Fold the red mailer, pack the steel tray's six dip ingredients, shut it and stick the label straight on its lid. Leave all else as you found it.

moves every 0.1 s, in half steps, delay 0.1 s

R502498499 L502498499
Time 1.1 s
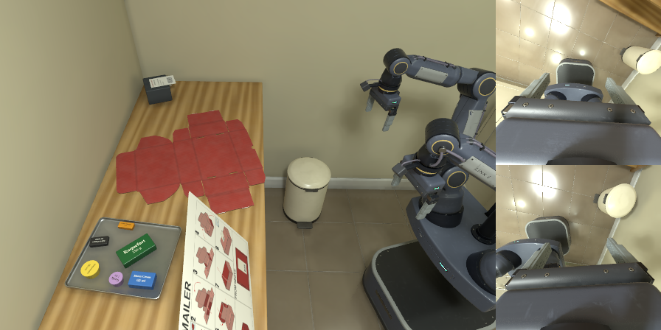C545 R622693496500600500474500597110e698654498 L614685397500600500474500597110e681659372

E510504
E535515
E569530
E599543
E616550
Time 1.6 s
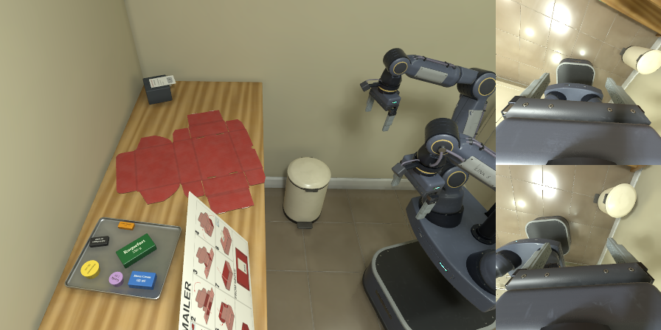C545 R622693496500600500474500597110e698654498 L614685397500600500474500597110e681659373

E614549
E594540
E560526
hold
hold
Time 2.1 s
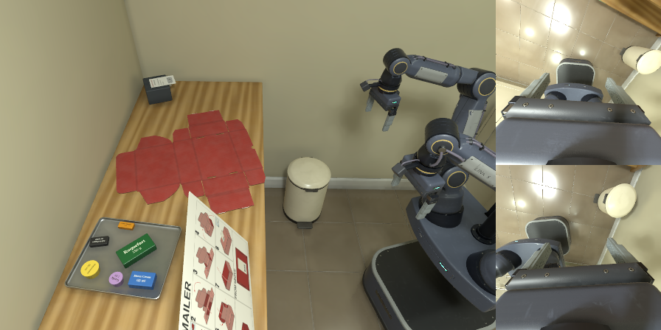C545 R622693496500600500474500597110e698654498 L614685397500600500474500597110e681659373

hold
hold
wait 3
R502492498e500494500 L504492499e502492498
R502480498e500482500 L504480499e502480498
R504466499e500466500 L502466498e500466500
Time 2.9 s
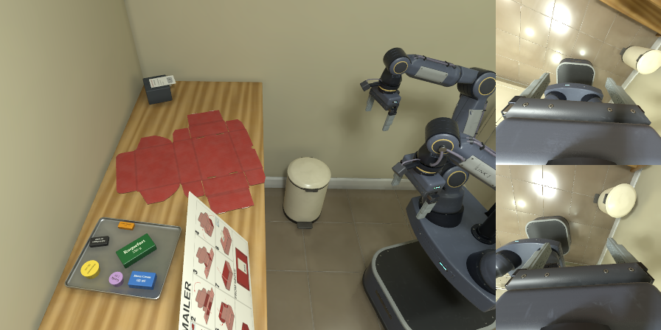C545 R622692496500600500474500597110e698654498 L615684397500600500474500597110e681659372

R504454499e500458500 L502456498e498460502
R502444498e496456499 L502446498e495460505
R502448498e496458499 L502448498e497460506
R502454498e498458500 L502454500e498458502
R502456498e500456500 L502458500e498458498
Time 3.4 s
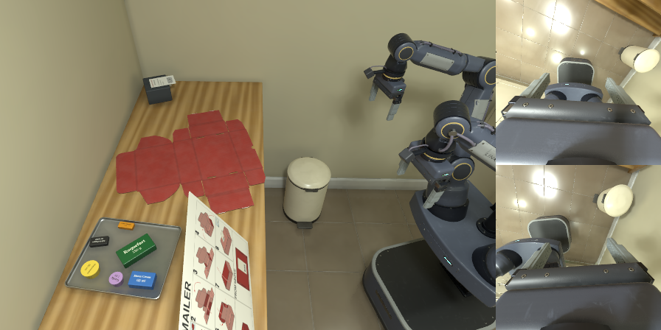C545 R622679496500600500474500597110e697644498 L615672397500600500474500597110e681649373

R502454500e500458500 L502456498e502458502
R502454500e500458500 L502454498e502456502
R502458498e500456500 L502456498e498458498
R502458498e500458500 L503458496e498458498
R502456498e500458500 L502458498e500458500
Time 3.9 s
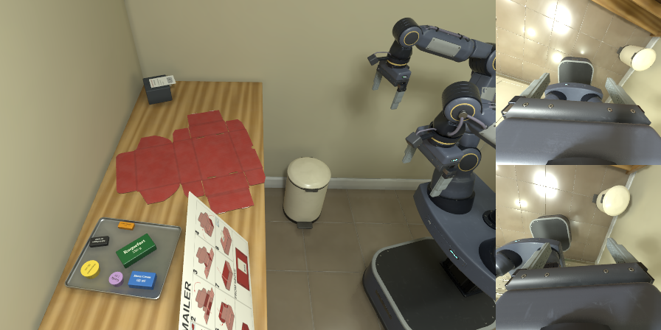C545 R622668496500600500474500597110e697632498 L614660397500600500474500597110e681637373

R502456498e500458500 L502456500e500458500
R502456498e500458500 L502456498e498458500
R502460498e502456500 L502460498e501456496
R502472498e504460501 L504472499e505458493
R504484499e502478500 L502484498e505474495
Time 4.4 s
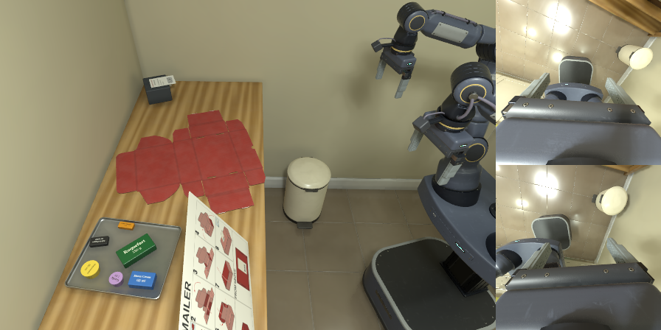C545 R622657496500600500474500597110e697620498 L614650397500600500474500597110e681626373

R504494499 L502494498
hold
hold
hold
L504498499 B501500500
B505498499
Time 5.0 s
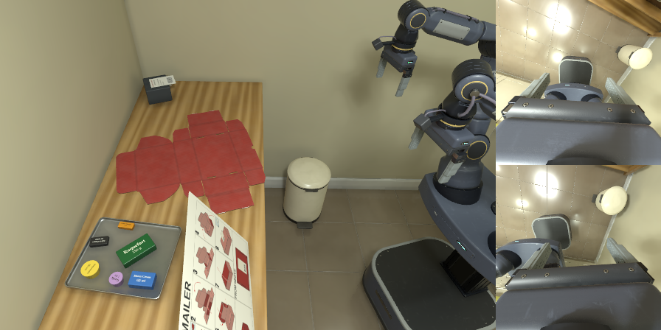C545 R622656496500600500474500597110e698618498 L614649397500600500474500597110e681622372

B512496496
B520493494
B528491492
B535489490
B543486487
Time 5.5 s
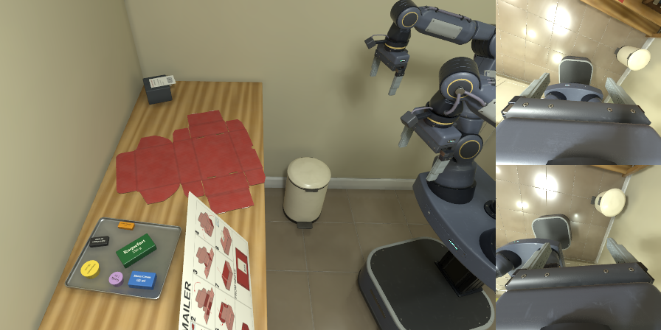C545 R615656498500600500475500597110e691618499 L606649399500600500476500597110e672622373

B548484486
B552482485
B557481484
B561479482
B564478481
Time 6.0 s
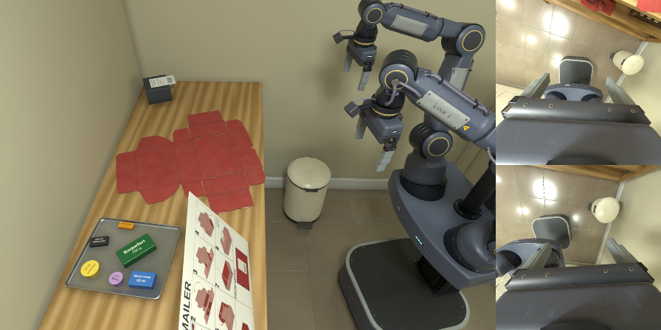C545 R592656506500600500481500598110e667618502 L577649407500600500481500598110e642622378

B568477480
B568477480
B570477480
B567478481
B568477480
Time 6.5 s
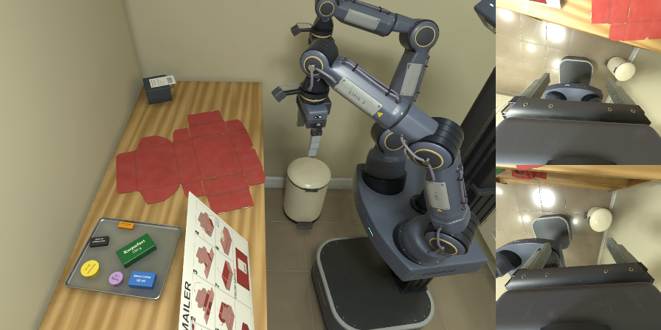C545 R560656519500600500488500599110e635618509 L538649421500600500488500599110e601622387

B564478481
B561479482
B556481484
B552483485
B546485487
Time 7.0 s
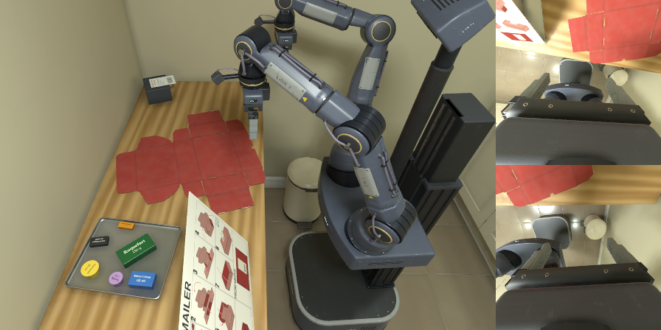C545 R531656533500600500495500600110e606618518 L503649437500600500495500600110e564622399

B540487489
B534489490
B526491492
B518494495
B510497497
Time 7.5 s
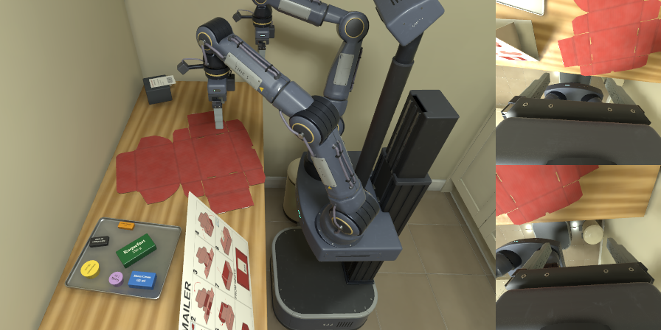C545 R515656542500600500499500600110e589618524 L482649447500600500499500600110e541622406

hold
hold
hold
hold
R476516496500498500460 L495520494500498500460
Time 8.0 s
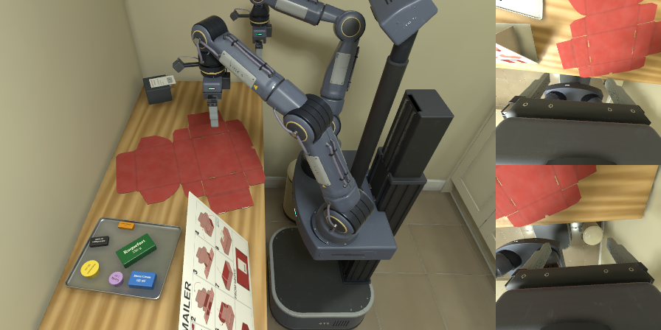C545 R513656543500600500499500600110e587618525 L480648448500600500499500600110e539622407

R449536493500496500460 L489540487500496500460
R423556490500492500460 L482562482500492500460
R406566489500490500500 L478576480500490500500
R396572491500490502500 L476586478500490500460
R393574491500490502460 L473592477502488502460
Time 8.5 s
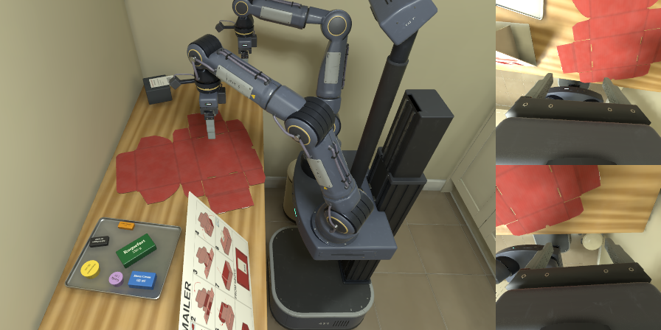C545 R498667541501600500494501600095e574618527 L476661445500600499494501600090e539622403

R395574491500490502460 L473592477502488502460
R396574489502490502460 L473592475500490500460
R394576489502490502460 L471594475500490500460
R395574491500490502463 L471592477500488502467
R393576491500490502500 L473594477500488502500
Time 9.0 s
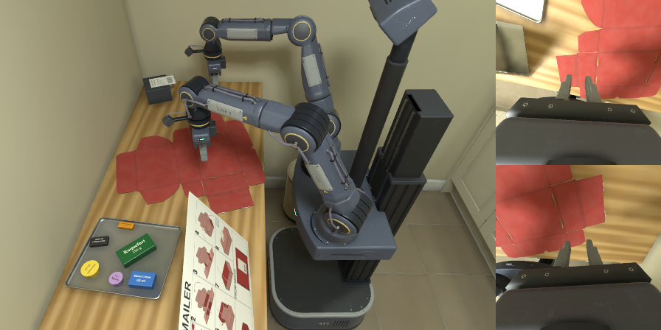C545 R469688538501600500485500599023e546625530 L468687439501600500484500599018e536623400

R391576491500490502500 L473594477500488500500
R393576491500490502500 L475596476500490500500
R399576492500490502500 L480594482500492500500
R417586492500492502500 L487588487500494502500
R437594494502494502500 L491578491500496502500
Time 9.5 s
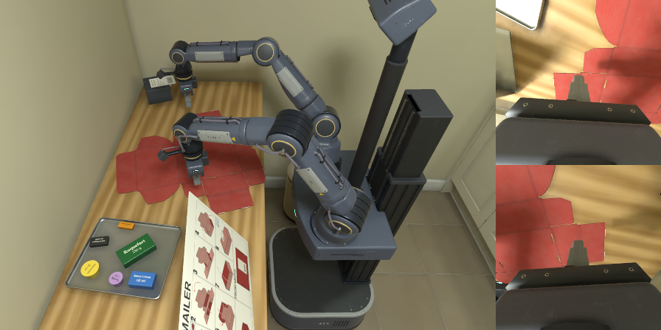C545 R440708536501600499476501597000e518644528 L461713434501600500475500597000e528628401

R464580498502496502500 L497558494
R486560499 L502542496
R500530500 L502520498
hold
L502498500
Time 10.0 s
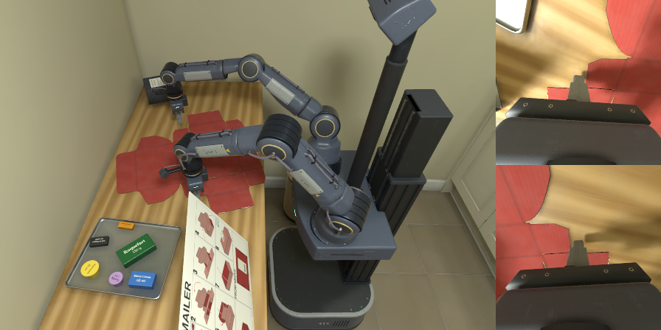C545 R431727535501600500473500596000e508656527 L460727433500600500473500596000e523632402

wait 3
R502496498
L504496498
R504496498
hold
hold
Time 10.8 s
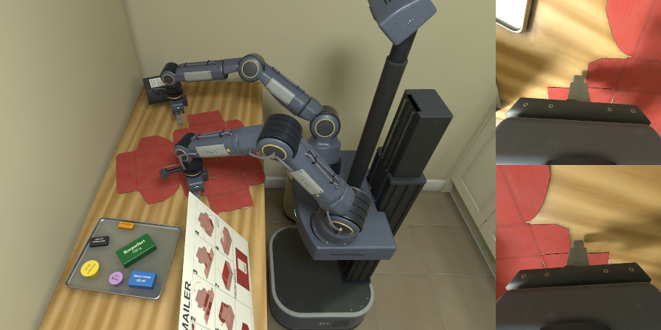C545 R431727535500600500473500596000e508656526 L460727433500600500473500596000e523632402

hold
R502510498 L500518504
R503524494 L499536506
R505530493 L497534508
R505524493 L497520510
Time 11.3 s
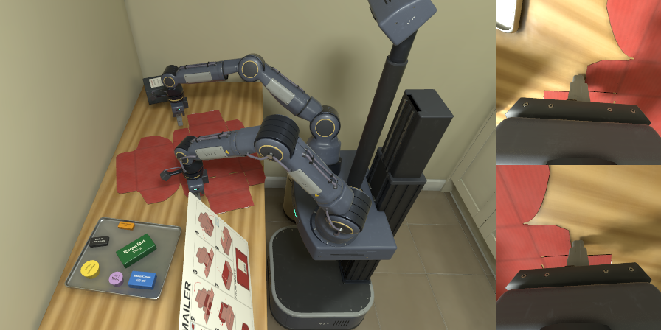C545 R431730534500600500473500596000e508656527 L460732434500600500473500596000e521633403

R505512491 L499506512
R503506492 L498506516502500500500
R501504492
hold
hold
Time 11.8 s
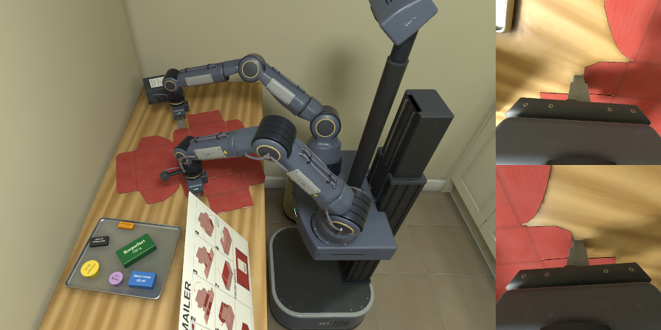C545 R432733534500600501473499596000e508656527 L459732435500600499473501596000e520635405

L501500508
L501492510
L501482508
L499472510
L497464514
L496458521
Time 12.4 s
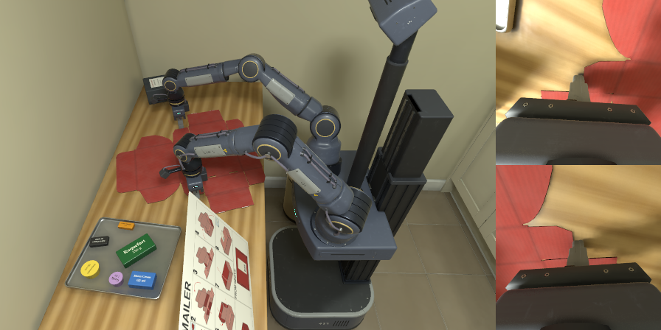C545 R432733534500600501473499596000e508656527 L459730436501600499473501596000e520634405

L495454529
L492454541
L487462554
L486476562
L485496566
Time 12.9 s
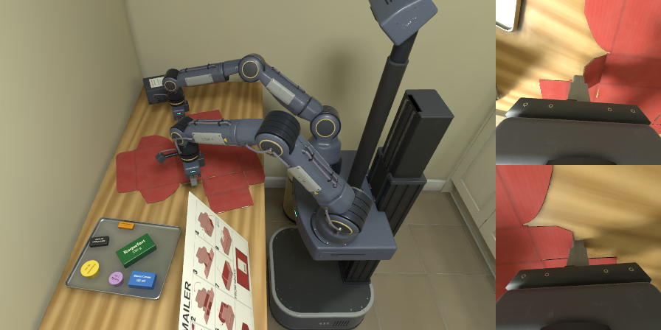C545 R432733534500600501473499596000e508656527 L457718443501600499473501596000e522634408

L486510560
L489524549
L490538541
L492546535
L493548533
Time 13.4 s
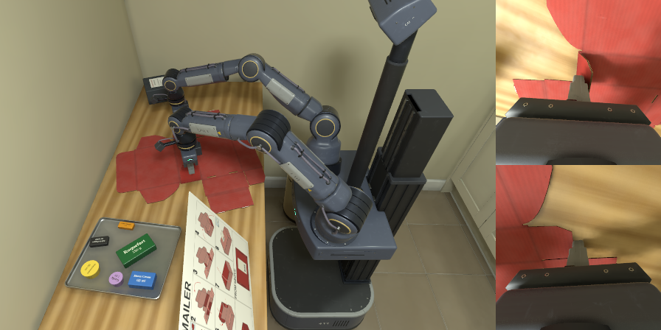C545 R432733534500600501473499596000e508656527 L453722458500600500473500596000e517641418

L496544521
L499534508
R503504492 L500520500
R503502490
R503498488
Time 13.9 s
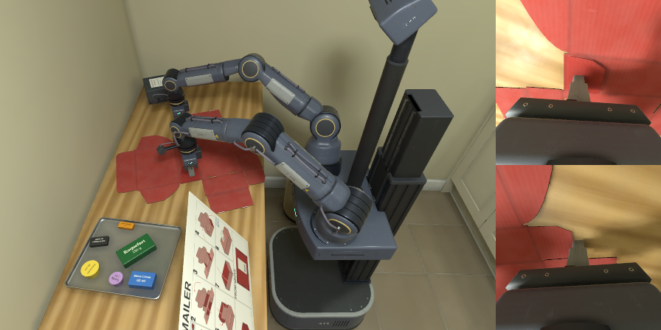C545 R432733534500600501473499596000e508656527 L452731463500600500473500596000e514646422

R505494487
R505486485
R505480485
R504472481
R506464477
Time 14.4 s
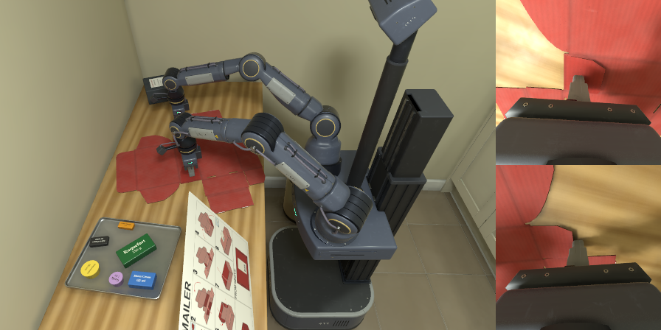C545 R432730533500600502473498596000e508655526 L452731463500600500473500596000e514646422

R509458469
R510456461
R515458446
R518468436
R519484428
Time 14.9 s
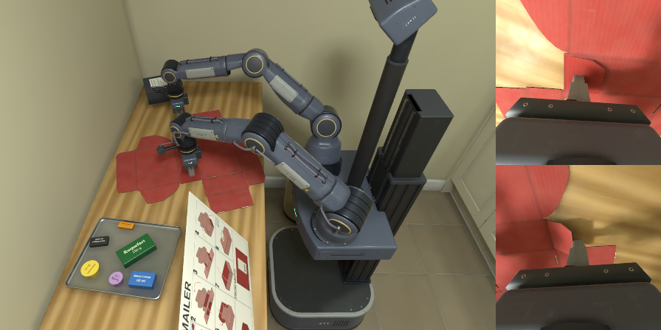C545 R433719528499600502474498596000e511649523 L452731463500600500473500596000e514646422

R517498432
R516514444
R513534454
R514544456
R514542456
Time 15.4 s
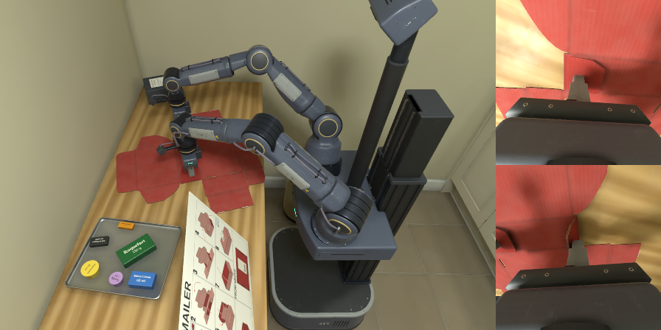C545 R437721512500600501473500596000e513644519 L452731463500600501473499596000e514647422

R511542467
R506538481e492512503
R503522494
R502508498
hold
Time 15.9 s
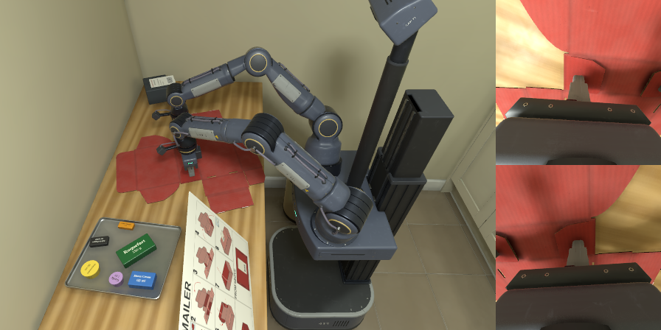C545 R439730505500600500473500596000e512646518 L452731463500600501473500596000e514647422

hold
R499482508 L503488492
R498460522 L506466481
R501448548 L520450462
R511452571 L538448444
R535466589 L570458435
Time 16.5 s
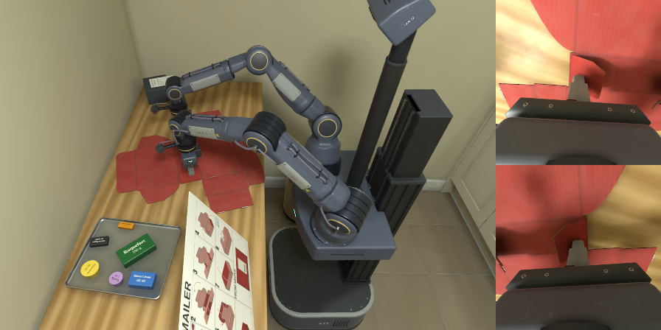C545 R439724510500600500473500596000e514644520 L453725459500600500473500596000e516642419

R560480594 L596476440
R583496586 L617494462
R598510570 L625510483
R609518563 L630518495
R609518559 L629520499
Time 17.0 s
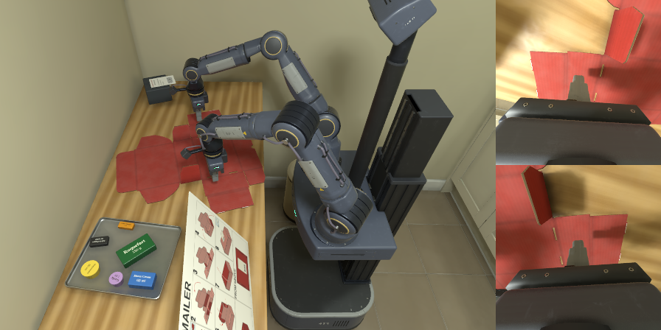C545 R455721533500600500473500596000e529635531 L479721447500600501473499596000e534625406

R602518558 L623520499
R596516552 L614518498
R577514542 L590514499
R553508527 L562508498
R525504511 L532504497
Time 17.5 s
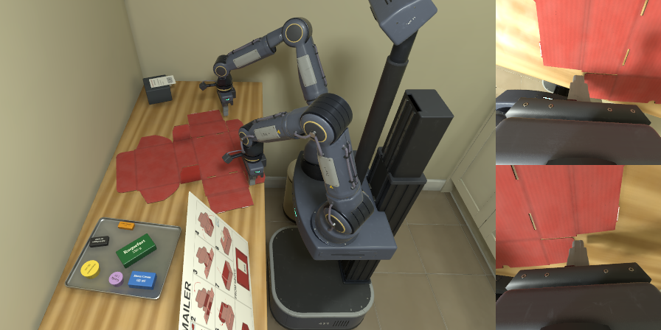C545 R481726548500600500473500596000e547627536 L509726448500600500473500596000e548617401

R510500503
L502500500
hold
hold
hold
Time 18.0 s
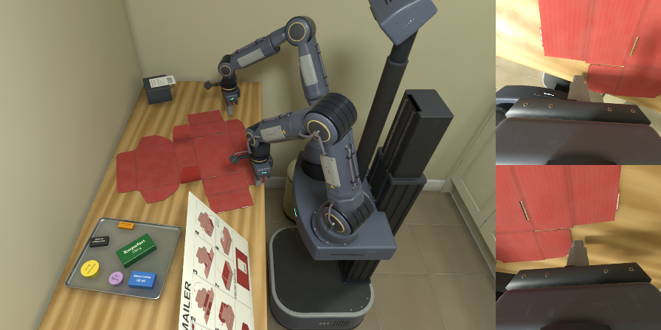C545 R484727550500600500473500596000e549626536 L513727448500600500473500596000e550617401

R502510498 L500518504
R502524496 L501536508
R504530496 L501534510
R504524496 L499520510
R505514493 L499508512
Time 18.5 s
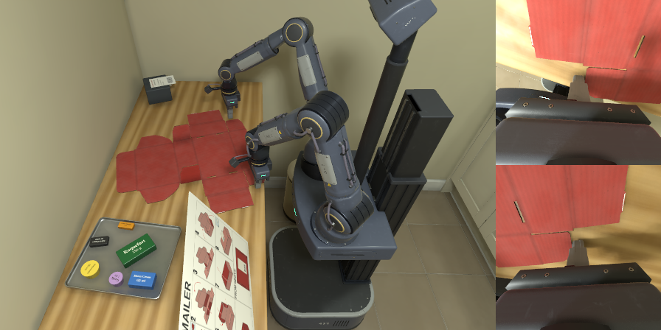C545 R484731550500600500473500596000e547628536 L512732450500600500473500596000e547618405

R503506492 L497504512
R501502494 L497504512
hold
hold
L501496506
L501490506
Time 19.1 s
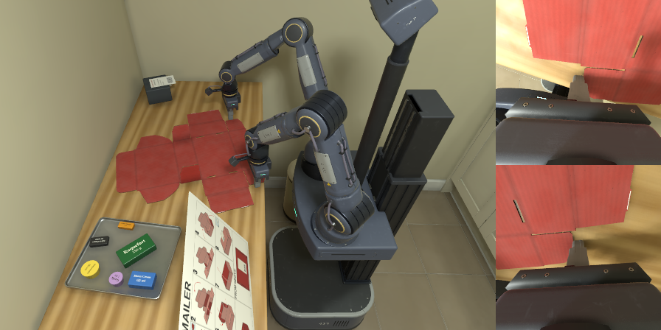C545 R485733549500600501473499596000e547628536 L512732451500600499473501596000e546619407

L499480508
L499472510
L498464516
L496458521
L493452533
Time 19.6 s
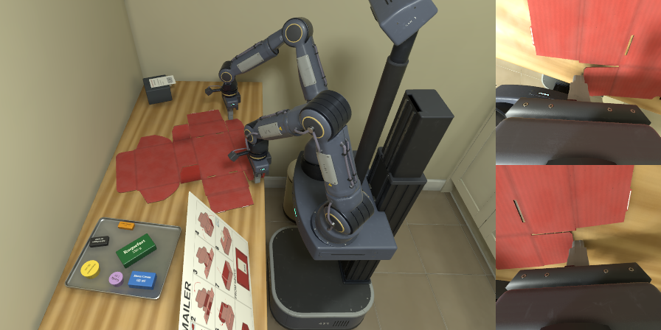C545 R484733549500600501473499596000e547628536 L512726452501600499473501596000e548618405

L490454541
L487464554
L484478560
L484498562
L488512556
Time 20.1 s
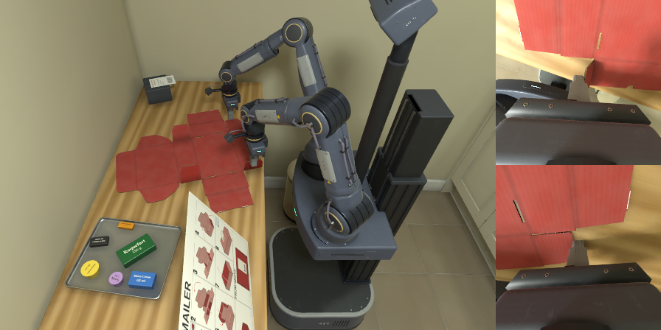C545 R484733549500600501473499596000e547628536 L508717464501600500473501596000e548618408

L489526547
L490536541
L492546535
L493548531
L496542519
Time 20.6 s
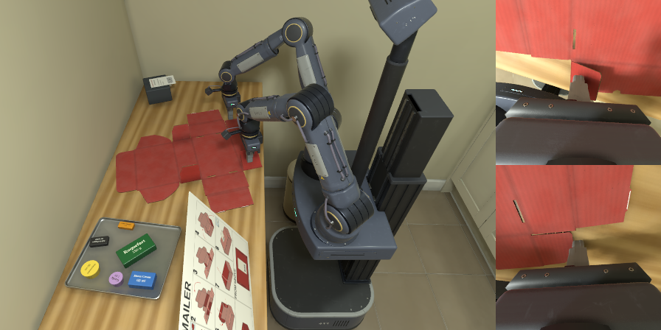C545 R484733549500600501473499596000e547628536 L505726476500600500473500596000e542624421

L499534508
R505502491 L502520500
R505502487
R505498487
R507494487
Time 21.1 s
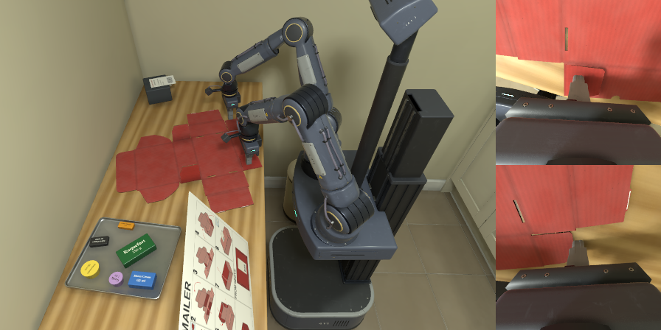C545 R484732549499600501473498596000e547628536 L504731478500600500473500596000e540626425

R507486487
R507480485
R506472481
R506464477
R509458469
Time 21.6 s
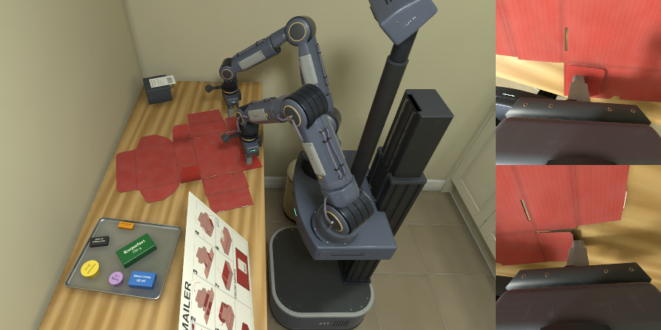C545 R485728548499600502473498596000e549626535 L504731478500600500473500596000e540626425

R512456459
R515460446
R518470438
R519486430
R517498434
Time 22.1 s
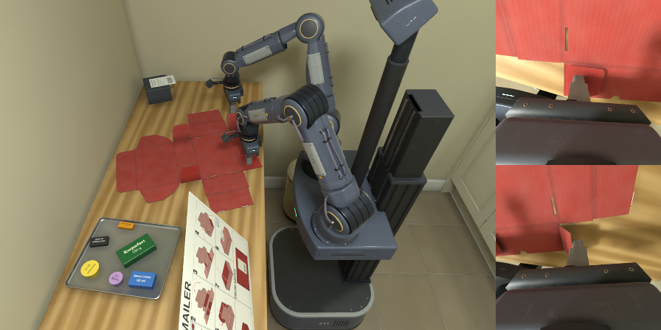C545 R488717538500600501473499596000e556622532 L504731478500600501473499596000e540626425

R514516444
R513534454
R514542456
R514542456
R509542467
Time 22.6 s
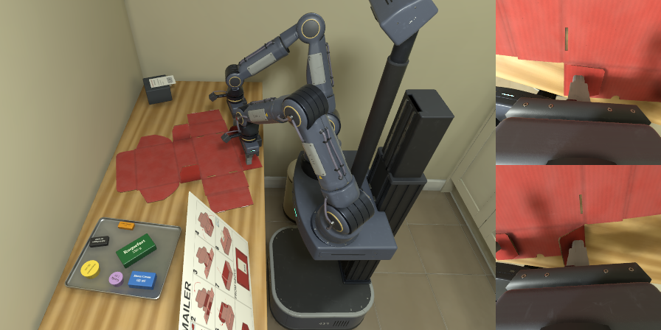C545 R491724524500600500473500596000e556621530 L504731478500600501473499596000e540626425

R506538481
R503522492
hold
hold
R499480508498500500540 L503490492500500500540
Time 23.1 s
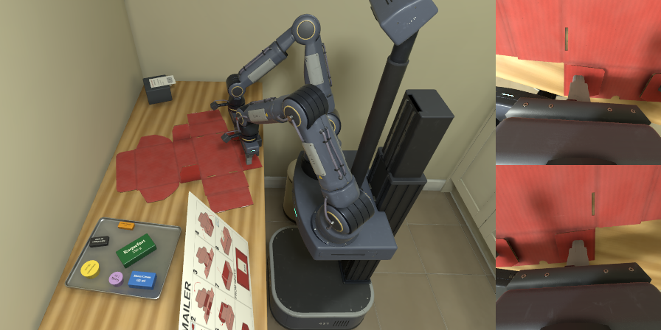C545 R492730521500600500473500596000e552622530 L504731478500600501473499596000e540626425

R496454521498500500540 L506468483500500500540
R492430539500500500540 L511446467500500500540
R487420550500498500540 L515432452500502500540
R481416532496482502540 L517416446500506500540
R474420503491464507540 L515406450500516500540
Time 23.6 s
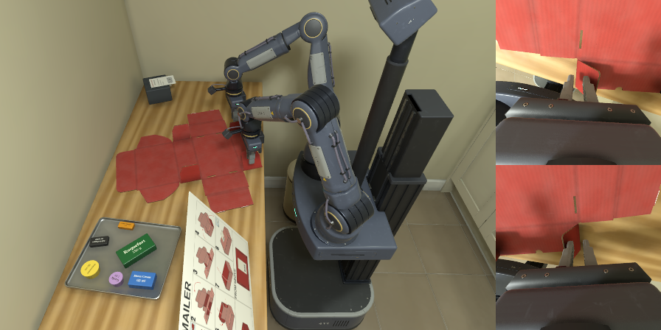C545 R490716530500600499471501596024e559621530 L507719471500600501474500597024e544622417

R472450463483444510540 L511432471498540500540
R471480433479430512540 L505468493498562500540
R470496421477426514529 L503490508498574500529
R471496414475424515500 L503496510500578500500
R475496416475422515500 L503498510500578500500
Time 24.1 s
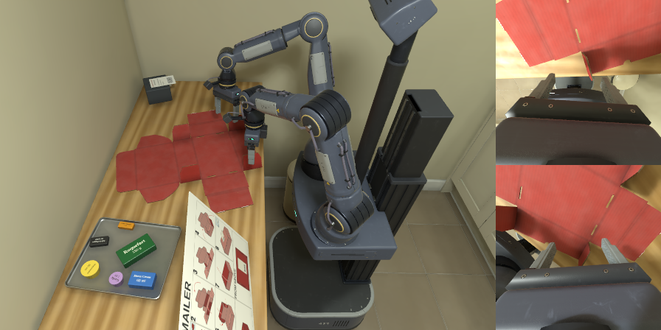C545 R482707516496598480423510563090e558621531 L508707467500600500522500598090e548618406

R476494418477424514500 L503498510500574500500
R475494416477422514500 L503496510500576500500
R478498418477424512500e440532518 L503496510500576500500
R483516415477430512500 L503498510500574500500
R489540415481440512500 L503506510500570500500
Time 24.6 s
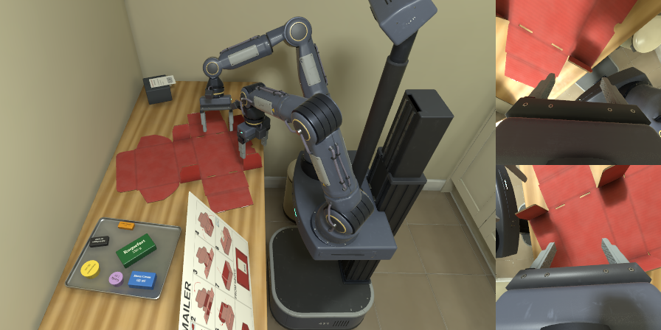C545 R475706494507591460400506496090e546627534 L509706470500600500580500560089e543620405

R500570420487462507500 L503538508500558500500
R510588437 L502570504500536500500
R514580456 L504572502500518500500
R511556471500500502500 L502554500
R507528485 L502528498
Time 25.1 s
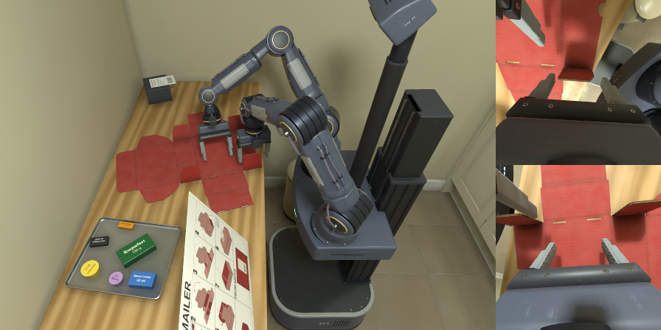C545 R476725478513588455404500473090e531635534 L509719472500600500596500526089e536623408

R503510494
hold
hold
R502510496 L500506500
R503522492 L496512500
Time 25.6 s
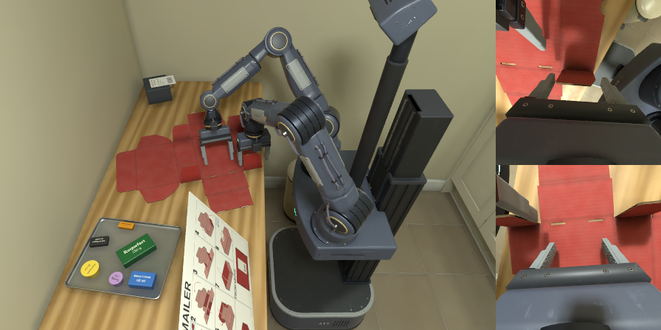C545 R476727476512588455404500473090e529637534 L509722472500600500596500527089e535624409

R503526492 L494514501
R501520492 L492510499
R501516494 L490506497
L485502493
L483492494
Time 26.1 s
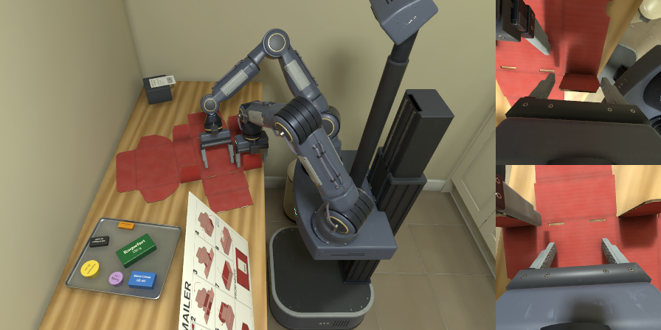C545 R477731475513588455404500473090e527638534 L506725472500600500596500527089e533626410

L485482493
L483476494
L479474492
L477476490
L473476491
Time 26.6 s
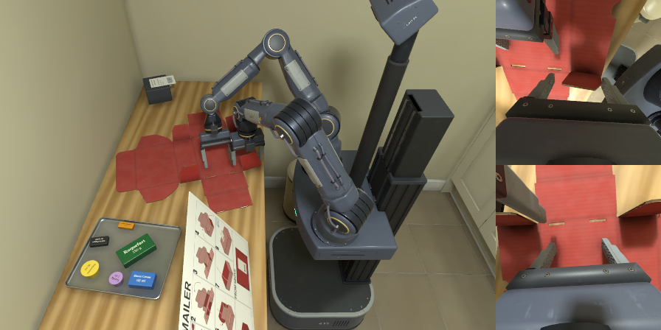C545 R476731475512588455404500473089e527638534 L503720471501600500596499527091e533626408

L471478489
L469482489
L469486489
L467488489
L465492488
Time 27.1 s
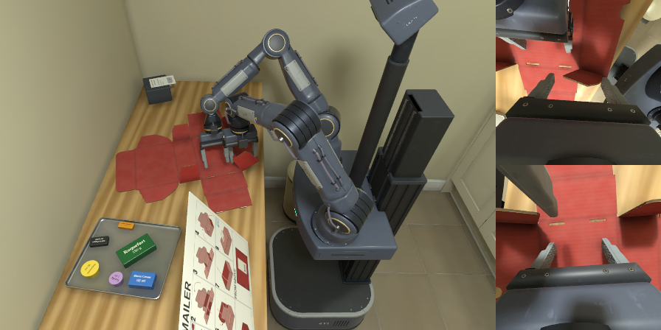C545 R476731475512588455404500473089e527638534 L497715469502600500596498527091e532626406

L464496486
L462500486
L463502488
L465506488
L467510487
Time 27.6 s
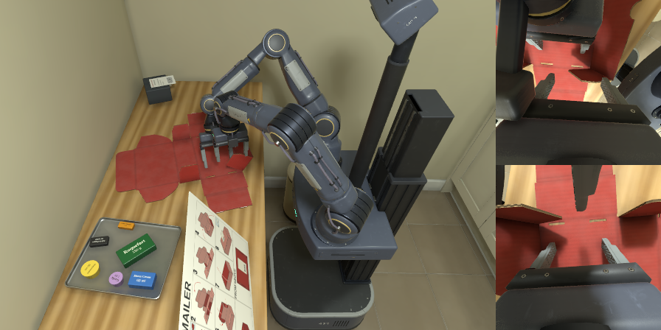C545 R476731475512588455404500473089e527638534 L489712467502600501596498527091e529627406

L467514487
L467518487
L471520487
L477520488
L487518493
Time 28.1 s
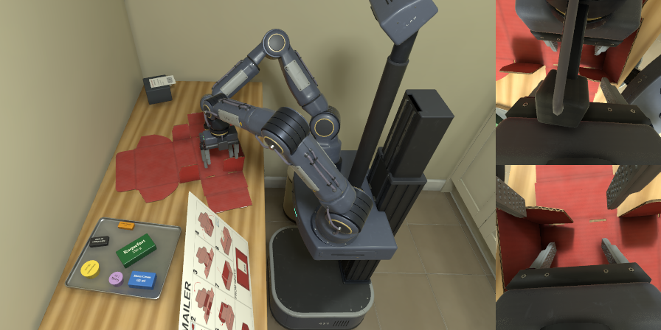C545 R476731475512588455404500473089e527638534 L480713465502600501596498527089e526630406

L495514494498500504500
hold
hold
R499488510500500500500
R494456525
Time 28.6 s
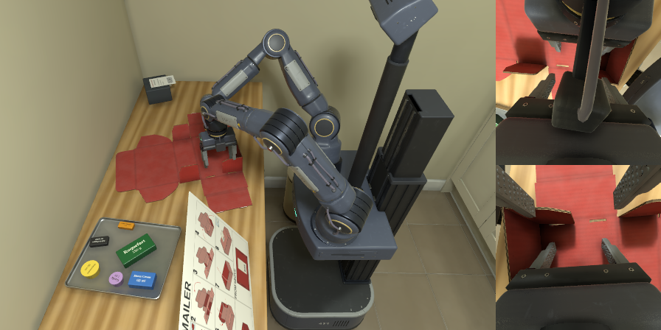C545 R476731475513588455404500473089e527638534 L479714464502600501596498527089e525631406

R490414539
R491394549504500502500
R510400561519500504500
R533426563535500506500
R547488543541500510500
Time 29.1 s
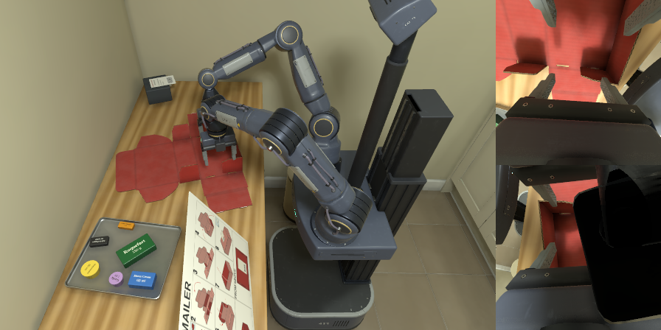C545 R476709488510592463404500474090e538631534 L479714464502600501596498527089e525631406

R544548522537500508500
R524580502525500506500
R503584488
R492576483
R492560485
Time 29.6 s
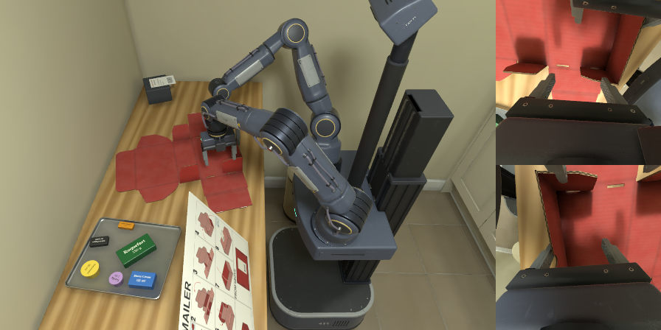C545 R482724491505599484403501474090e542627530 L479714464502600501596498527089e525631406

R497546490
R499538494 L504506498
R500524496 L498482496
L483458494498502504500
L440456484
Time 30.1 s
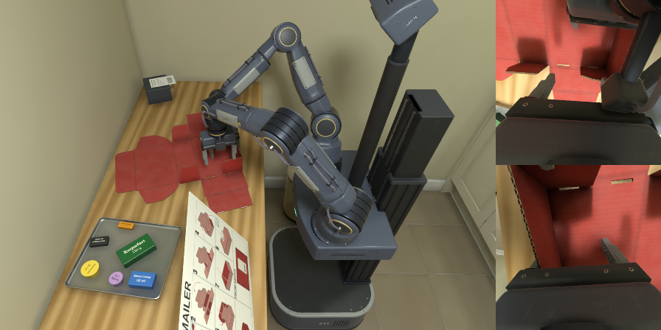C545 R481732490504599484404499474090e536630530 L478711464501600500596499527089e525630406

L399476472
L376496465
L382510468
L426542480
L467572489
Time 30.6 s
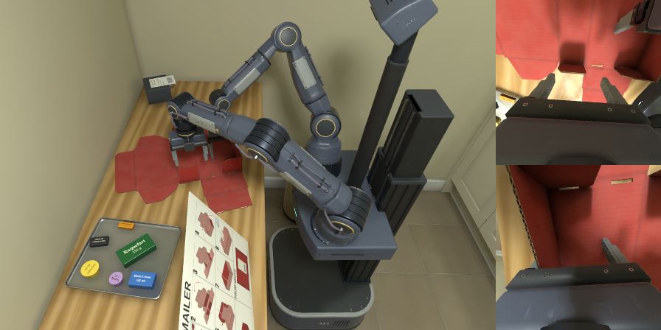C545 R481732489503599483403498474090e536630530 L452709456500600500596500527089e515640409

L494574497
L500558500
L502532500
hold
L500500498
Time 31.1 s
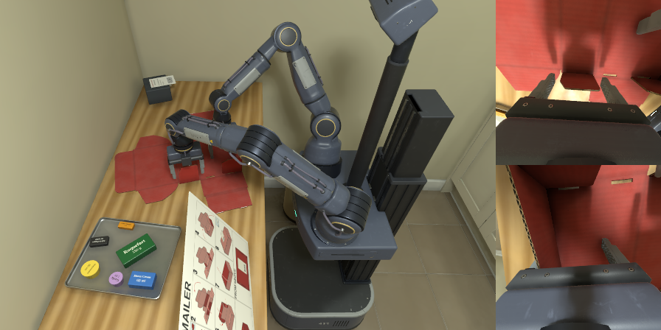C545 R481732489503599483403498474090e536630530 L450723456500600500596500526089e510646409

hold
L502500498
L508506499
L514510501
L518506500500498500500
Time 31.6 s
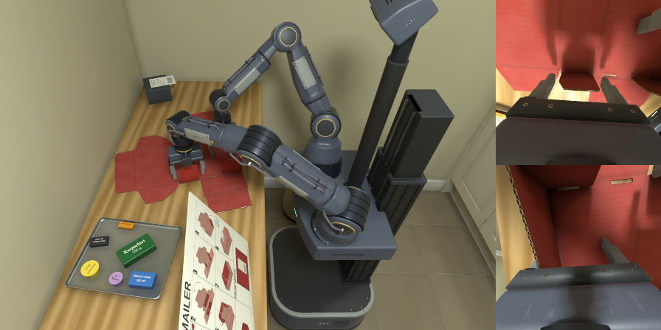C545 R481732489503599483403498474090e536630530 L451724456500600500596500527089e511646409

L518496502
L516484502
L519476504
L525474507
L529474509
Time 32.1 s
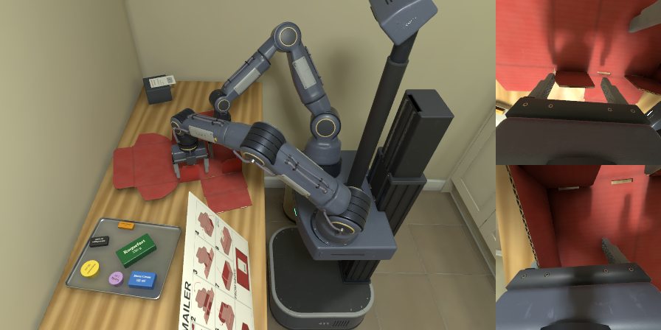C545 R481732489503599483403498474090e536630530 L454721456499600500596501528091e513643408

L531476509
L533480509
L537484510
L539488512
L544492514
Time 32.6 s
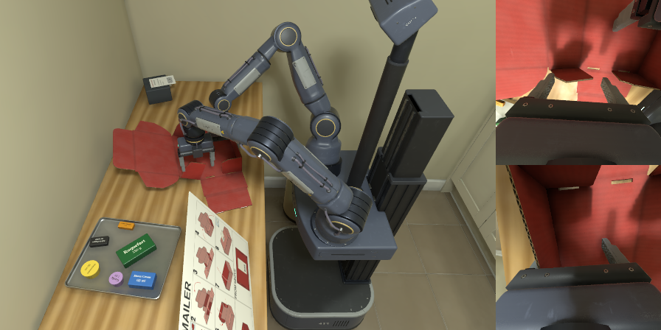C545 R481732489503599483403498474090e536630530 L460715458497600500596503528092e517637407

L543496512
L541500512
L541504512
L541508510
L541510510
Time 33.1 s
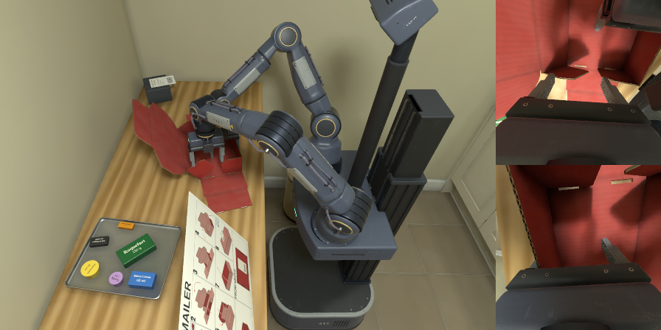C545 R481732489503599483403498474090e536630530 L469712461497600500596503528091e522633406

L541514510
L541518510
L537520506
L531522505
L518518502
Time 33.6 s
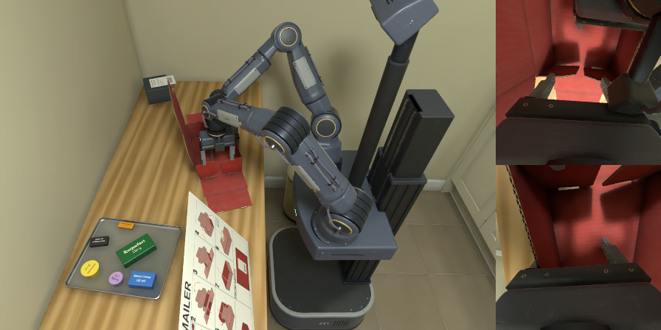C545 R481732489503599483403498474090e536630530 L477713463497600500596503527089e526630406

hold
hold
R517488504501498494460 L508516501499502494478
R532460515501498494460 L506516499
R547426531499498494460 L504516498
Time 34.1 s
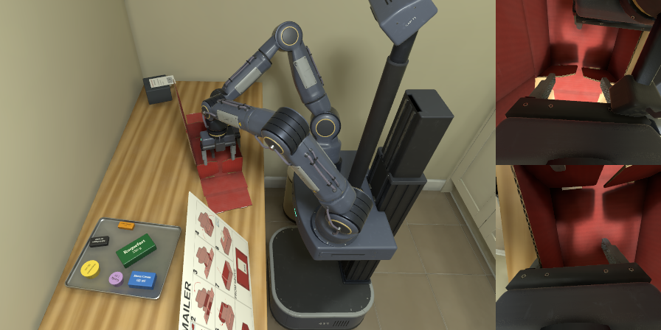C545 R483730490504599484404499473090e537629530 L478713464499600500596501527089e526630406

R551406545500500496460 L502516496
R530394559500504498460 L500516496
R499396568502512498460 L500514496
R468430580504538496460
R449468590508566495466
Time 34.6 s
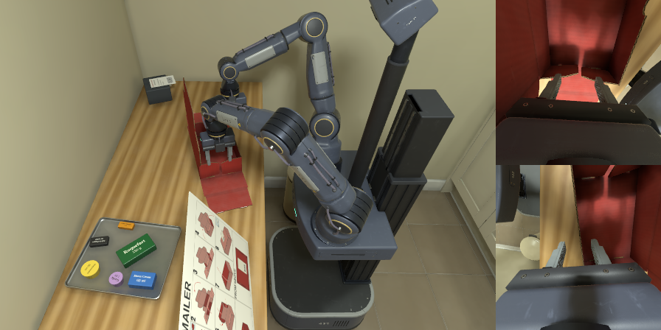C545 R488705505504599484402501480043e557622531 L478714463500600501596500527065e525630406

R439494593510582495500
R437500593510584495500
R439502593510584495500
R439502593512586495500
R441504590512584497500
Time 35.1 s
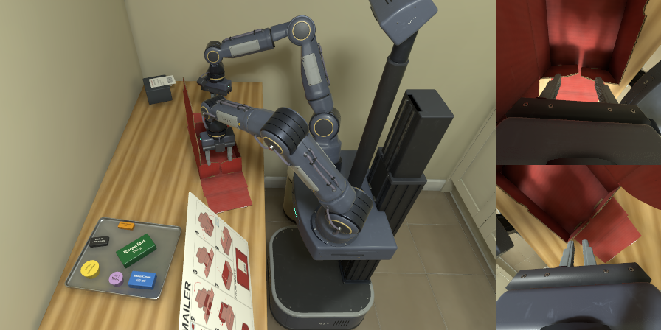C545 R472704530500600490415505552015e549625533 L478714463500600500596500527065e525630406

R439508591512582497500
R439524593510572497500
R438546597508560497500
R444570586506532499500
R455586571504508500500
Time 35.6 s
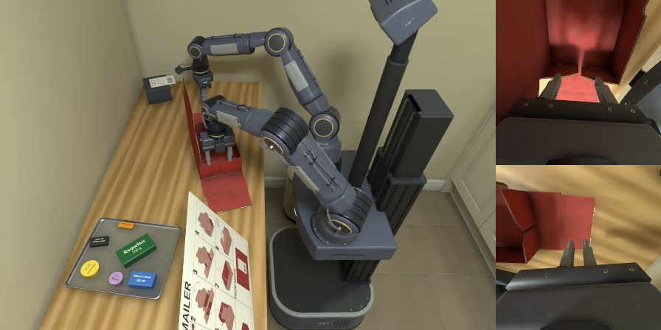C545 R455711555500600499464501593015e531636535 L478714463500600500596500527065e525630406

R469578549502494500500
R479556530500492502500
R489528513
hold
hold
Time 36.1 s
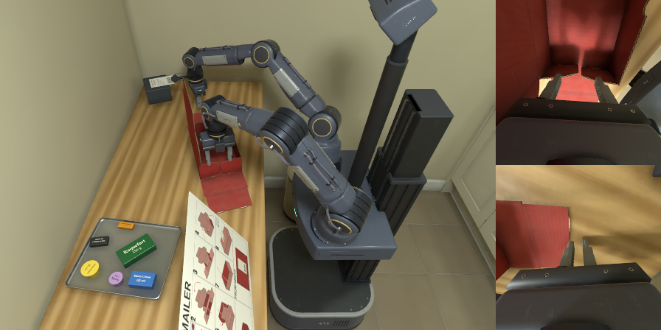C545 R448727565500600499462501593015e520650540 L478714463500600500596500527065e526630406

R502498498502498500500
hold
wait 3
R502498498500500500484
hold
hold
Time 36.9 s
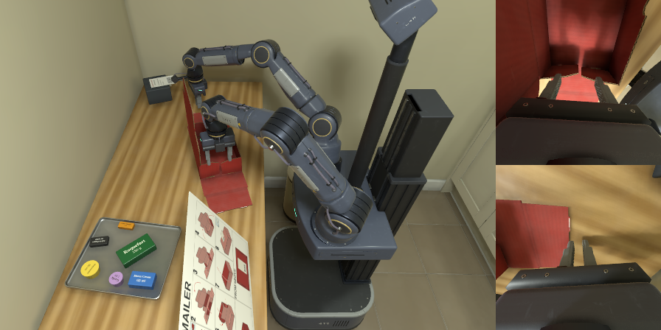C545 R448727565500600500461500592015e520649540 L478714463499600500596500527065e526630406

hold
hold
hold
R502506498
R504522496
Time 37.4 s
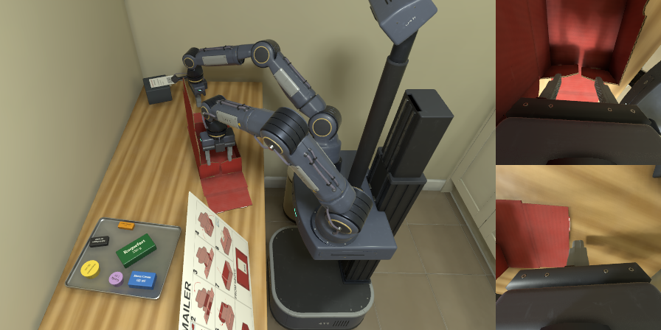C545 R448727565500600500461500592000e520649540 L478714463499600500596500527065e526630406

R505530491
R507528489
R505516487
R505506487
R503502488
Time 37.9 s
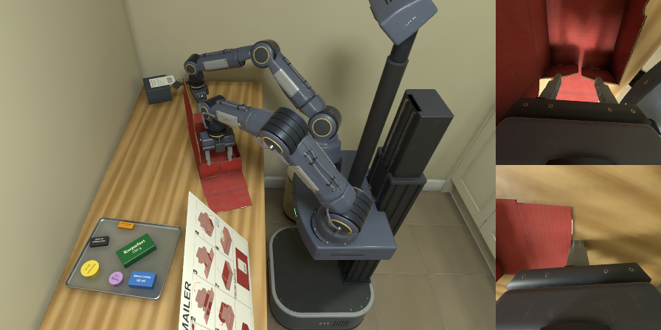C545 R449733563500600501461500592000e520650540 L478714464499600500596500527065e525630406

hold
R501502492498500500500
hold
R501502494
R501498494
R501488492498500502500
R503480492495500511500
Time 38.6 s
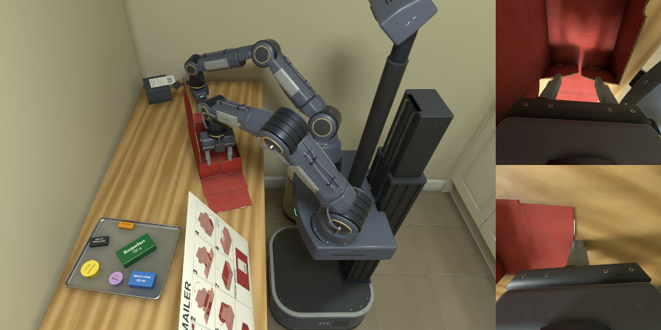C545 R449732562500600500462500592000e521649540 L478714464500600500596500527065e525630406

R503474490490500523500
R503476490487500529500
R503474488485500532500
R503474486485500532500
R503472486485500534500
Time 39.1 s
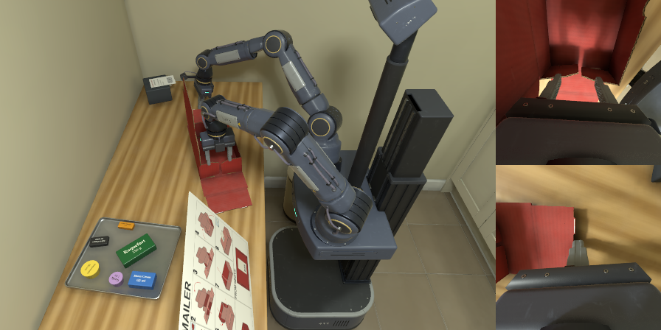C545 R450727561478597492462499593000e531642543 L478714464500600500596500527065e525630406

R502470484487506531500
R504466481490514523500
R508458477493518515500
R509448471497516506500
R512440463498512502500
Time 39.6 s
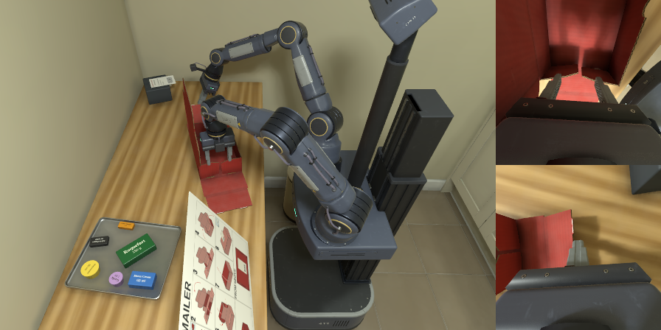C545 R451718558456589488473499596000e544634544 L478714464500600500596500527065e525630406

R513436452
R514438444
R516442438
R517450432
R519458428500496500500
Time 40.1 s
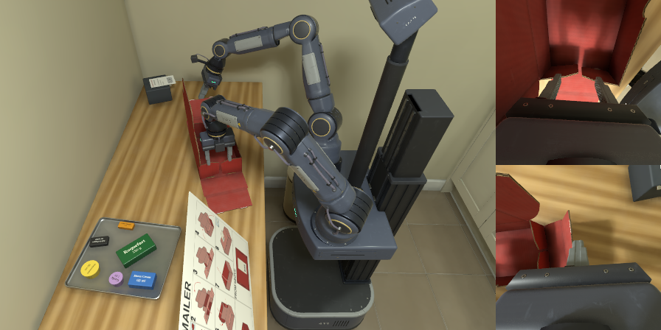C545 R454703545456589490477500597000e552626537 L478714463500600500596500527065e525630406

R519466428
R517476434498496500500
R513486452498496500500
hold
R503498492
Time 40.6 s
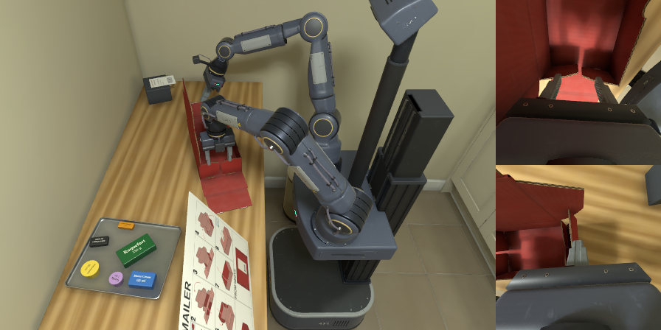C545 R458696530456589488474500596000e559622532 L478714463500600501596500527065e525630406

hold
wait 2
R502500498500500500540
R502500498500500500540
R502500498500500500540
R502498498500500500540
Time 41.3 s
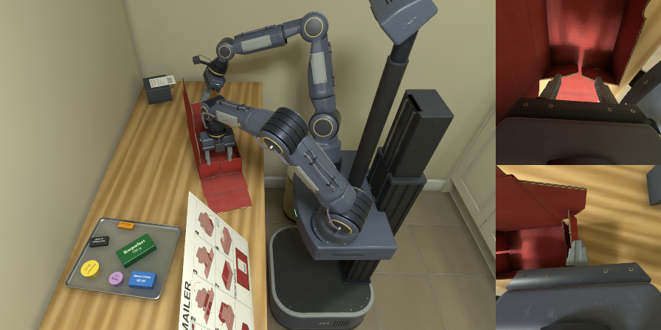C545 R458696530456589488473500596004e559621532 L478714463500600500596500527065e525630406

R502498498500500500540
R502498498500500500540
R500500498500500500528
hold
hold
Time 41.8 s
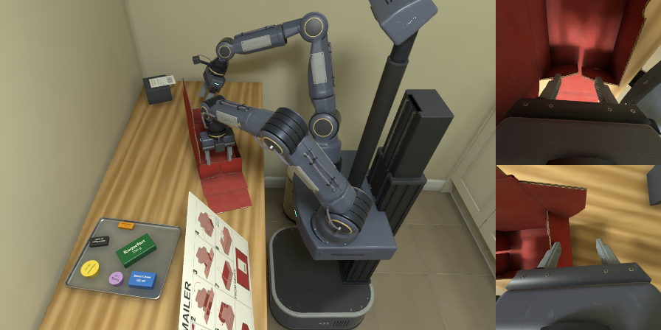C545 R458696530456589487473500596075e559621532 L478714463500600500596500527065e525630406

R502498498
R505504487492500497500
R511514467475500493500
R513528454461500490500
R515540450450500487500
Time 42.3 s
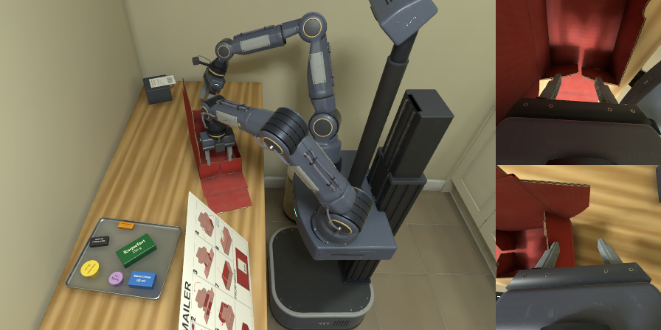C545 R459698527459589480474509596075e558622533 L478714463500600500596500527065e525630406

R515548450450500487500
R513550452459498490500
R512546461483498496500
R509540473512500503500
R508532483529500507500
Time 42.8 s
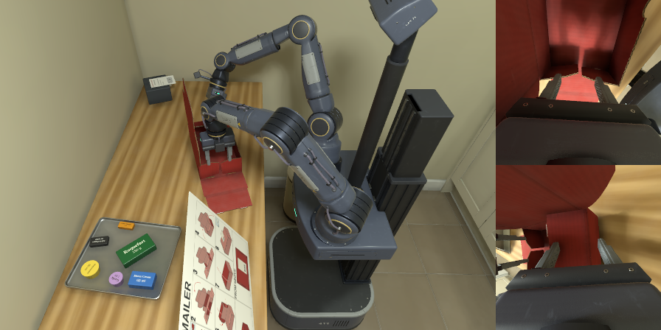C545 R462710516467580450476544586075e551627539 L478714464500600500596500527065e525630406

R505528489535500508500
R502528498535500508500
R498528504535500508500
R497530512533500509500
R494530521531500509500
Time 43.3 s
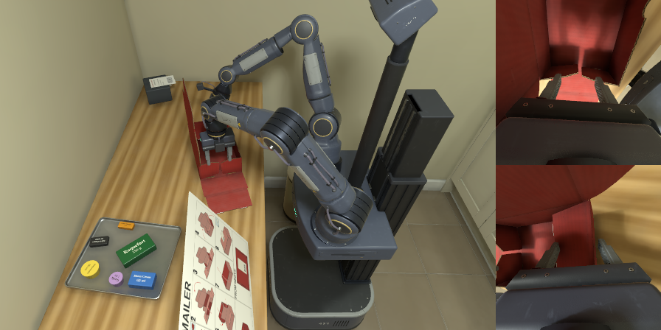C545 R463718514460588474474517595075e552624533 L478714464500600501596500527065e525630406

R495530527523500506500
R493528525
R494522519504500502500
R497512508
hold
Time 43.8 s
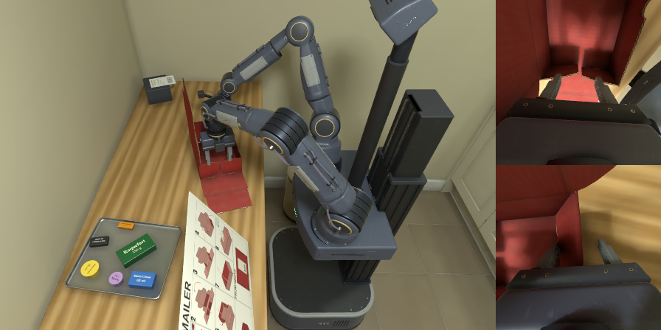C545 R461726519456589487473501596076e548625532 L478714464500600501596500527065e525630406

R502500500
hold
R502498500500500500460
R502496500500500500460
R500496502502500500460
R500496502
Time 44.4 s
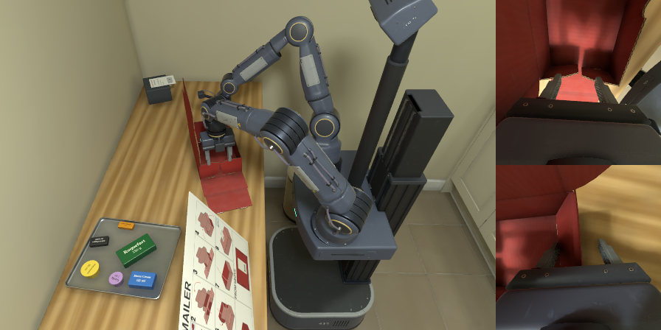C545 R461726520456589488473500596076e548625532 L478714464500600501596500527065e525630406

R500496502500500500460
R500494502500500500460
R500494502500500500460
R500494504502500502463
R501494506
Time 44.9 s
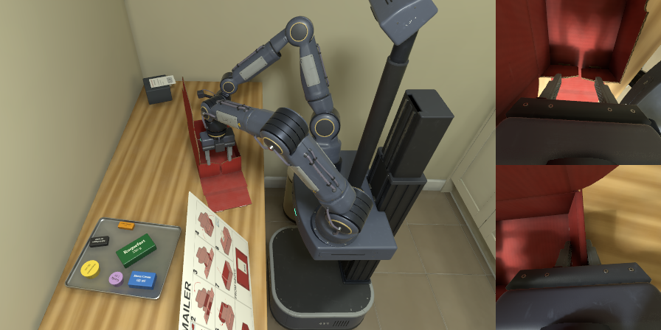C545 R461725520457589487473501596025e548625532 L478714464500600501596500527065e525630406

hold
hold
R500500502
hold
hold
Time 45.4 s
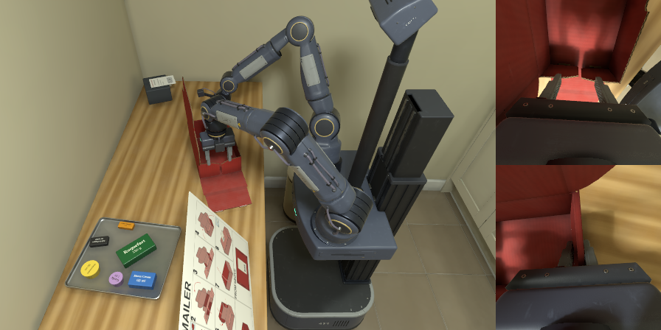C545 R461725520457589487473501596019e548625532 L478714463500600500596500527065e525630406

hold
hold
R502498500498500498500
R502498498492500497500
R502498496490500497500
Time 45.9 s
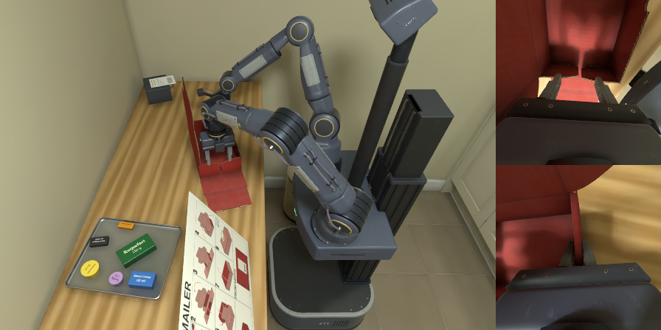C545 R461725521457589485474504596014e548625532 L478714463500600500596500527065e525630406

R503496494490500499500
R503496492494500499500
hold
R501496494500498500500
R501498494504498502500
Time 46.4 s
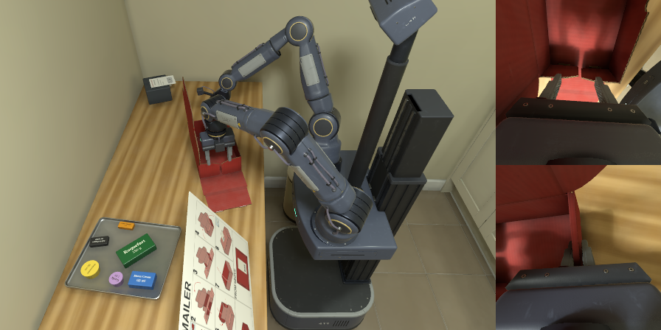C545 R461725521458589482474507596012e548626534 L478714463500600500596500527065e525630406

R501498494508500503500
R501500494510500503500
hold
hold
hold
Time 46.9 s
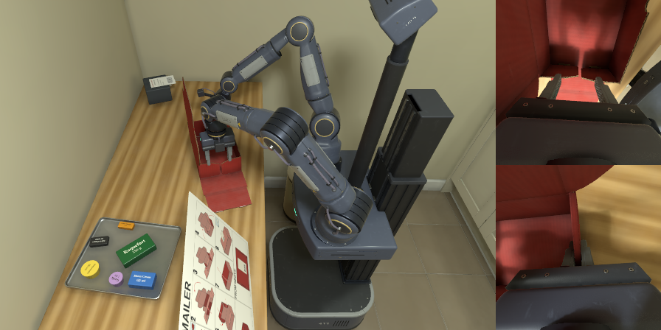C545 R461725521456589488473500596009e548625532 L478714463500600500596500527065e525630406

R501508494500500500497
R503518492
R503526492
R503534492
R503542492500500500507
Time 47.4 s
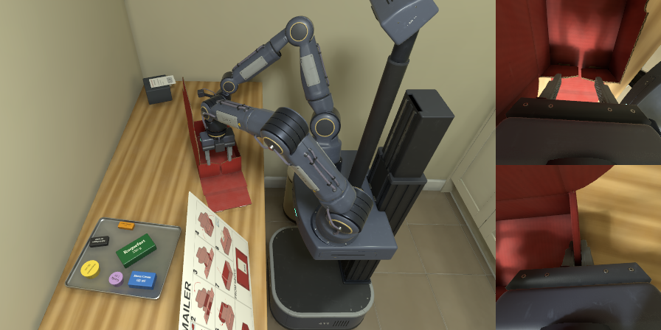C545 R461726521456589488473500596009e548625532 L478714464500600501596500527065e525630406

R503540492
R499528492498500498500
R495528492
R493528491
R493528491
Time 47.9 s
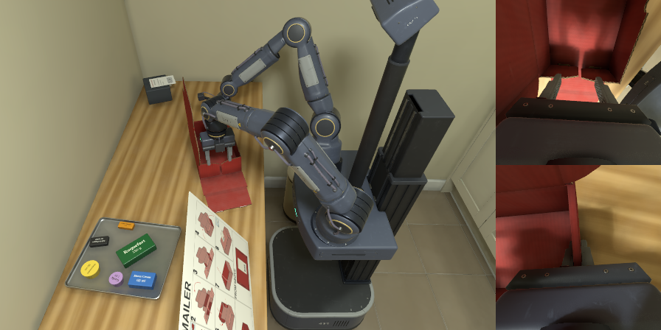C545 R461729521457590489473499596010e545626532 L478714463499600501596500527065e525631406

hold
hold
hold
R493524491498500502490 L511486491498496498460
R493518491 L518462482500486498460
R493514491 L519456466500462500460
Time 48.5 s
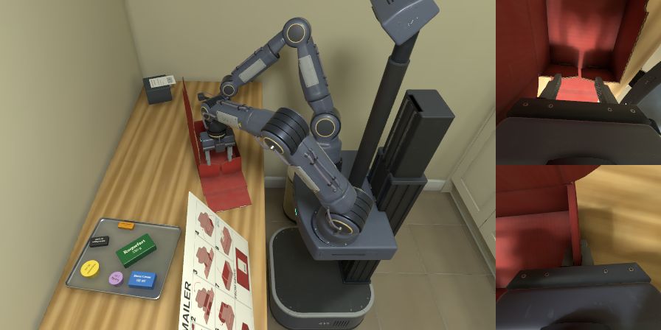C545 R461729521457590489473499596009e545626532 L479713463500600500596500528066e526630406

R497510494 L519472452500436500500
L521486446500420500460
L521492446500418500460
L519494446500420500467
L519496446500418500500
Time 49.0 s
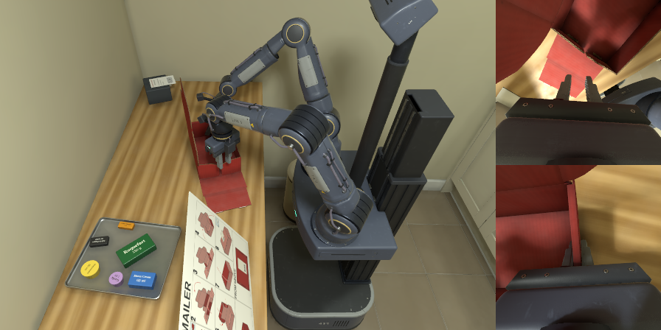C545 R460729521457590488473500596009e545626532 L484707451500600500566500575026e536623398

L518496444500418498500
L518500444500420498500
L519518430500422500500
L516542420500434500500
L510568419500462500500
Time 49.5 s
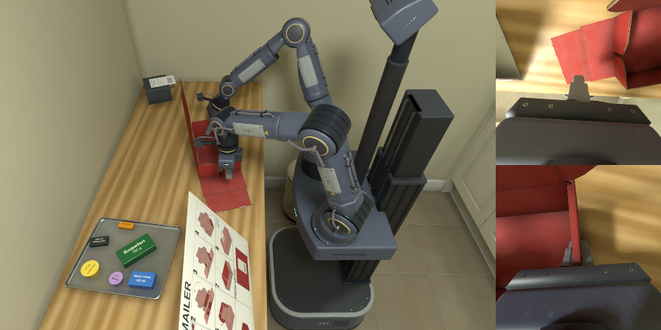C545 R460729521457590488473500596009e545626532 L489707436500600500498500600000e546618392

L503584427500490500500
L500576444500504500500
L500554462500508500500
L502526480
L501510492
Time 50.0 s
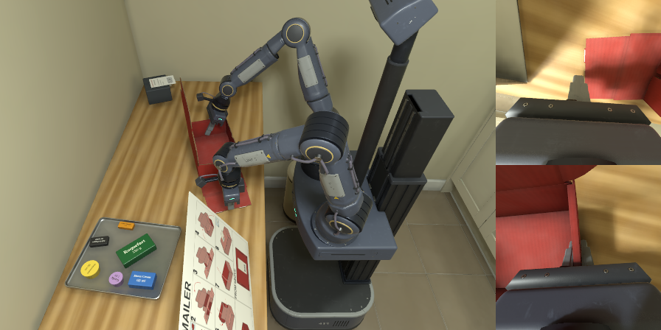C545 R460729521457590488473500596009e545626532 L490725419500600501484499599000e544620388

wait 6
L500500500
hold
hold
L502500500
L500508502
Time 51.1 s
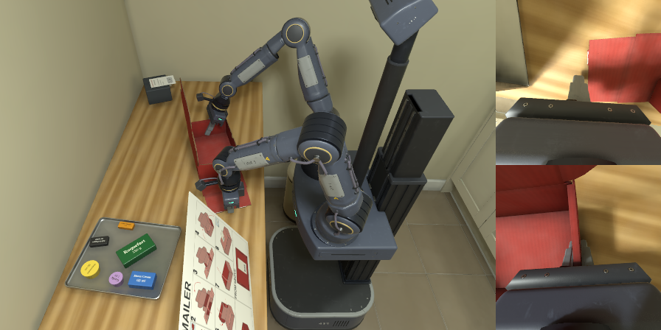C545 R460729520458590488473500596009e545626532 L489727418500600500485500599000e543620388

L496522504500502500500
L495530507
L495528509
L497518508
L499508510
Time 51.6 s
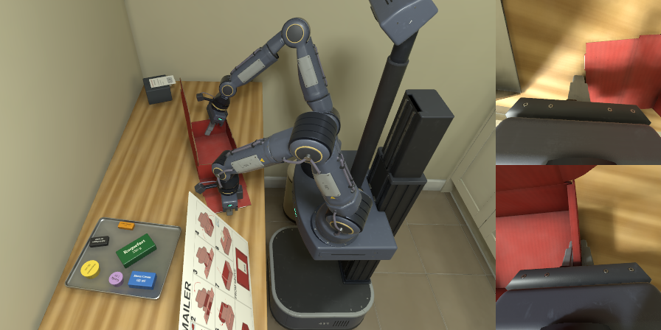C545 R460729520458590488473500596009e545626532 L488733420500600500485500599000e539622390

L499504508
hold
hold
L499496508500500502500
L499486508501500508500
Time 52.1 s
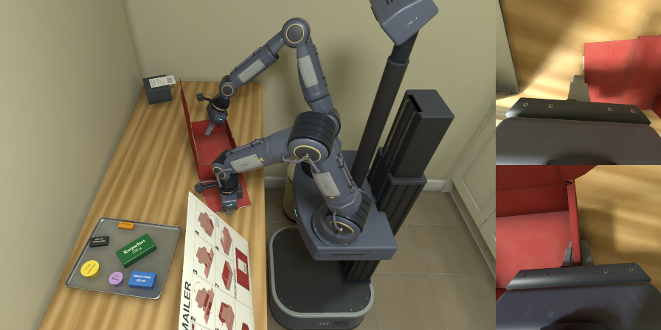C545 R460729520458590489473499596009e545626532 L488732420500600500485500599000e538622391

L501478506498502518500
L501476508497502528500
L499476510497500532500
L499474510498500534500
L497474510496500537500
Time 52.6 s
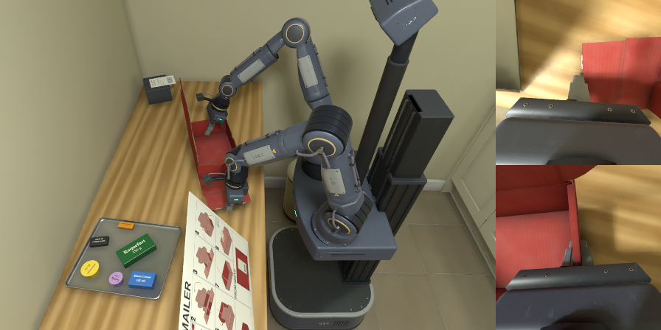C545 R460729521458590489473500596009e545626532 L487728421480598496485501599000e546618392

L499474512496498537500
L500470516497490528500
L498462520500484522500
L496454524501482512500
L495444531500486504500
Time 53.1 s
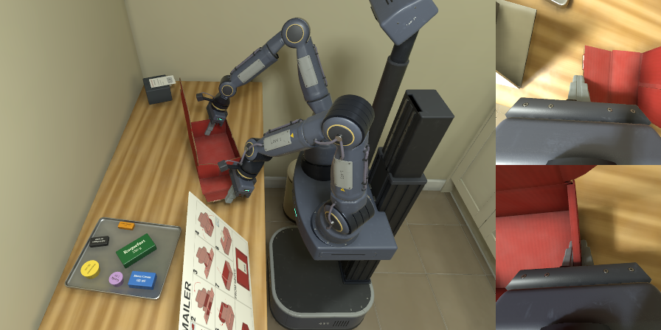C545 R460729521458590489473499596009e545626532 L487720424457589489476500597000e558615396

L492438543500492500500
L489436551
L486440558
L484448562
L483456568
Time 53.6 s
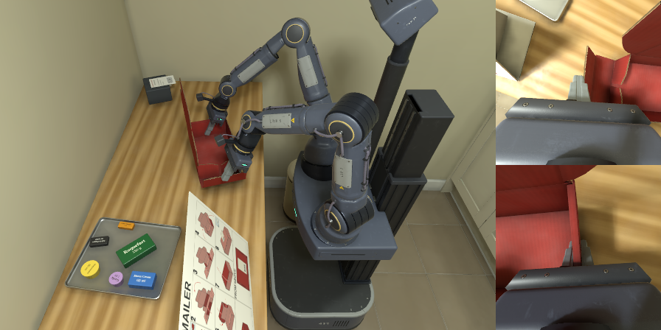C545 R460729521458590489473499596009e545626532 L484704436457589486470500595000e560614397

L483462570500504502500
L483472566500506502500
L486482556
L492490535502502500500
L499498514502502500500
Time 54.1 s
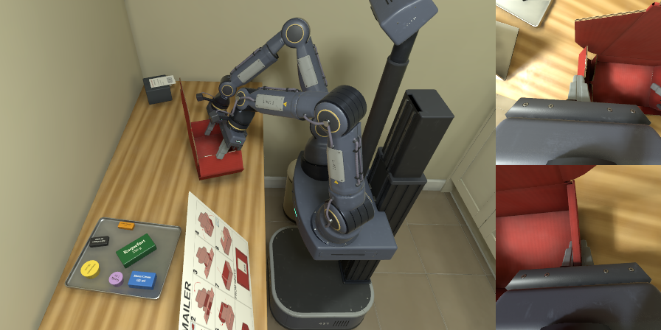C545 R460729521458590489473500596009e545626532 L479696452456589487473500596000e556616407

hold
L502500500
hold
L500498500500500500540
L500498498500500500540
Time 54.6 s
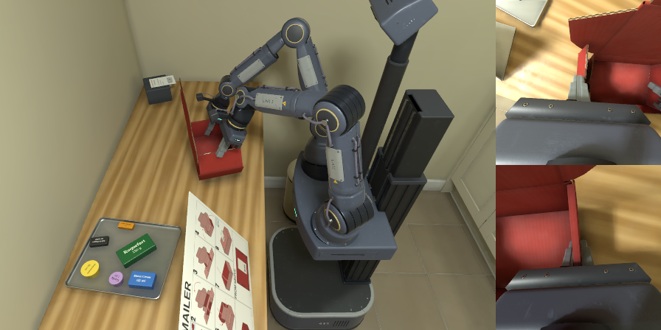C545 R460729521458590489473500596009e545626532 L479696453456589488473500596000e555616407

L502500498500500500540
L502500498500500500540
L502500500500500500540
L500500500500500500540
L500500500500500500529
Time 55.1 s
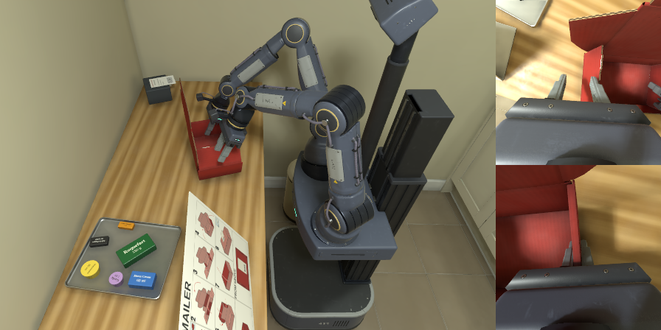C545 R460729521458590489473500596009e545626532 L479696453457589488473500596053e555616407

hold
hold
hold
L500502502502500502500
L496512519519500506500
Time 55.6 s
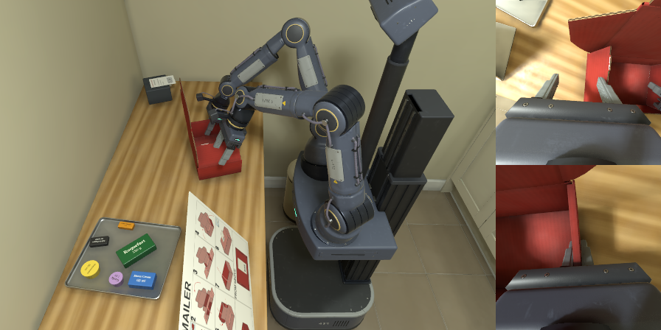C545 R460729521458590489473500596009e545626532 L479696453457589488473500596075e555616408

L492522537535500510500
L489534545545500511500
L489544547550500513500
L491550545545500511500
L492550543533502509500
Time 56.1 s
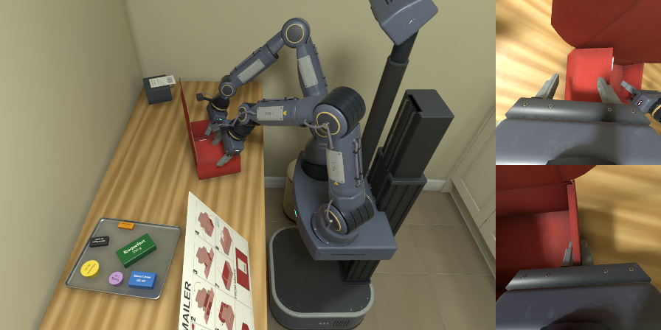C545 R460729521458590489473500596009e545626532 L476705463448583518475465590074e555616405

L493544533506502501500
L496536522481502494500
L499530512469500491500
L500530504465500492500
L502530498465500492500
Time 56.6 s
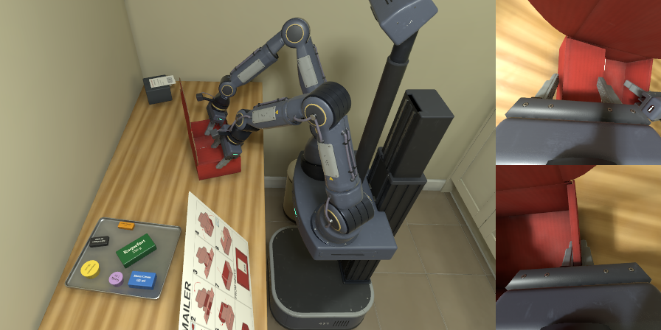C545 R460729521458590489473500596009e545626532 L474715470450585513474471592075e550619416

L505530491467500491500
L506530481469500491500
L507532473473500493500e483518526
L507532471483500496500
L507528471
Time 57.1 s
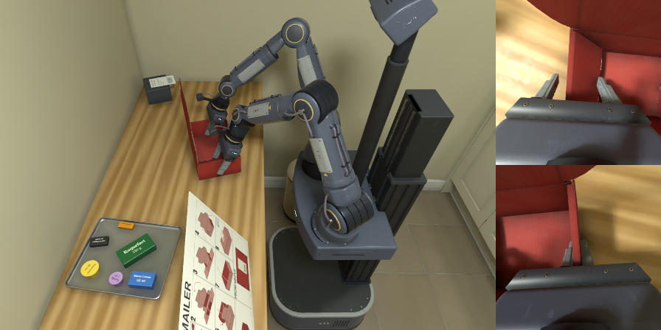C545 R460729521458590489473500596009e545626532 L475723466456589489473499596075e546624427

L504518481
hold
hold
hold
L502498496500500500460
L502496496500500500460
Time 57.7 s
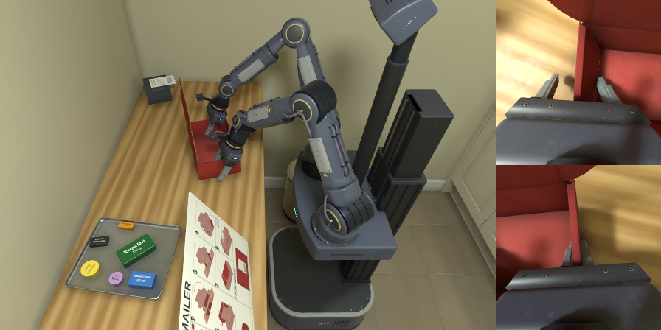C545 R460729521458590489473500596009e545626532 L476726463456589488474500596075e545625427

L502496496500500500460
L502496496500500500460
L502494496500500500460
L503494494498500500461
hold
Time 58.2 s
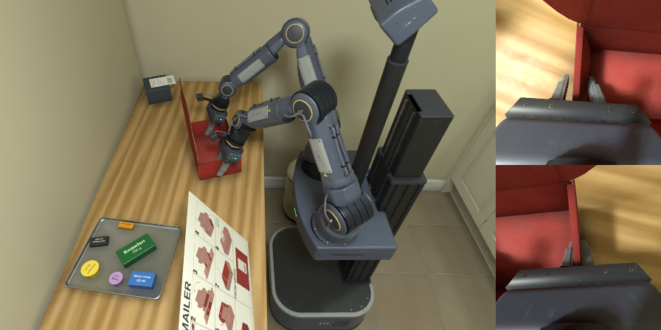C545 R460729520458590488473500596009e545626532 L476726464456589489474499597032e545624427

L503498490
L503498492
hold
hold
hold
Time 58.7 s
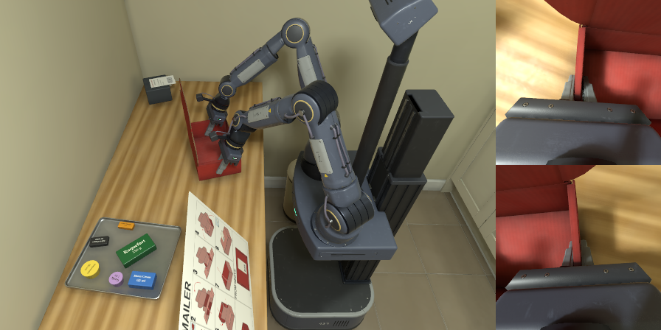C545 R460729520458590488473500596009e545626532 L476725462456589489473499596011e545624426

hold
L502508504500500500497
L502518504
L502528504
L502536504500502500507
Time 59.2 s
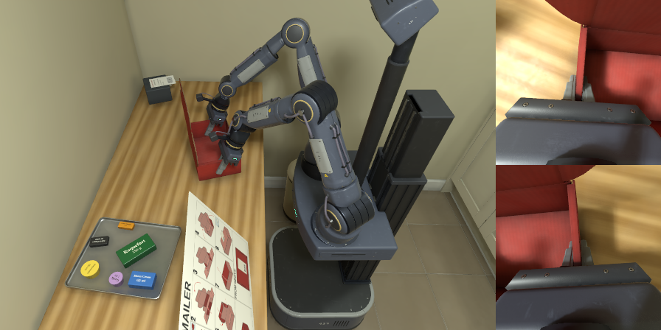C545 R460729520458590488473500596009e544626532 L476726462457589487473500596009e545624427

L502540504
L498530502
L496528500
L494530501
L492528501500502504500
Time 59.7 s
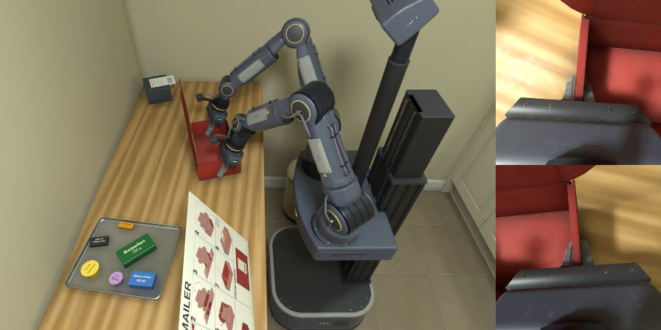C545 R460729520458590488473500596009e544626532 L476729462458590488473500596010e544626428

L492528499
hold
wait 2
R500504502 L494514501498502504490
R504498504498506504500 L492502499498506504500
R520498502500526504500 L465498494501526506500
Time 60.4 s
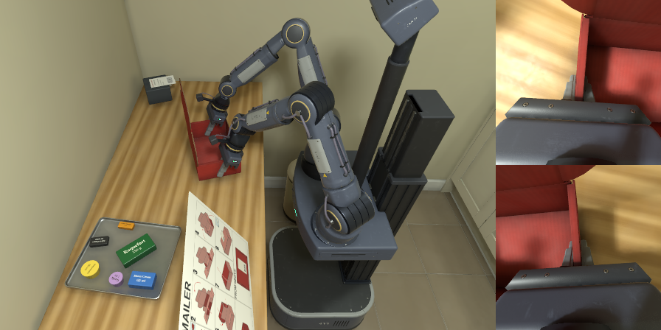C545 R460729520458590488474500596009e544626532 L476729462458590488474500596010e543626428

R538498494500546504500 L438498482500546504500
R545498487500552502500 L429500479500552504500
R541500484498548502500 L436500486500546504500
R529500489498534502500 L455500495500532504500
R516500494 L478500496
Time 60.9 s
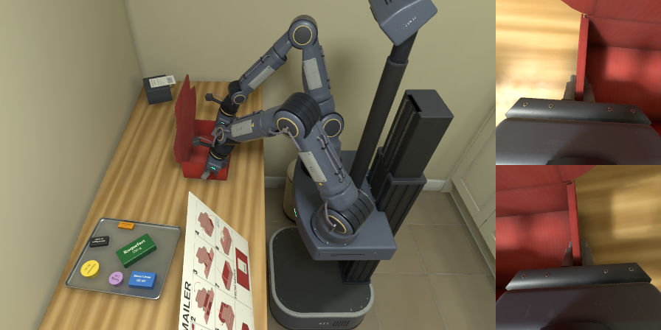C545 R469729519455589505512500599009e549620519 L462729459456590506513500599009e534627416

hold
hold
R502500500502500500526 L498500498500498502526
hold
hold
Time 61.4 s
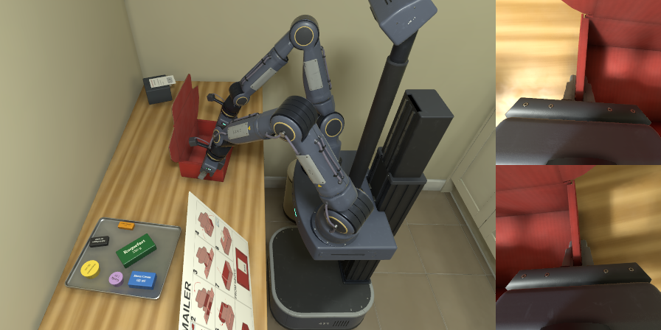C545 R470729518456589507516500599009e549619516 L460729459456590507516500599009e532627414

hold
hold
L502502498500500502500
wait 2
R502498498 L502500500
R502488498e499490506 L502490500e498488502
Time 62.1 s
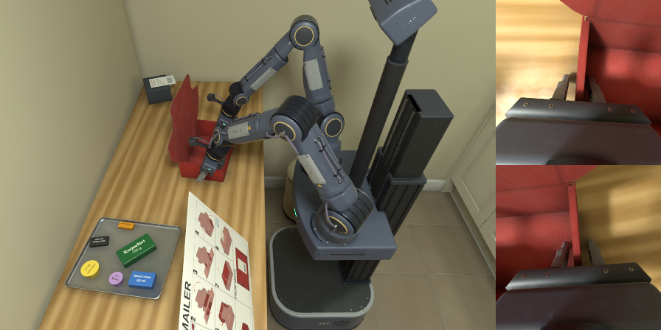C545 R470729519456589507516500599035e549619516 L460729459456589507515500599035e532627414

R502474498e497474506 L502474500e498474502
R500460500e498462502 L500460500e498460500
R502450498e504458502 L502450498e502456498
R502446498e506456503 L502446498e502456496
R502452498e502458502 L502452500e500458498
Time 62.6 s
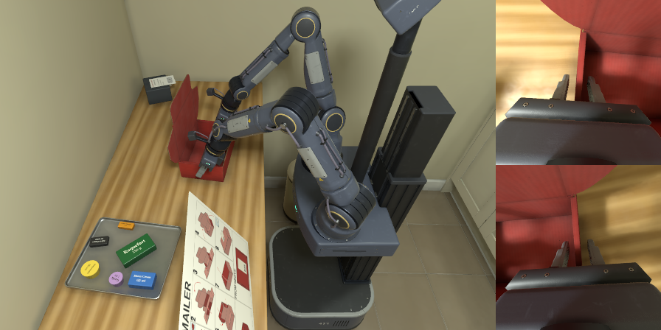C545 R470721519455589507516500599035e550612517 L460721459455589507515500599035e532620413

R500456500e498458500 L500458500e498460500
R500458500e498458498 L502460498e498460502
R502458498e498460498 L502458498e498460500
R502456498e498458500 L502456498e498460500
R502458498e498458500 L502458498e498458500
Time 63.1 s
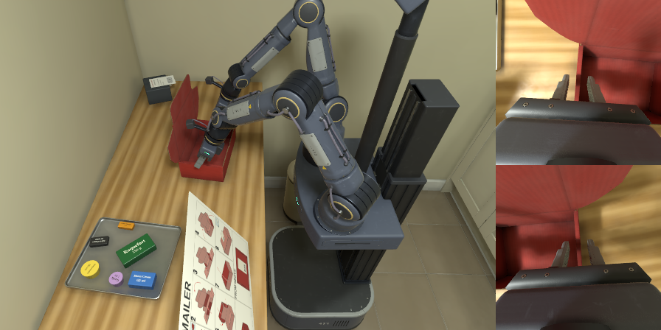C545 R470709519455589507516500599035e551601518 L460709459455589507515500599035e532609413

R502458500e498458498 L502458498e498458502
R502458498e498458498 L502458500e498460502
R502458498e498458498 L502458500e498460500
R502460500e496460498 L502462498e498460500
R502466500e492460497 L502468498e496462504
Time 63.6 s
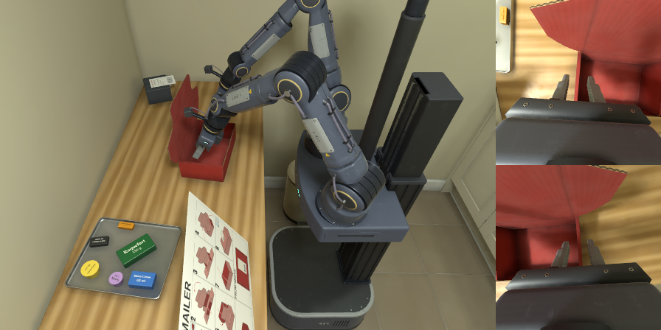C545 R469698519455589507516500599035e551590518 L460698459455589507515500599035e532598413

R502478498e488468497 L502478500e495470507
Re492486497 L502490500
hold
hold
R502494498
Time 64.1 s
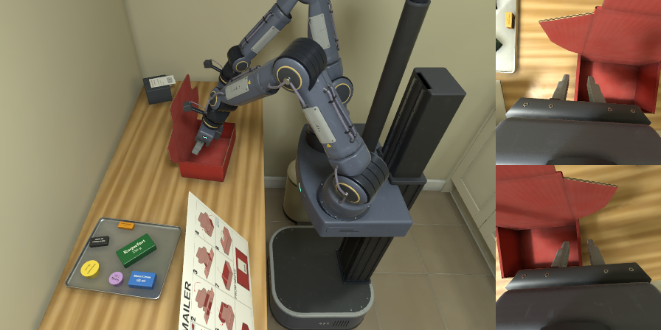C545 R470694519456589507516500599035e549584517 L460694459455589507515500599035e532592414

hold
B500500499
B499502492
B498505481
B497508468
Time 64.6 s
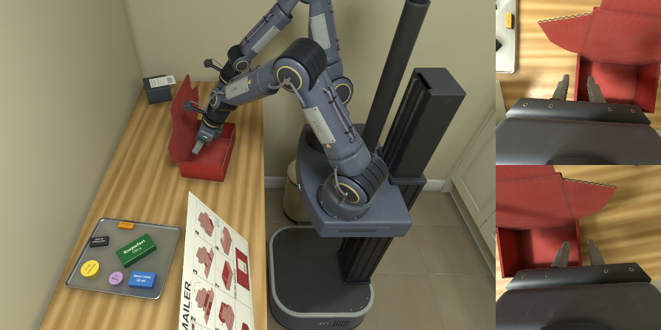C545 R470693519455589508516500599035e550584517 L460694460455589507516500599035e531592414

B496510457
B495513446
B494515438
B493516431
B493517427
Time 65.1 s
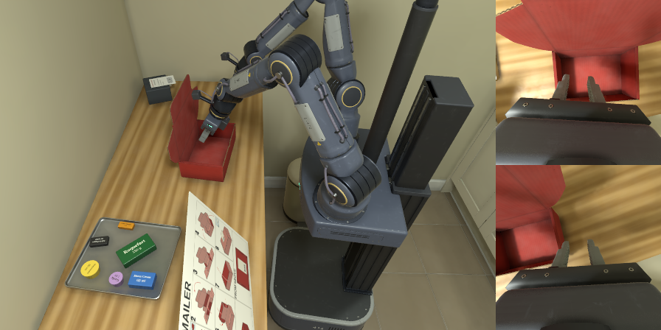C545 R486693533457589515533500594035e565584517 L466694476457589515533500594035e529592419

B493519424
L501498497 B493520421
B493519421
B493518426
B493517431
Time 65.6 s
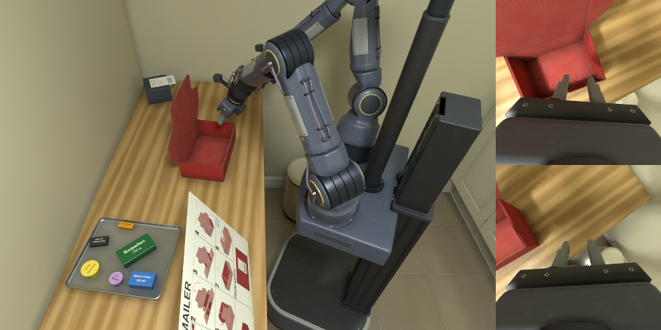C545 R518693549463589527558500581035e588584512 L483693500463589526558500581035e526592427

B494515436
B495513445
B496511454
B497508466
B498505478
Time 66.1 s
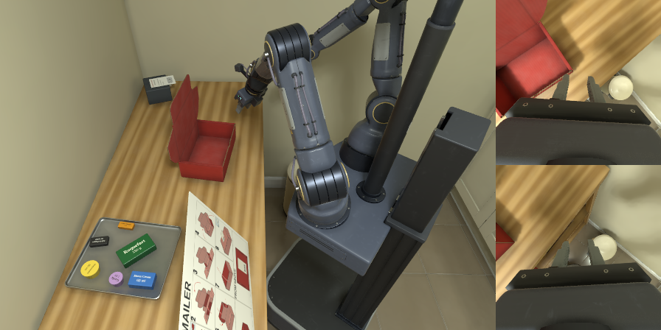C545 R544693555470589534575500567035e605584503 L499693515470589534574500567035e526592435

B499502490
hold
hold
hold
hold
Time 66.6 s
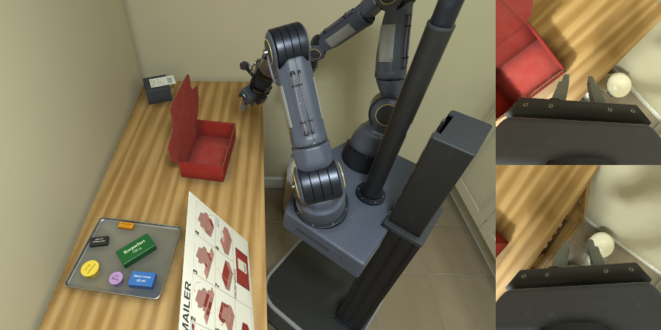C545 R549693556472589535577500563035e608584501 L503693517471589535577500564035e526592436

L482498470500494500539
L462496438500488497500
L441494408501484496500
L429496388500480494500
L423496377498478496500
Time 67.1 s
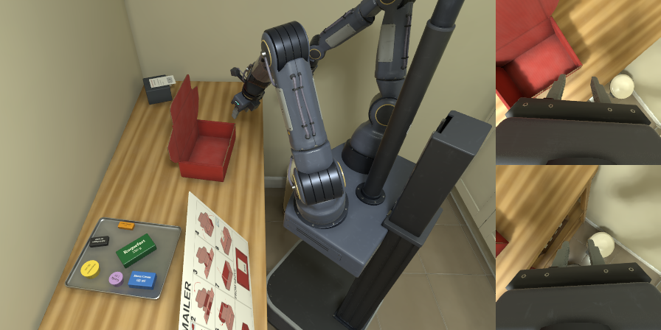C545 R549693555472589535577500564035e608584501 L494693503470590533571498570056e524589429

L425496380498478496500
L423496377500478494500
L423496380500478494500
L423494380498478496500
L424496379498478496500
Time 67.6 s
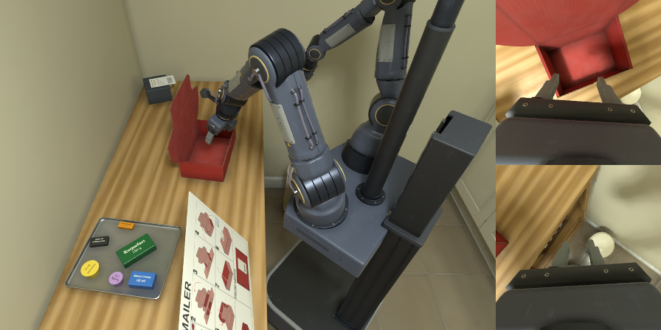C545 R549693555472589535577500564035e608584501 L473692471468591526555495583074e518584408

L425498377498474493500
L425500380498470493500
L424508379498462493500
L427516381498456490500
L425524377498448487500
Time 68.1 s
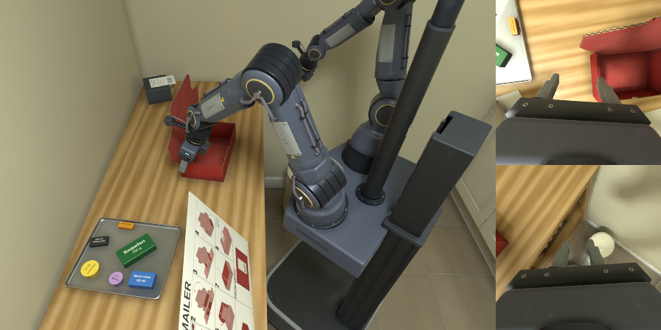C545 R549693555472589535577500564035e608584501 L453693439469594516529493595074e515584392

L427530379498440487500
L431534380498438487500
L433534381499438486500
L431534380499436486500
L433536384498436487500
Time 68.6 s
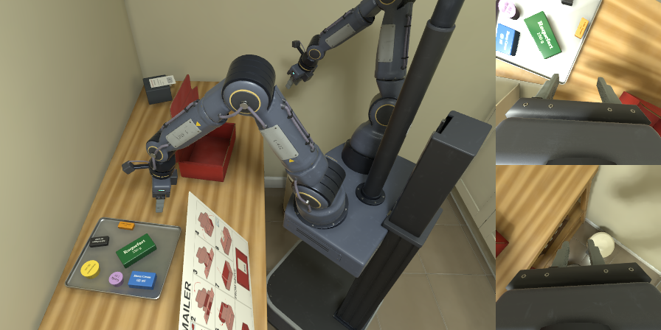C545 R549693555472589535577500564035e608584501 L434702406477597500473494596074e504590391

L436540387497438486500
L445544400498446487500
L462550429498462493500
L483550468500482497500
L497530492
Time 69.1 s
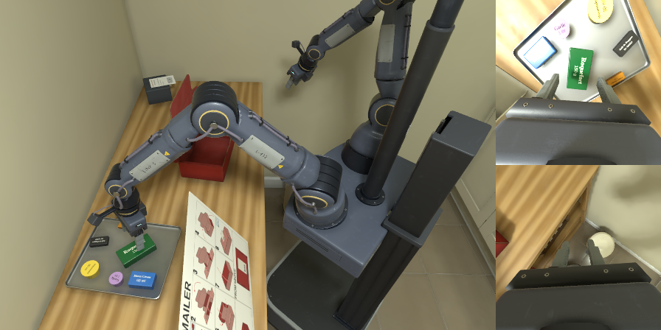C545 R549693555472589535577499564035e608584501 L420714382490599491433500574074e487604392

hold
hold
hold
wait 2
L504498501
hold
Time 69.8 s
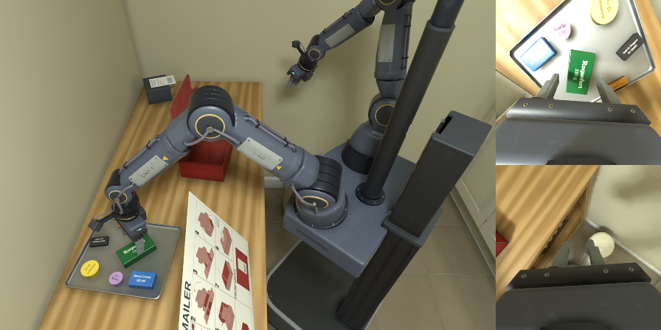C545 R549693555472589535577499564035e608584501 L420717382490599491432500574074e484607392

hold
hold
L496518499499504501500
L493538499499508501500
L493548499500508500500
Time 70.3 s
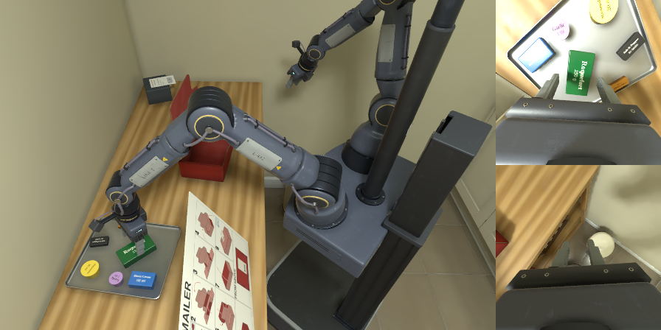C545 R549693555472589535577500564035e608584501 L419720382489599491434500575074e484608393

L496542499
L500538500500502500500
L503532500
L503518500
hold
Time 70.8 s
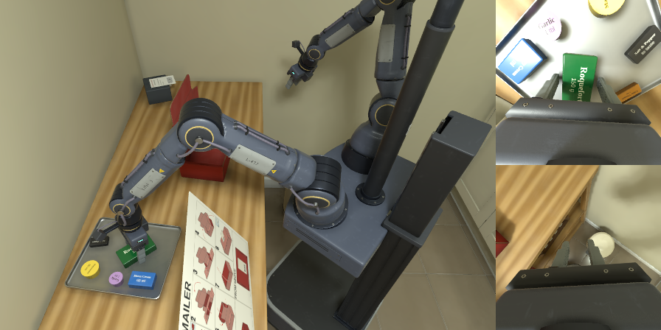C545 R549693555472589535577499564035e608584501 L418730382490599491436500577074e478615393

L503498500
hold
L501498499501500501477
hold
hold
hold
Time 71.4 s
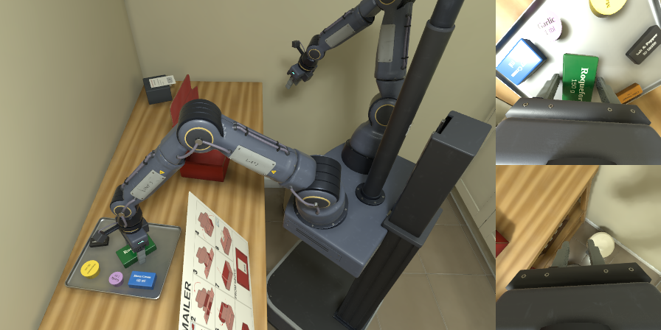C545 R549693555472589535577499564035e608584501 L418731382489599492436500577065e478615392

hold
hold
L503492500
L503466500500500500495
L503436500
L504426501
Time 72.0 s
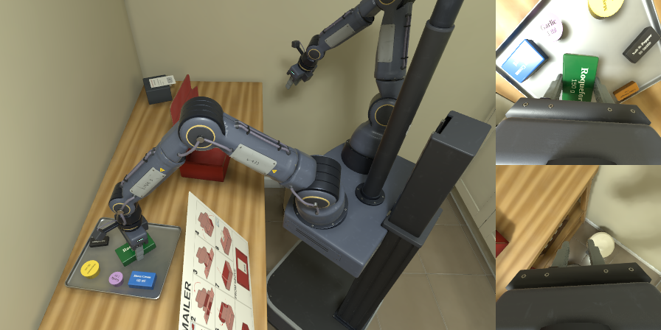C545 R549693555472589535577499564035e608584501 L418726382489599492436499577056e479614392

L504436501
L501460501
hold
hold
hold
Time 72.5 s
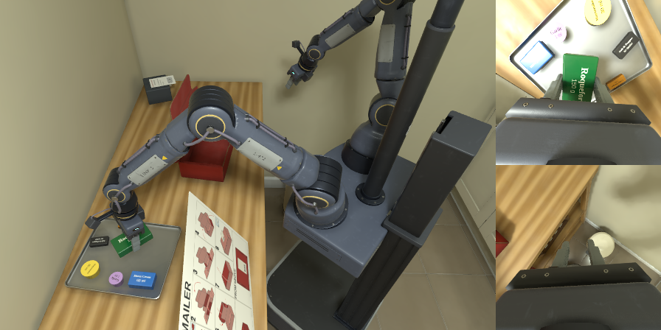C545 R549693555472589535577499564035e608584501 L418716382489599492436500577056e484607392

L516474515500504500500
L534454534500506500500e536462503
L561454564499510501500e550450511
L583470587500516500500
L595476603500518500500
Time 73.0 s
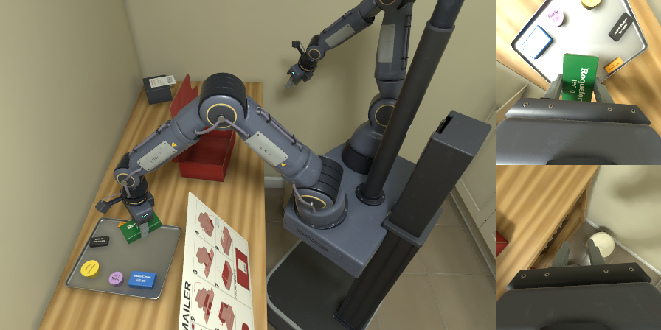C545 R549693555472589535577499563035e608584501 L427709392488599492441500581056e491600393

L596476602499518499500
L597476605499518499500
L597478608501518499500
L588480611501520499500
L577482617500522500500
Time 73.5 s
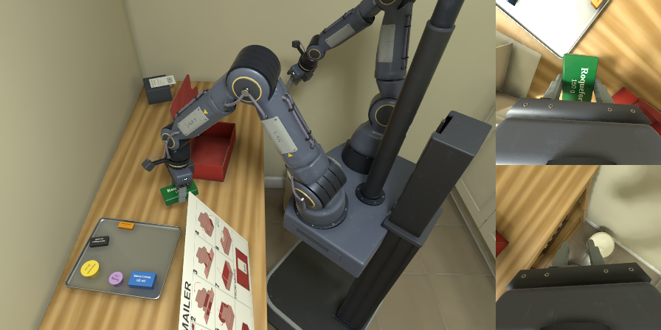C545 R549693555472589535577499563035e608584501 L452703420487599494455500589056e506589399

L561488629500526500500
L544494635501528499500
L524500639501528499500
L513502640500530500500
L509502641500532500500
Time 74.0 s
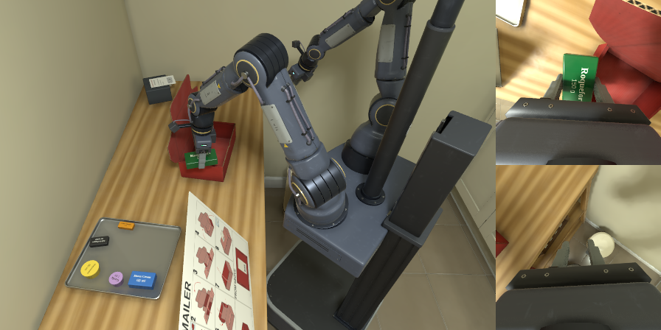C545 R549693555472589535577499563035e608584501 L463701456487599497479500598056e510589413

L509502638503530500500
L509502641503530500500
L507506637501530501500
L507522629501528501500
L505542605501522501500
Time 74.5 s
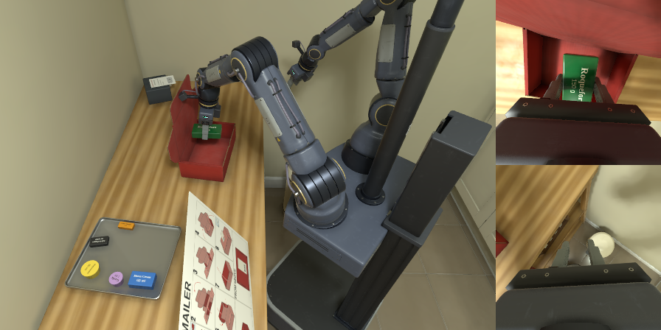C545 R549693555472589535577500564035e608584501 L465703493486599501507500600056e507600434

L500564559501514501500
L498582520
L496586499
L496582496
L497558497
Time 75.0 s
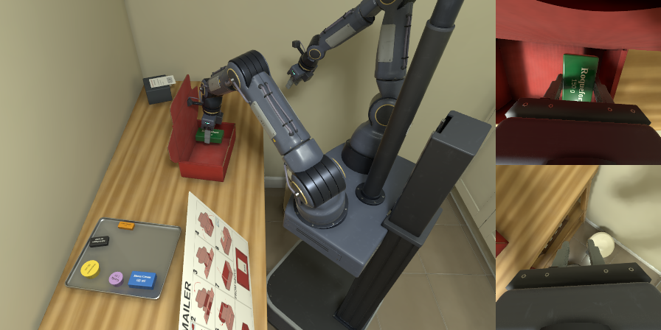C545 R549693555472589535577500564035e608584501 L465723505486599502515500599056e504616448

L500536497
L500514497
hold
hold
hold
hold
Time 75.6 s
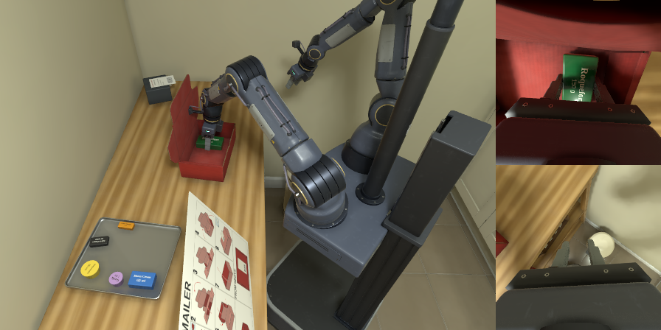C545 R549693555472589535577500564035e608584501 L464730505486599502515500599056e502621451

hold
L501498496
L500498494
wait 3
L501498499500500500510
L501498499500500500506
hold
hold
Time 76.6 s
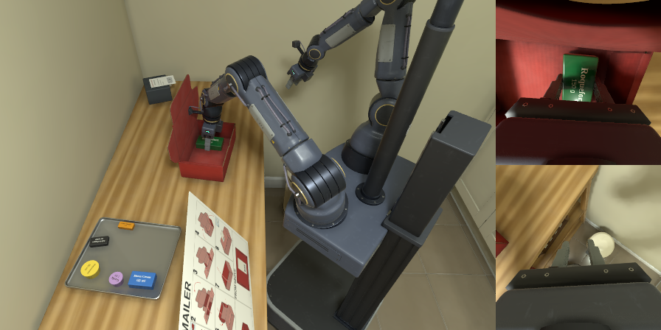C545 R549693555472589535577500564035e608584501 L464730504486599502515500599056e502621451

hold
hold
L501480499
L503448497
L504412496
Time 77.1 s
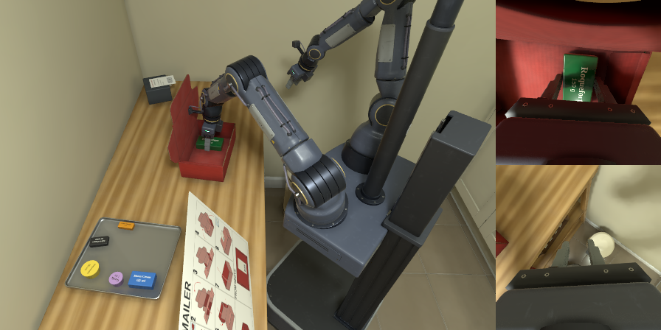C545 R549693555472589535577500564035e608584501 L464729504486599502515500599062e502620451

L505384494
L504388466500500497500e507434442
L503422416498500496500e497432421
L497460376498500496500e493436407
L498482360500502494500e495446405
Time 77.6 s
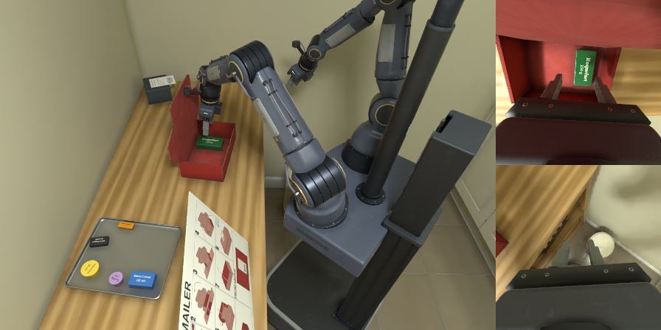C545 R549693556472589535577500564035e608583501 L465704496487599502515500599062e505604437

L497492356498500493500
L498496357498500493500
L500496358
L499494356498502496500
L494494359497502494500
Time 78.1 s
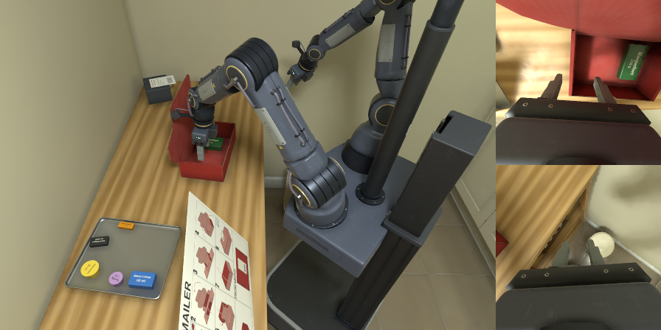C545 R549693555472589535577500564035e608584501 L465702459492600502516499599062e506591411

L485496359498500493500
L459496373497500492500
L421496403497502492500
L391498433497502492500
L377502447498500493500
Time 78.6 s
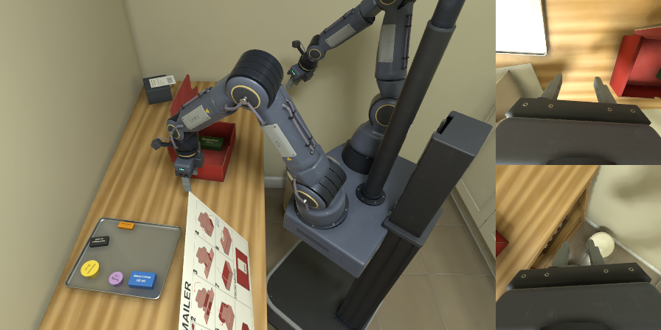C545 R549693555472589535577500564035e608584501 L456701425498600501518500598062e505589393

L388506435498500493500
L418512406498502496500
L451516379500502497500
L474516362499500499500
L490518360499500499500
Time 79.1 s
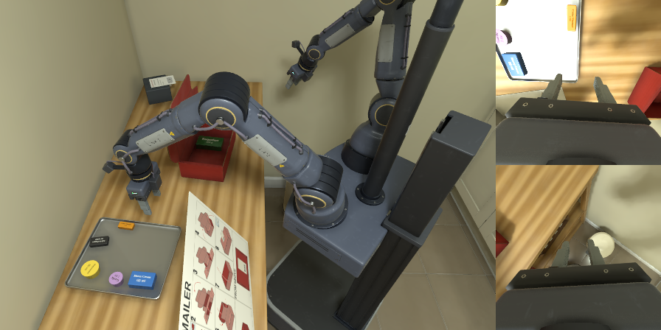C545 R549693555472589535577500564035e608584501 L431703403504600500519500598062e492599390

L494518364499500499500
L493522363500500497500
L494528364
L497536394499500499500
L499544442
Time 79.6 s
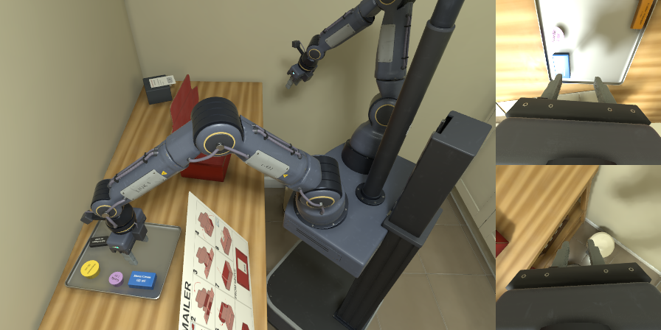C545 R549693555472589535577500564035e608584501 L429709366507600499519499598062e488605377

L502540477
L503520494
hold
hold
hold
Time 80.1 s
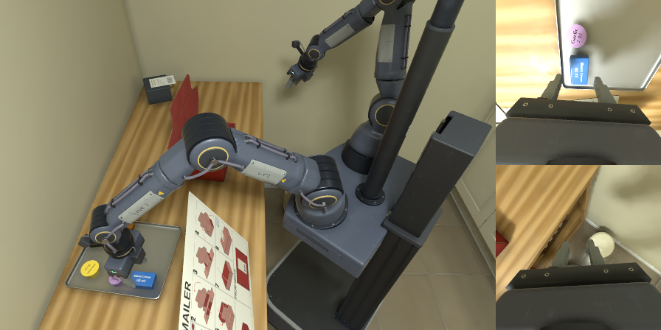C545 R549693555472589535577499564035e608584501 L428717358507600499519500598062e484610374

hold
hold
L502496504
hold
hold
hold
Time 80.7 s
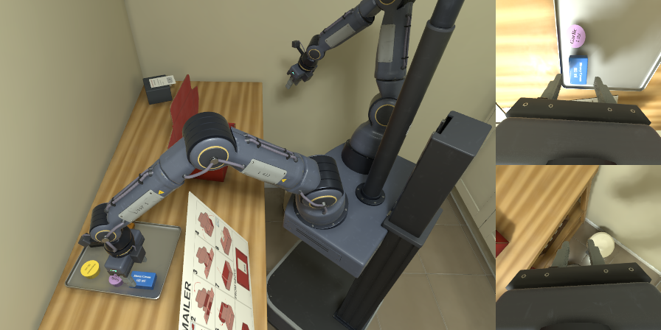C545 R549693555472589535577499564035e608584501 L428717359507600498519500598062e485610374

L504520498500492500495
L506540500500486500500
L503550500500486500500
L503544500
L503538500501496501500
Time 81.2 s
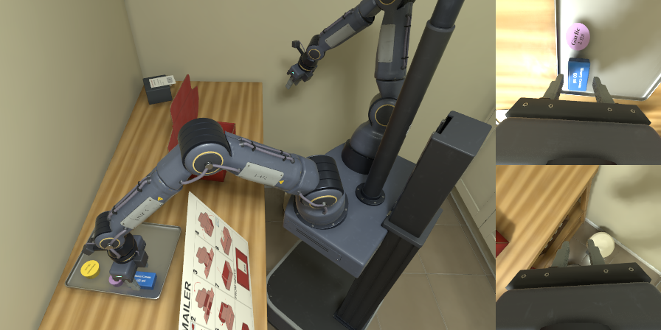C545 R549693555472589535577499564035e608584501 L429725359507600499511500599057e482614374

L503532500
L501518499
hold
hold
hold
L501496501500500500477
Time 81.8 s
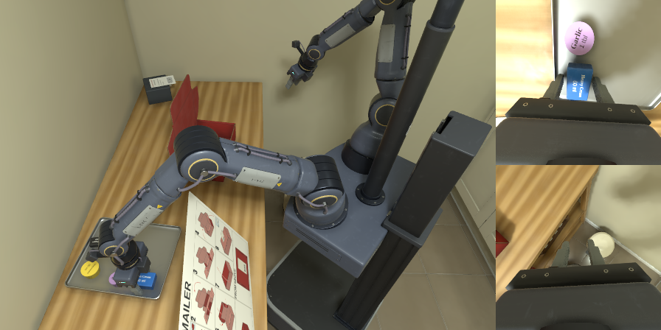C545 R549693555472589535577499564035e608584501 L429731359507600500510500600057e479618374

hold
L503498500
hold
hold
hold
L503482500500500500492
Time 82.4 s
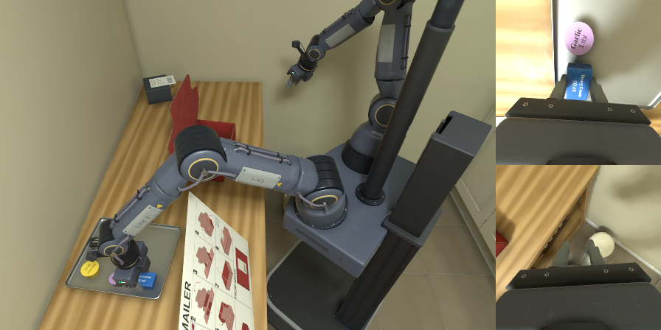C545 R549693555472589535577499564035e608584501 L429731359507600500510500600041e479618374

L503450500
L500428500
L500426500
L501448499
L503476500
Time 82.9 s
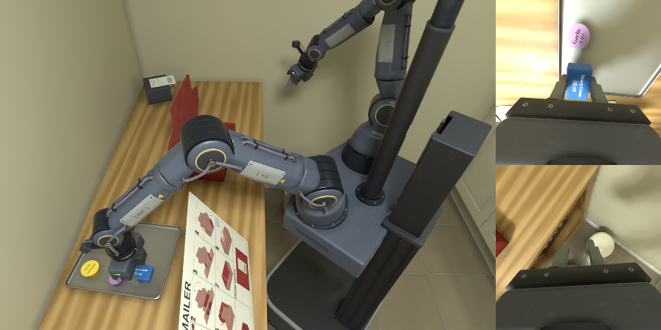C545 R549693555472589535577499564035e608584501 L429719359507600500510500600041e484611374

hold
hold
hold
L504474517
L503454541499500501500
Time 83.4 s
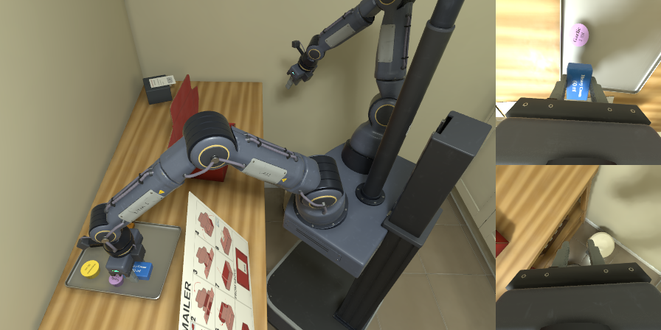C545 R549693555472589535577499564035e608584501 L429716359507600500510499600041e485610374

L506452579
L511466613500502503500
L510472631
L510472634
L510472631501500501500
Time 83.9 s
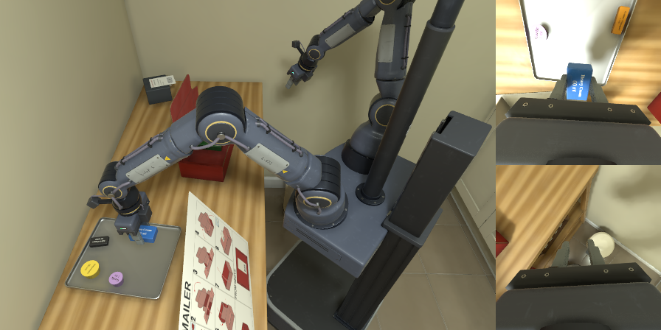C545 R549693555472589535577499563035e608584501 L430706385505600499511500599041e490602383

L514472632502500504500
L532474627502500504500
L555476615502502504500
L586482581502502507500
L613490555502502507500
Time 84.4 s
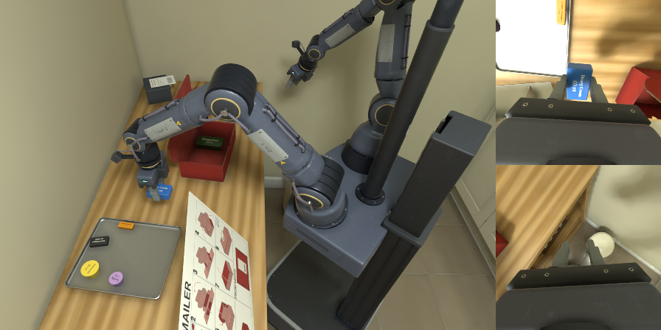C545 R549693555472589535577499563035e608584501 L438700418501600500511500599041e495596394

L618496552502502507500
L603500568502502507500
L562502598500502508500
L521504619502502510500
L496506635503504508500
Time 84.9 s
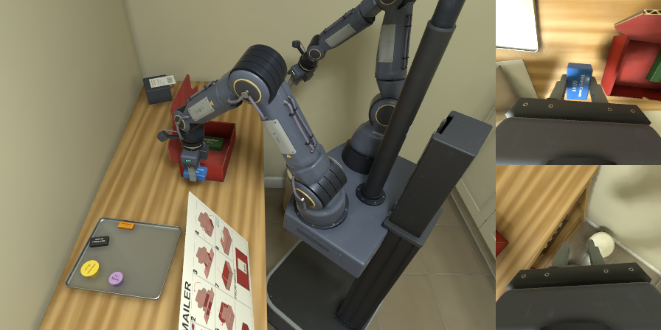C545 R549693555472589535577500563035e608584501 L461699438494600500513500599041e508587397

L485508635503504508500
L483514628502502507500
L485526614502502507500
L486554577
L492576533502500504500
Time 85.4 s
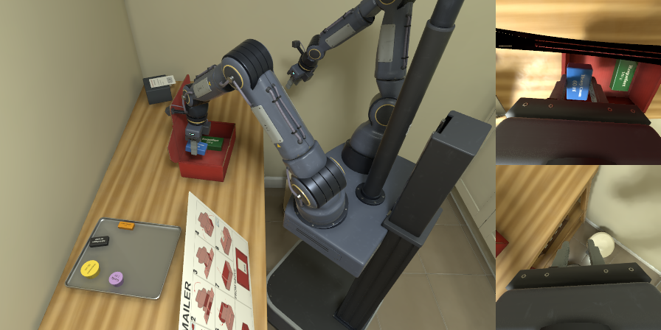C545 R549693555472589535577500564035e608584501 L457705471487599502515500599041e503596420

L495588506e468548538
L496584499e467546530
L496568496e476540527
L500550497
L500534497
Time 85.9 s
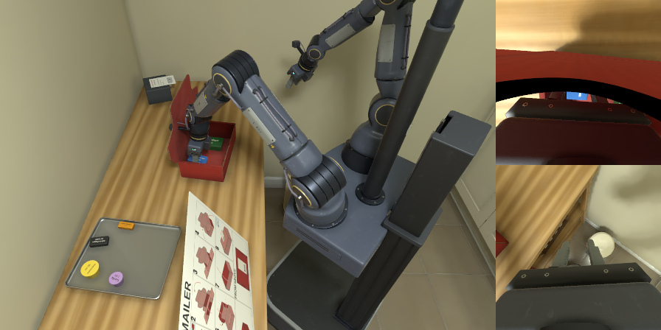C545 R549693555472589535577500564035e608584501 L456726473486599502515500599041e496607431

L503524497
L501510499
hold
hold
L501506499500500500510
L501506499500500500506
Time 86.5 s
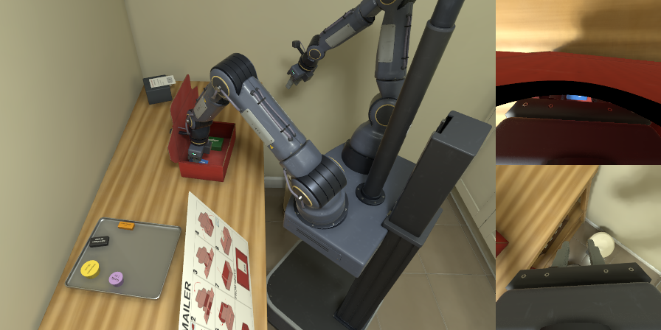C545 R549693555472589535577500564035e608584501 L456729473486599502515500599041e495610433

hold
hold
L501492499
L503464497
L503434497
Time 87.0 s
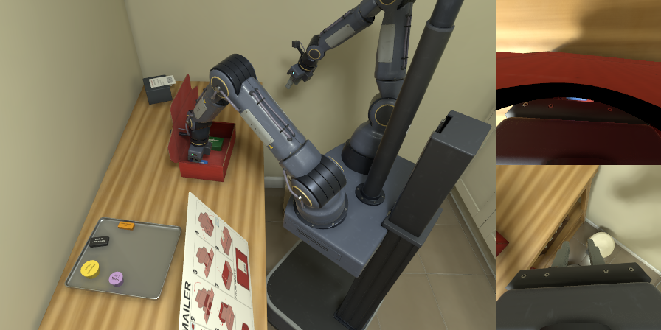C545 R549693555472589535577500564035e608584501 L456730473487599502515500599047e494611433

L506402497
L509386490
L515400454500496506500
L522432414500492511500
L528462384501490514500
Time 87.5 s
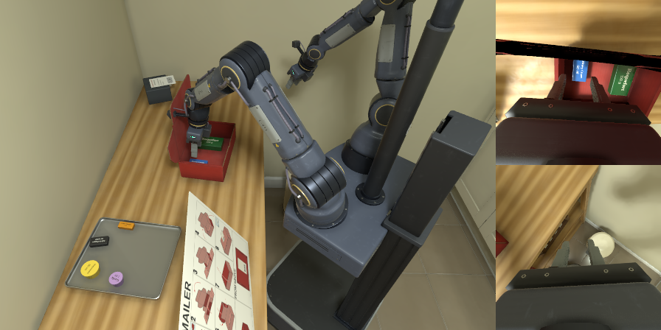C545 R549693555472589535577500564035e608584501 L458707469485599502514500599047e503596422

L526482371499488516500
L507492368499486516500
L480494373499488516500
L441496389499490513500
L408498413500492511500
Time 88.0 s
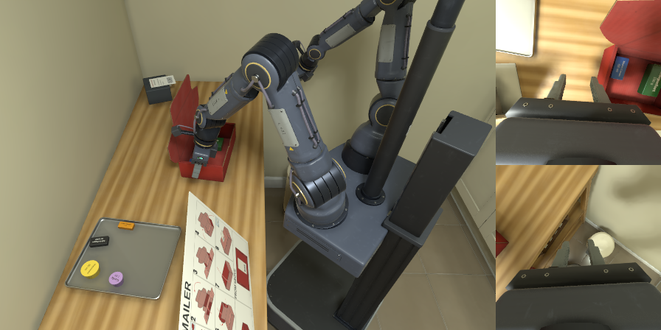C545 R549693555472589535577500563035e608584501 L460701437471596500504501600047e515585403

L384498429499492510500
L380498442499494510500
L376498440499494507500
L380500439500494508500
L386504428500494508500
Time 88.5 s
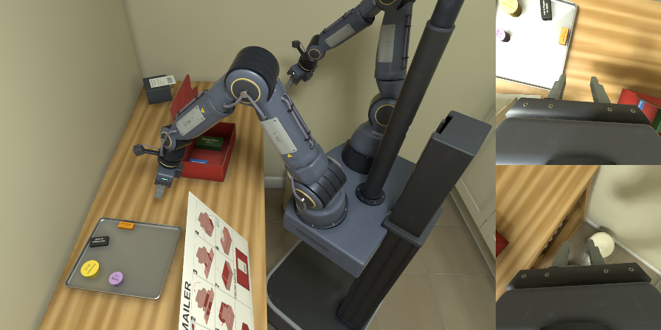C545 R549693555472589535577500564035e608584501 L431701418463593498497501600047e504590398

L397510417500496508500
L412514403500496508500
L422518393500496508500
L430518393500496506500
L433522390500496506500
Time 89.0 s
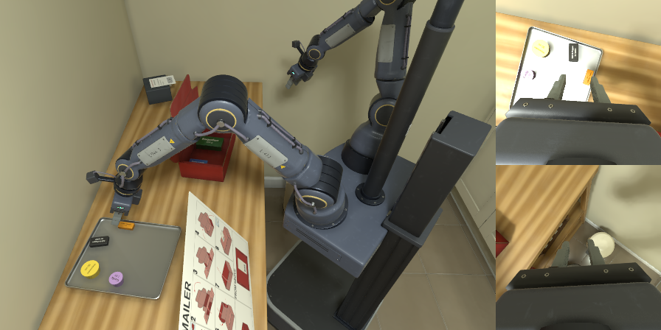C545 R549693555472589535577500564035e608584501 L405704394457590496492501600047e490601389

L437528394500496506500
L446534402500496506500
L466542439
L486544471500500503500
L497528494
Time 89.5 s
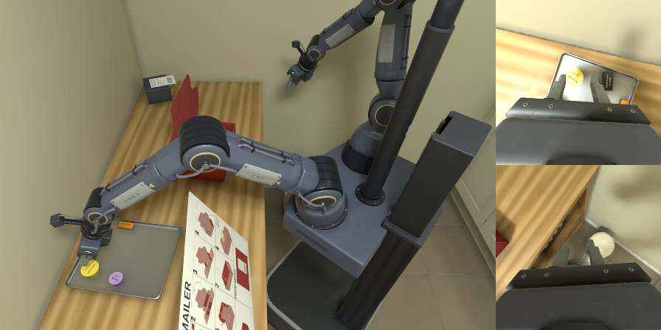C545 R549693555472589535577499564035e608584501 L390713368454589495489500599047e481615376

hold
hold
L503498500
L503498500500500500520
hold
hold
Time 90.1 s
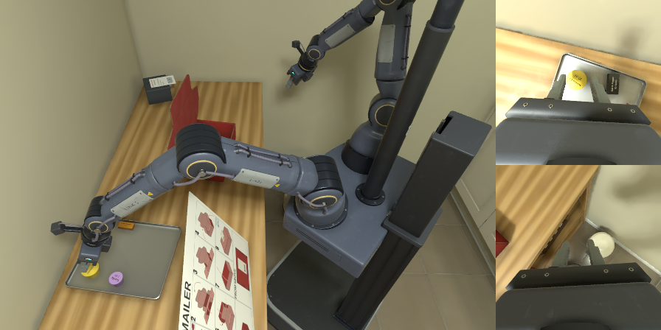C545 R549693555472589535577499564035e608584501 L389717367454588495489500599047e479618375

hold
hold
hold
L501502499
L500518497
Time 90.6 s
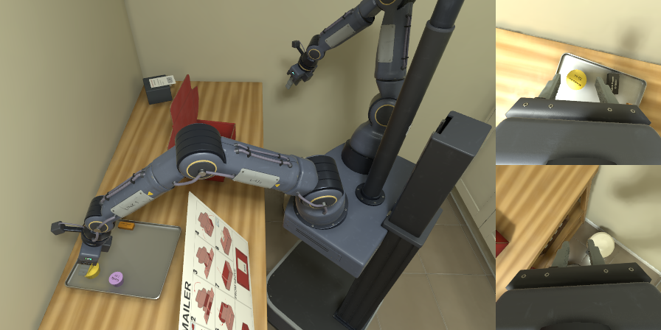C545 R549693555472589535577499564035e608584501 L389717367454588495489500599067e479618375

L497536494
L497542494
L500540497
L501536501
L503530500
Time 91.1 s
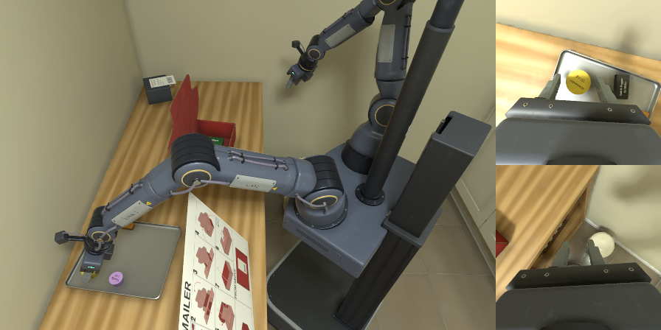C545 R549693555472589535577499564035e608584501 L388727366454589495489500599067e476623374

L503518500
hold
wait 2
L503496500500500500477
hold
hold
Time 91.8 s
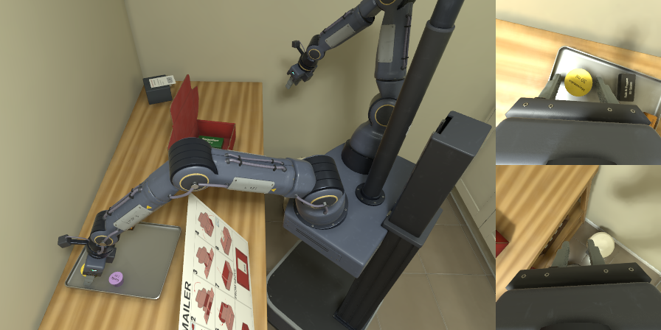C545 R549693555472589535577499564035e608584501 L388730366454589495489500599067e475626374

hold
hold
hold
L503480500499500501495
L506450500
L507430501
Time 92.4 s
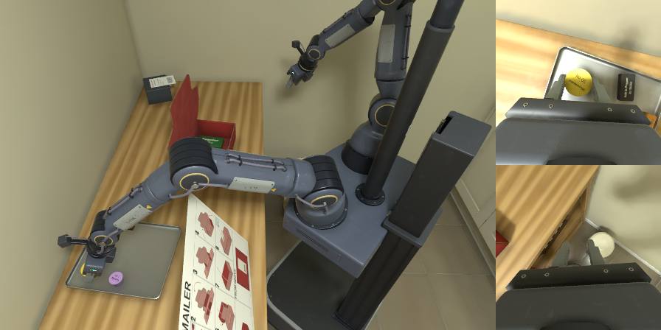C545 R549693555472589535577499564035e608584501 L388729366454588495489500599049e475625374

L510432501
L507450501
L504474498e509488490
Le501500490
L501498499
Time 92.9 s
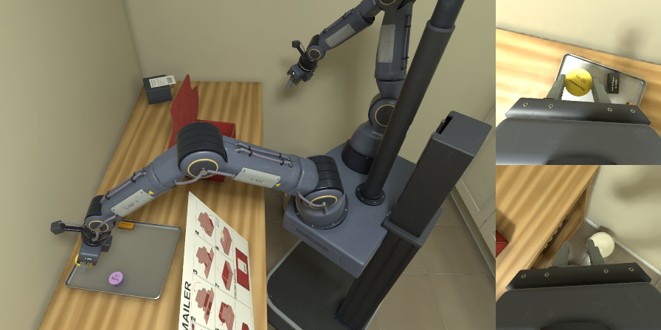C545 R549693555472589535577499564035e608584501 L390715367453588494489501599049e480617374

L501498501501500501500
hold
hold
L512474516
L523454537
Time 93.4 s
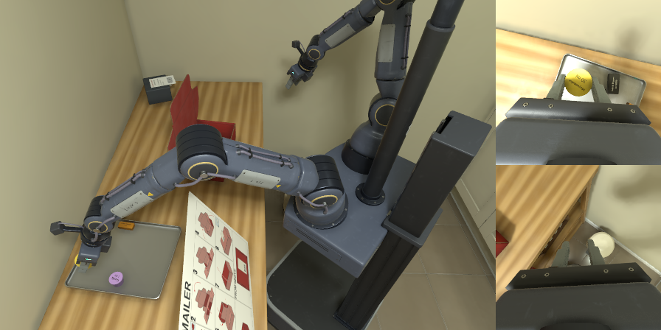C545 R549693555472589535577499564035e608584501 L390715366453588495489500599049e480617373

L543452569499502499500
L561466596500504497500
L567470613501504499500
L570472613501504499500
L574474611499504499500
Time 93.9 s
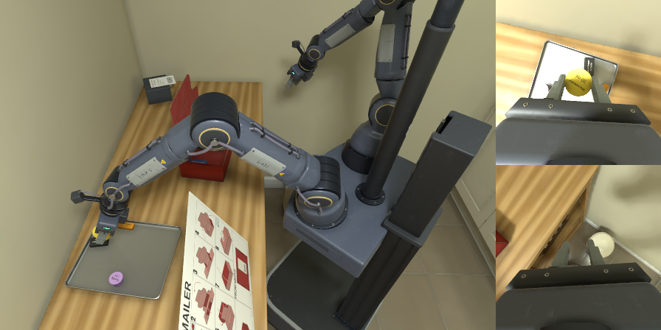C545 R549693555472589535577499563035e608584501 L401706386453588496491500600049e488603384

L582476605499506499500
L595480598500508497500
L606486583500508497500
L618492570500510497500
L623496561500510497500
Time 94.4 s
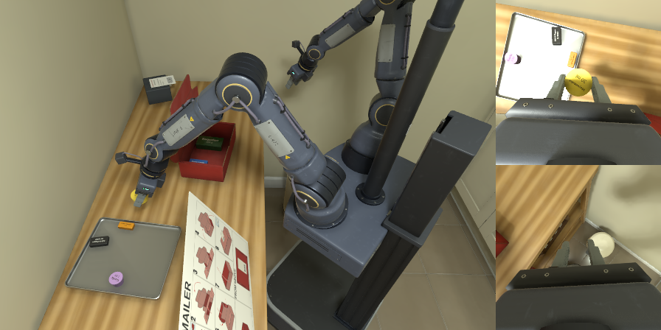C545 R549693555472589535577499563035e608584501 L424700413455589498497500600049e502591399

L626500555501510496500
L624500557500512494500
L618500570498512496500
L607502585500510497500
L581502604500508497500
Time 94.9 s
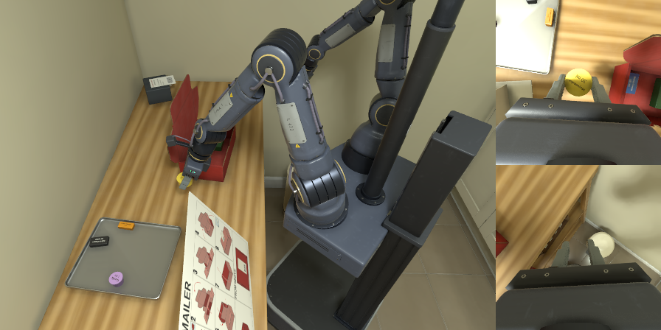C545 R549693555472589535577499563035e608584501 L456700430457590503507500600049e521583408

L555504618500506497500e524510560
L535506633501506499500
L524506633501506499500
L519504634
L516510631501504499500
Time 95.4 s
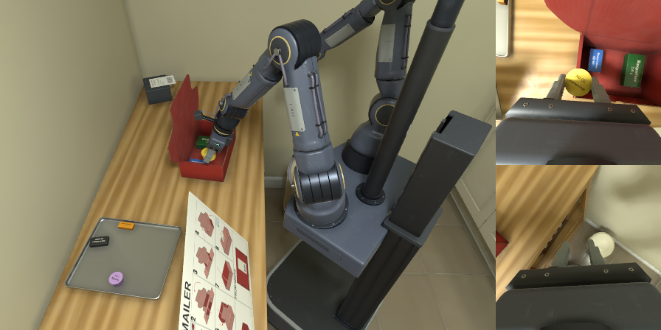C545 R549693555472589535577500564035e608584501 L469702462459591505512500599049e528586426

L512534606
L506560571500504500500
L501578534
L498584509
L497578497
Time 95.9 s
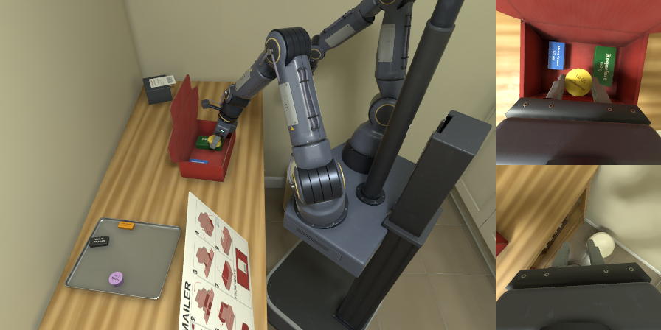C545 R549693556472589535577500564035e608584501 L472713486460591505515501599049e528599446

L496562496
L498546496
L500530497
L501512499
hold
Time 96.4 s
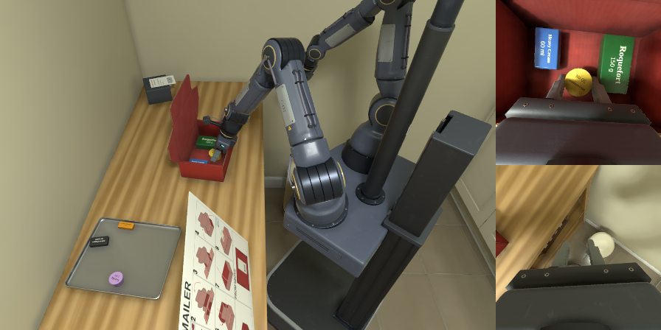C545 R549693555472589535577500564035e608584501 L471729486460591506515500599049e527609456

L500498497
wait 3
L501498496
L500500494
hold
hold
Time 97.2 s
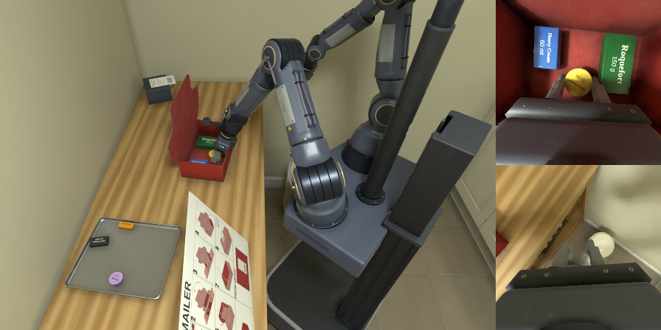C545 R549693555472589535577500564035e608584501 L471730486460591506515500599049e527609456

hold
L501498499501500499510
L501498499501500499506
hold
hold
hold
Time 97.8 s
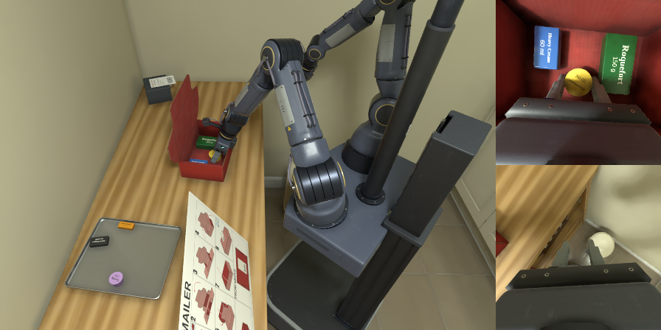C545 R549693555472589535577500564035e608584501 L471730486460592506515500599049e526609456

hold
L501482499
L503454497
L504420496
L504390496
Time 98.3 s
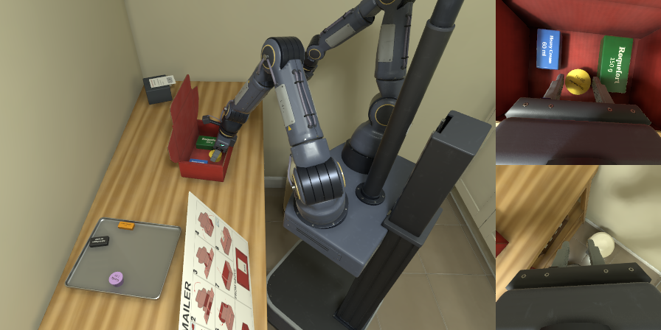C545 R549693556472589535577500564035e608584501 L471725486460592506515500599055e526606453

L502390472e505430418
L495422428499498501500e502440415
L488454392499496501500
L485476375499494501500
L484490369
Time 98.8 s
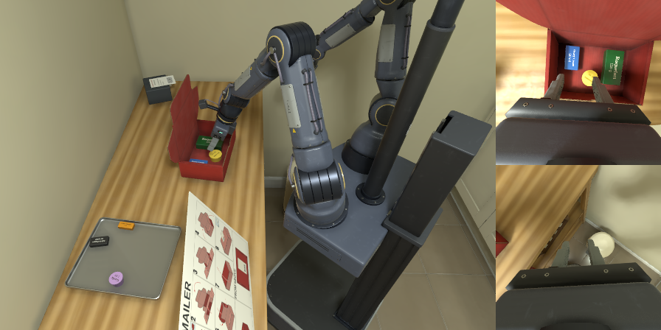C545 R549693555472589535577500564035e608584501 L471703473459591506514500599055e528589432

L483494368501496501500
L472494368501492501500
L452494378499490501500
L427496393497488503500
L403498416499484504500
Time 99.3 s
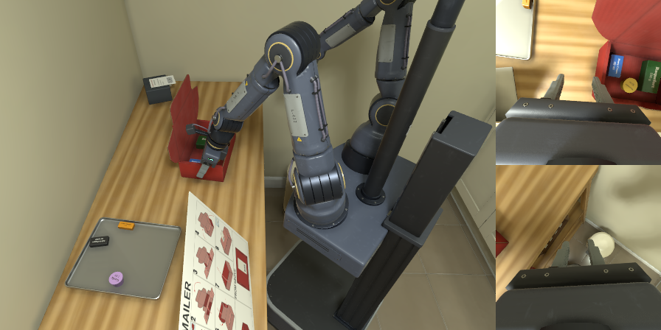C545 R549693555472589535577500564035e608584501 L463701439458591504508500600055e525583413

L385498433500482506500
L377500442500484506500
L380504444499486504500
L380510442500488503500
L384514437500490503500
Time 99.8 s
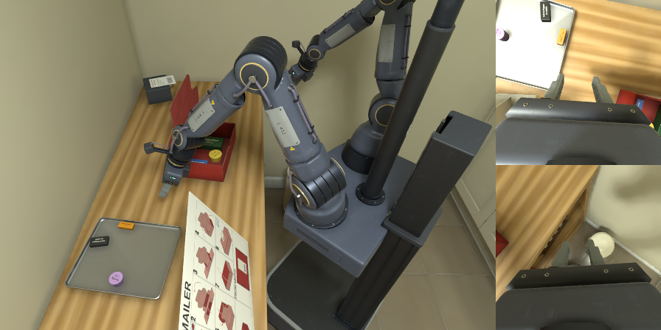C545 R549693555472589535577500564035e608584501 L434701420455589497494500600055e508589406

L388518430500492503500
L391520430
L392520428501496501500
L396524429500496503500
L402532435500496503500
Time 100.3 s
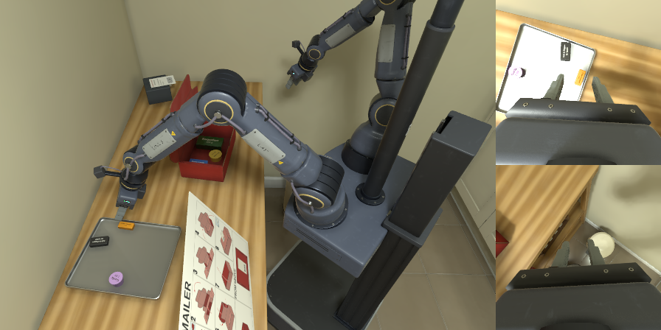C545 R549693555472589535577500564035e608584501 L404707401454589494488500599055e489602396

L427540452
L459546473
L486538495
L499518501
hold
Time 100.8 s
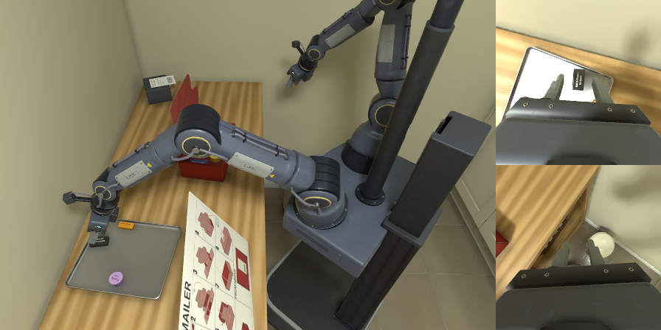C545 R549693555472589535577499564035e608584501 L388717390454589493486500599055e477617390

hold
hold
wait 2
L503498503
hold
L503498503
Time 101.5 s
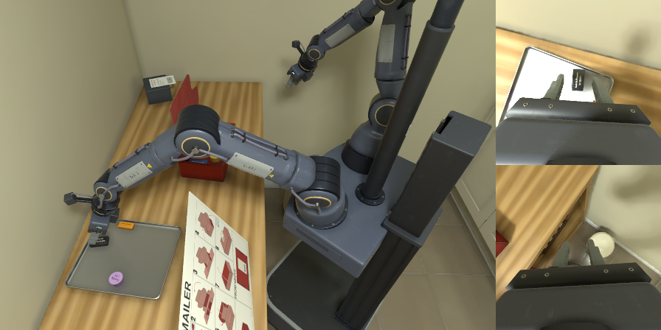C545 R549693555472589535577499564035e608584501 L388718390454588493486500599055e477617390

hold
hold
L499516501500500500492
L497534503
L499542501500502500500
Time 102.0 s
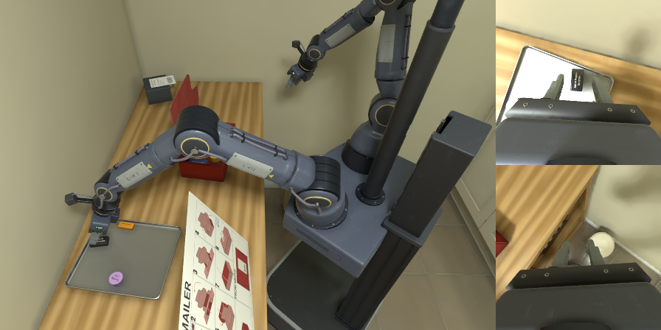C545 R549693555472589535577500564035e608584501 L387720391454588493486500599055e476618391

L500540500
L501534499
L503528500
L503514500
hold
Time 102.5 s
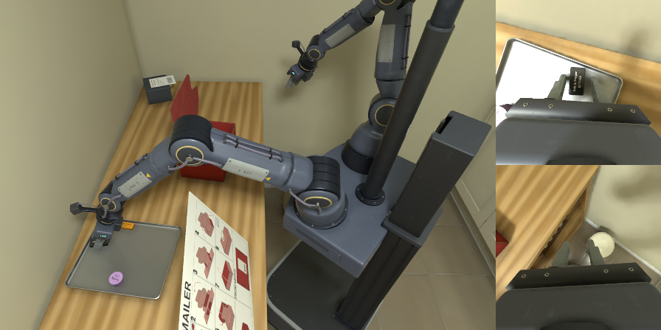C545 R549693555472589535577499564035e608584501 L387730391454588494487500599047e473625392

hold
hold
hold
L501498501500500500477
hold
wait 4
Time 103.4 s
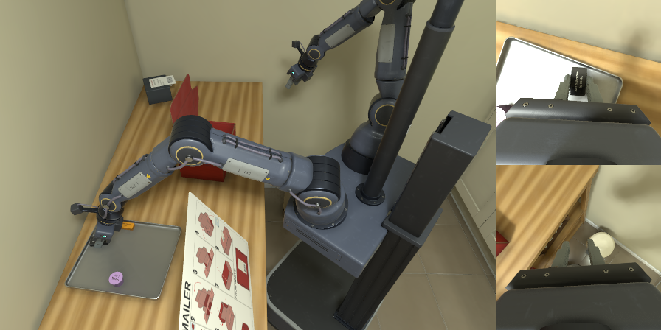C545 R549693555472589535577499564035e608584501 L387730391454588494487500599029e472625392

L504480498
L506450500501500501494
L507430501
L508430500500500500500
L506448500
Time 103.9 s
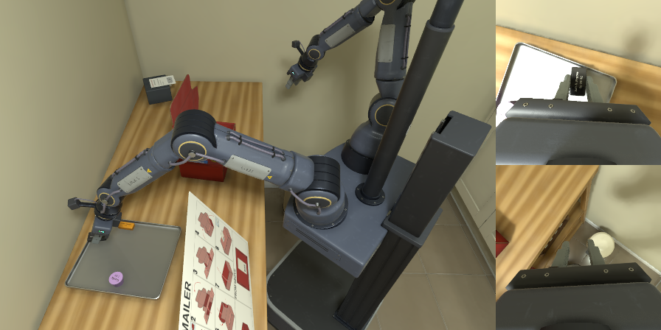C545 R549693555472589535577499564035e608584501 L388722391453588494487499599029e475620391

L503474500
hold
hold
hold
L517476508
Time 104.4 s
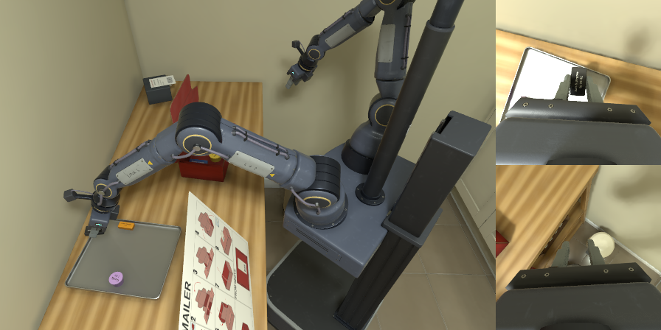C545 R549693555472589535577499564035e608584501 L388715391454588494487500599029e478616390

L538458521500502500500
L570458542500506500500e544440511
L599474558500510500500
L613482569500510500500
L615482570499510499500
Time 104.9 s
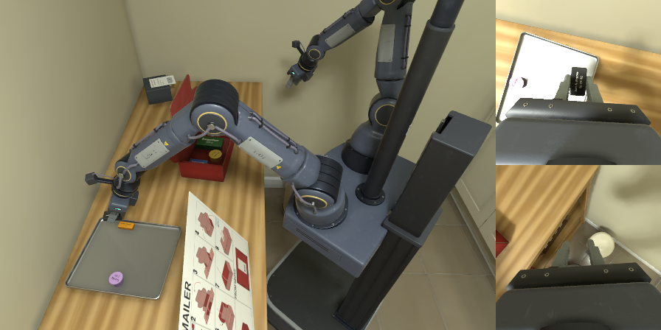C545 R549693555472589535577499563035e608584501 L404708402453588497492500600029e487604393

L615482570499510499500
L616482569500510500500
L616484569500508500500
L612484570500508500500
L607484582500510500500
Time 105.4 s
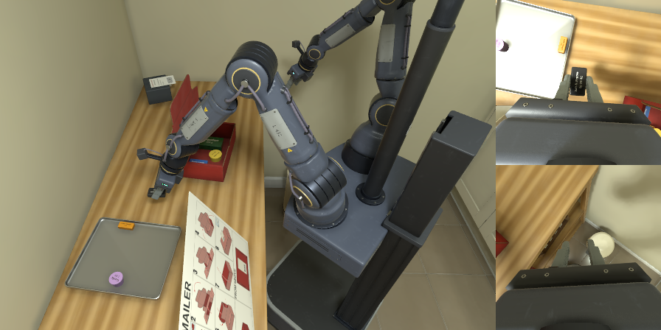C545 R549693555472589535577499563035e608584501 L435703421453588500501500600029e506590407

L597488592499510499500
L574492609499510499500
L550496620500508500500
L530502630501508499500
L516504631501506499500e504526558
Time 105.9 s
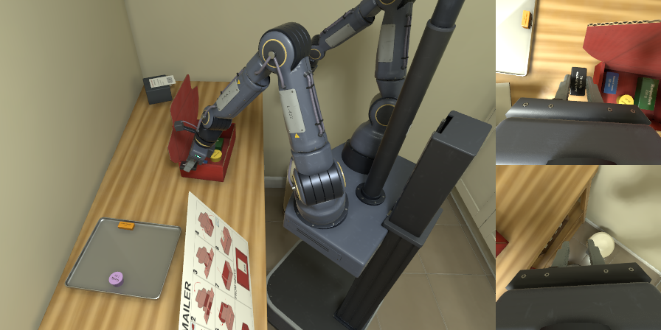C545 R549693555472589535577500563035e608584501 L454701449453588504509500600029e524587424

L510506631500506500500e498532558
L510508628501506501500
L509526611501506501500
L504548590503506500500
L499570548
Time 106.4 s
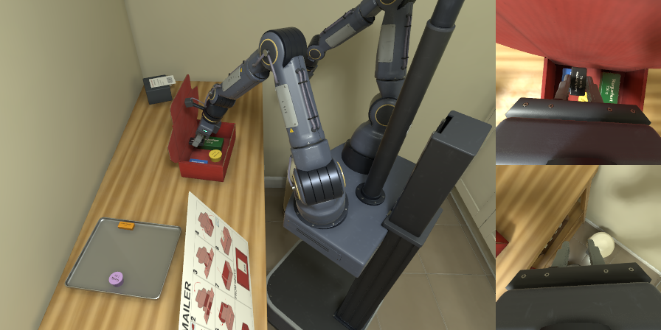C545 R549693555472589535577500564035e608584501 L456706482453588506514501599029e524596441

L496580516
L499580499
L497574497500500500500
L497552497
L500534497
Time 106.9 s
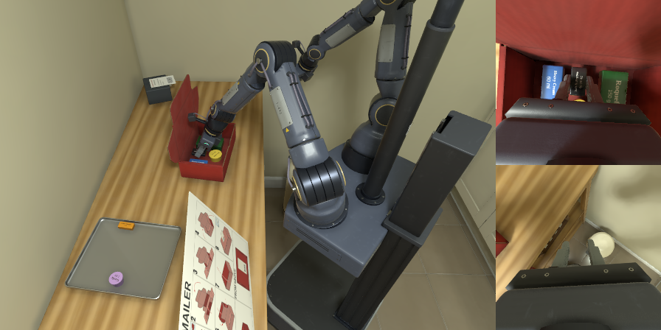C545 R549693555472589535577500564035e608584501 L455726486454588507515500599029e521610455

L501514496
L501504496
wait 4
L500498497
hold
hold
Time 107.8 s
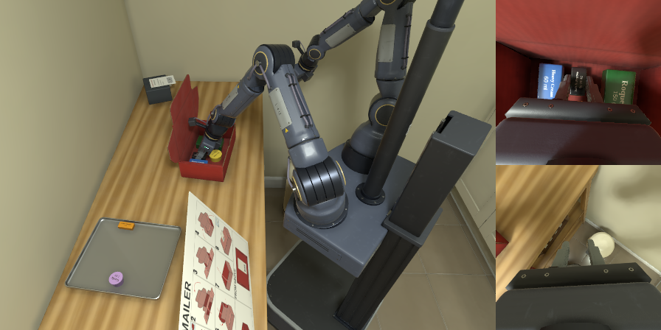C545 R549693555472589535577500564035e608584501 L455729486454588507515500599029e521614457

hold
L500500497500500500510
L500500497500500500506
hold
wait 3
L503482497
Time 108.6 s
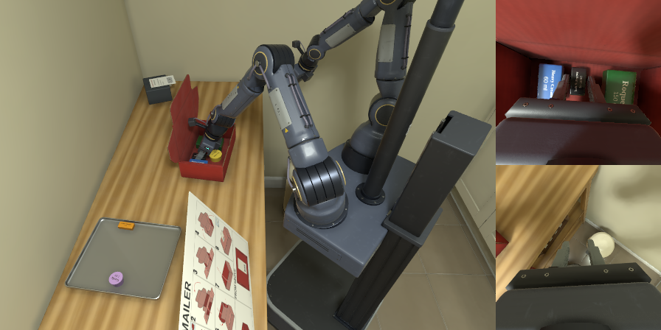C545 R549693555472589535577500564035e608584501 L455730486454588507515500599035e521614457

L503452497
L503418497
L504390496
L509390470500498500500
L514420426501492499500
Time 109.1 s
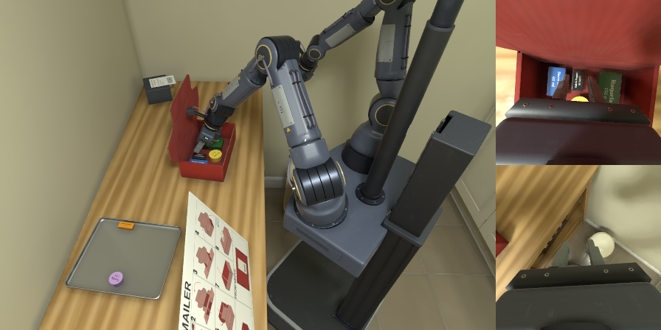C545 R549693555472589535577500564035e608584501 L456714486454588507515500599035e523603448

L514456390501486496500
L516478371501484496500
L516492368501484496500
L517494363501484496500
L514494364501482496500
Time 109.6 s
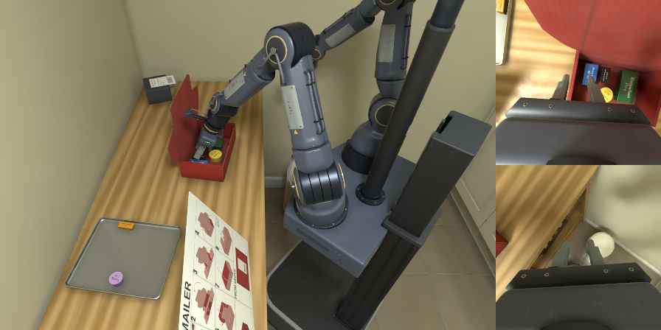C545 R549693555472589535577500564035e608584501 L460702458456590504504498600035e527588429

L507494362503476494500
L481496379505462491500
L443498396508442486500e441502443
L412498427509428481500
L392498455509422481500
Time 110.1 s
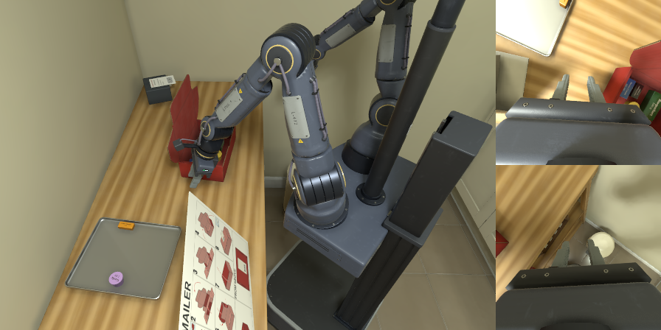C545 R549693555472589535577500564035e608584501 L457701426463593495473494596035e522584412

L388502460509426481500
L398506442509436484500
L413508415507450487500
L432512394505466491500
L447516381504478496500
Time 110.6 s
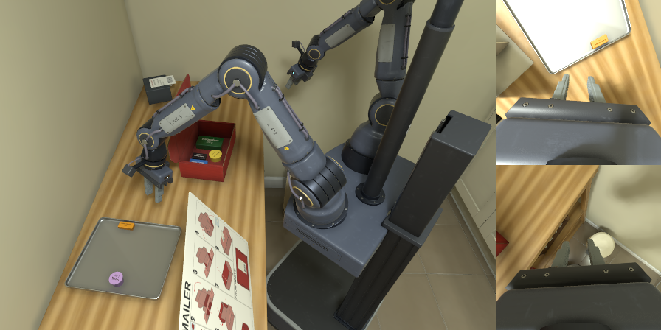C545 R549693555472589535577500564035e608584501 L429702410485598486421497562035e499596412

L455514377503484497500
L458514377503486497500
L458516377501486499500
L459520381501486499500
L463526387501486499500
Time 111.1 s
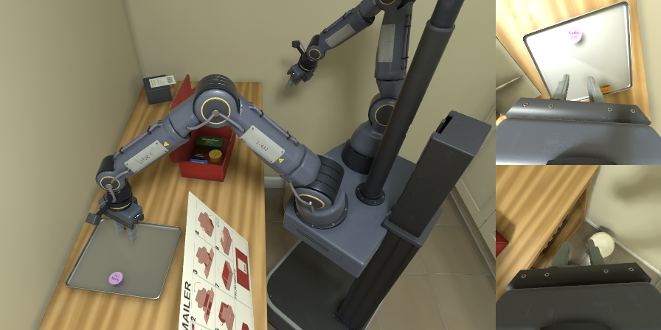C545 R549693555472589535577500564035e608584501 L416707377492599487412499547035e486606398

L471534414501490499500
L484544450501494499500
L495536482
L501518496
L503500500499500501500
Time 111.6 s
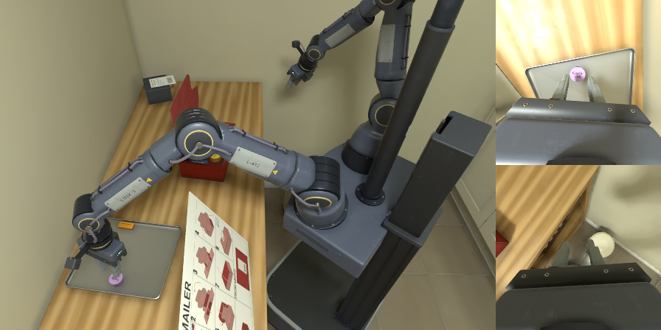C545 R549693555472589535577499564035e608584501 L410717358495599488408500540035e476618389

L503496500
hold
L503498500500500500520
hold
hold
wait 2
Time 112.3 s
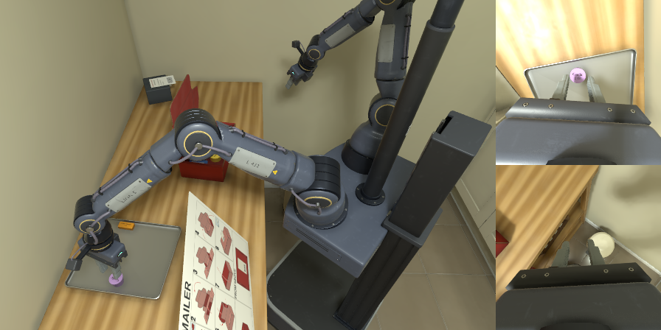C545 R549693555472589535577499564035e608584501 L410717358495599487408500540036e476619389

hold
L503508500
L504528498
L504544498
L504548498
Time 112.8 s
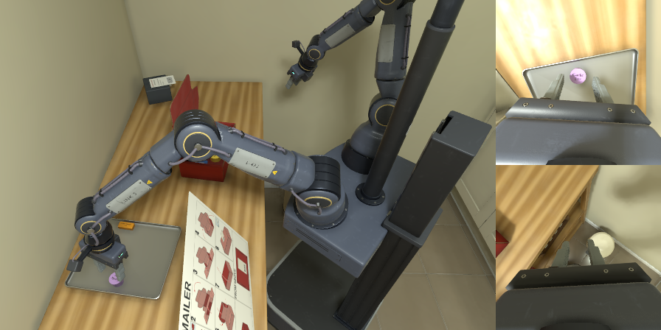C545 R549693555472589535577499564035e608584501 L410720358495599487408500540055e475620389

L503542500
L503536500
L501524501
hold
L503500500
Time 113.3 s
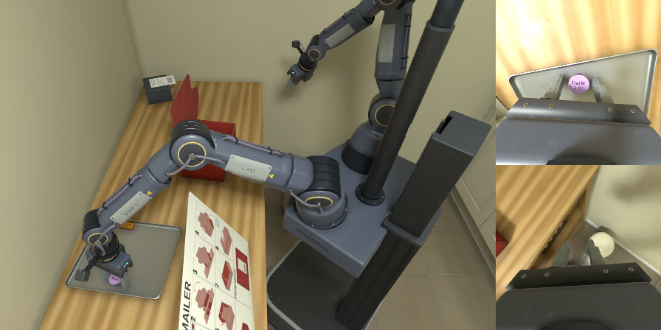C545 R549693555472589535577499564035e608584501 L410731358495599488408500540055e472626389

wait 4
L501496501
hold
hold
hold
L503498500499500501477
hold
hold
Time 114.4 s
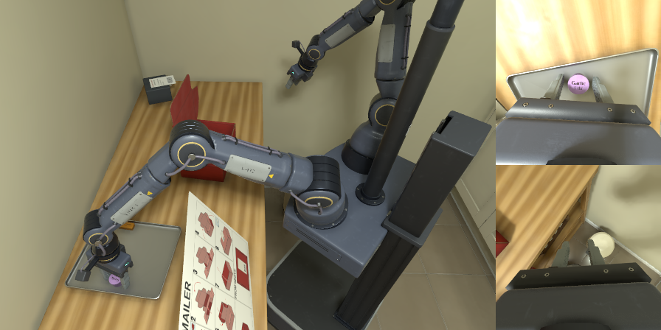C545 R549693555472589535577499564035e608584501 L410731358495599487408500540055e472626389

hold
hold
hold
hold
hold
L503480500500500500494
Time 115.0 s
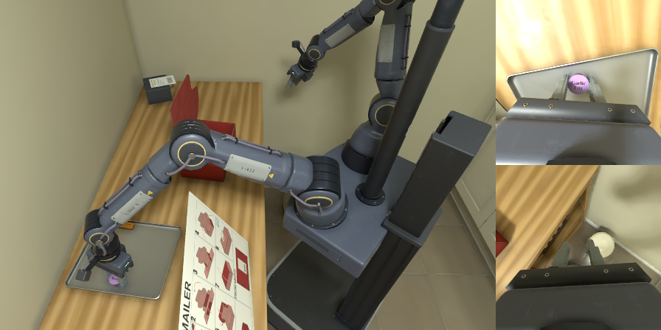C545 R549693555472589535577499564035e608584501 L410731358494599487408500540037e472626389

L504448501
L503428503
L503430503
L503450500
L503474500
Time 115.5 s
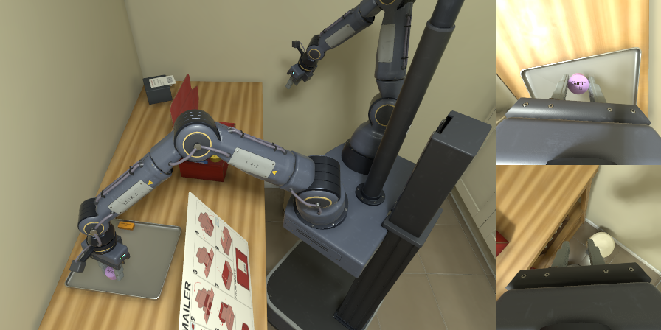C545 R549693555472589535577499563035e608584501 L410719359494599487408500540037e476619390

hold
hold
hold
L508476515500502500500
L517456537500504500500
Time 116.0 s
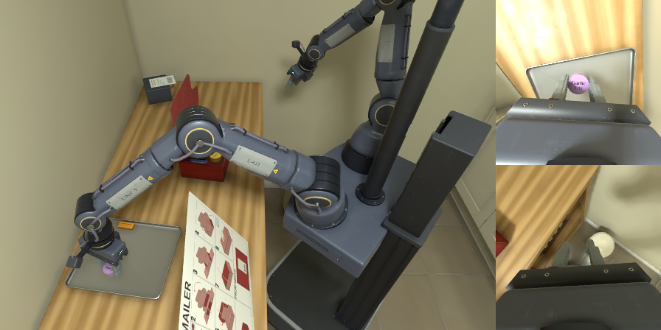C545 R549693555472589535577499564035e608584501 L411715359495599487408500540037e477617390

L529456575500508500500
L540470604500514500500
L545478620500516500500
L545478623501514499500
L546478624501514499500
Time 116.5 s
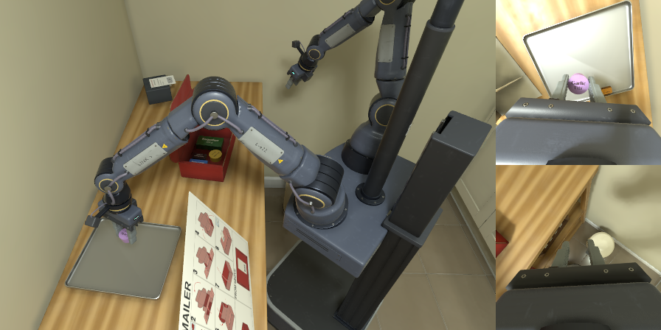C545 R549693555472589535577499563035e608584501 L419707383493599488413500550037e486605399

L549478624500516500500
L555480618500522500500
L564480613500530500500
L584484588500546500500
L608488569501564499500
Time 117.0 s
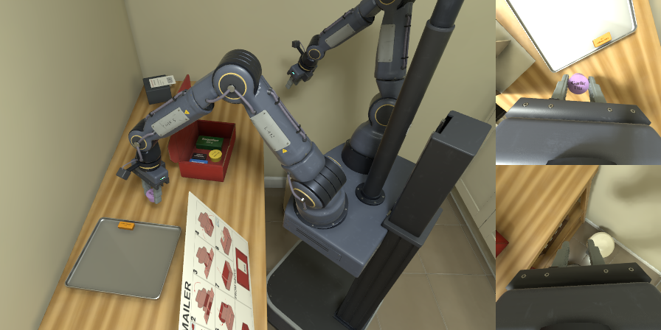C545 R549693555472589535577499563035e608584501 L433702415490599489426500567037e498596410

L619494544501576499500
L616498536500578500500
L607502558500574500500
L589502587499562499500
L561504611499546499500
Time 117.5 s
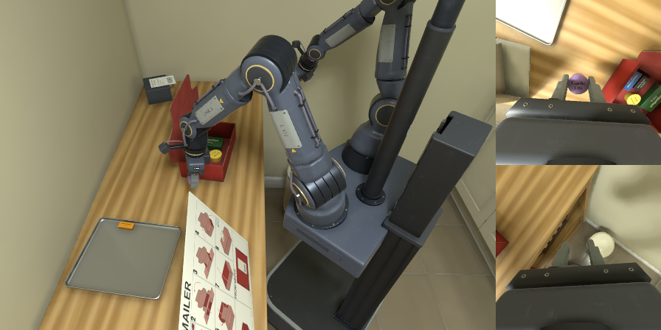C545 R549693555472589535577500563035e608584501 L462701430485599498484500599037e514585402

L538506624501532499500
L526506632501524499500
L521510625501520499500
L516530607500516500500
L509554579501512501500
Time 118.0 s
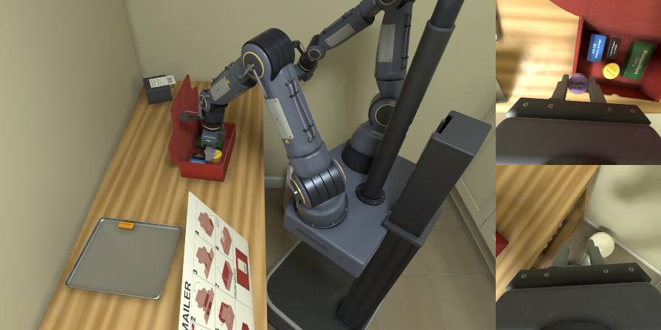C545 R549693555472589535577500564035e608584501 L471704463486599501511501599037e514588418

L503574544
L499582513
L497580497
L497576494
L497554497
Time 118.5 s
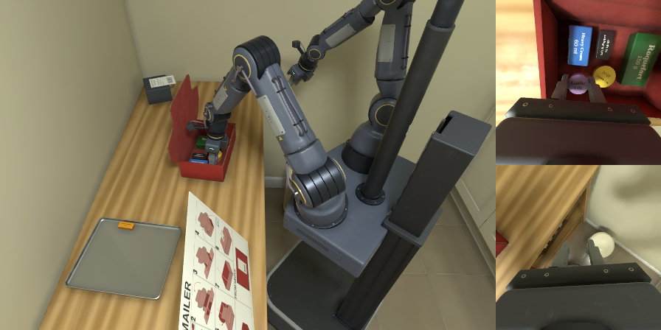C545 R549693555472589535577500564035e608584501 L471724471486599502515500599037e509600435

L501532499
L501514499
L500504497
hold
hold
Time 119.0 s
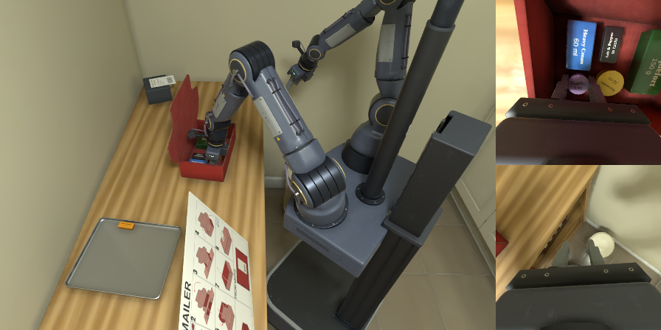C545 R549693555472589535577500564035e608584501 L471730471486599502515500599037e506605440

hold
L501498499
hold
L500498497
hold
hold
hold
L501500499500500500510
L501500499500500500506
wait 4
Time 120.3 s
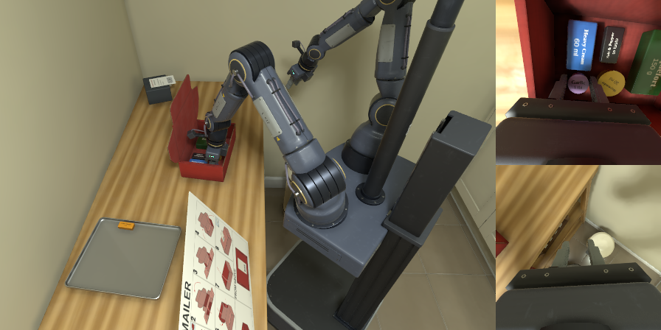C545 R549693555472589535577500564035e608584501 L471730471486599502515500599043e506605440

L501480499
L503448497
L504410496
L504380493
L497386465500492500500
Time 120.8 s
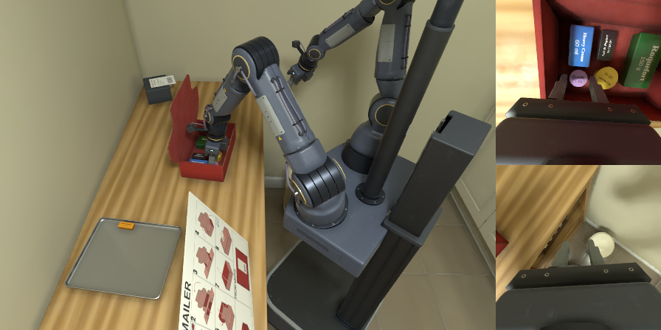C545 R549693555472589535577500564035e608584501 L471720471486599502515500599043e509599434

L484420417500478500500
L475458377499466499500
L470480358499462499500
L464492359500460500500
L457496363500456500500
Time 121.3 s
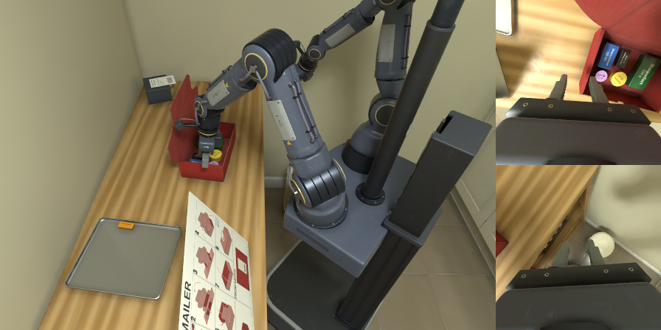C545 R549693555472589535577500564035e608584501 L467702448486599499494500600043e515587413

L438500375500448500500
L413508393500438500500
L390514418499432501500
L374520439497426500500
L369522456500424500500
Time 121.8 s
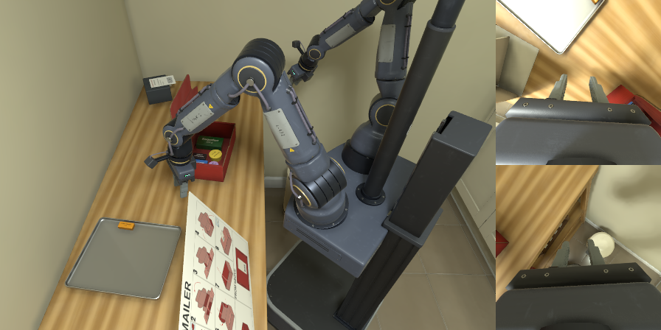C545 R549693555472589535577500564035e608584501 L447703418488599493446500584043e507589406

L368524463500424500500
L368526463499426501500
L374532466500428503500
L403540473500444503500
L444550484501468501500
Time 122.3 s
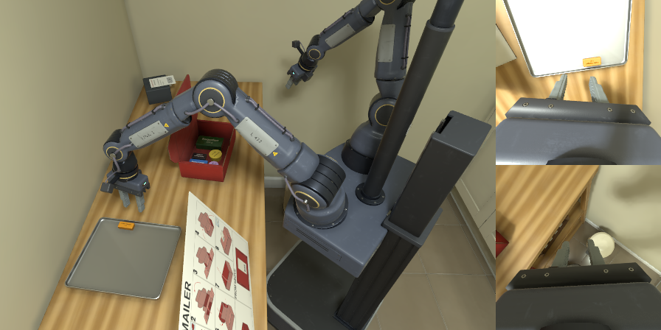C545 R549693555472589535577500564035e608584501 L413710407496599487405501530043e483613416

L480540495501488501500
L494520500
hold
hold
hold
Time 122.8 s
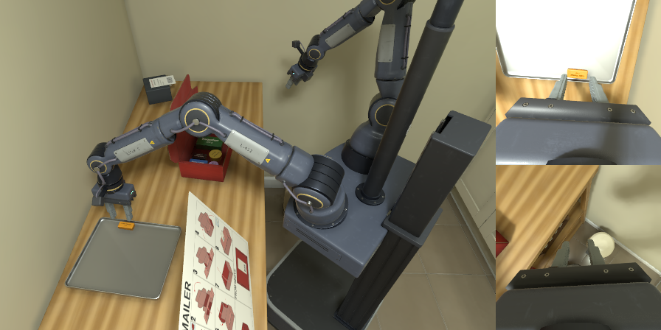C545 R549693555472589535577500564035e608584501 L405719405498599487401500515043e476625415

hold
hold
L503496500
hold
L503498500
hold
hold
L503498500500500500524
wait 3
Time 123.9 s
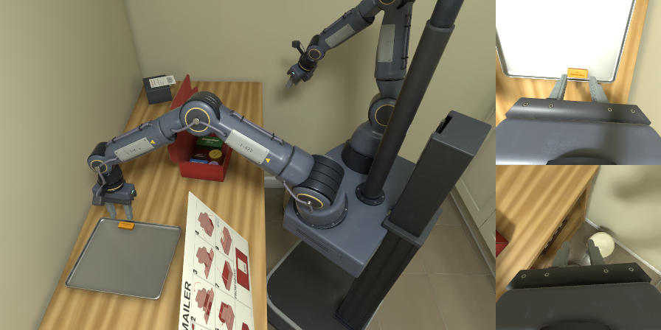C545 R549693555472589535577500564035e608584501 L405718405498599487401500515043e476625416

hold
hold
hold
hold
L503508497
L504526496500502500500
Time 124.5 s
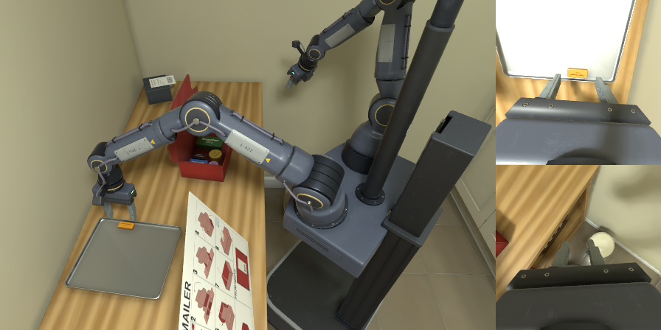C545 R549693555472589535577500564035e608584501 L405718405498599487401500515067e476625416

L505538494
L505542494
L504538498
L503532500
L503522500
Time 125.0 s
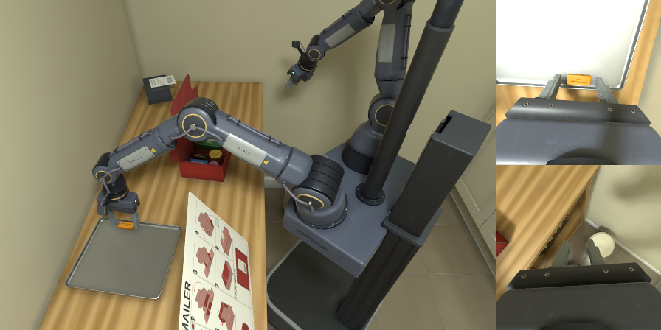C545 R549693555472589535577500564035e608584501 L405729405498599487401500516067e474629416

L501508499
hold
hold
hold
L503498500499502501477
hold
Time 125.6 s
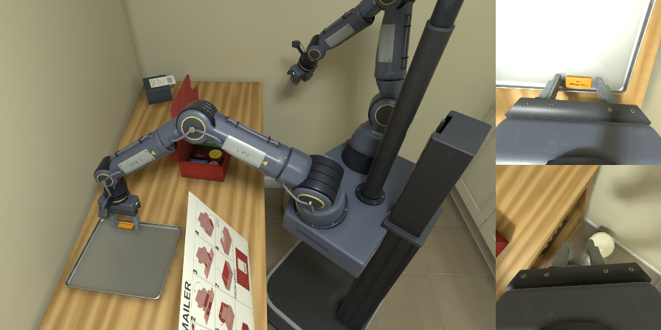C545 R549693555472589535577500564035e608584501 L405731404498599487401500516067e473631416

L503498500500500500500
hold
hold
hold
L501480499
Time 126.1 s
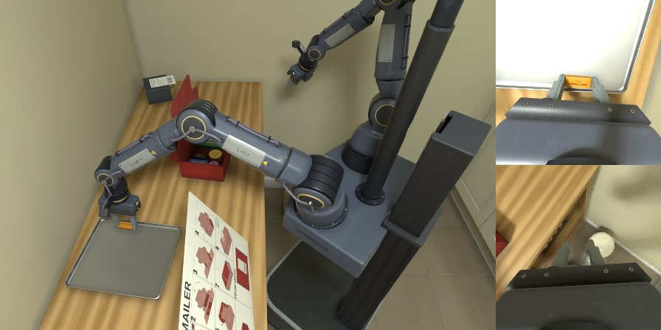C545 R549693555472589535577500564035e608584501 L405731405498599486401500517049e473631416

L501450501500500500494
L501430501
L504430501
L503448500
L501474499
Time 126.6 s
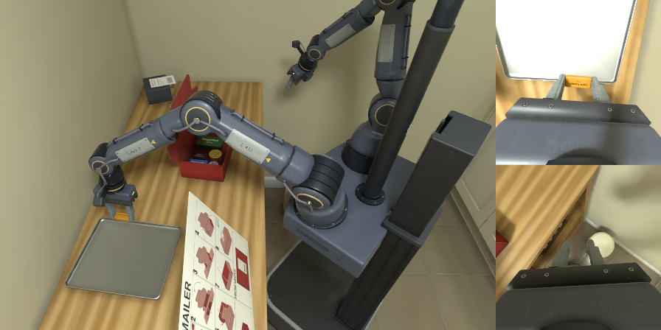C545 R549693555472589535577500564035e608584501 L405717405498599486401500517049e476624415

hold
hold
hold
L519476503500510500500
L540454507500526500500
L573452512501550501500
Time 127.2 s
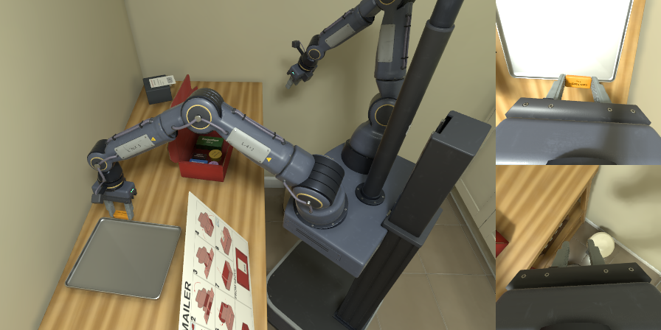C545 R549693555472589535577499564035e608584501 L407714405498599486402500519049e478620415

L603466515500568500500
L617472518500578500500
L620472520499580499500
L620474532499580499500
L618478549499576499500
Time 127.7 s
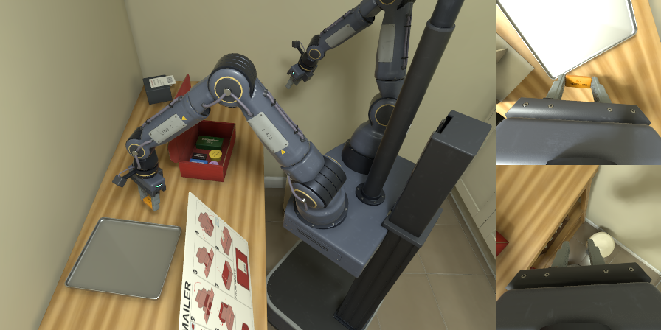C545 R549693555472589535577500563035e608584501 L432705410489599491431499572049e498596408

L602484572500562497500
L586490595500548497500
L567496613499534499500
L553500619500524500500
L549502627500520500500
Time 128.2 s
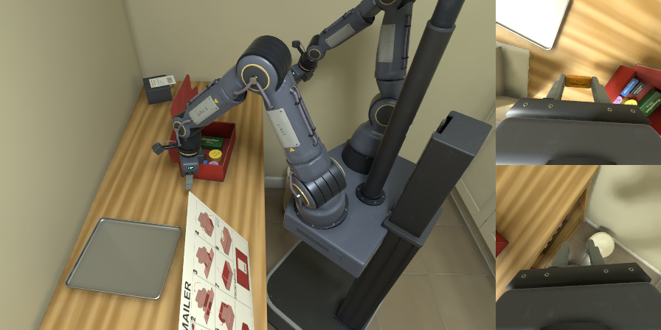C545 R549693555472589535577500563035e608584501 L457701431486599497477500597049e512586406

L547502627501518499500
L547502627501518499500
L548504625500520500500
L546504624501520501500
L545502623503518500500
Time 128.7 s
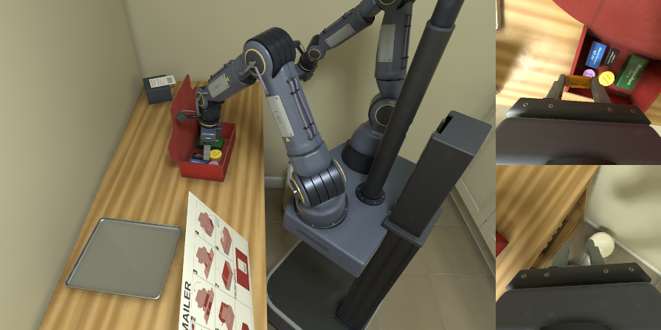C545 R549693555472589535577500564035e608584501 L469702465486599498496501600049e516590424

L547502627503518500500
L545506620500518500500
L538528600500516500500
L526552575503512500500
L510572539503506500500
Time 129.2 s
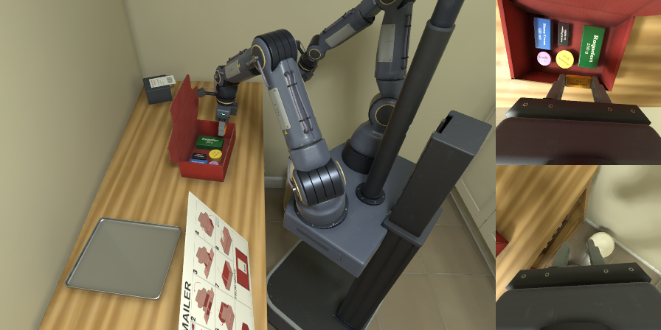C545 R549693555472589535577500564035e608584501 L480705498486599501512501599049e519599443

L499582513
L496582499
L498574496
L498554496
L500532497
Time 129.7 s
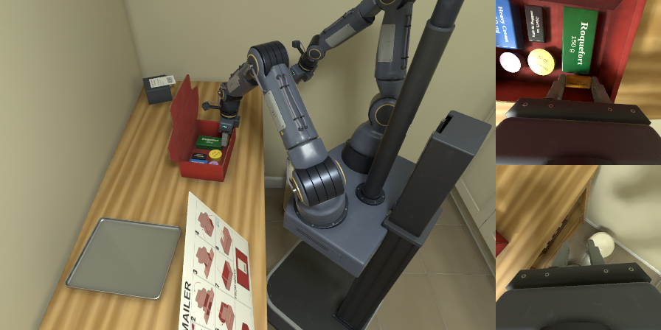C545 R549693555472589535577500564035e608584501 L481726503486599502515500599049e516612454

L500514497
L500504497
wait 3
L500498497
L498498496
hold
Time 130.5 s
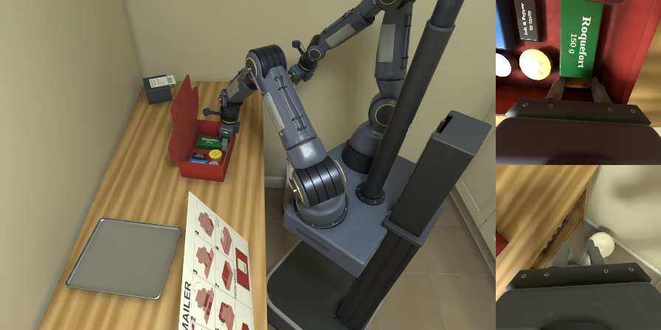C545 R549693555472589535577500564035e608584501 L481730503486599502515500599049e516614455

hold
hold
L500500497500500500510
L500500497500500500506
hold
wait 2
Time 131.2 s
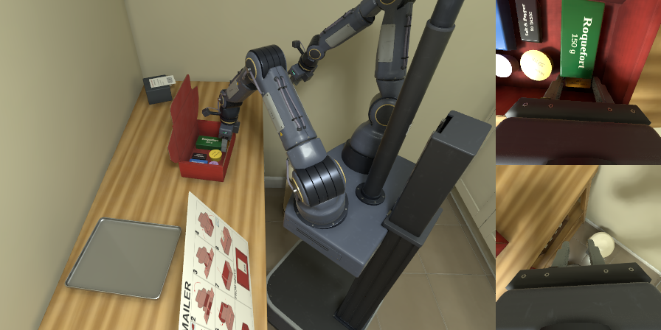C545 R549693555472589535577500564035e608584501 L481730503486599502515500599055e515614455

hold
L503482497
L503454497
L503420497e506456467
L506392497e509444454
L504384487500516500500
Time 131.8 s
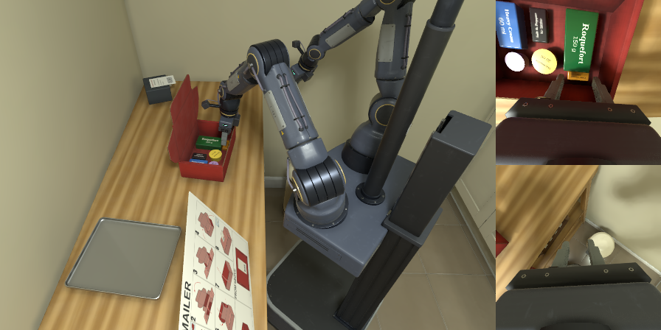C545 R549693556472589535577500564035e608584501 L481718503486599502514500599055e517609452

L501396469501542501500
L499418453501562501500
L498440443501574501500
L497454441500580503500
L499458439500580503500
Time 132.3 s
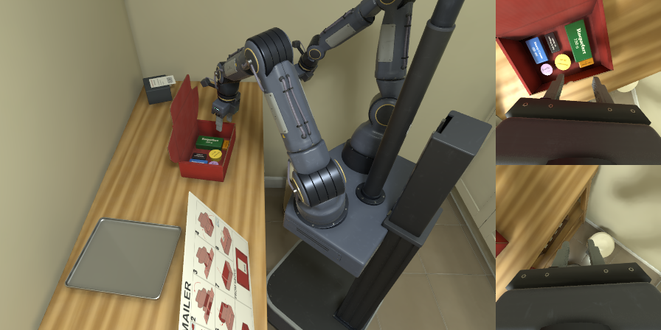C545 R549693555472589535577500564035e608584501 L481696493488599510559499581055e515593431

L500458441501578501500
L499458442501576501500
L499464450500566500500
L501474463500550500500
L502484477500530500500
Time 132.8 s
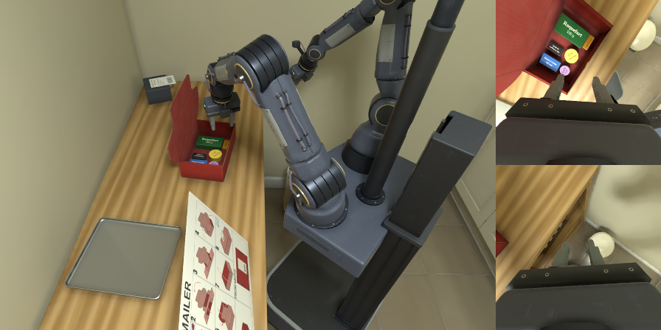C545 R549693555472589535577500564035e608584501 L481686479495598517596500528055e510588408

L501492490500514500500
hold
hold
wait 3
L503500500
hold
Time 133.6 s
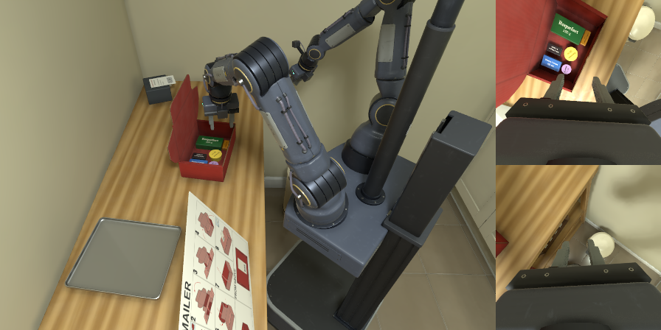C545 R549693555472589535577500564035e608584501 L481685477497598517598500518055e510587405

hold
hold
B500499503
B501494512
B502488525
B504482538
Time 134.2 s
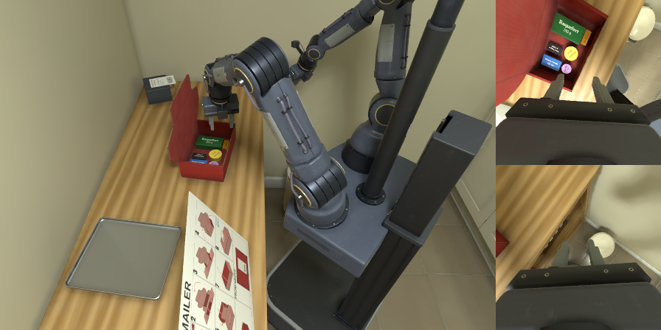C545 R548693555471589535576499565035e607584502 L481685476497598517598500520055e511587404

B506476551
B507472560
B507469567
B508466575
B509466576
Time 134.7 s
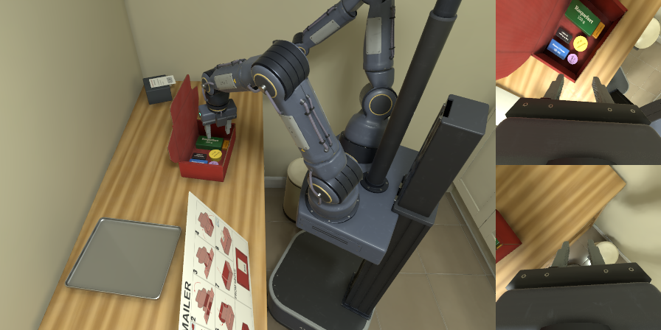C545 R528693556465589528562500578035e597584516 L478685465494598516592500538055e521587401

B509465576
B509465576
B508468570
B506472561
B505476553
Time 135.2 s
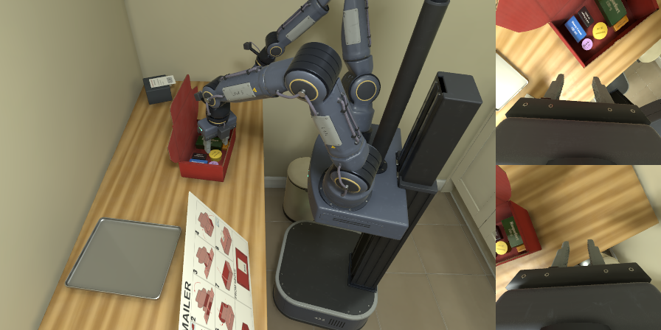C545 R502693551459589518539500592035e579584530 L478685450489598514579500562055e537587399

B504482541
B503487527
B501493514
hold
hold
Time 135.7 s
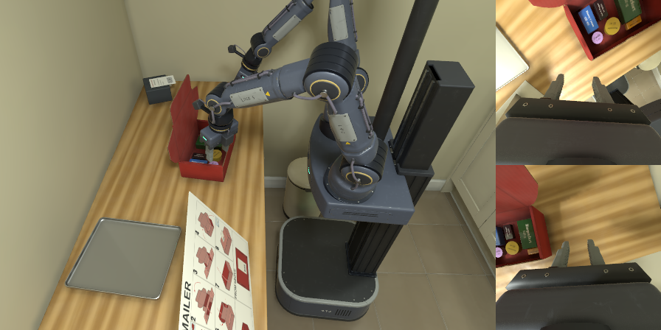C545 R489693545457589512526500596035e569584535 L479685442488598512570500572055e545587400

hold
hold
hold
hold
R489494498498482502497 L489496498500510500477
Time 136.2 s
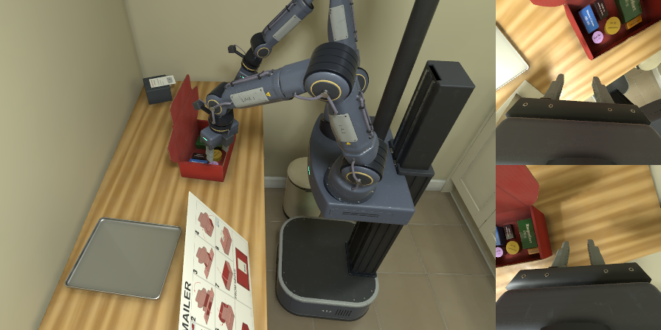C545 R490693545456589512526500596035e569584535 L480685442488598512570500572055e545587399

R475490497497462503500 L475494497500520500500
R467488499497452505500 L465494497498526500500
R465486497497446505500 L461494498498530500500
R462484496495442505500 L456492497500534500500
R454482496493430508500 L446490495500544498500
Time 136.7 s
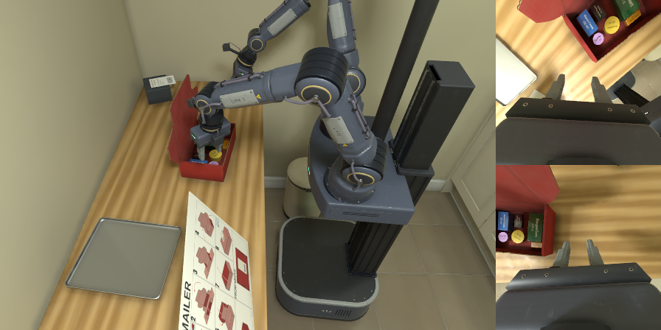C545 R483691545453588496494502600032e570588547 L472684442490599513581500558044e539590399

R450480496494422510500 L435488493498550498500
R450480496494418510500 L429488495498552500500
R452480496494418510500 L431488494498552500500
R454478498494418510500 L431486492498554500500
R454480498494418510500 L434488496498550500500
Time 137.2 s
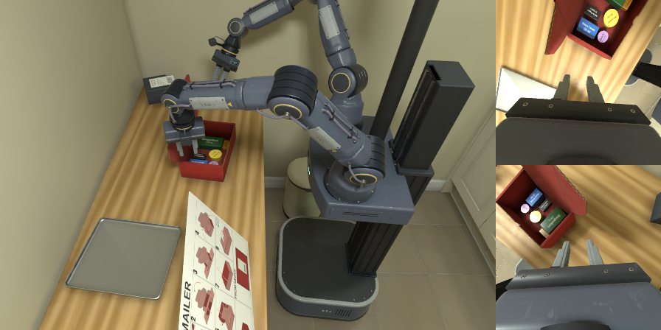C545 R470686544463584460432505573032e562603565 L455681440498599515598500518032e525601400

R454482498496420509500 L439494503500540500500
R456486495495432507500 L449500509500528500500
R457494489497456505500 L464502514500516500500
R462502484498478502500 L479502515
R479502488 L493502508
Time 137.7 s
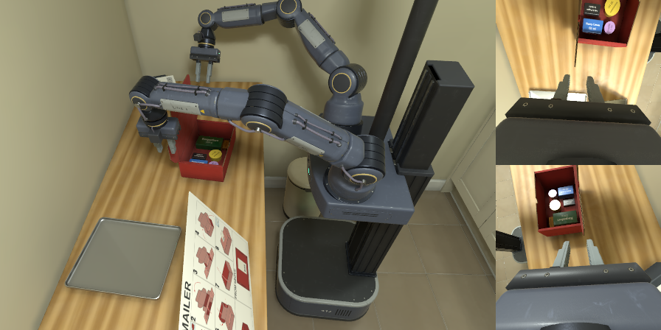C545 R457683543490580441402501518032e541624568 L440680442504599514599499485032e512615407

hold
hold
hold
hold
hold
L502498498
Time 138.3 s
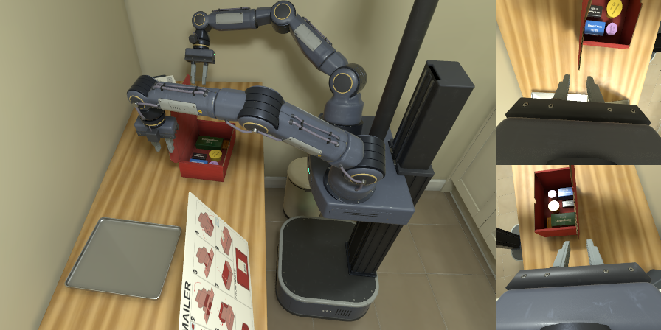C545 R454683542491580440401501516032e537627566 L439680443503599514599499485032e511617409

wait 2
R499512488 L506512507
R497526478500498500500 L508526519
R498532472 L509534525498500500500
R498532472 L507532525
R498530472 L507530523
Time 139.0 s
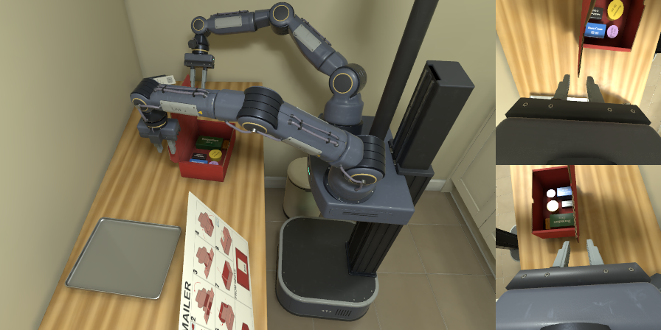C545 R454688538492580440401501515032e536628566 L439685446503599513599499485032e511617410

R499526476 L506526519
R501512485 L504516511
hold
hold
R502498500
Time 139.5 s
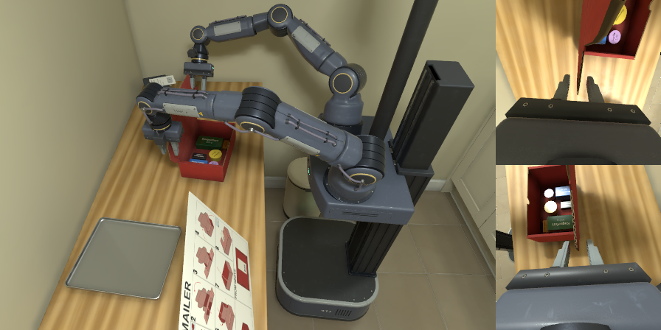C545 R453693533492580440401501515032e535630565 L440691450503599513599499485032e510619412

hold
hold
R502498498502500500468 L502498498500500500468
hold
L504498499
R504498499 L504498499
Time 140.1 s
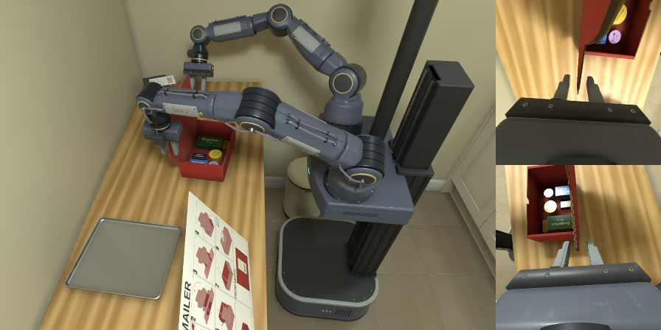C545 R453694533492580441401501515032e535630565 L440691450503599513599499485032e510619412

hold
hold
hold
hold
R506498499500508500500 L508498498500492500500
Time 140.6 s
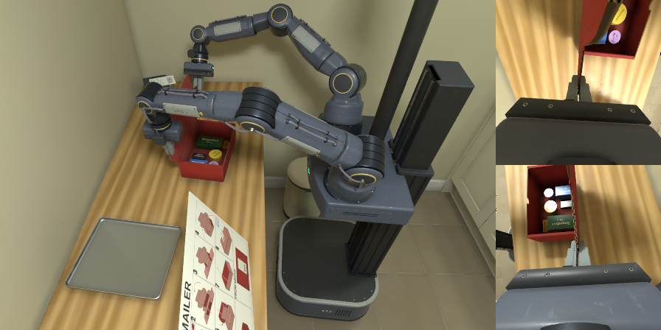C545 R453694533492580441401501515002e535629565 L440691450503599513599499485002e510619412

R513498495500522502500 L516498497500478500500
R523498493500536502500 L524498497500464502500
R527498490500542500500 L526498498500458502500
R524498489500544500500 L525498501500456500500
R524498487500546500500 L525498503500454500500
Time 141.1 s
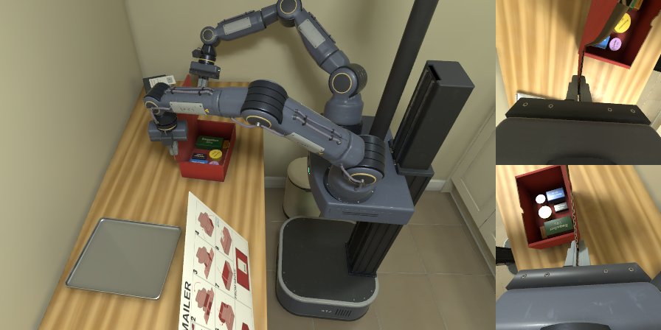C545 R457693533478580444407500537002e544621568 L444691450499599513600500507002e514613410

R523498485500544500500 L526498505500454500500
R523498483500544502500 L524500507500454502500
R521498481500544502500 L522500509500454502500
R519498482500544502500 L522500509502454502500
R516500478500544502500 L522500509502454502500
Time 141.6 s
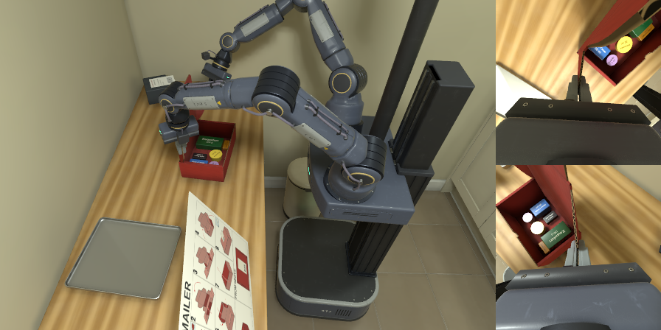C545 R462694529456579458431499572002e555607565 L450691452492599512588501548002e520605411

R514500479500544502500 L521500512502456502500
R513500477500544502500 L519500512502456502500
R513502475498544502500 L519500514503454503500
R511502475498542502500 L518500517503456503500
R509502476498542502500 L516500517503458503500
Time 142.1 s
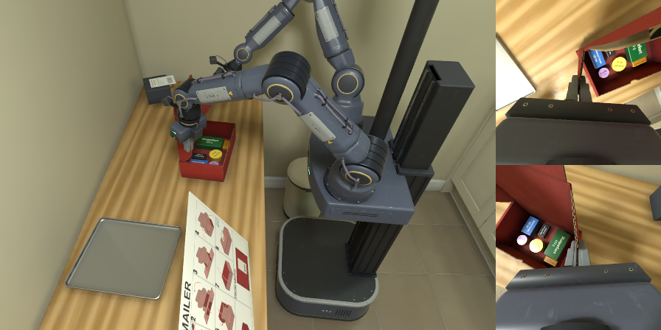C545 R466694524440578480466498594002e556594548 L455691455485598509561502580002e526599416

R507504476499540504500 L516502515503460505500
R509506476498540509500 L517504515506460509500
R511508475499538515500 L520508516507460515500
R511514477499534523500 L523512513509464523500
R512516481500526529500 L524516509510472527500
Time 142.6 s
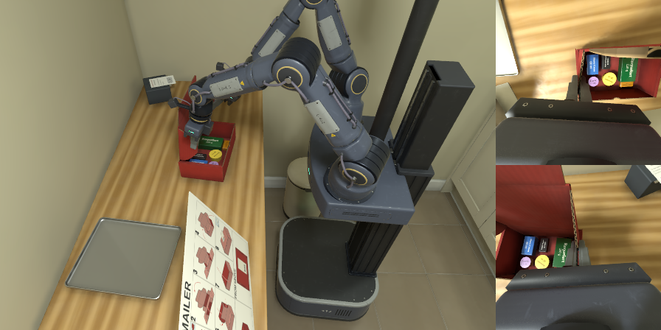C545 R468695519431572504504499600002e552588516 L459692460474597505526502597002e532595423

R514516489502516526500 L522516506507484525500
R513516493503508522500 L519516502507492521500
R512512497504502520500 L514514499504498518500
R510510498503502516500 L512512497503500516500
R508510498503500516500 L512510497503500514500
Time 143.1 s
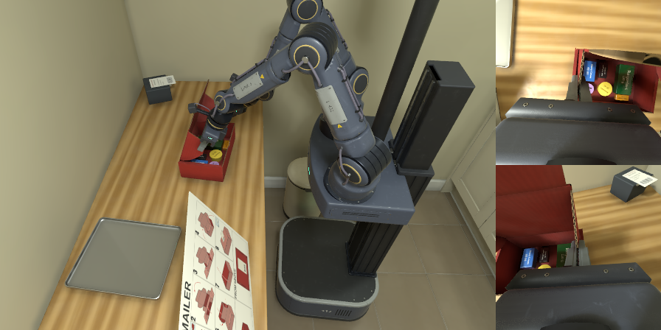C545 R471699516417554514518501598002e544593506 L463697461453588507512499599002e541590432

R505510497503500516500 L512512497503498514500
R508512498503500516500 L510512500503500516500
R508510498503502516500 L512512497501500516500
R508510498503500514500 L510514498501500514500
R506510499503500514500 L510514498503500514500
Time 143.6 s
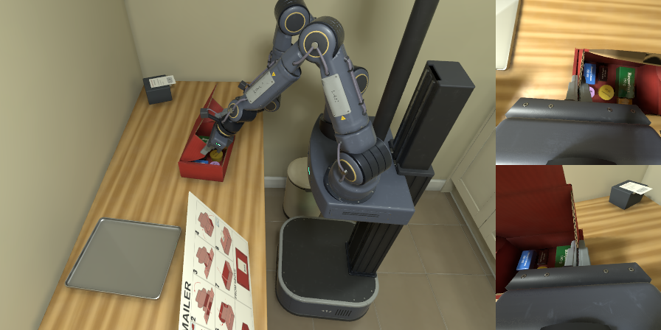C545 R473703515410541516518502598002e535601502 L465700461441580509513499599002e549592446

R506512499503500516500 L508514498503500514500
R506512499503502516500 L508512498503500514500
R506510499503502514500 L508512500503500512500
R506508499502500510500 L508508498502500510500
L506504499
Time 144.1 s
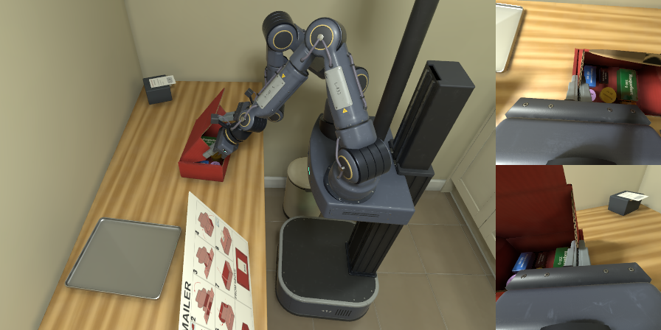C545 R474706515405528517518502598002e527611498 L467703461430571510513498599002e555599463

hold
hold
L502500500500500500540
L502500500500500500540
L502500500500500500540
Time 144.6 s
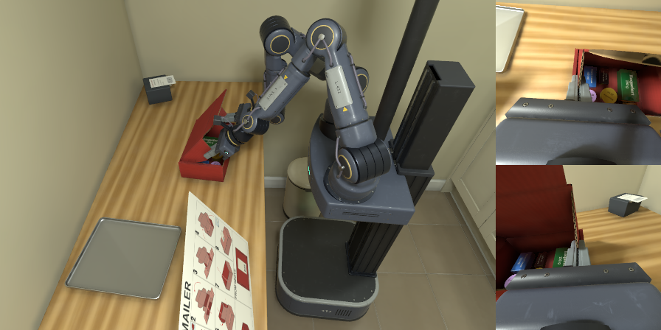C545 R474706515405526516517502598002e526613497 L467704460429569510513498599002e556601466

L502498500500500500540
L502498500500500500540
L502498500502500500532e501504504
Le501504506
hold
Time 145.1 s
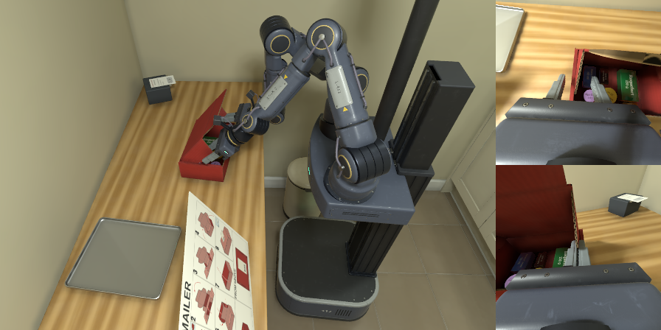C545 R474706515405526516517502598002e526613497 L467704460429569511513498599054e556601466

L513496495
L541492489498500500500
L552482466496506499500
L529466424491518496500
L501458408486526493500
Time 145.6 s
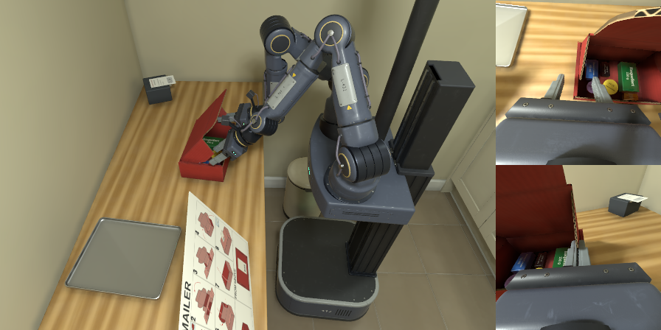C545 R474706515405526516517502598002e526613497 L475701456430570512516500599054e561599465

L490462435486524493500
L491470477489520494500
L493474495489518494500
L493474495489520494500
L492478493490520494500
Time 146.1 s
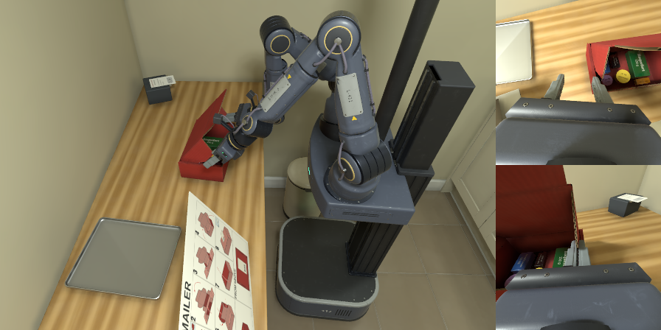C545 R474706515405526516517502598002e526613497 L472693445437576517536509593054e555585436

L492478491491518496500
L492472491489518496500
L491468498487522495500e482512379
L488462503487526495500e487514409
L492466510486528493500
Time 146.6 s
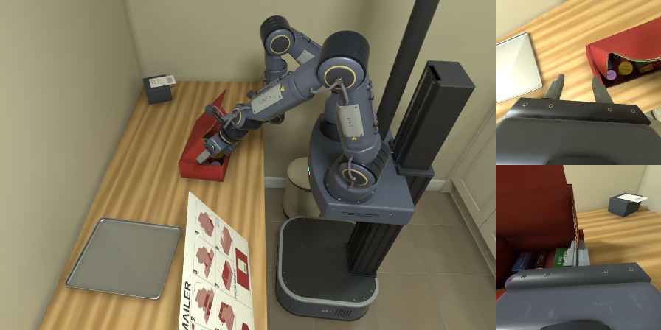C545 R474706515405526517518502598002e526613497 L469686443445581519554517583054e551584404

L490464510484528493500
L490466510484530491500
L485454516477540489500
L478434523468558484500
L482436549463568481500
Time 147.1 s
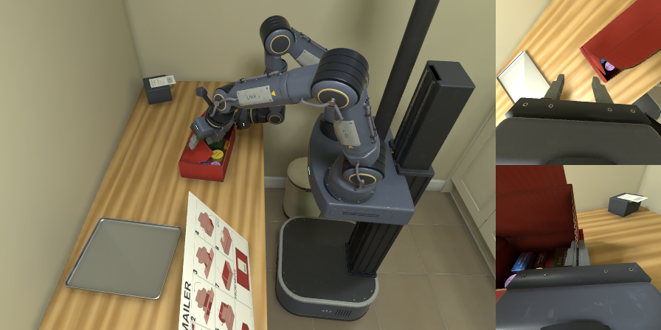C545 R474706515405526517518502598002e526613497 L465675446459589520578524558054e548587394

L489456582461572482500
L497484609464566483500
L504502622468556484500
L507508607475544489500
L507508582480532492500
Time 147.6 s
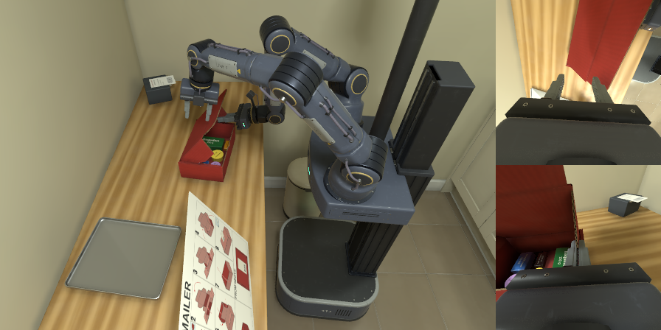C545 R474706515405526517518502598002e526613497 L463668470483598507598517497054e529596408

L505504544489518496500
L504502518
hold
L502498500
hold
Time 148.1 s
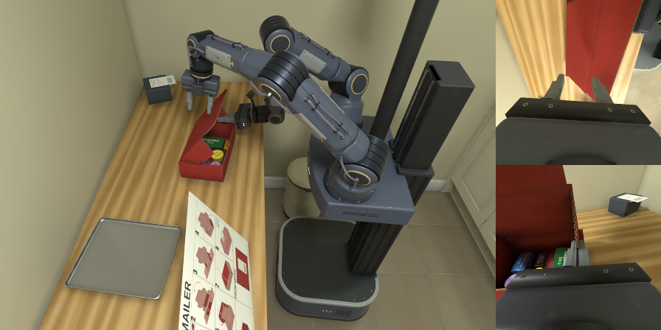C545 R474706515405526516517502598002e526613497 L463669479486599502598514485054e524601420

L510506498
L523518493
L529528492
L531532493
L528534496
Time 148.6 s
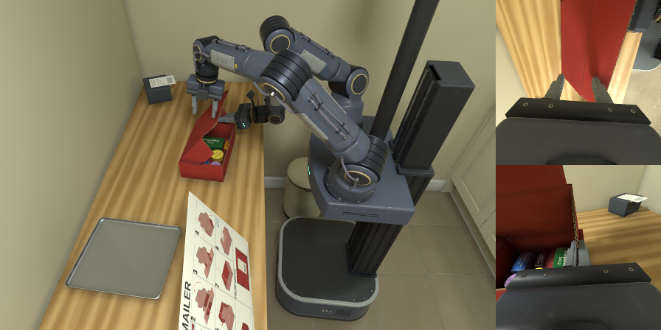C545 R474706515405526516517502598002e526613497 L468673478486599502598514485053e525600418

L523542495
L520548496
L514548497
L506546499499500496500
L496546501498500492500
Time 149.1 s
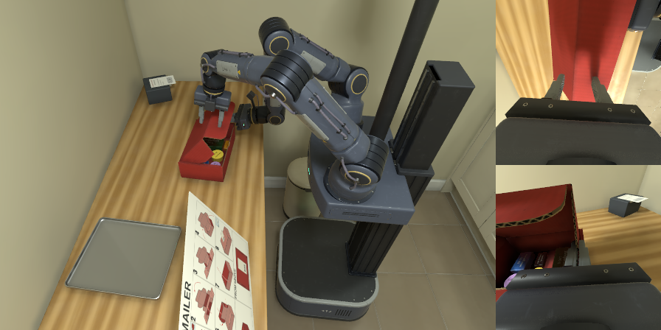C545 R474707515405525516517502598002e525614497 L472683477486599502598514485053e525600417

L486542503497500486500
L482538504496500480500
L486528503498500482500
L494516499
hold
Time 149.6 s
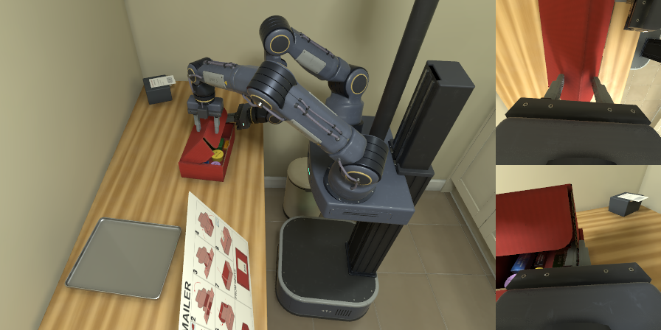C545 R474706515405526516517502598002e526613497 L468691478500600500599500485054e518608421

hold
R502498500500502502516
hold
R502496500
hold
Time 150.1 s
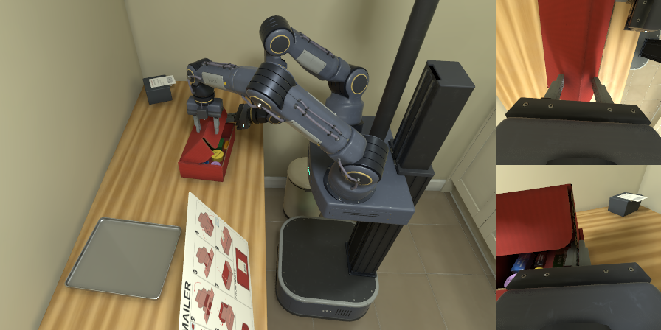C545 R474706515405526517518502598009e526613497 L468691478500600500599500485054e517609421

R504500499500500500500 L500502500498500502497
R520500498 L500502500498500500496
R546498494 L500502500500500500509
R565496507
R570496530500500498500
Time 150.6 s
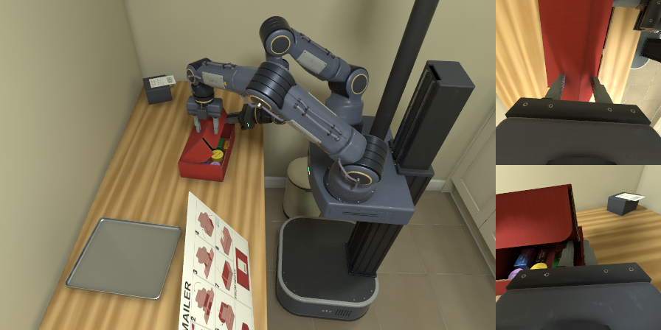C545 R480706515405526517518502598018e526613496 L468691478500600500599500485052e517609421

R549492565497500488500
R521488596495500475500
R503486602494498462500 L502506500502500508500
R496484585492498453500e610392575 L508514498501500516500
R494482567491498451500e618408554 L514518497503500522500
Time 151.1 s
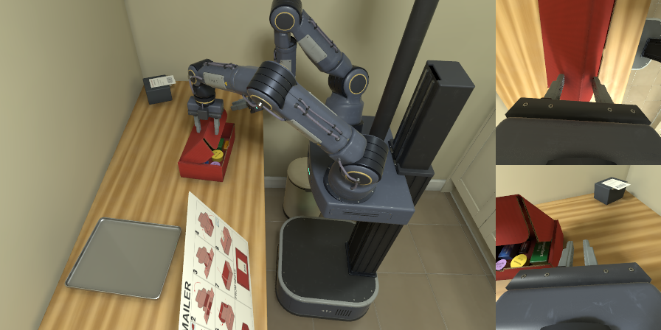C545 R488704535413546514517502598018e533602512 L469692478497600501599503485054e518608421

R495482554495500456500e599436552 L516522497504500528500
R498484546496500464500e574462550 L518526496504498530500
R500490527497500478500 L516526497504500528500
L514524497505500523500
L510514498503500514500
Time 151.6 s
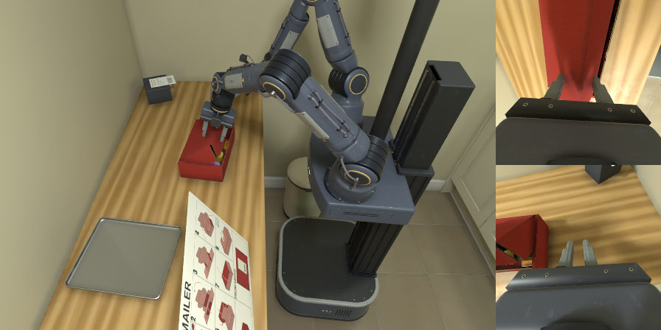C545 R486700546430571511517501599018e555587525 L473698477473596504595527485054e524601419

hold
L502500498500500500500
hold
hold
L502510498502500510500
L504520499502500518500
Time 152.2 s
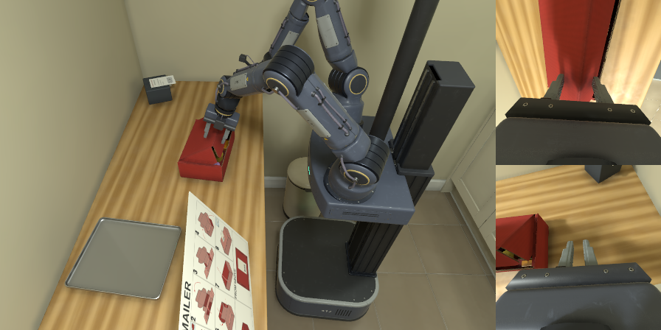C545 R486700546430571511517501599018e555587525 L473699477469595505594532486054e527599420

L508524498503500522500
L508522498502500520500
L510518498502500508500
L510512498499500496500
L510508498497500484500
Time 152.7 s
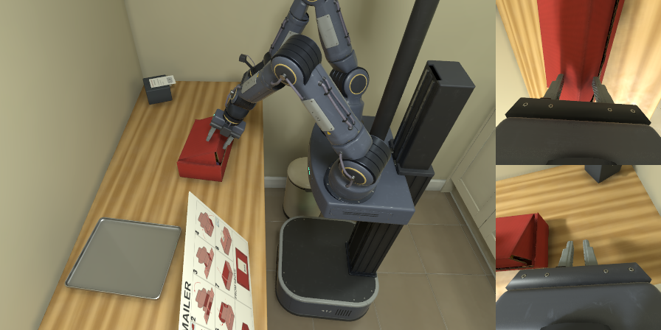C545 R486700546430571511517501599018e555587525 L475705477456590507589545487055e531596427

L510504498497500476500
L507504496496500472500
L507504496497500476500
hold
hold
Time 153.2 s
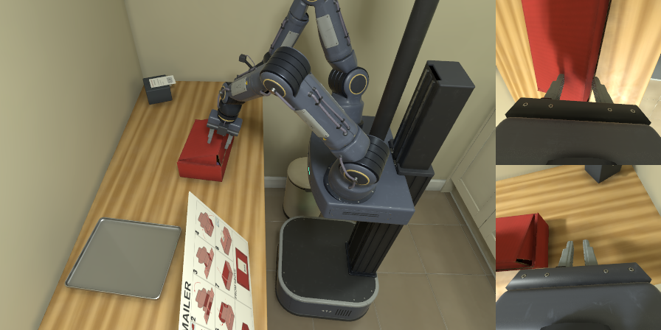C545 R486700546430571511517501599018e555587525 L476705477473596504595527486054e525601422

L502498500500500500500
hold
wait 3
L500498498502500510500
L498498498504500520500
L498498500503500524500
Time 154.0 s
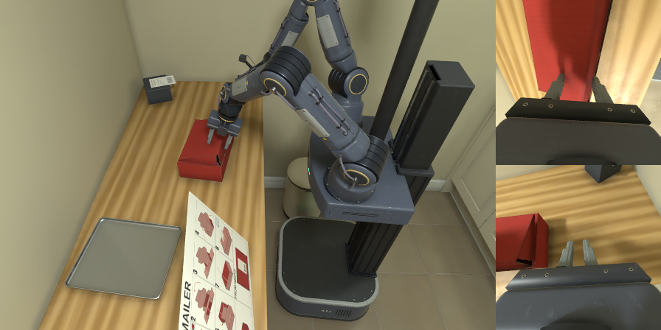C545 R486700546430571511517501599018e555587525 L476705477469595505594532486053e525600422

L498498500503500522500
L498496500503500516500
L498498498502500508500
L502500498499500494500
L507502496496500480500
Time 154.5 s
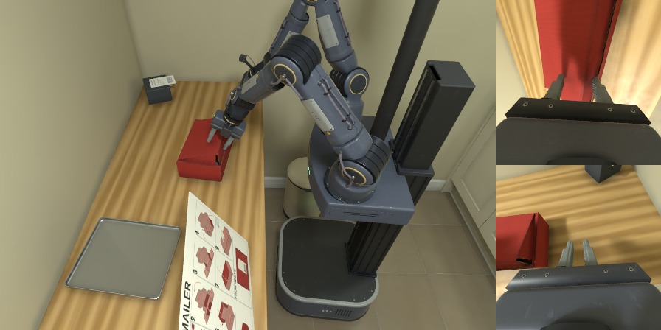C545 R486700546430571511517501599018e555587525 L475705477457590507589544487053e531596427

L507502496496500474500
L508502498496500472500
L508500498496500472500
L510504498496500470500
L510508498496500472500
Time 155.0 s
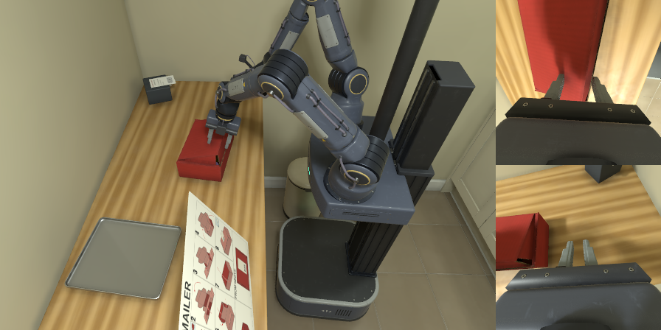C545 R486700546430571511517501599018e555587525 L477705477479598503597521486054e524602421

L508510498496500474500
L508512498497500476500
L508516498498502480500
L506522499
L506526499
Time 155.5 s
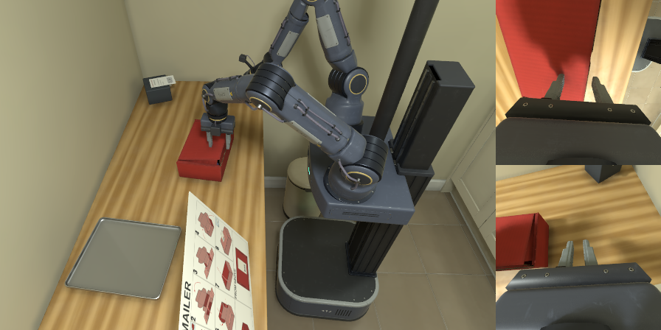C545 R486700546430571511517501599018e555587525 L478708476500600501599500485053e517609420

L504528499
L504524499
L502514500
L502506500
hold
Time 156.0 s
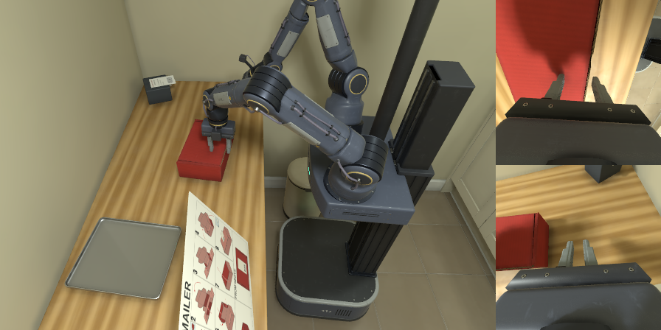C545 R486700546430571511517501599018e555587525 L478713476500600500599500485053e515612421

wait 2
L502476500
L503448495
L502422473
L501416447
L500430414
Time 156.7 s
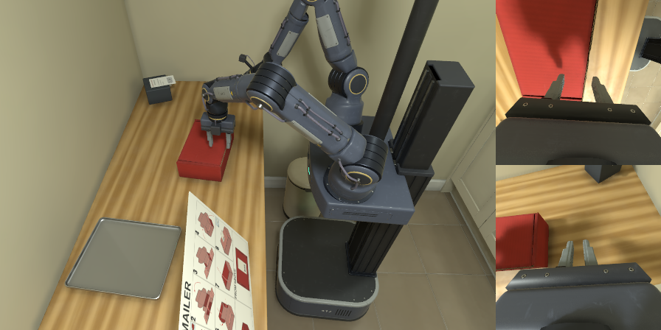C545 R486700546430571511517501599018e555587525 L478704475500600500599500485053e518607418

L499452392
L500466385
L500470396
L501478420
L502484442
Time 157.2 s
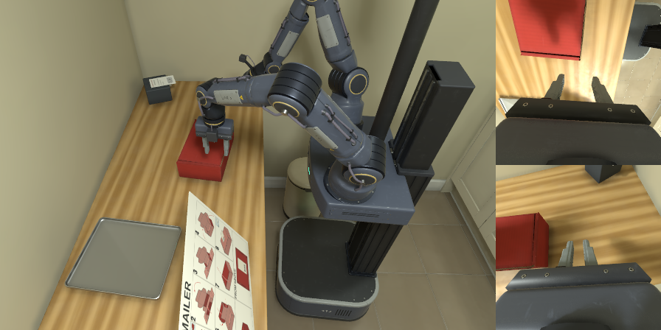C545 R486700546430571511517501599018e555587525 L478691449500600501599500485053e529598399

L502490471
hold
hold
L502500500
R498498502502498502514
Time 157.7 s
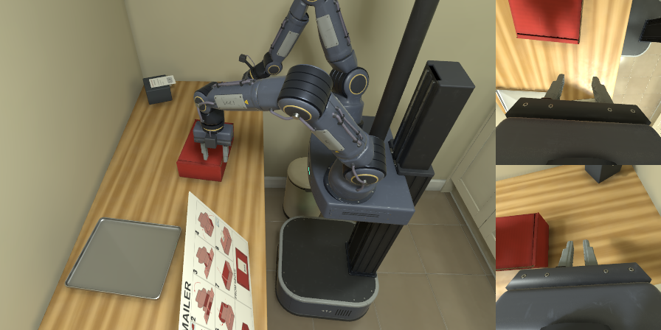C545 R486700546430571512517501599018e555587525 L478689441500600501599500485053e532596395

R480502521517492503500
R458506544534486507500
R432510566554478511500
R417510581568472512500
R411510589574470513500
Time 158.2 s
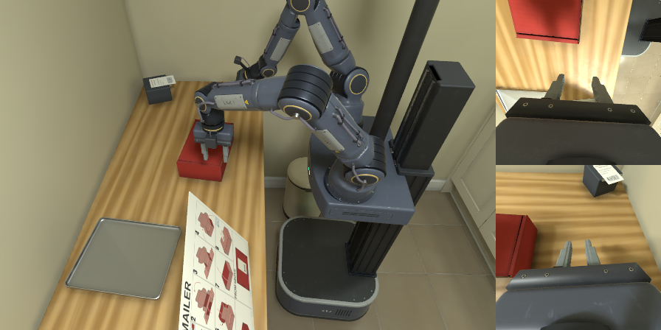C545 R477702555425564520507478597032e544593519 L478689441500600501599500485053e532596395

R407510592575470515500
R405510592577468516500e398642475
R407508590577468516500e413650494
R406508588577468516500e430656517
R408508585575468515500
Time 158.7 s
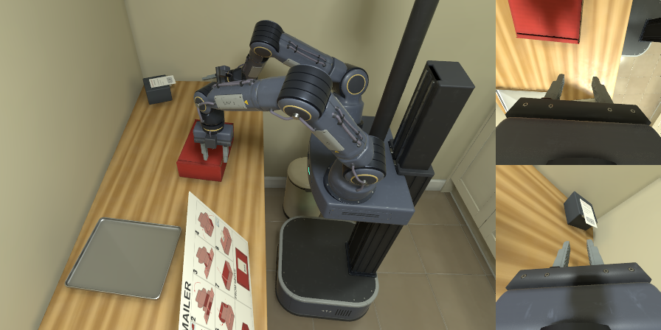C545 R452705578411535530490422561032e517626510 L478689441500600501599500485053e532596395

R409514581575470515500
R419514571565474515500
R438522546543482509500 L502498500
R456526526522492506500
R478516511509498502500
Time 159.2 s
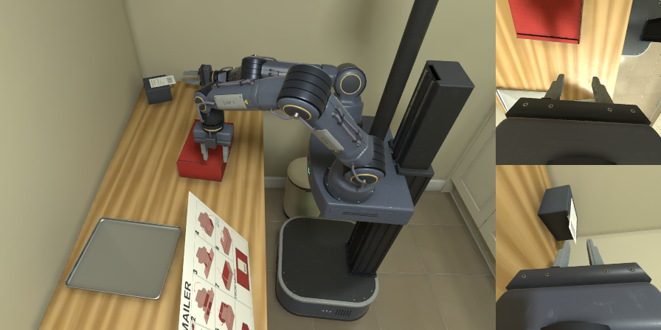C545 R429710597402509519492400505032e510660525 L478689441500600500599500485053e533596395

hold
hold
hold
hold
hold
R484498501
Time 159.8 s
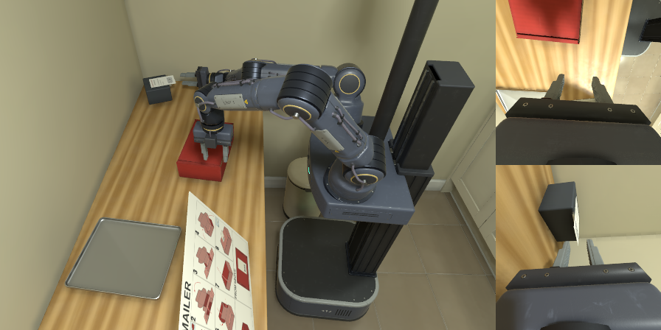C545 R426712598402507518493400501032e510664528 L478689441500600501599500485053e532596395

R468500503
R464502506
R468500505
R472500504
R474500504
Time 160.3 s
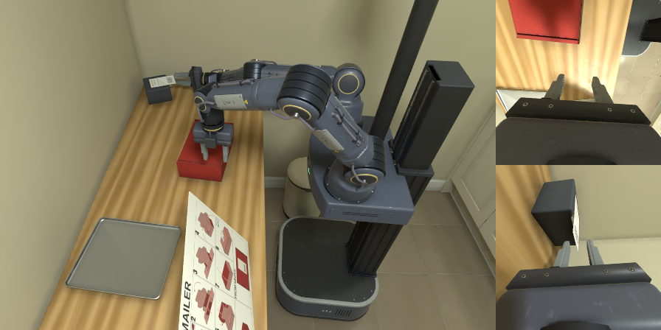C545 R418712600402507518493400501032e511667532 L478689441500600501599500485053e532596395

R486500503
hold
hold
R502496500500500502468
R502496500
hold
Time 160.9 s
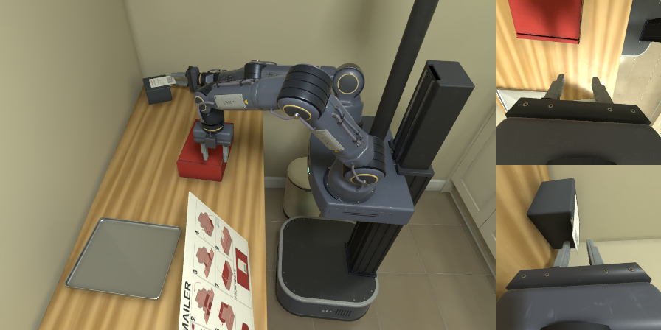C545 R415713600402507518493400501032e512669534 L478689441500600501599500485053e532596395

hold
hold
hold
R502494498
R504486499
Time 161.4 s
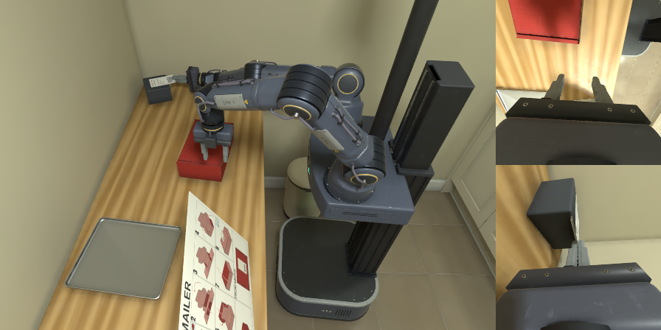C545 R415713600402506518494400501000e512669535 L478689441500600500599500485053e532596395

R508476498
R512470497
R511466494
R513462495e495474485
R516456497e495474478
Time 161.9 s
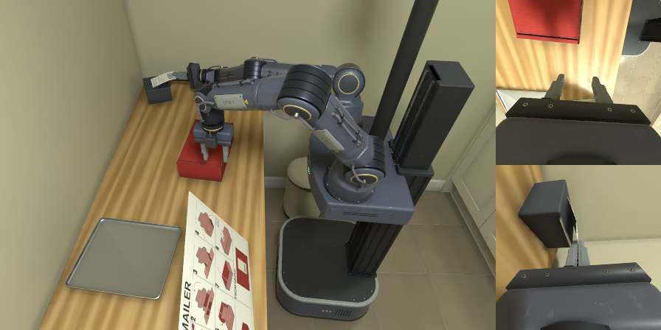C545 R416707600402506518494400501000e511664532 L478689441500600500599500485053e532596395

R518456496e496472482
R516462497
R510478498
R504488499
hold
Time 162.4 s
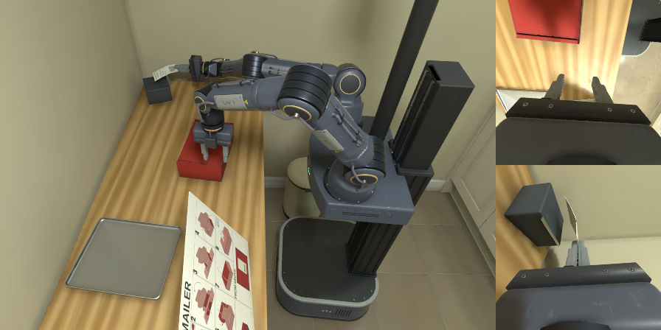C545 R420698599402506518494400501000e510657528 L478689441500600501599500485053e532596395

hold
hold
Le486516483
Le478528466
Le475534460
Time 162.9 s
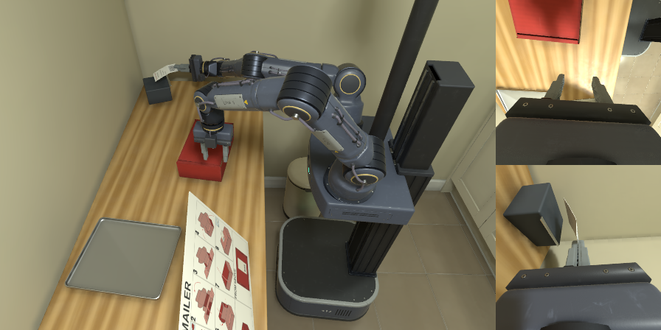C545 R420698599402506518494400501000e510657528 L478689441500600500599500484053e532597394

Le474538463
Le474542463
Le472546463
Le472550465
Le472552467
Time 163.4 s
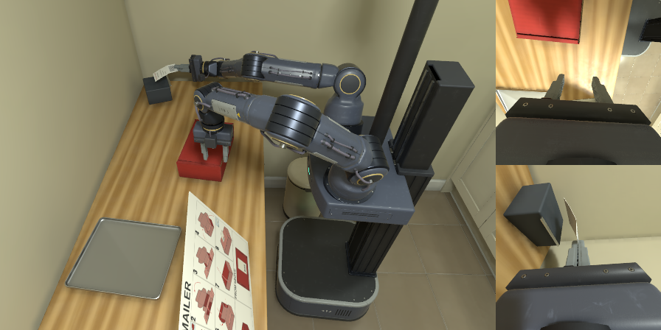C545 R420698599402506518494400501000e510657528 L478689441500600500599500485053e526607383

Le471558469
Le469562472
Le468568476
Le469570480
Le470574486
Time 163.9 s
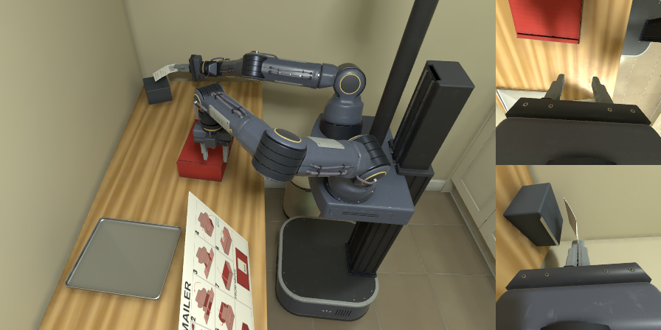C545 R420698599402506518494400501000e510657528 L478689441500600501599500485053e519622374

Le471578490
Le471580496
R503496497 L502500500500500500460e472576504
R513496477500504500500 L497500505498500500460e478556511
R526490447500508500500 L492498512498498500460e484522520
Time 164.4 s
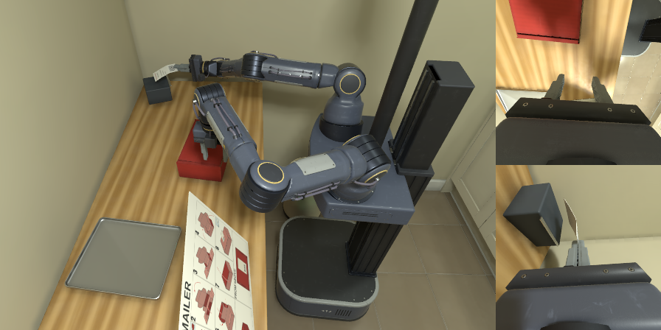C545 R420698599402506518494400501000e510656528 L478689441500600501599500485053e512642371

R538484418498510502500 L488496519e487504523
R546484402498512502500 L482496522500500502460
R550484397500514502500 L478496529500502502473
R551484395500514500500e521464381 L474496532500500502500
R553486395500514500500 L473496535
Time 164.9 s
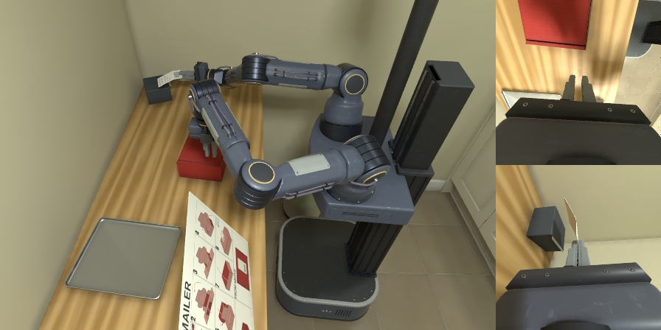C545 R430695579404506528495400502000e511646503 L473688446500600500599500485005e508644378

R554488390500514502500 L471494537500500502500
R556490390500514502500 L471494537501500504500
R555490396500514502500 L473496536
R555490394500514502500 L473496536e485506546
R557492394500514502500 L472496539500500502500e486508548
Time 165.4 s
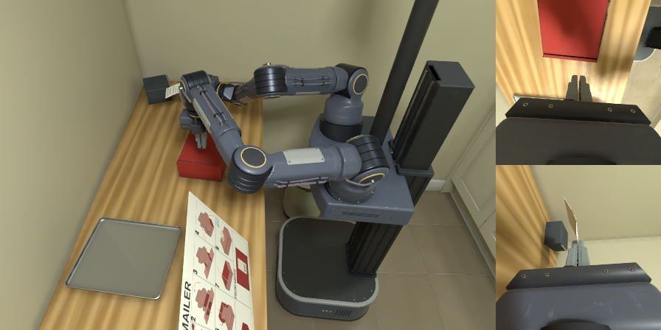C545 R444692551408505539496400503000e523639473 L465687456498600500599502486003e504643389

R555494396498514502500 L476498540
R555492396498514502500 L480500541
R556494392500514500500 L485504544
R557496394500514500500 L489506545499500504500
R557498396498514502500e613512435 L495510544e495516542
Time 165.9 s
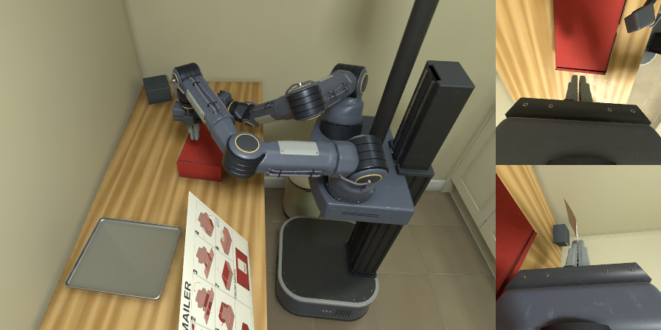C545 R459690522414504551497400503000e548639445 L458688466498600500599502486003e501644401

R557506394498514502500e587476467 L501512541500500502500e492524539
R557518396500514500500e561464487 L503510534
R557530406500514500500 L504508526
R543544433500510500500 L504506520
R525552466e495520495 L506506519
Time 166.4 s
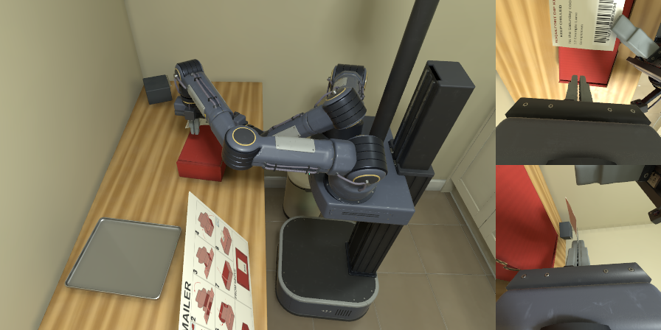C545 R474693495420503561499400504000e570635436 L458691476496600500599503486003e500647410

R510540490e484518499
hold
L502498502
R504498499
hold
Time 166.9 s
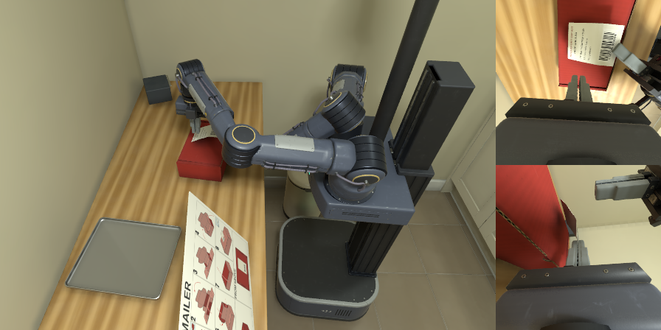C545 R477701491422503562499400504000e569638436 L458692478496600500599504486003e500648412

hold
hold
R500500502 L501498504
hold
hold
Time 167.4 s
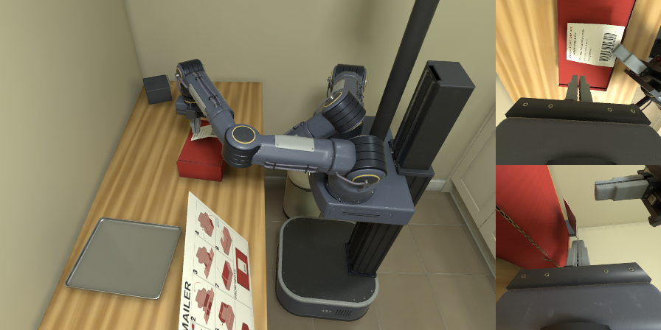C545 R477701491422503562499400504000e569638436 L458692478496600500599504486003e500648412

hold
R501504504500504500500
R499510506500508500500
R499516504
R502518502e479506507 L503500505
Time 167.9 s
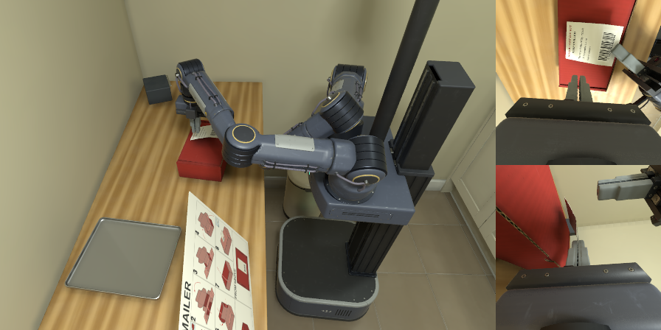C545 R476702491424504564499400504000e567639436 L458692479496600500599504486003e500648413

R506520501498500498500e477500509 L502514526
R506520501495500497500e480494510 L497530552
R504522501494500493500e478488513 L495546571500502500500
R504520501492500493500e480488512 L494554569
R504512501495500495500e488490509 L496558548
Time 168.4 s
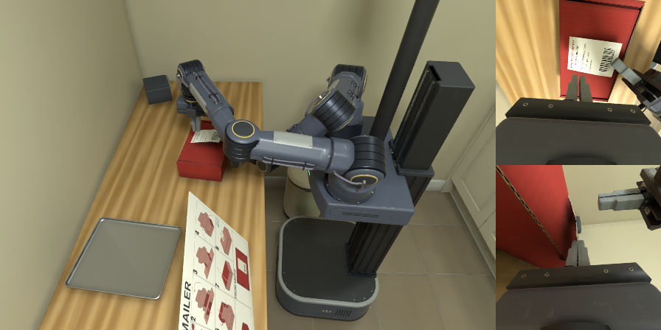C545 R477708491424507565496400506000e562638438 L457698488497600500599503485003e500651422

R504504499e495498503 L498556521
Re498502500 L501544504
L502534502
L502524502
L500516502
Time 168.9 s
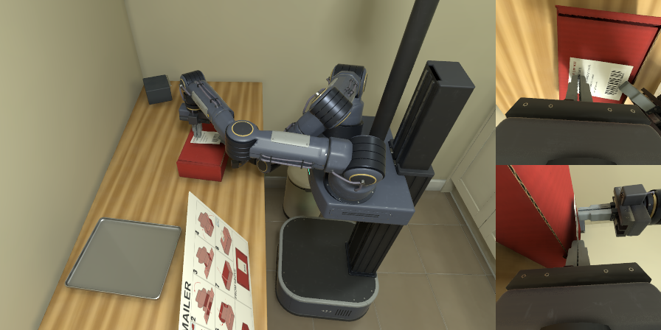C545 R477710491424511565493401508000e561637439 L456711494497600500599503485003e500657428

L500510500
hold
hold
R502500502498500500510
R502500502498500500508
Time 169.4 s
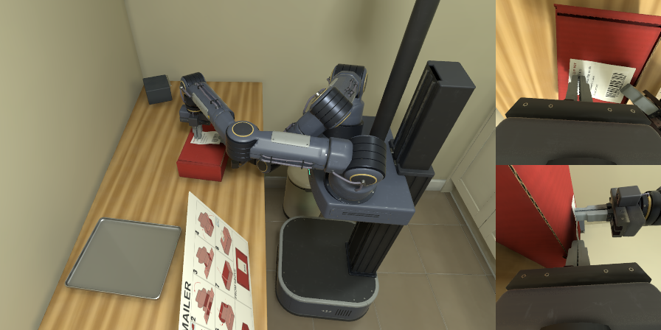C545 R477710491424510565493401508000e560637439 L456712494496600500599504485003e500658428

hold
R502498502
hold
hold
R507500496
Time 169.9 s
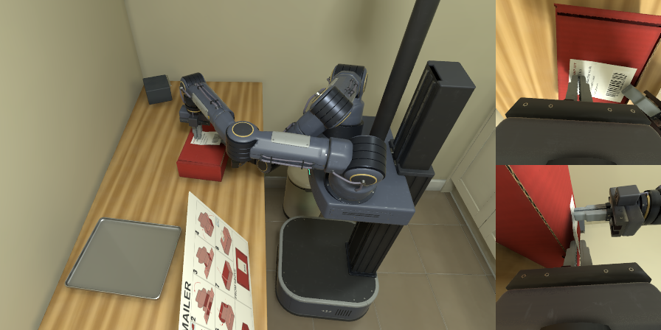C545 R477709491424510565493401508006e560637439 L456712494496600500599504485004e500658428

R516496490
R526490480
R531482475
R539468473
R551450471
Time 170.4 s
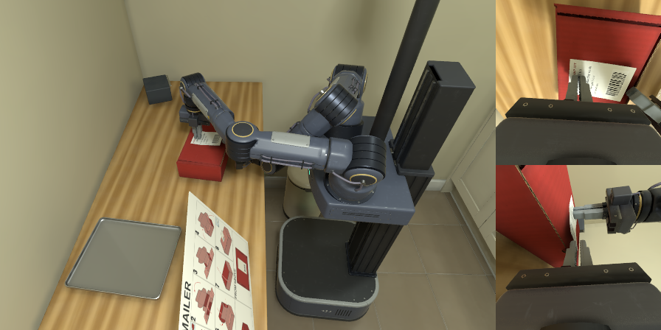C545 R482708488424511565493401509007e564634439 L456712494496600500599504485004e500658428

R566444492 L502498502
R579452534 L502484502
R577462555e555462507 L522478497
R561474548500500502500 L556484492
R540482532 L559500489e493508459
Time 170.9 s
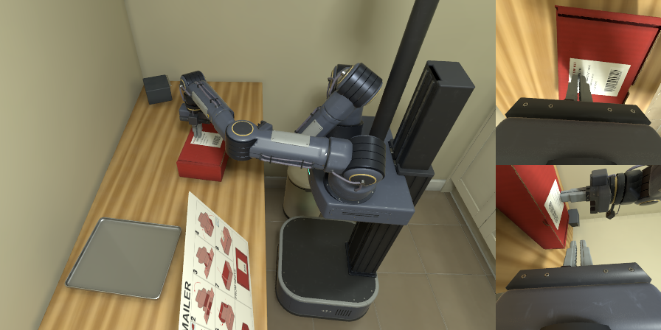C545 R499696490424511564493401509007e578620441 L457710494497600500599503485003e500657427

L531514493
L508520500
L500518502
L502510500
hold
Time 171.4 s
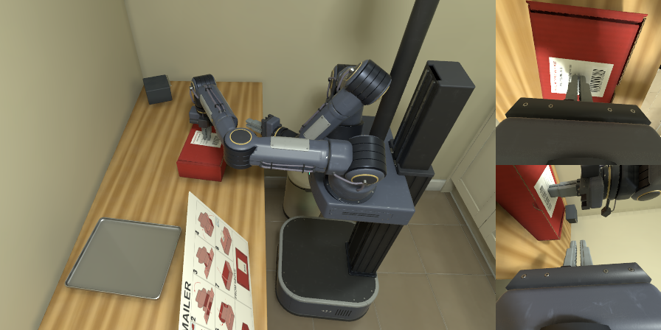C545 R503694494424510564494401509007e581618441 L465713493496600500599504485004e499659422

R502500502 L502500500
L502486500
L522478497
L554482493e498496472
L559500489e498506470
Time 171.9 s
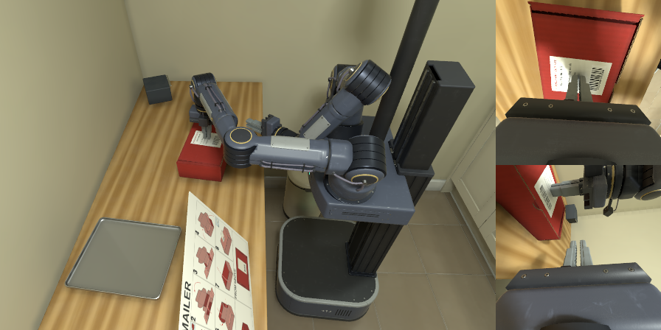C545 R503694495424510564494401509007e581618441 L466711493496600500599504485003e499657421

L532514495e499510486
L510518500e500510498
L502516502e500510500
L500512502e500510500
hold
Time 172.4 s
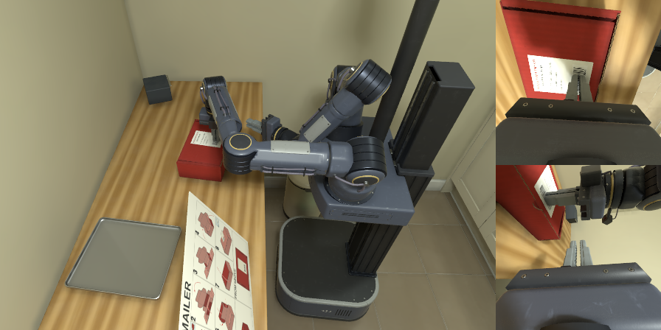C545 R503694494424510564494401509007e582618442 L474713491496600500599504485003e499659417

hold
hold
hold
R515472513500500500540 L502476498500502500540
R528446525500500500540 L503442485500502500540
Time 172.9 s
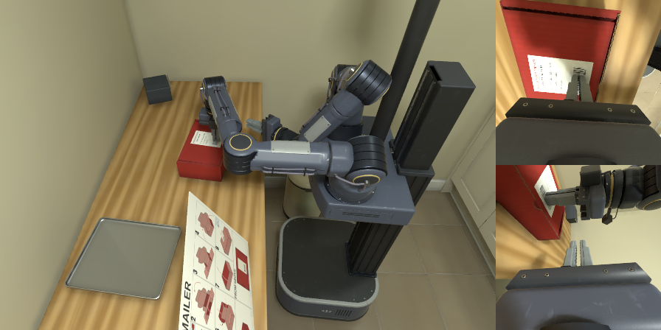C545 R504694494424510564494401508007e581619441 L474713491496600500599504485004e499659417

R532438526500500500540 L504418452500500502540e502460453
R527448521500500500540 L502416416500500502540e505466419
R517468513500500500540 L499420392500500500540e514444403
R507488505500500500540 L499428390500500498540e524438401
R502498502500500502540 L499444410500500498540e526446421
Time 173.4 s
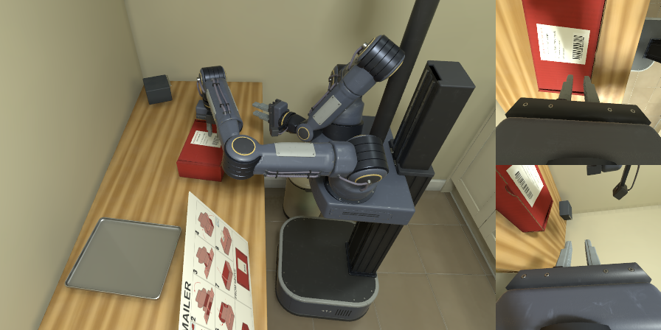C545 R509681500424511564493401509032e588606450 L474695476496600501599504484027e500648402

R500500502500500502534 L501460436500500500538e525450446
L501478467e516466472
R502500502
L502498502
hold
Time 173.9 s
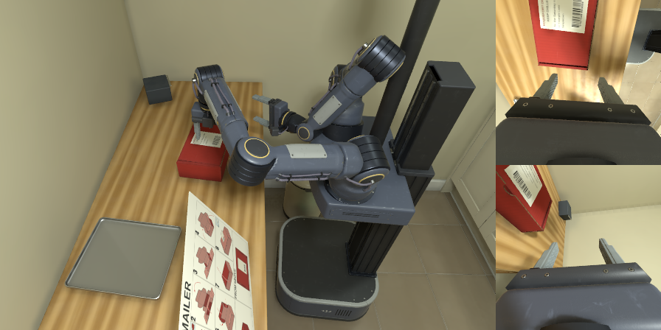C545 R509681500424510564494401508080e588606449 L473686461496600501599504484080e505638389

hold
hold
hold
hold
hold
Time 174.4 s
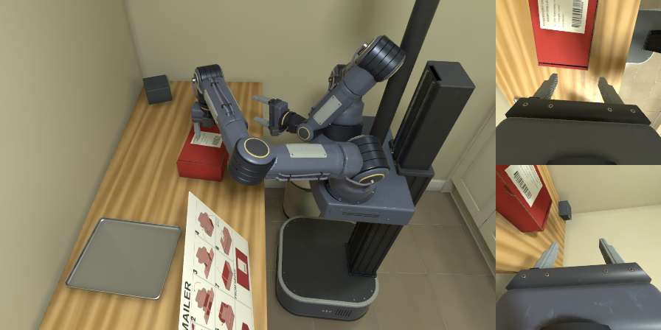C545 R509681500424510564494401508080e588606449 L473686461496600501599504484080e505638389

hold
hold
hold
hold
hold
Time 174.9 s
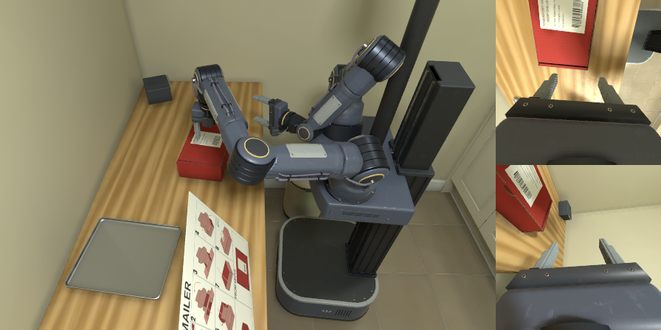C545 R509681500424510564494401508080e588606449 L473686461496600501599504484080e505638389

done
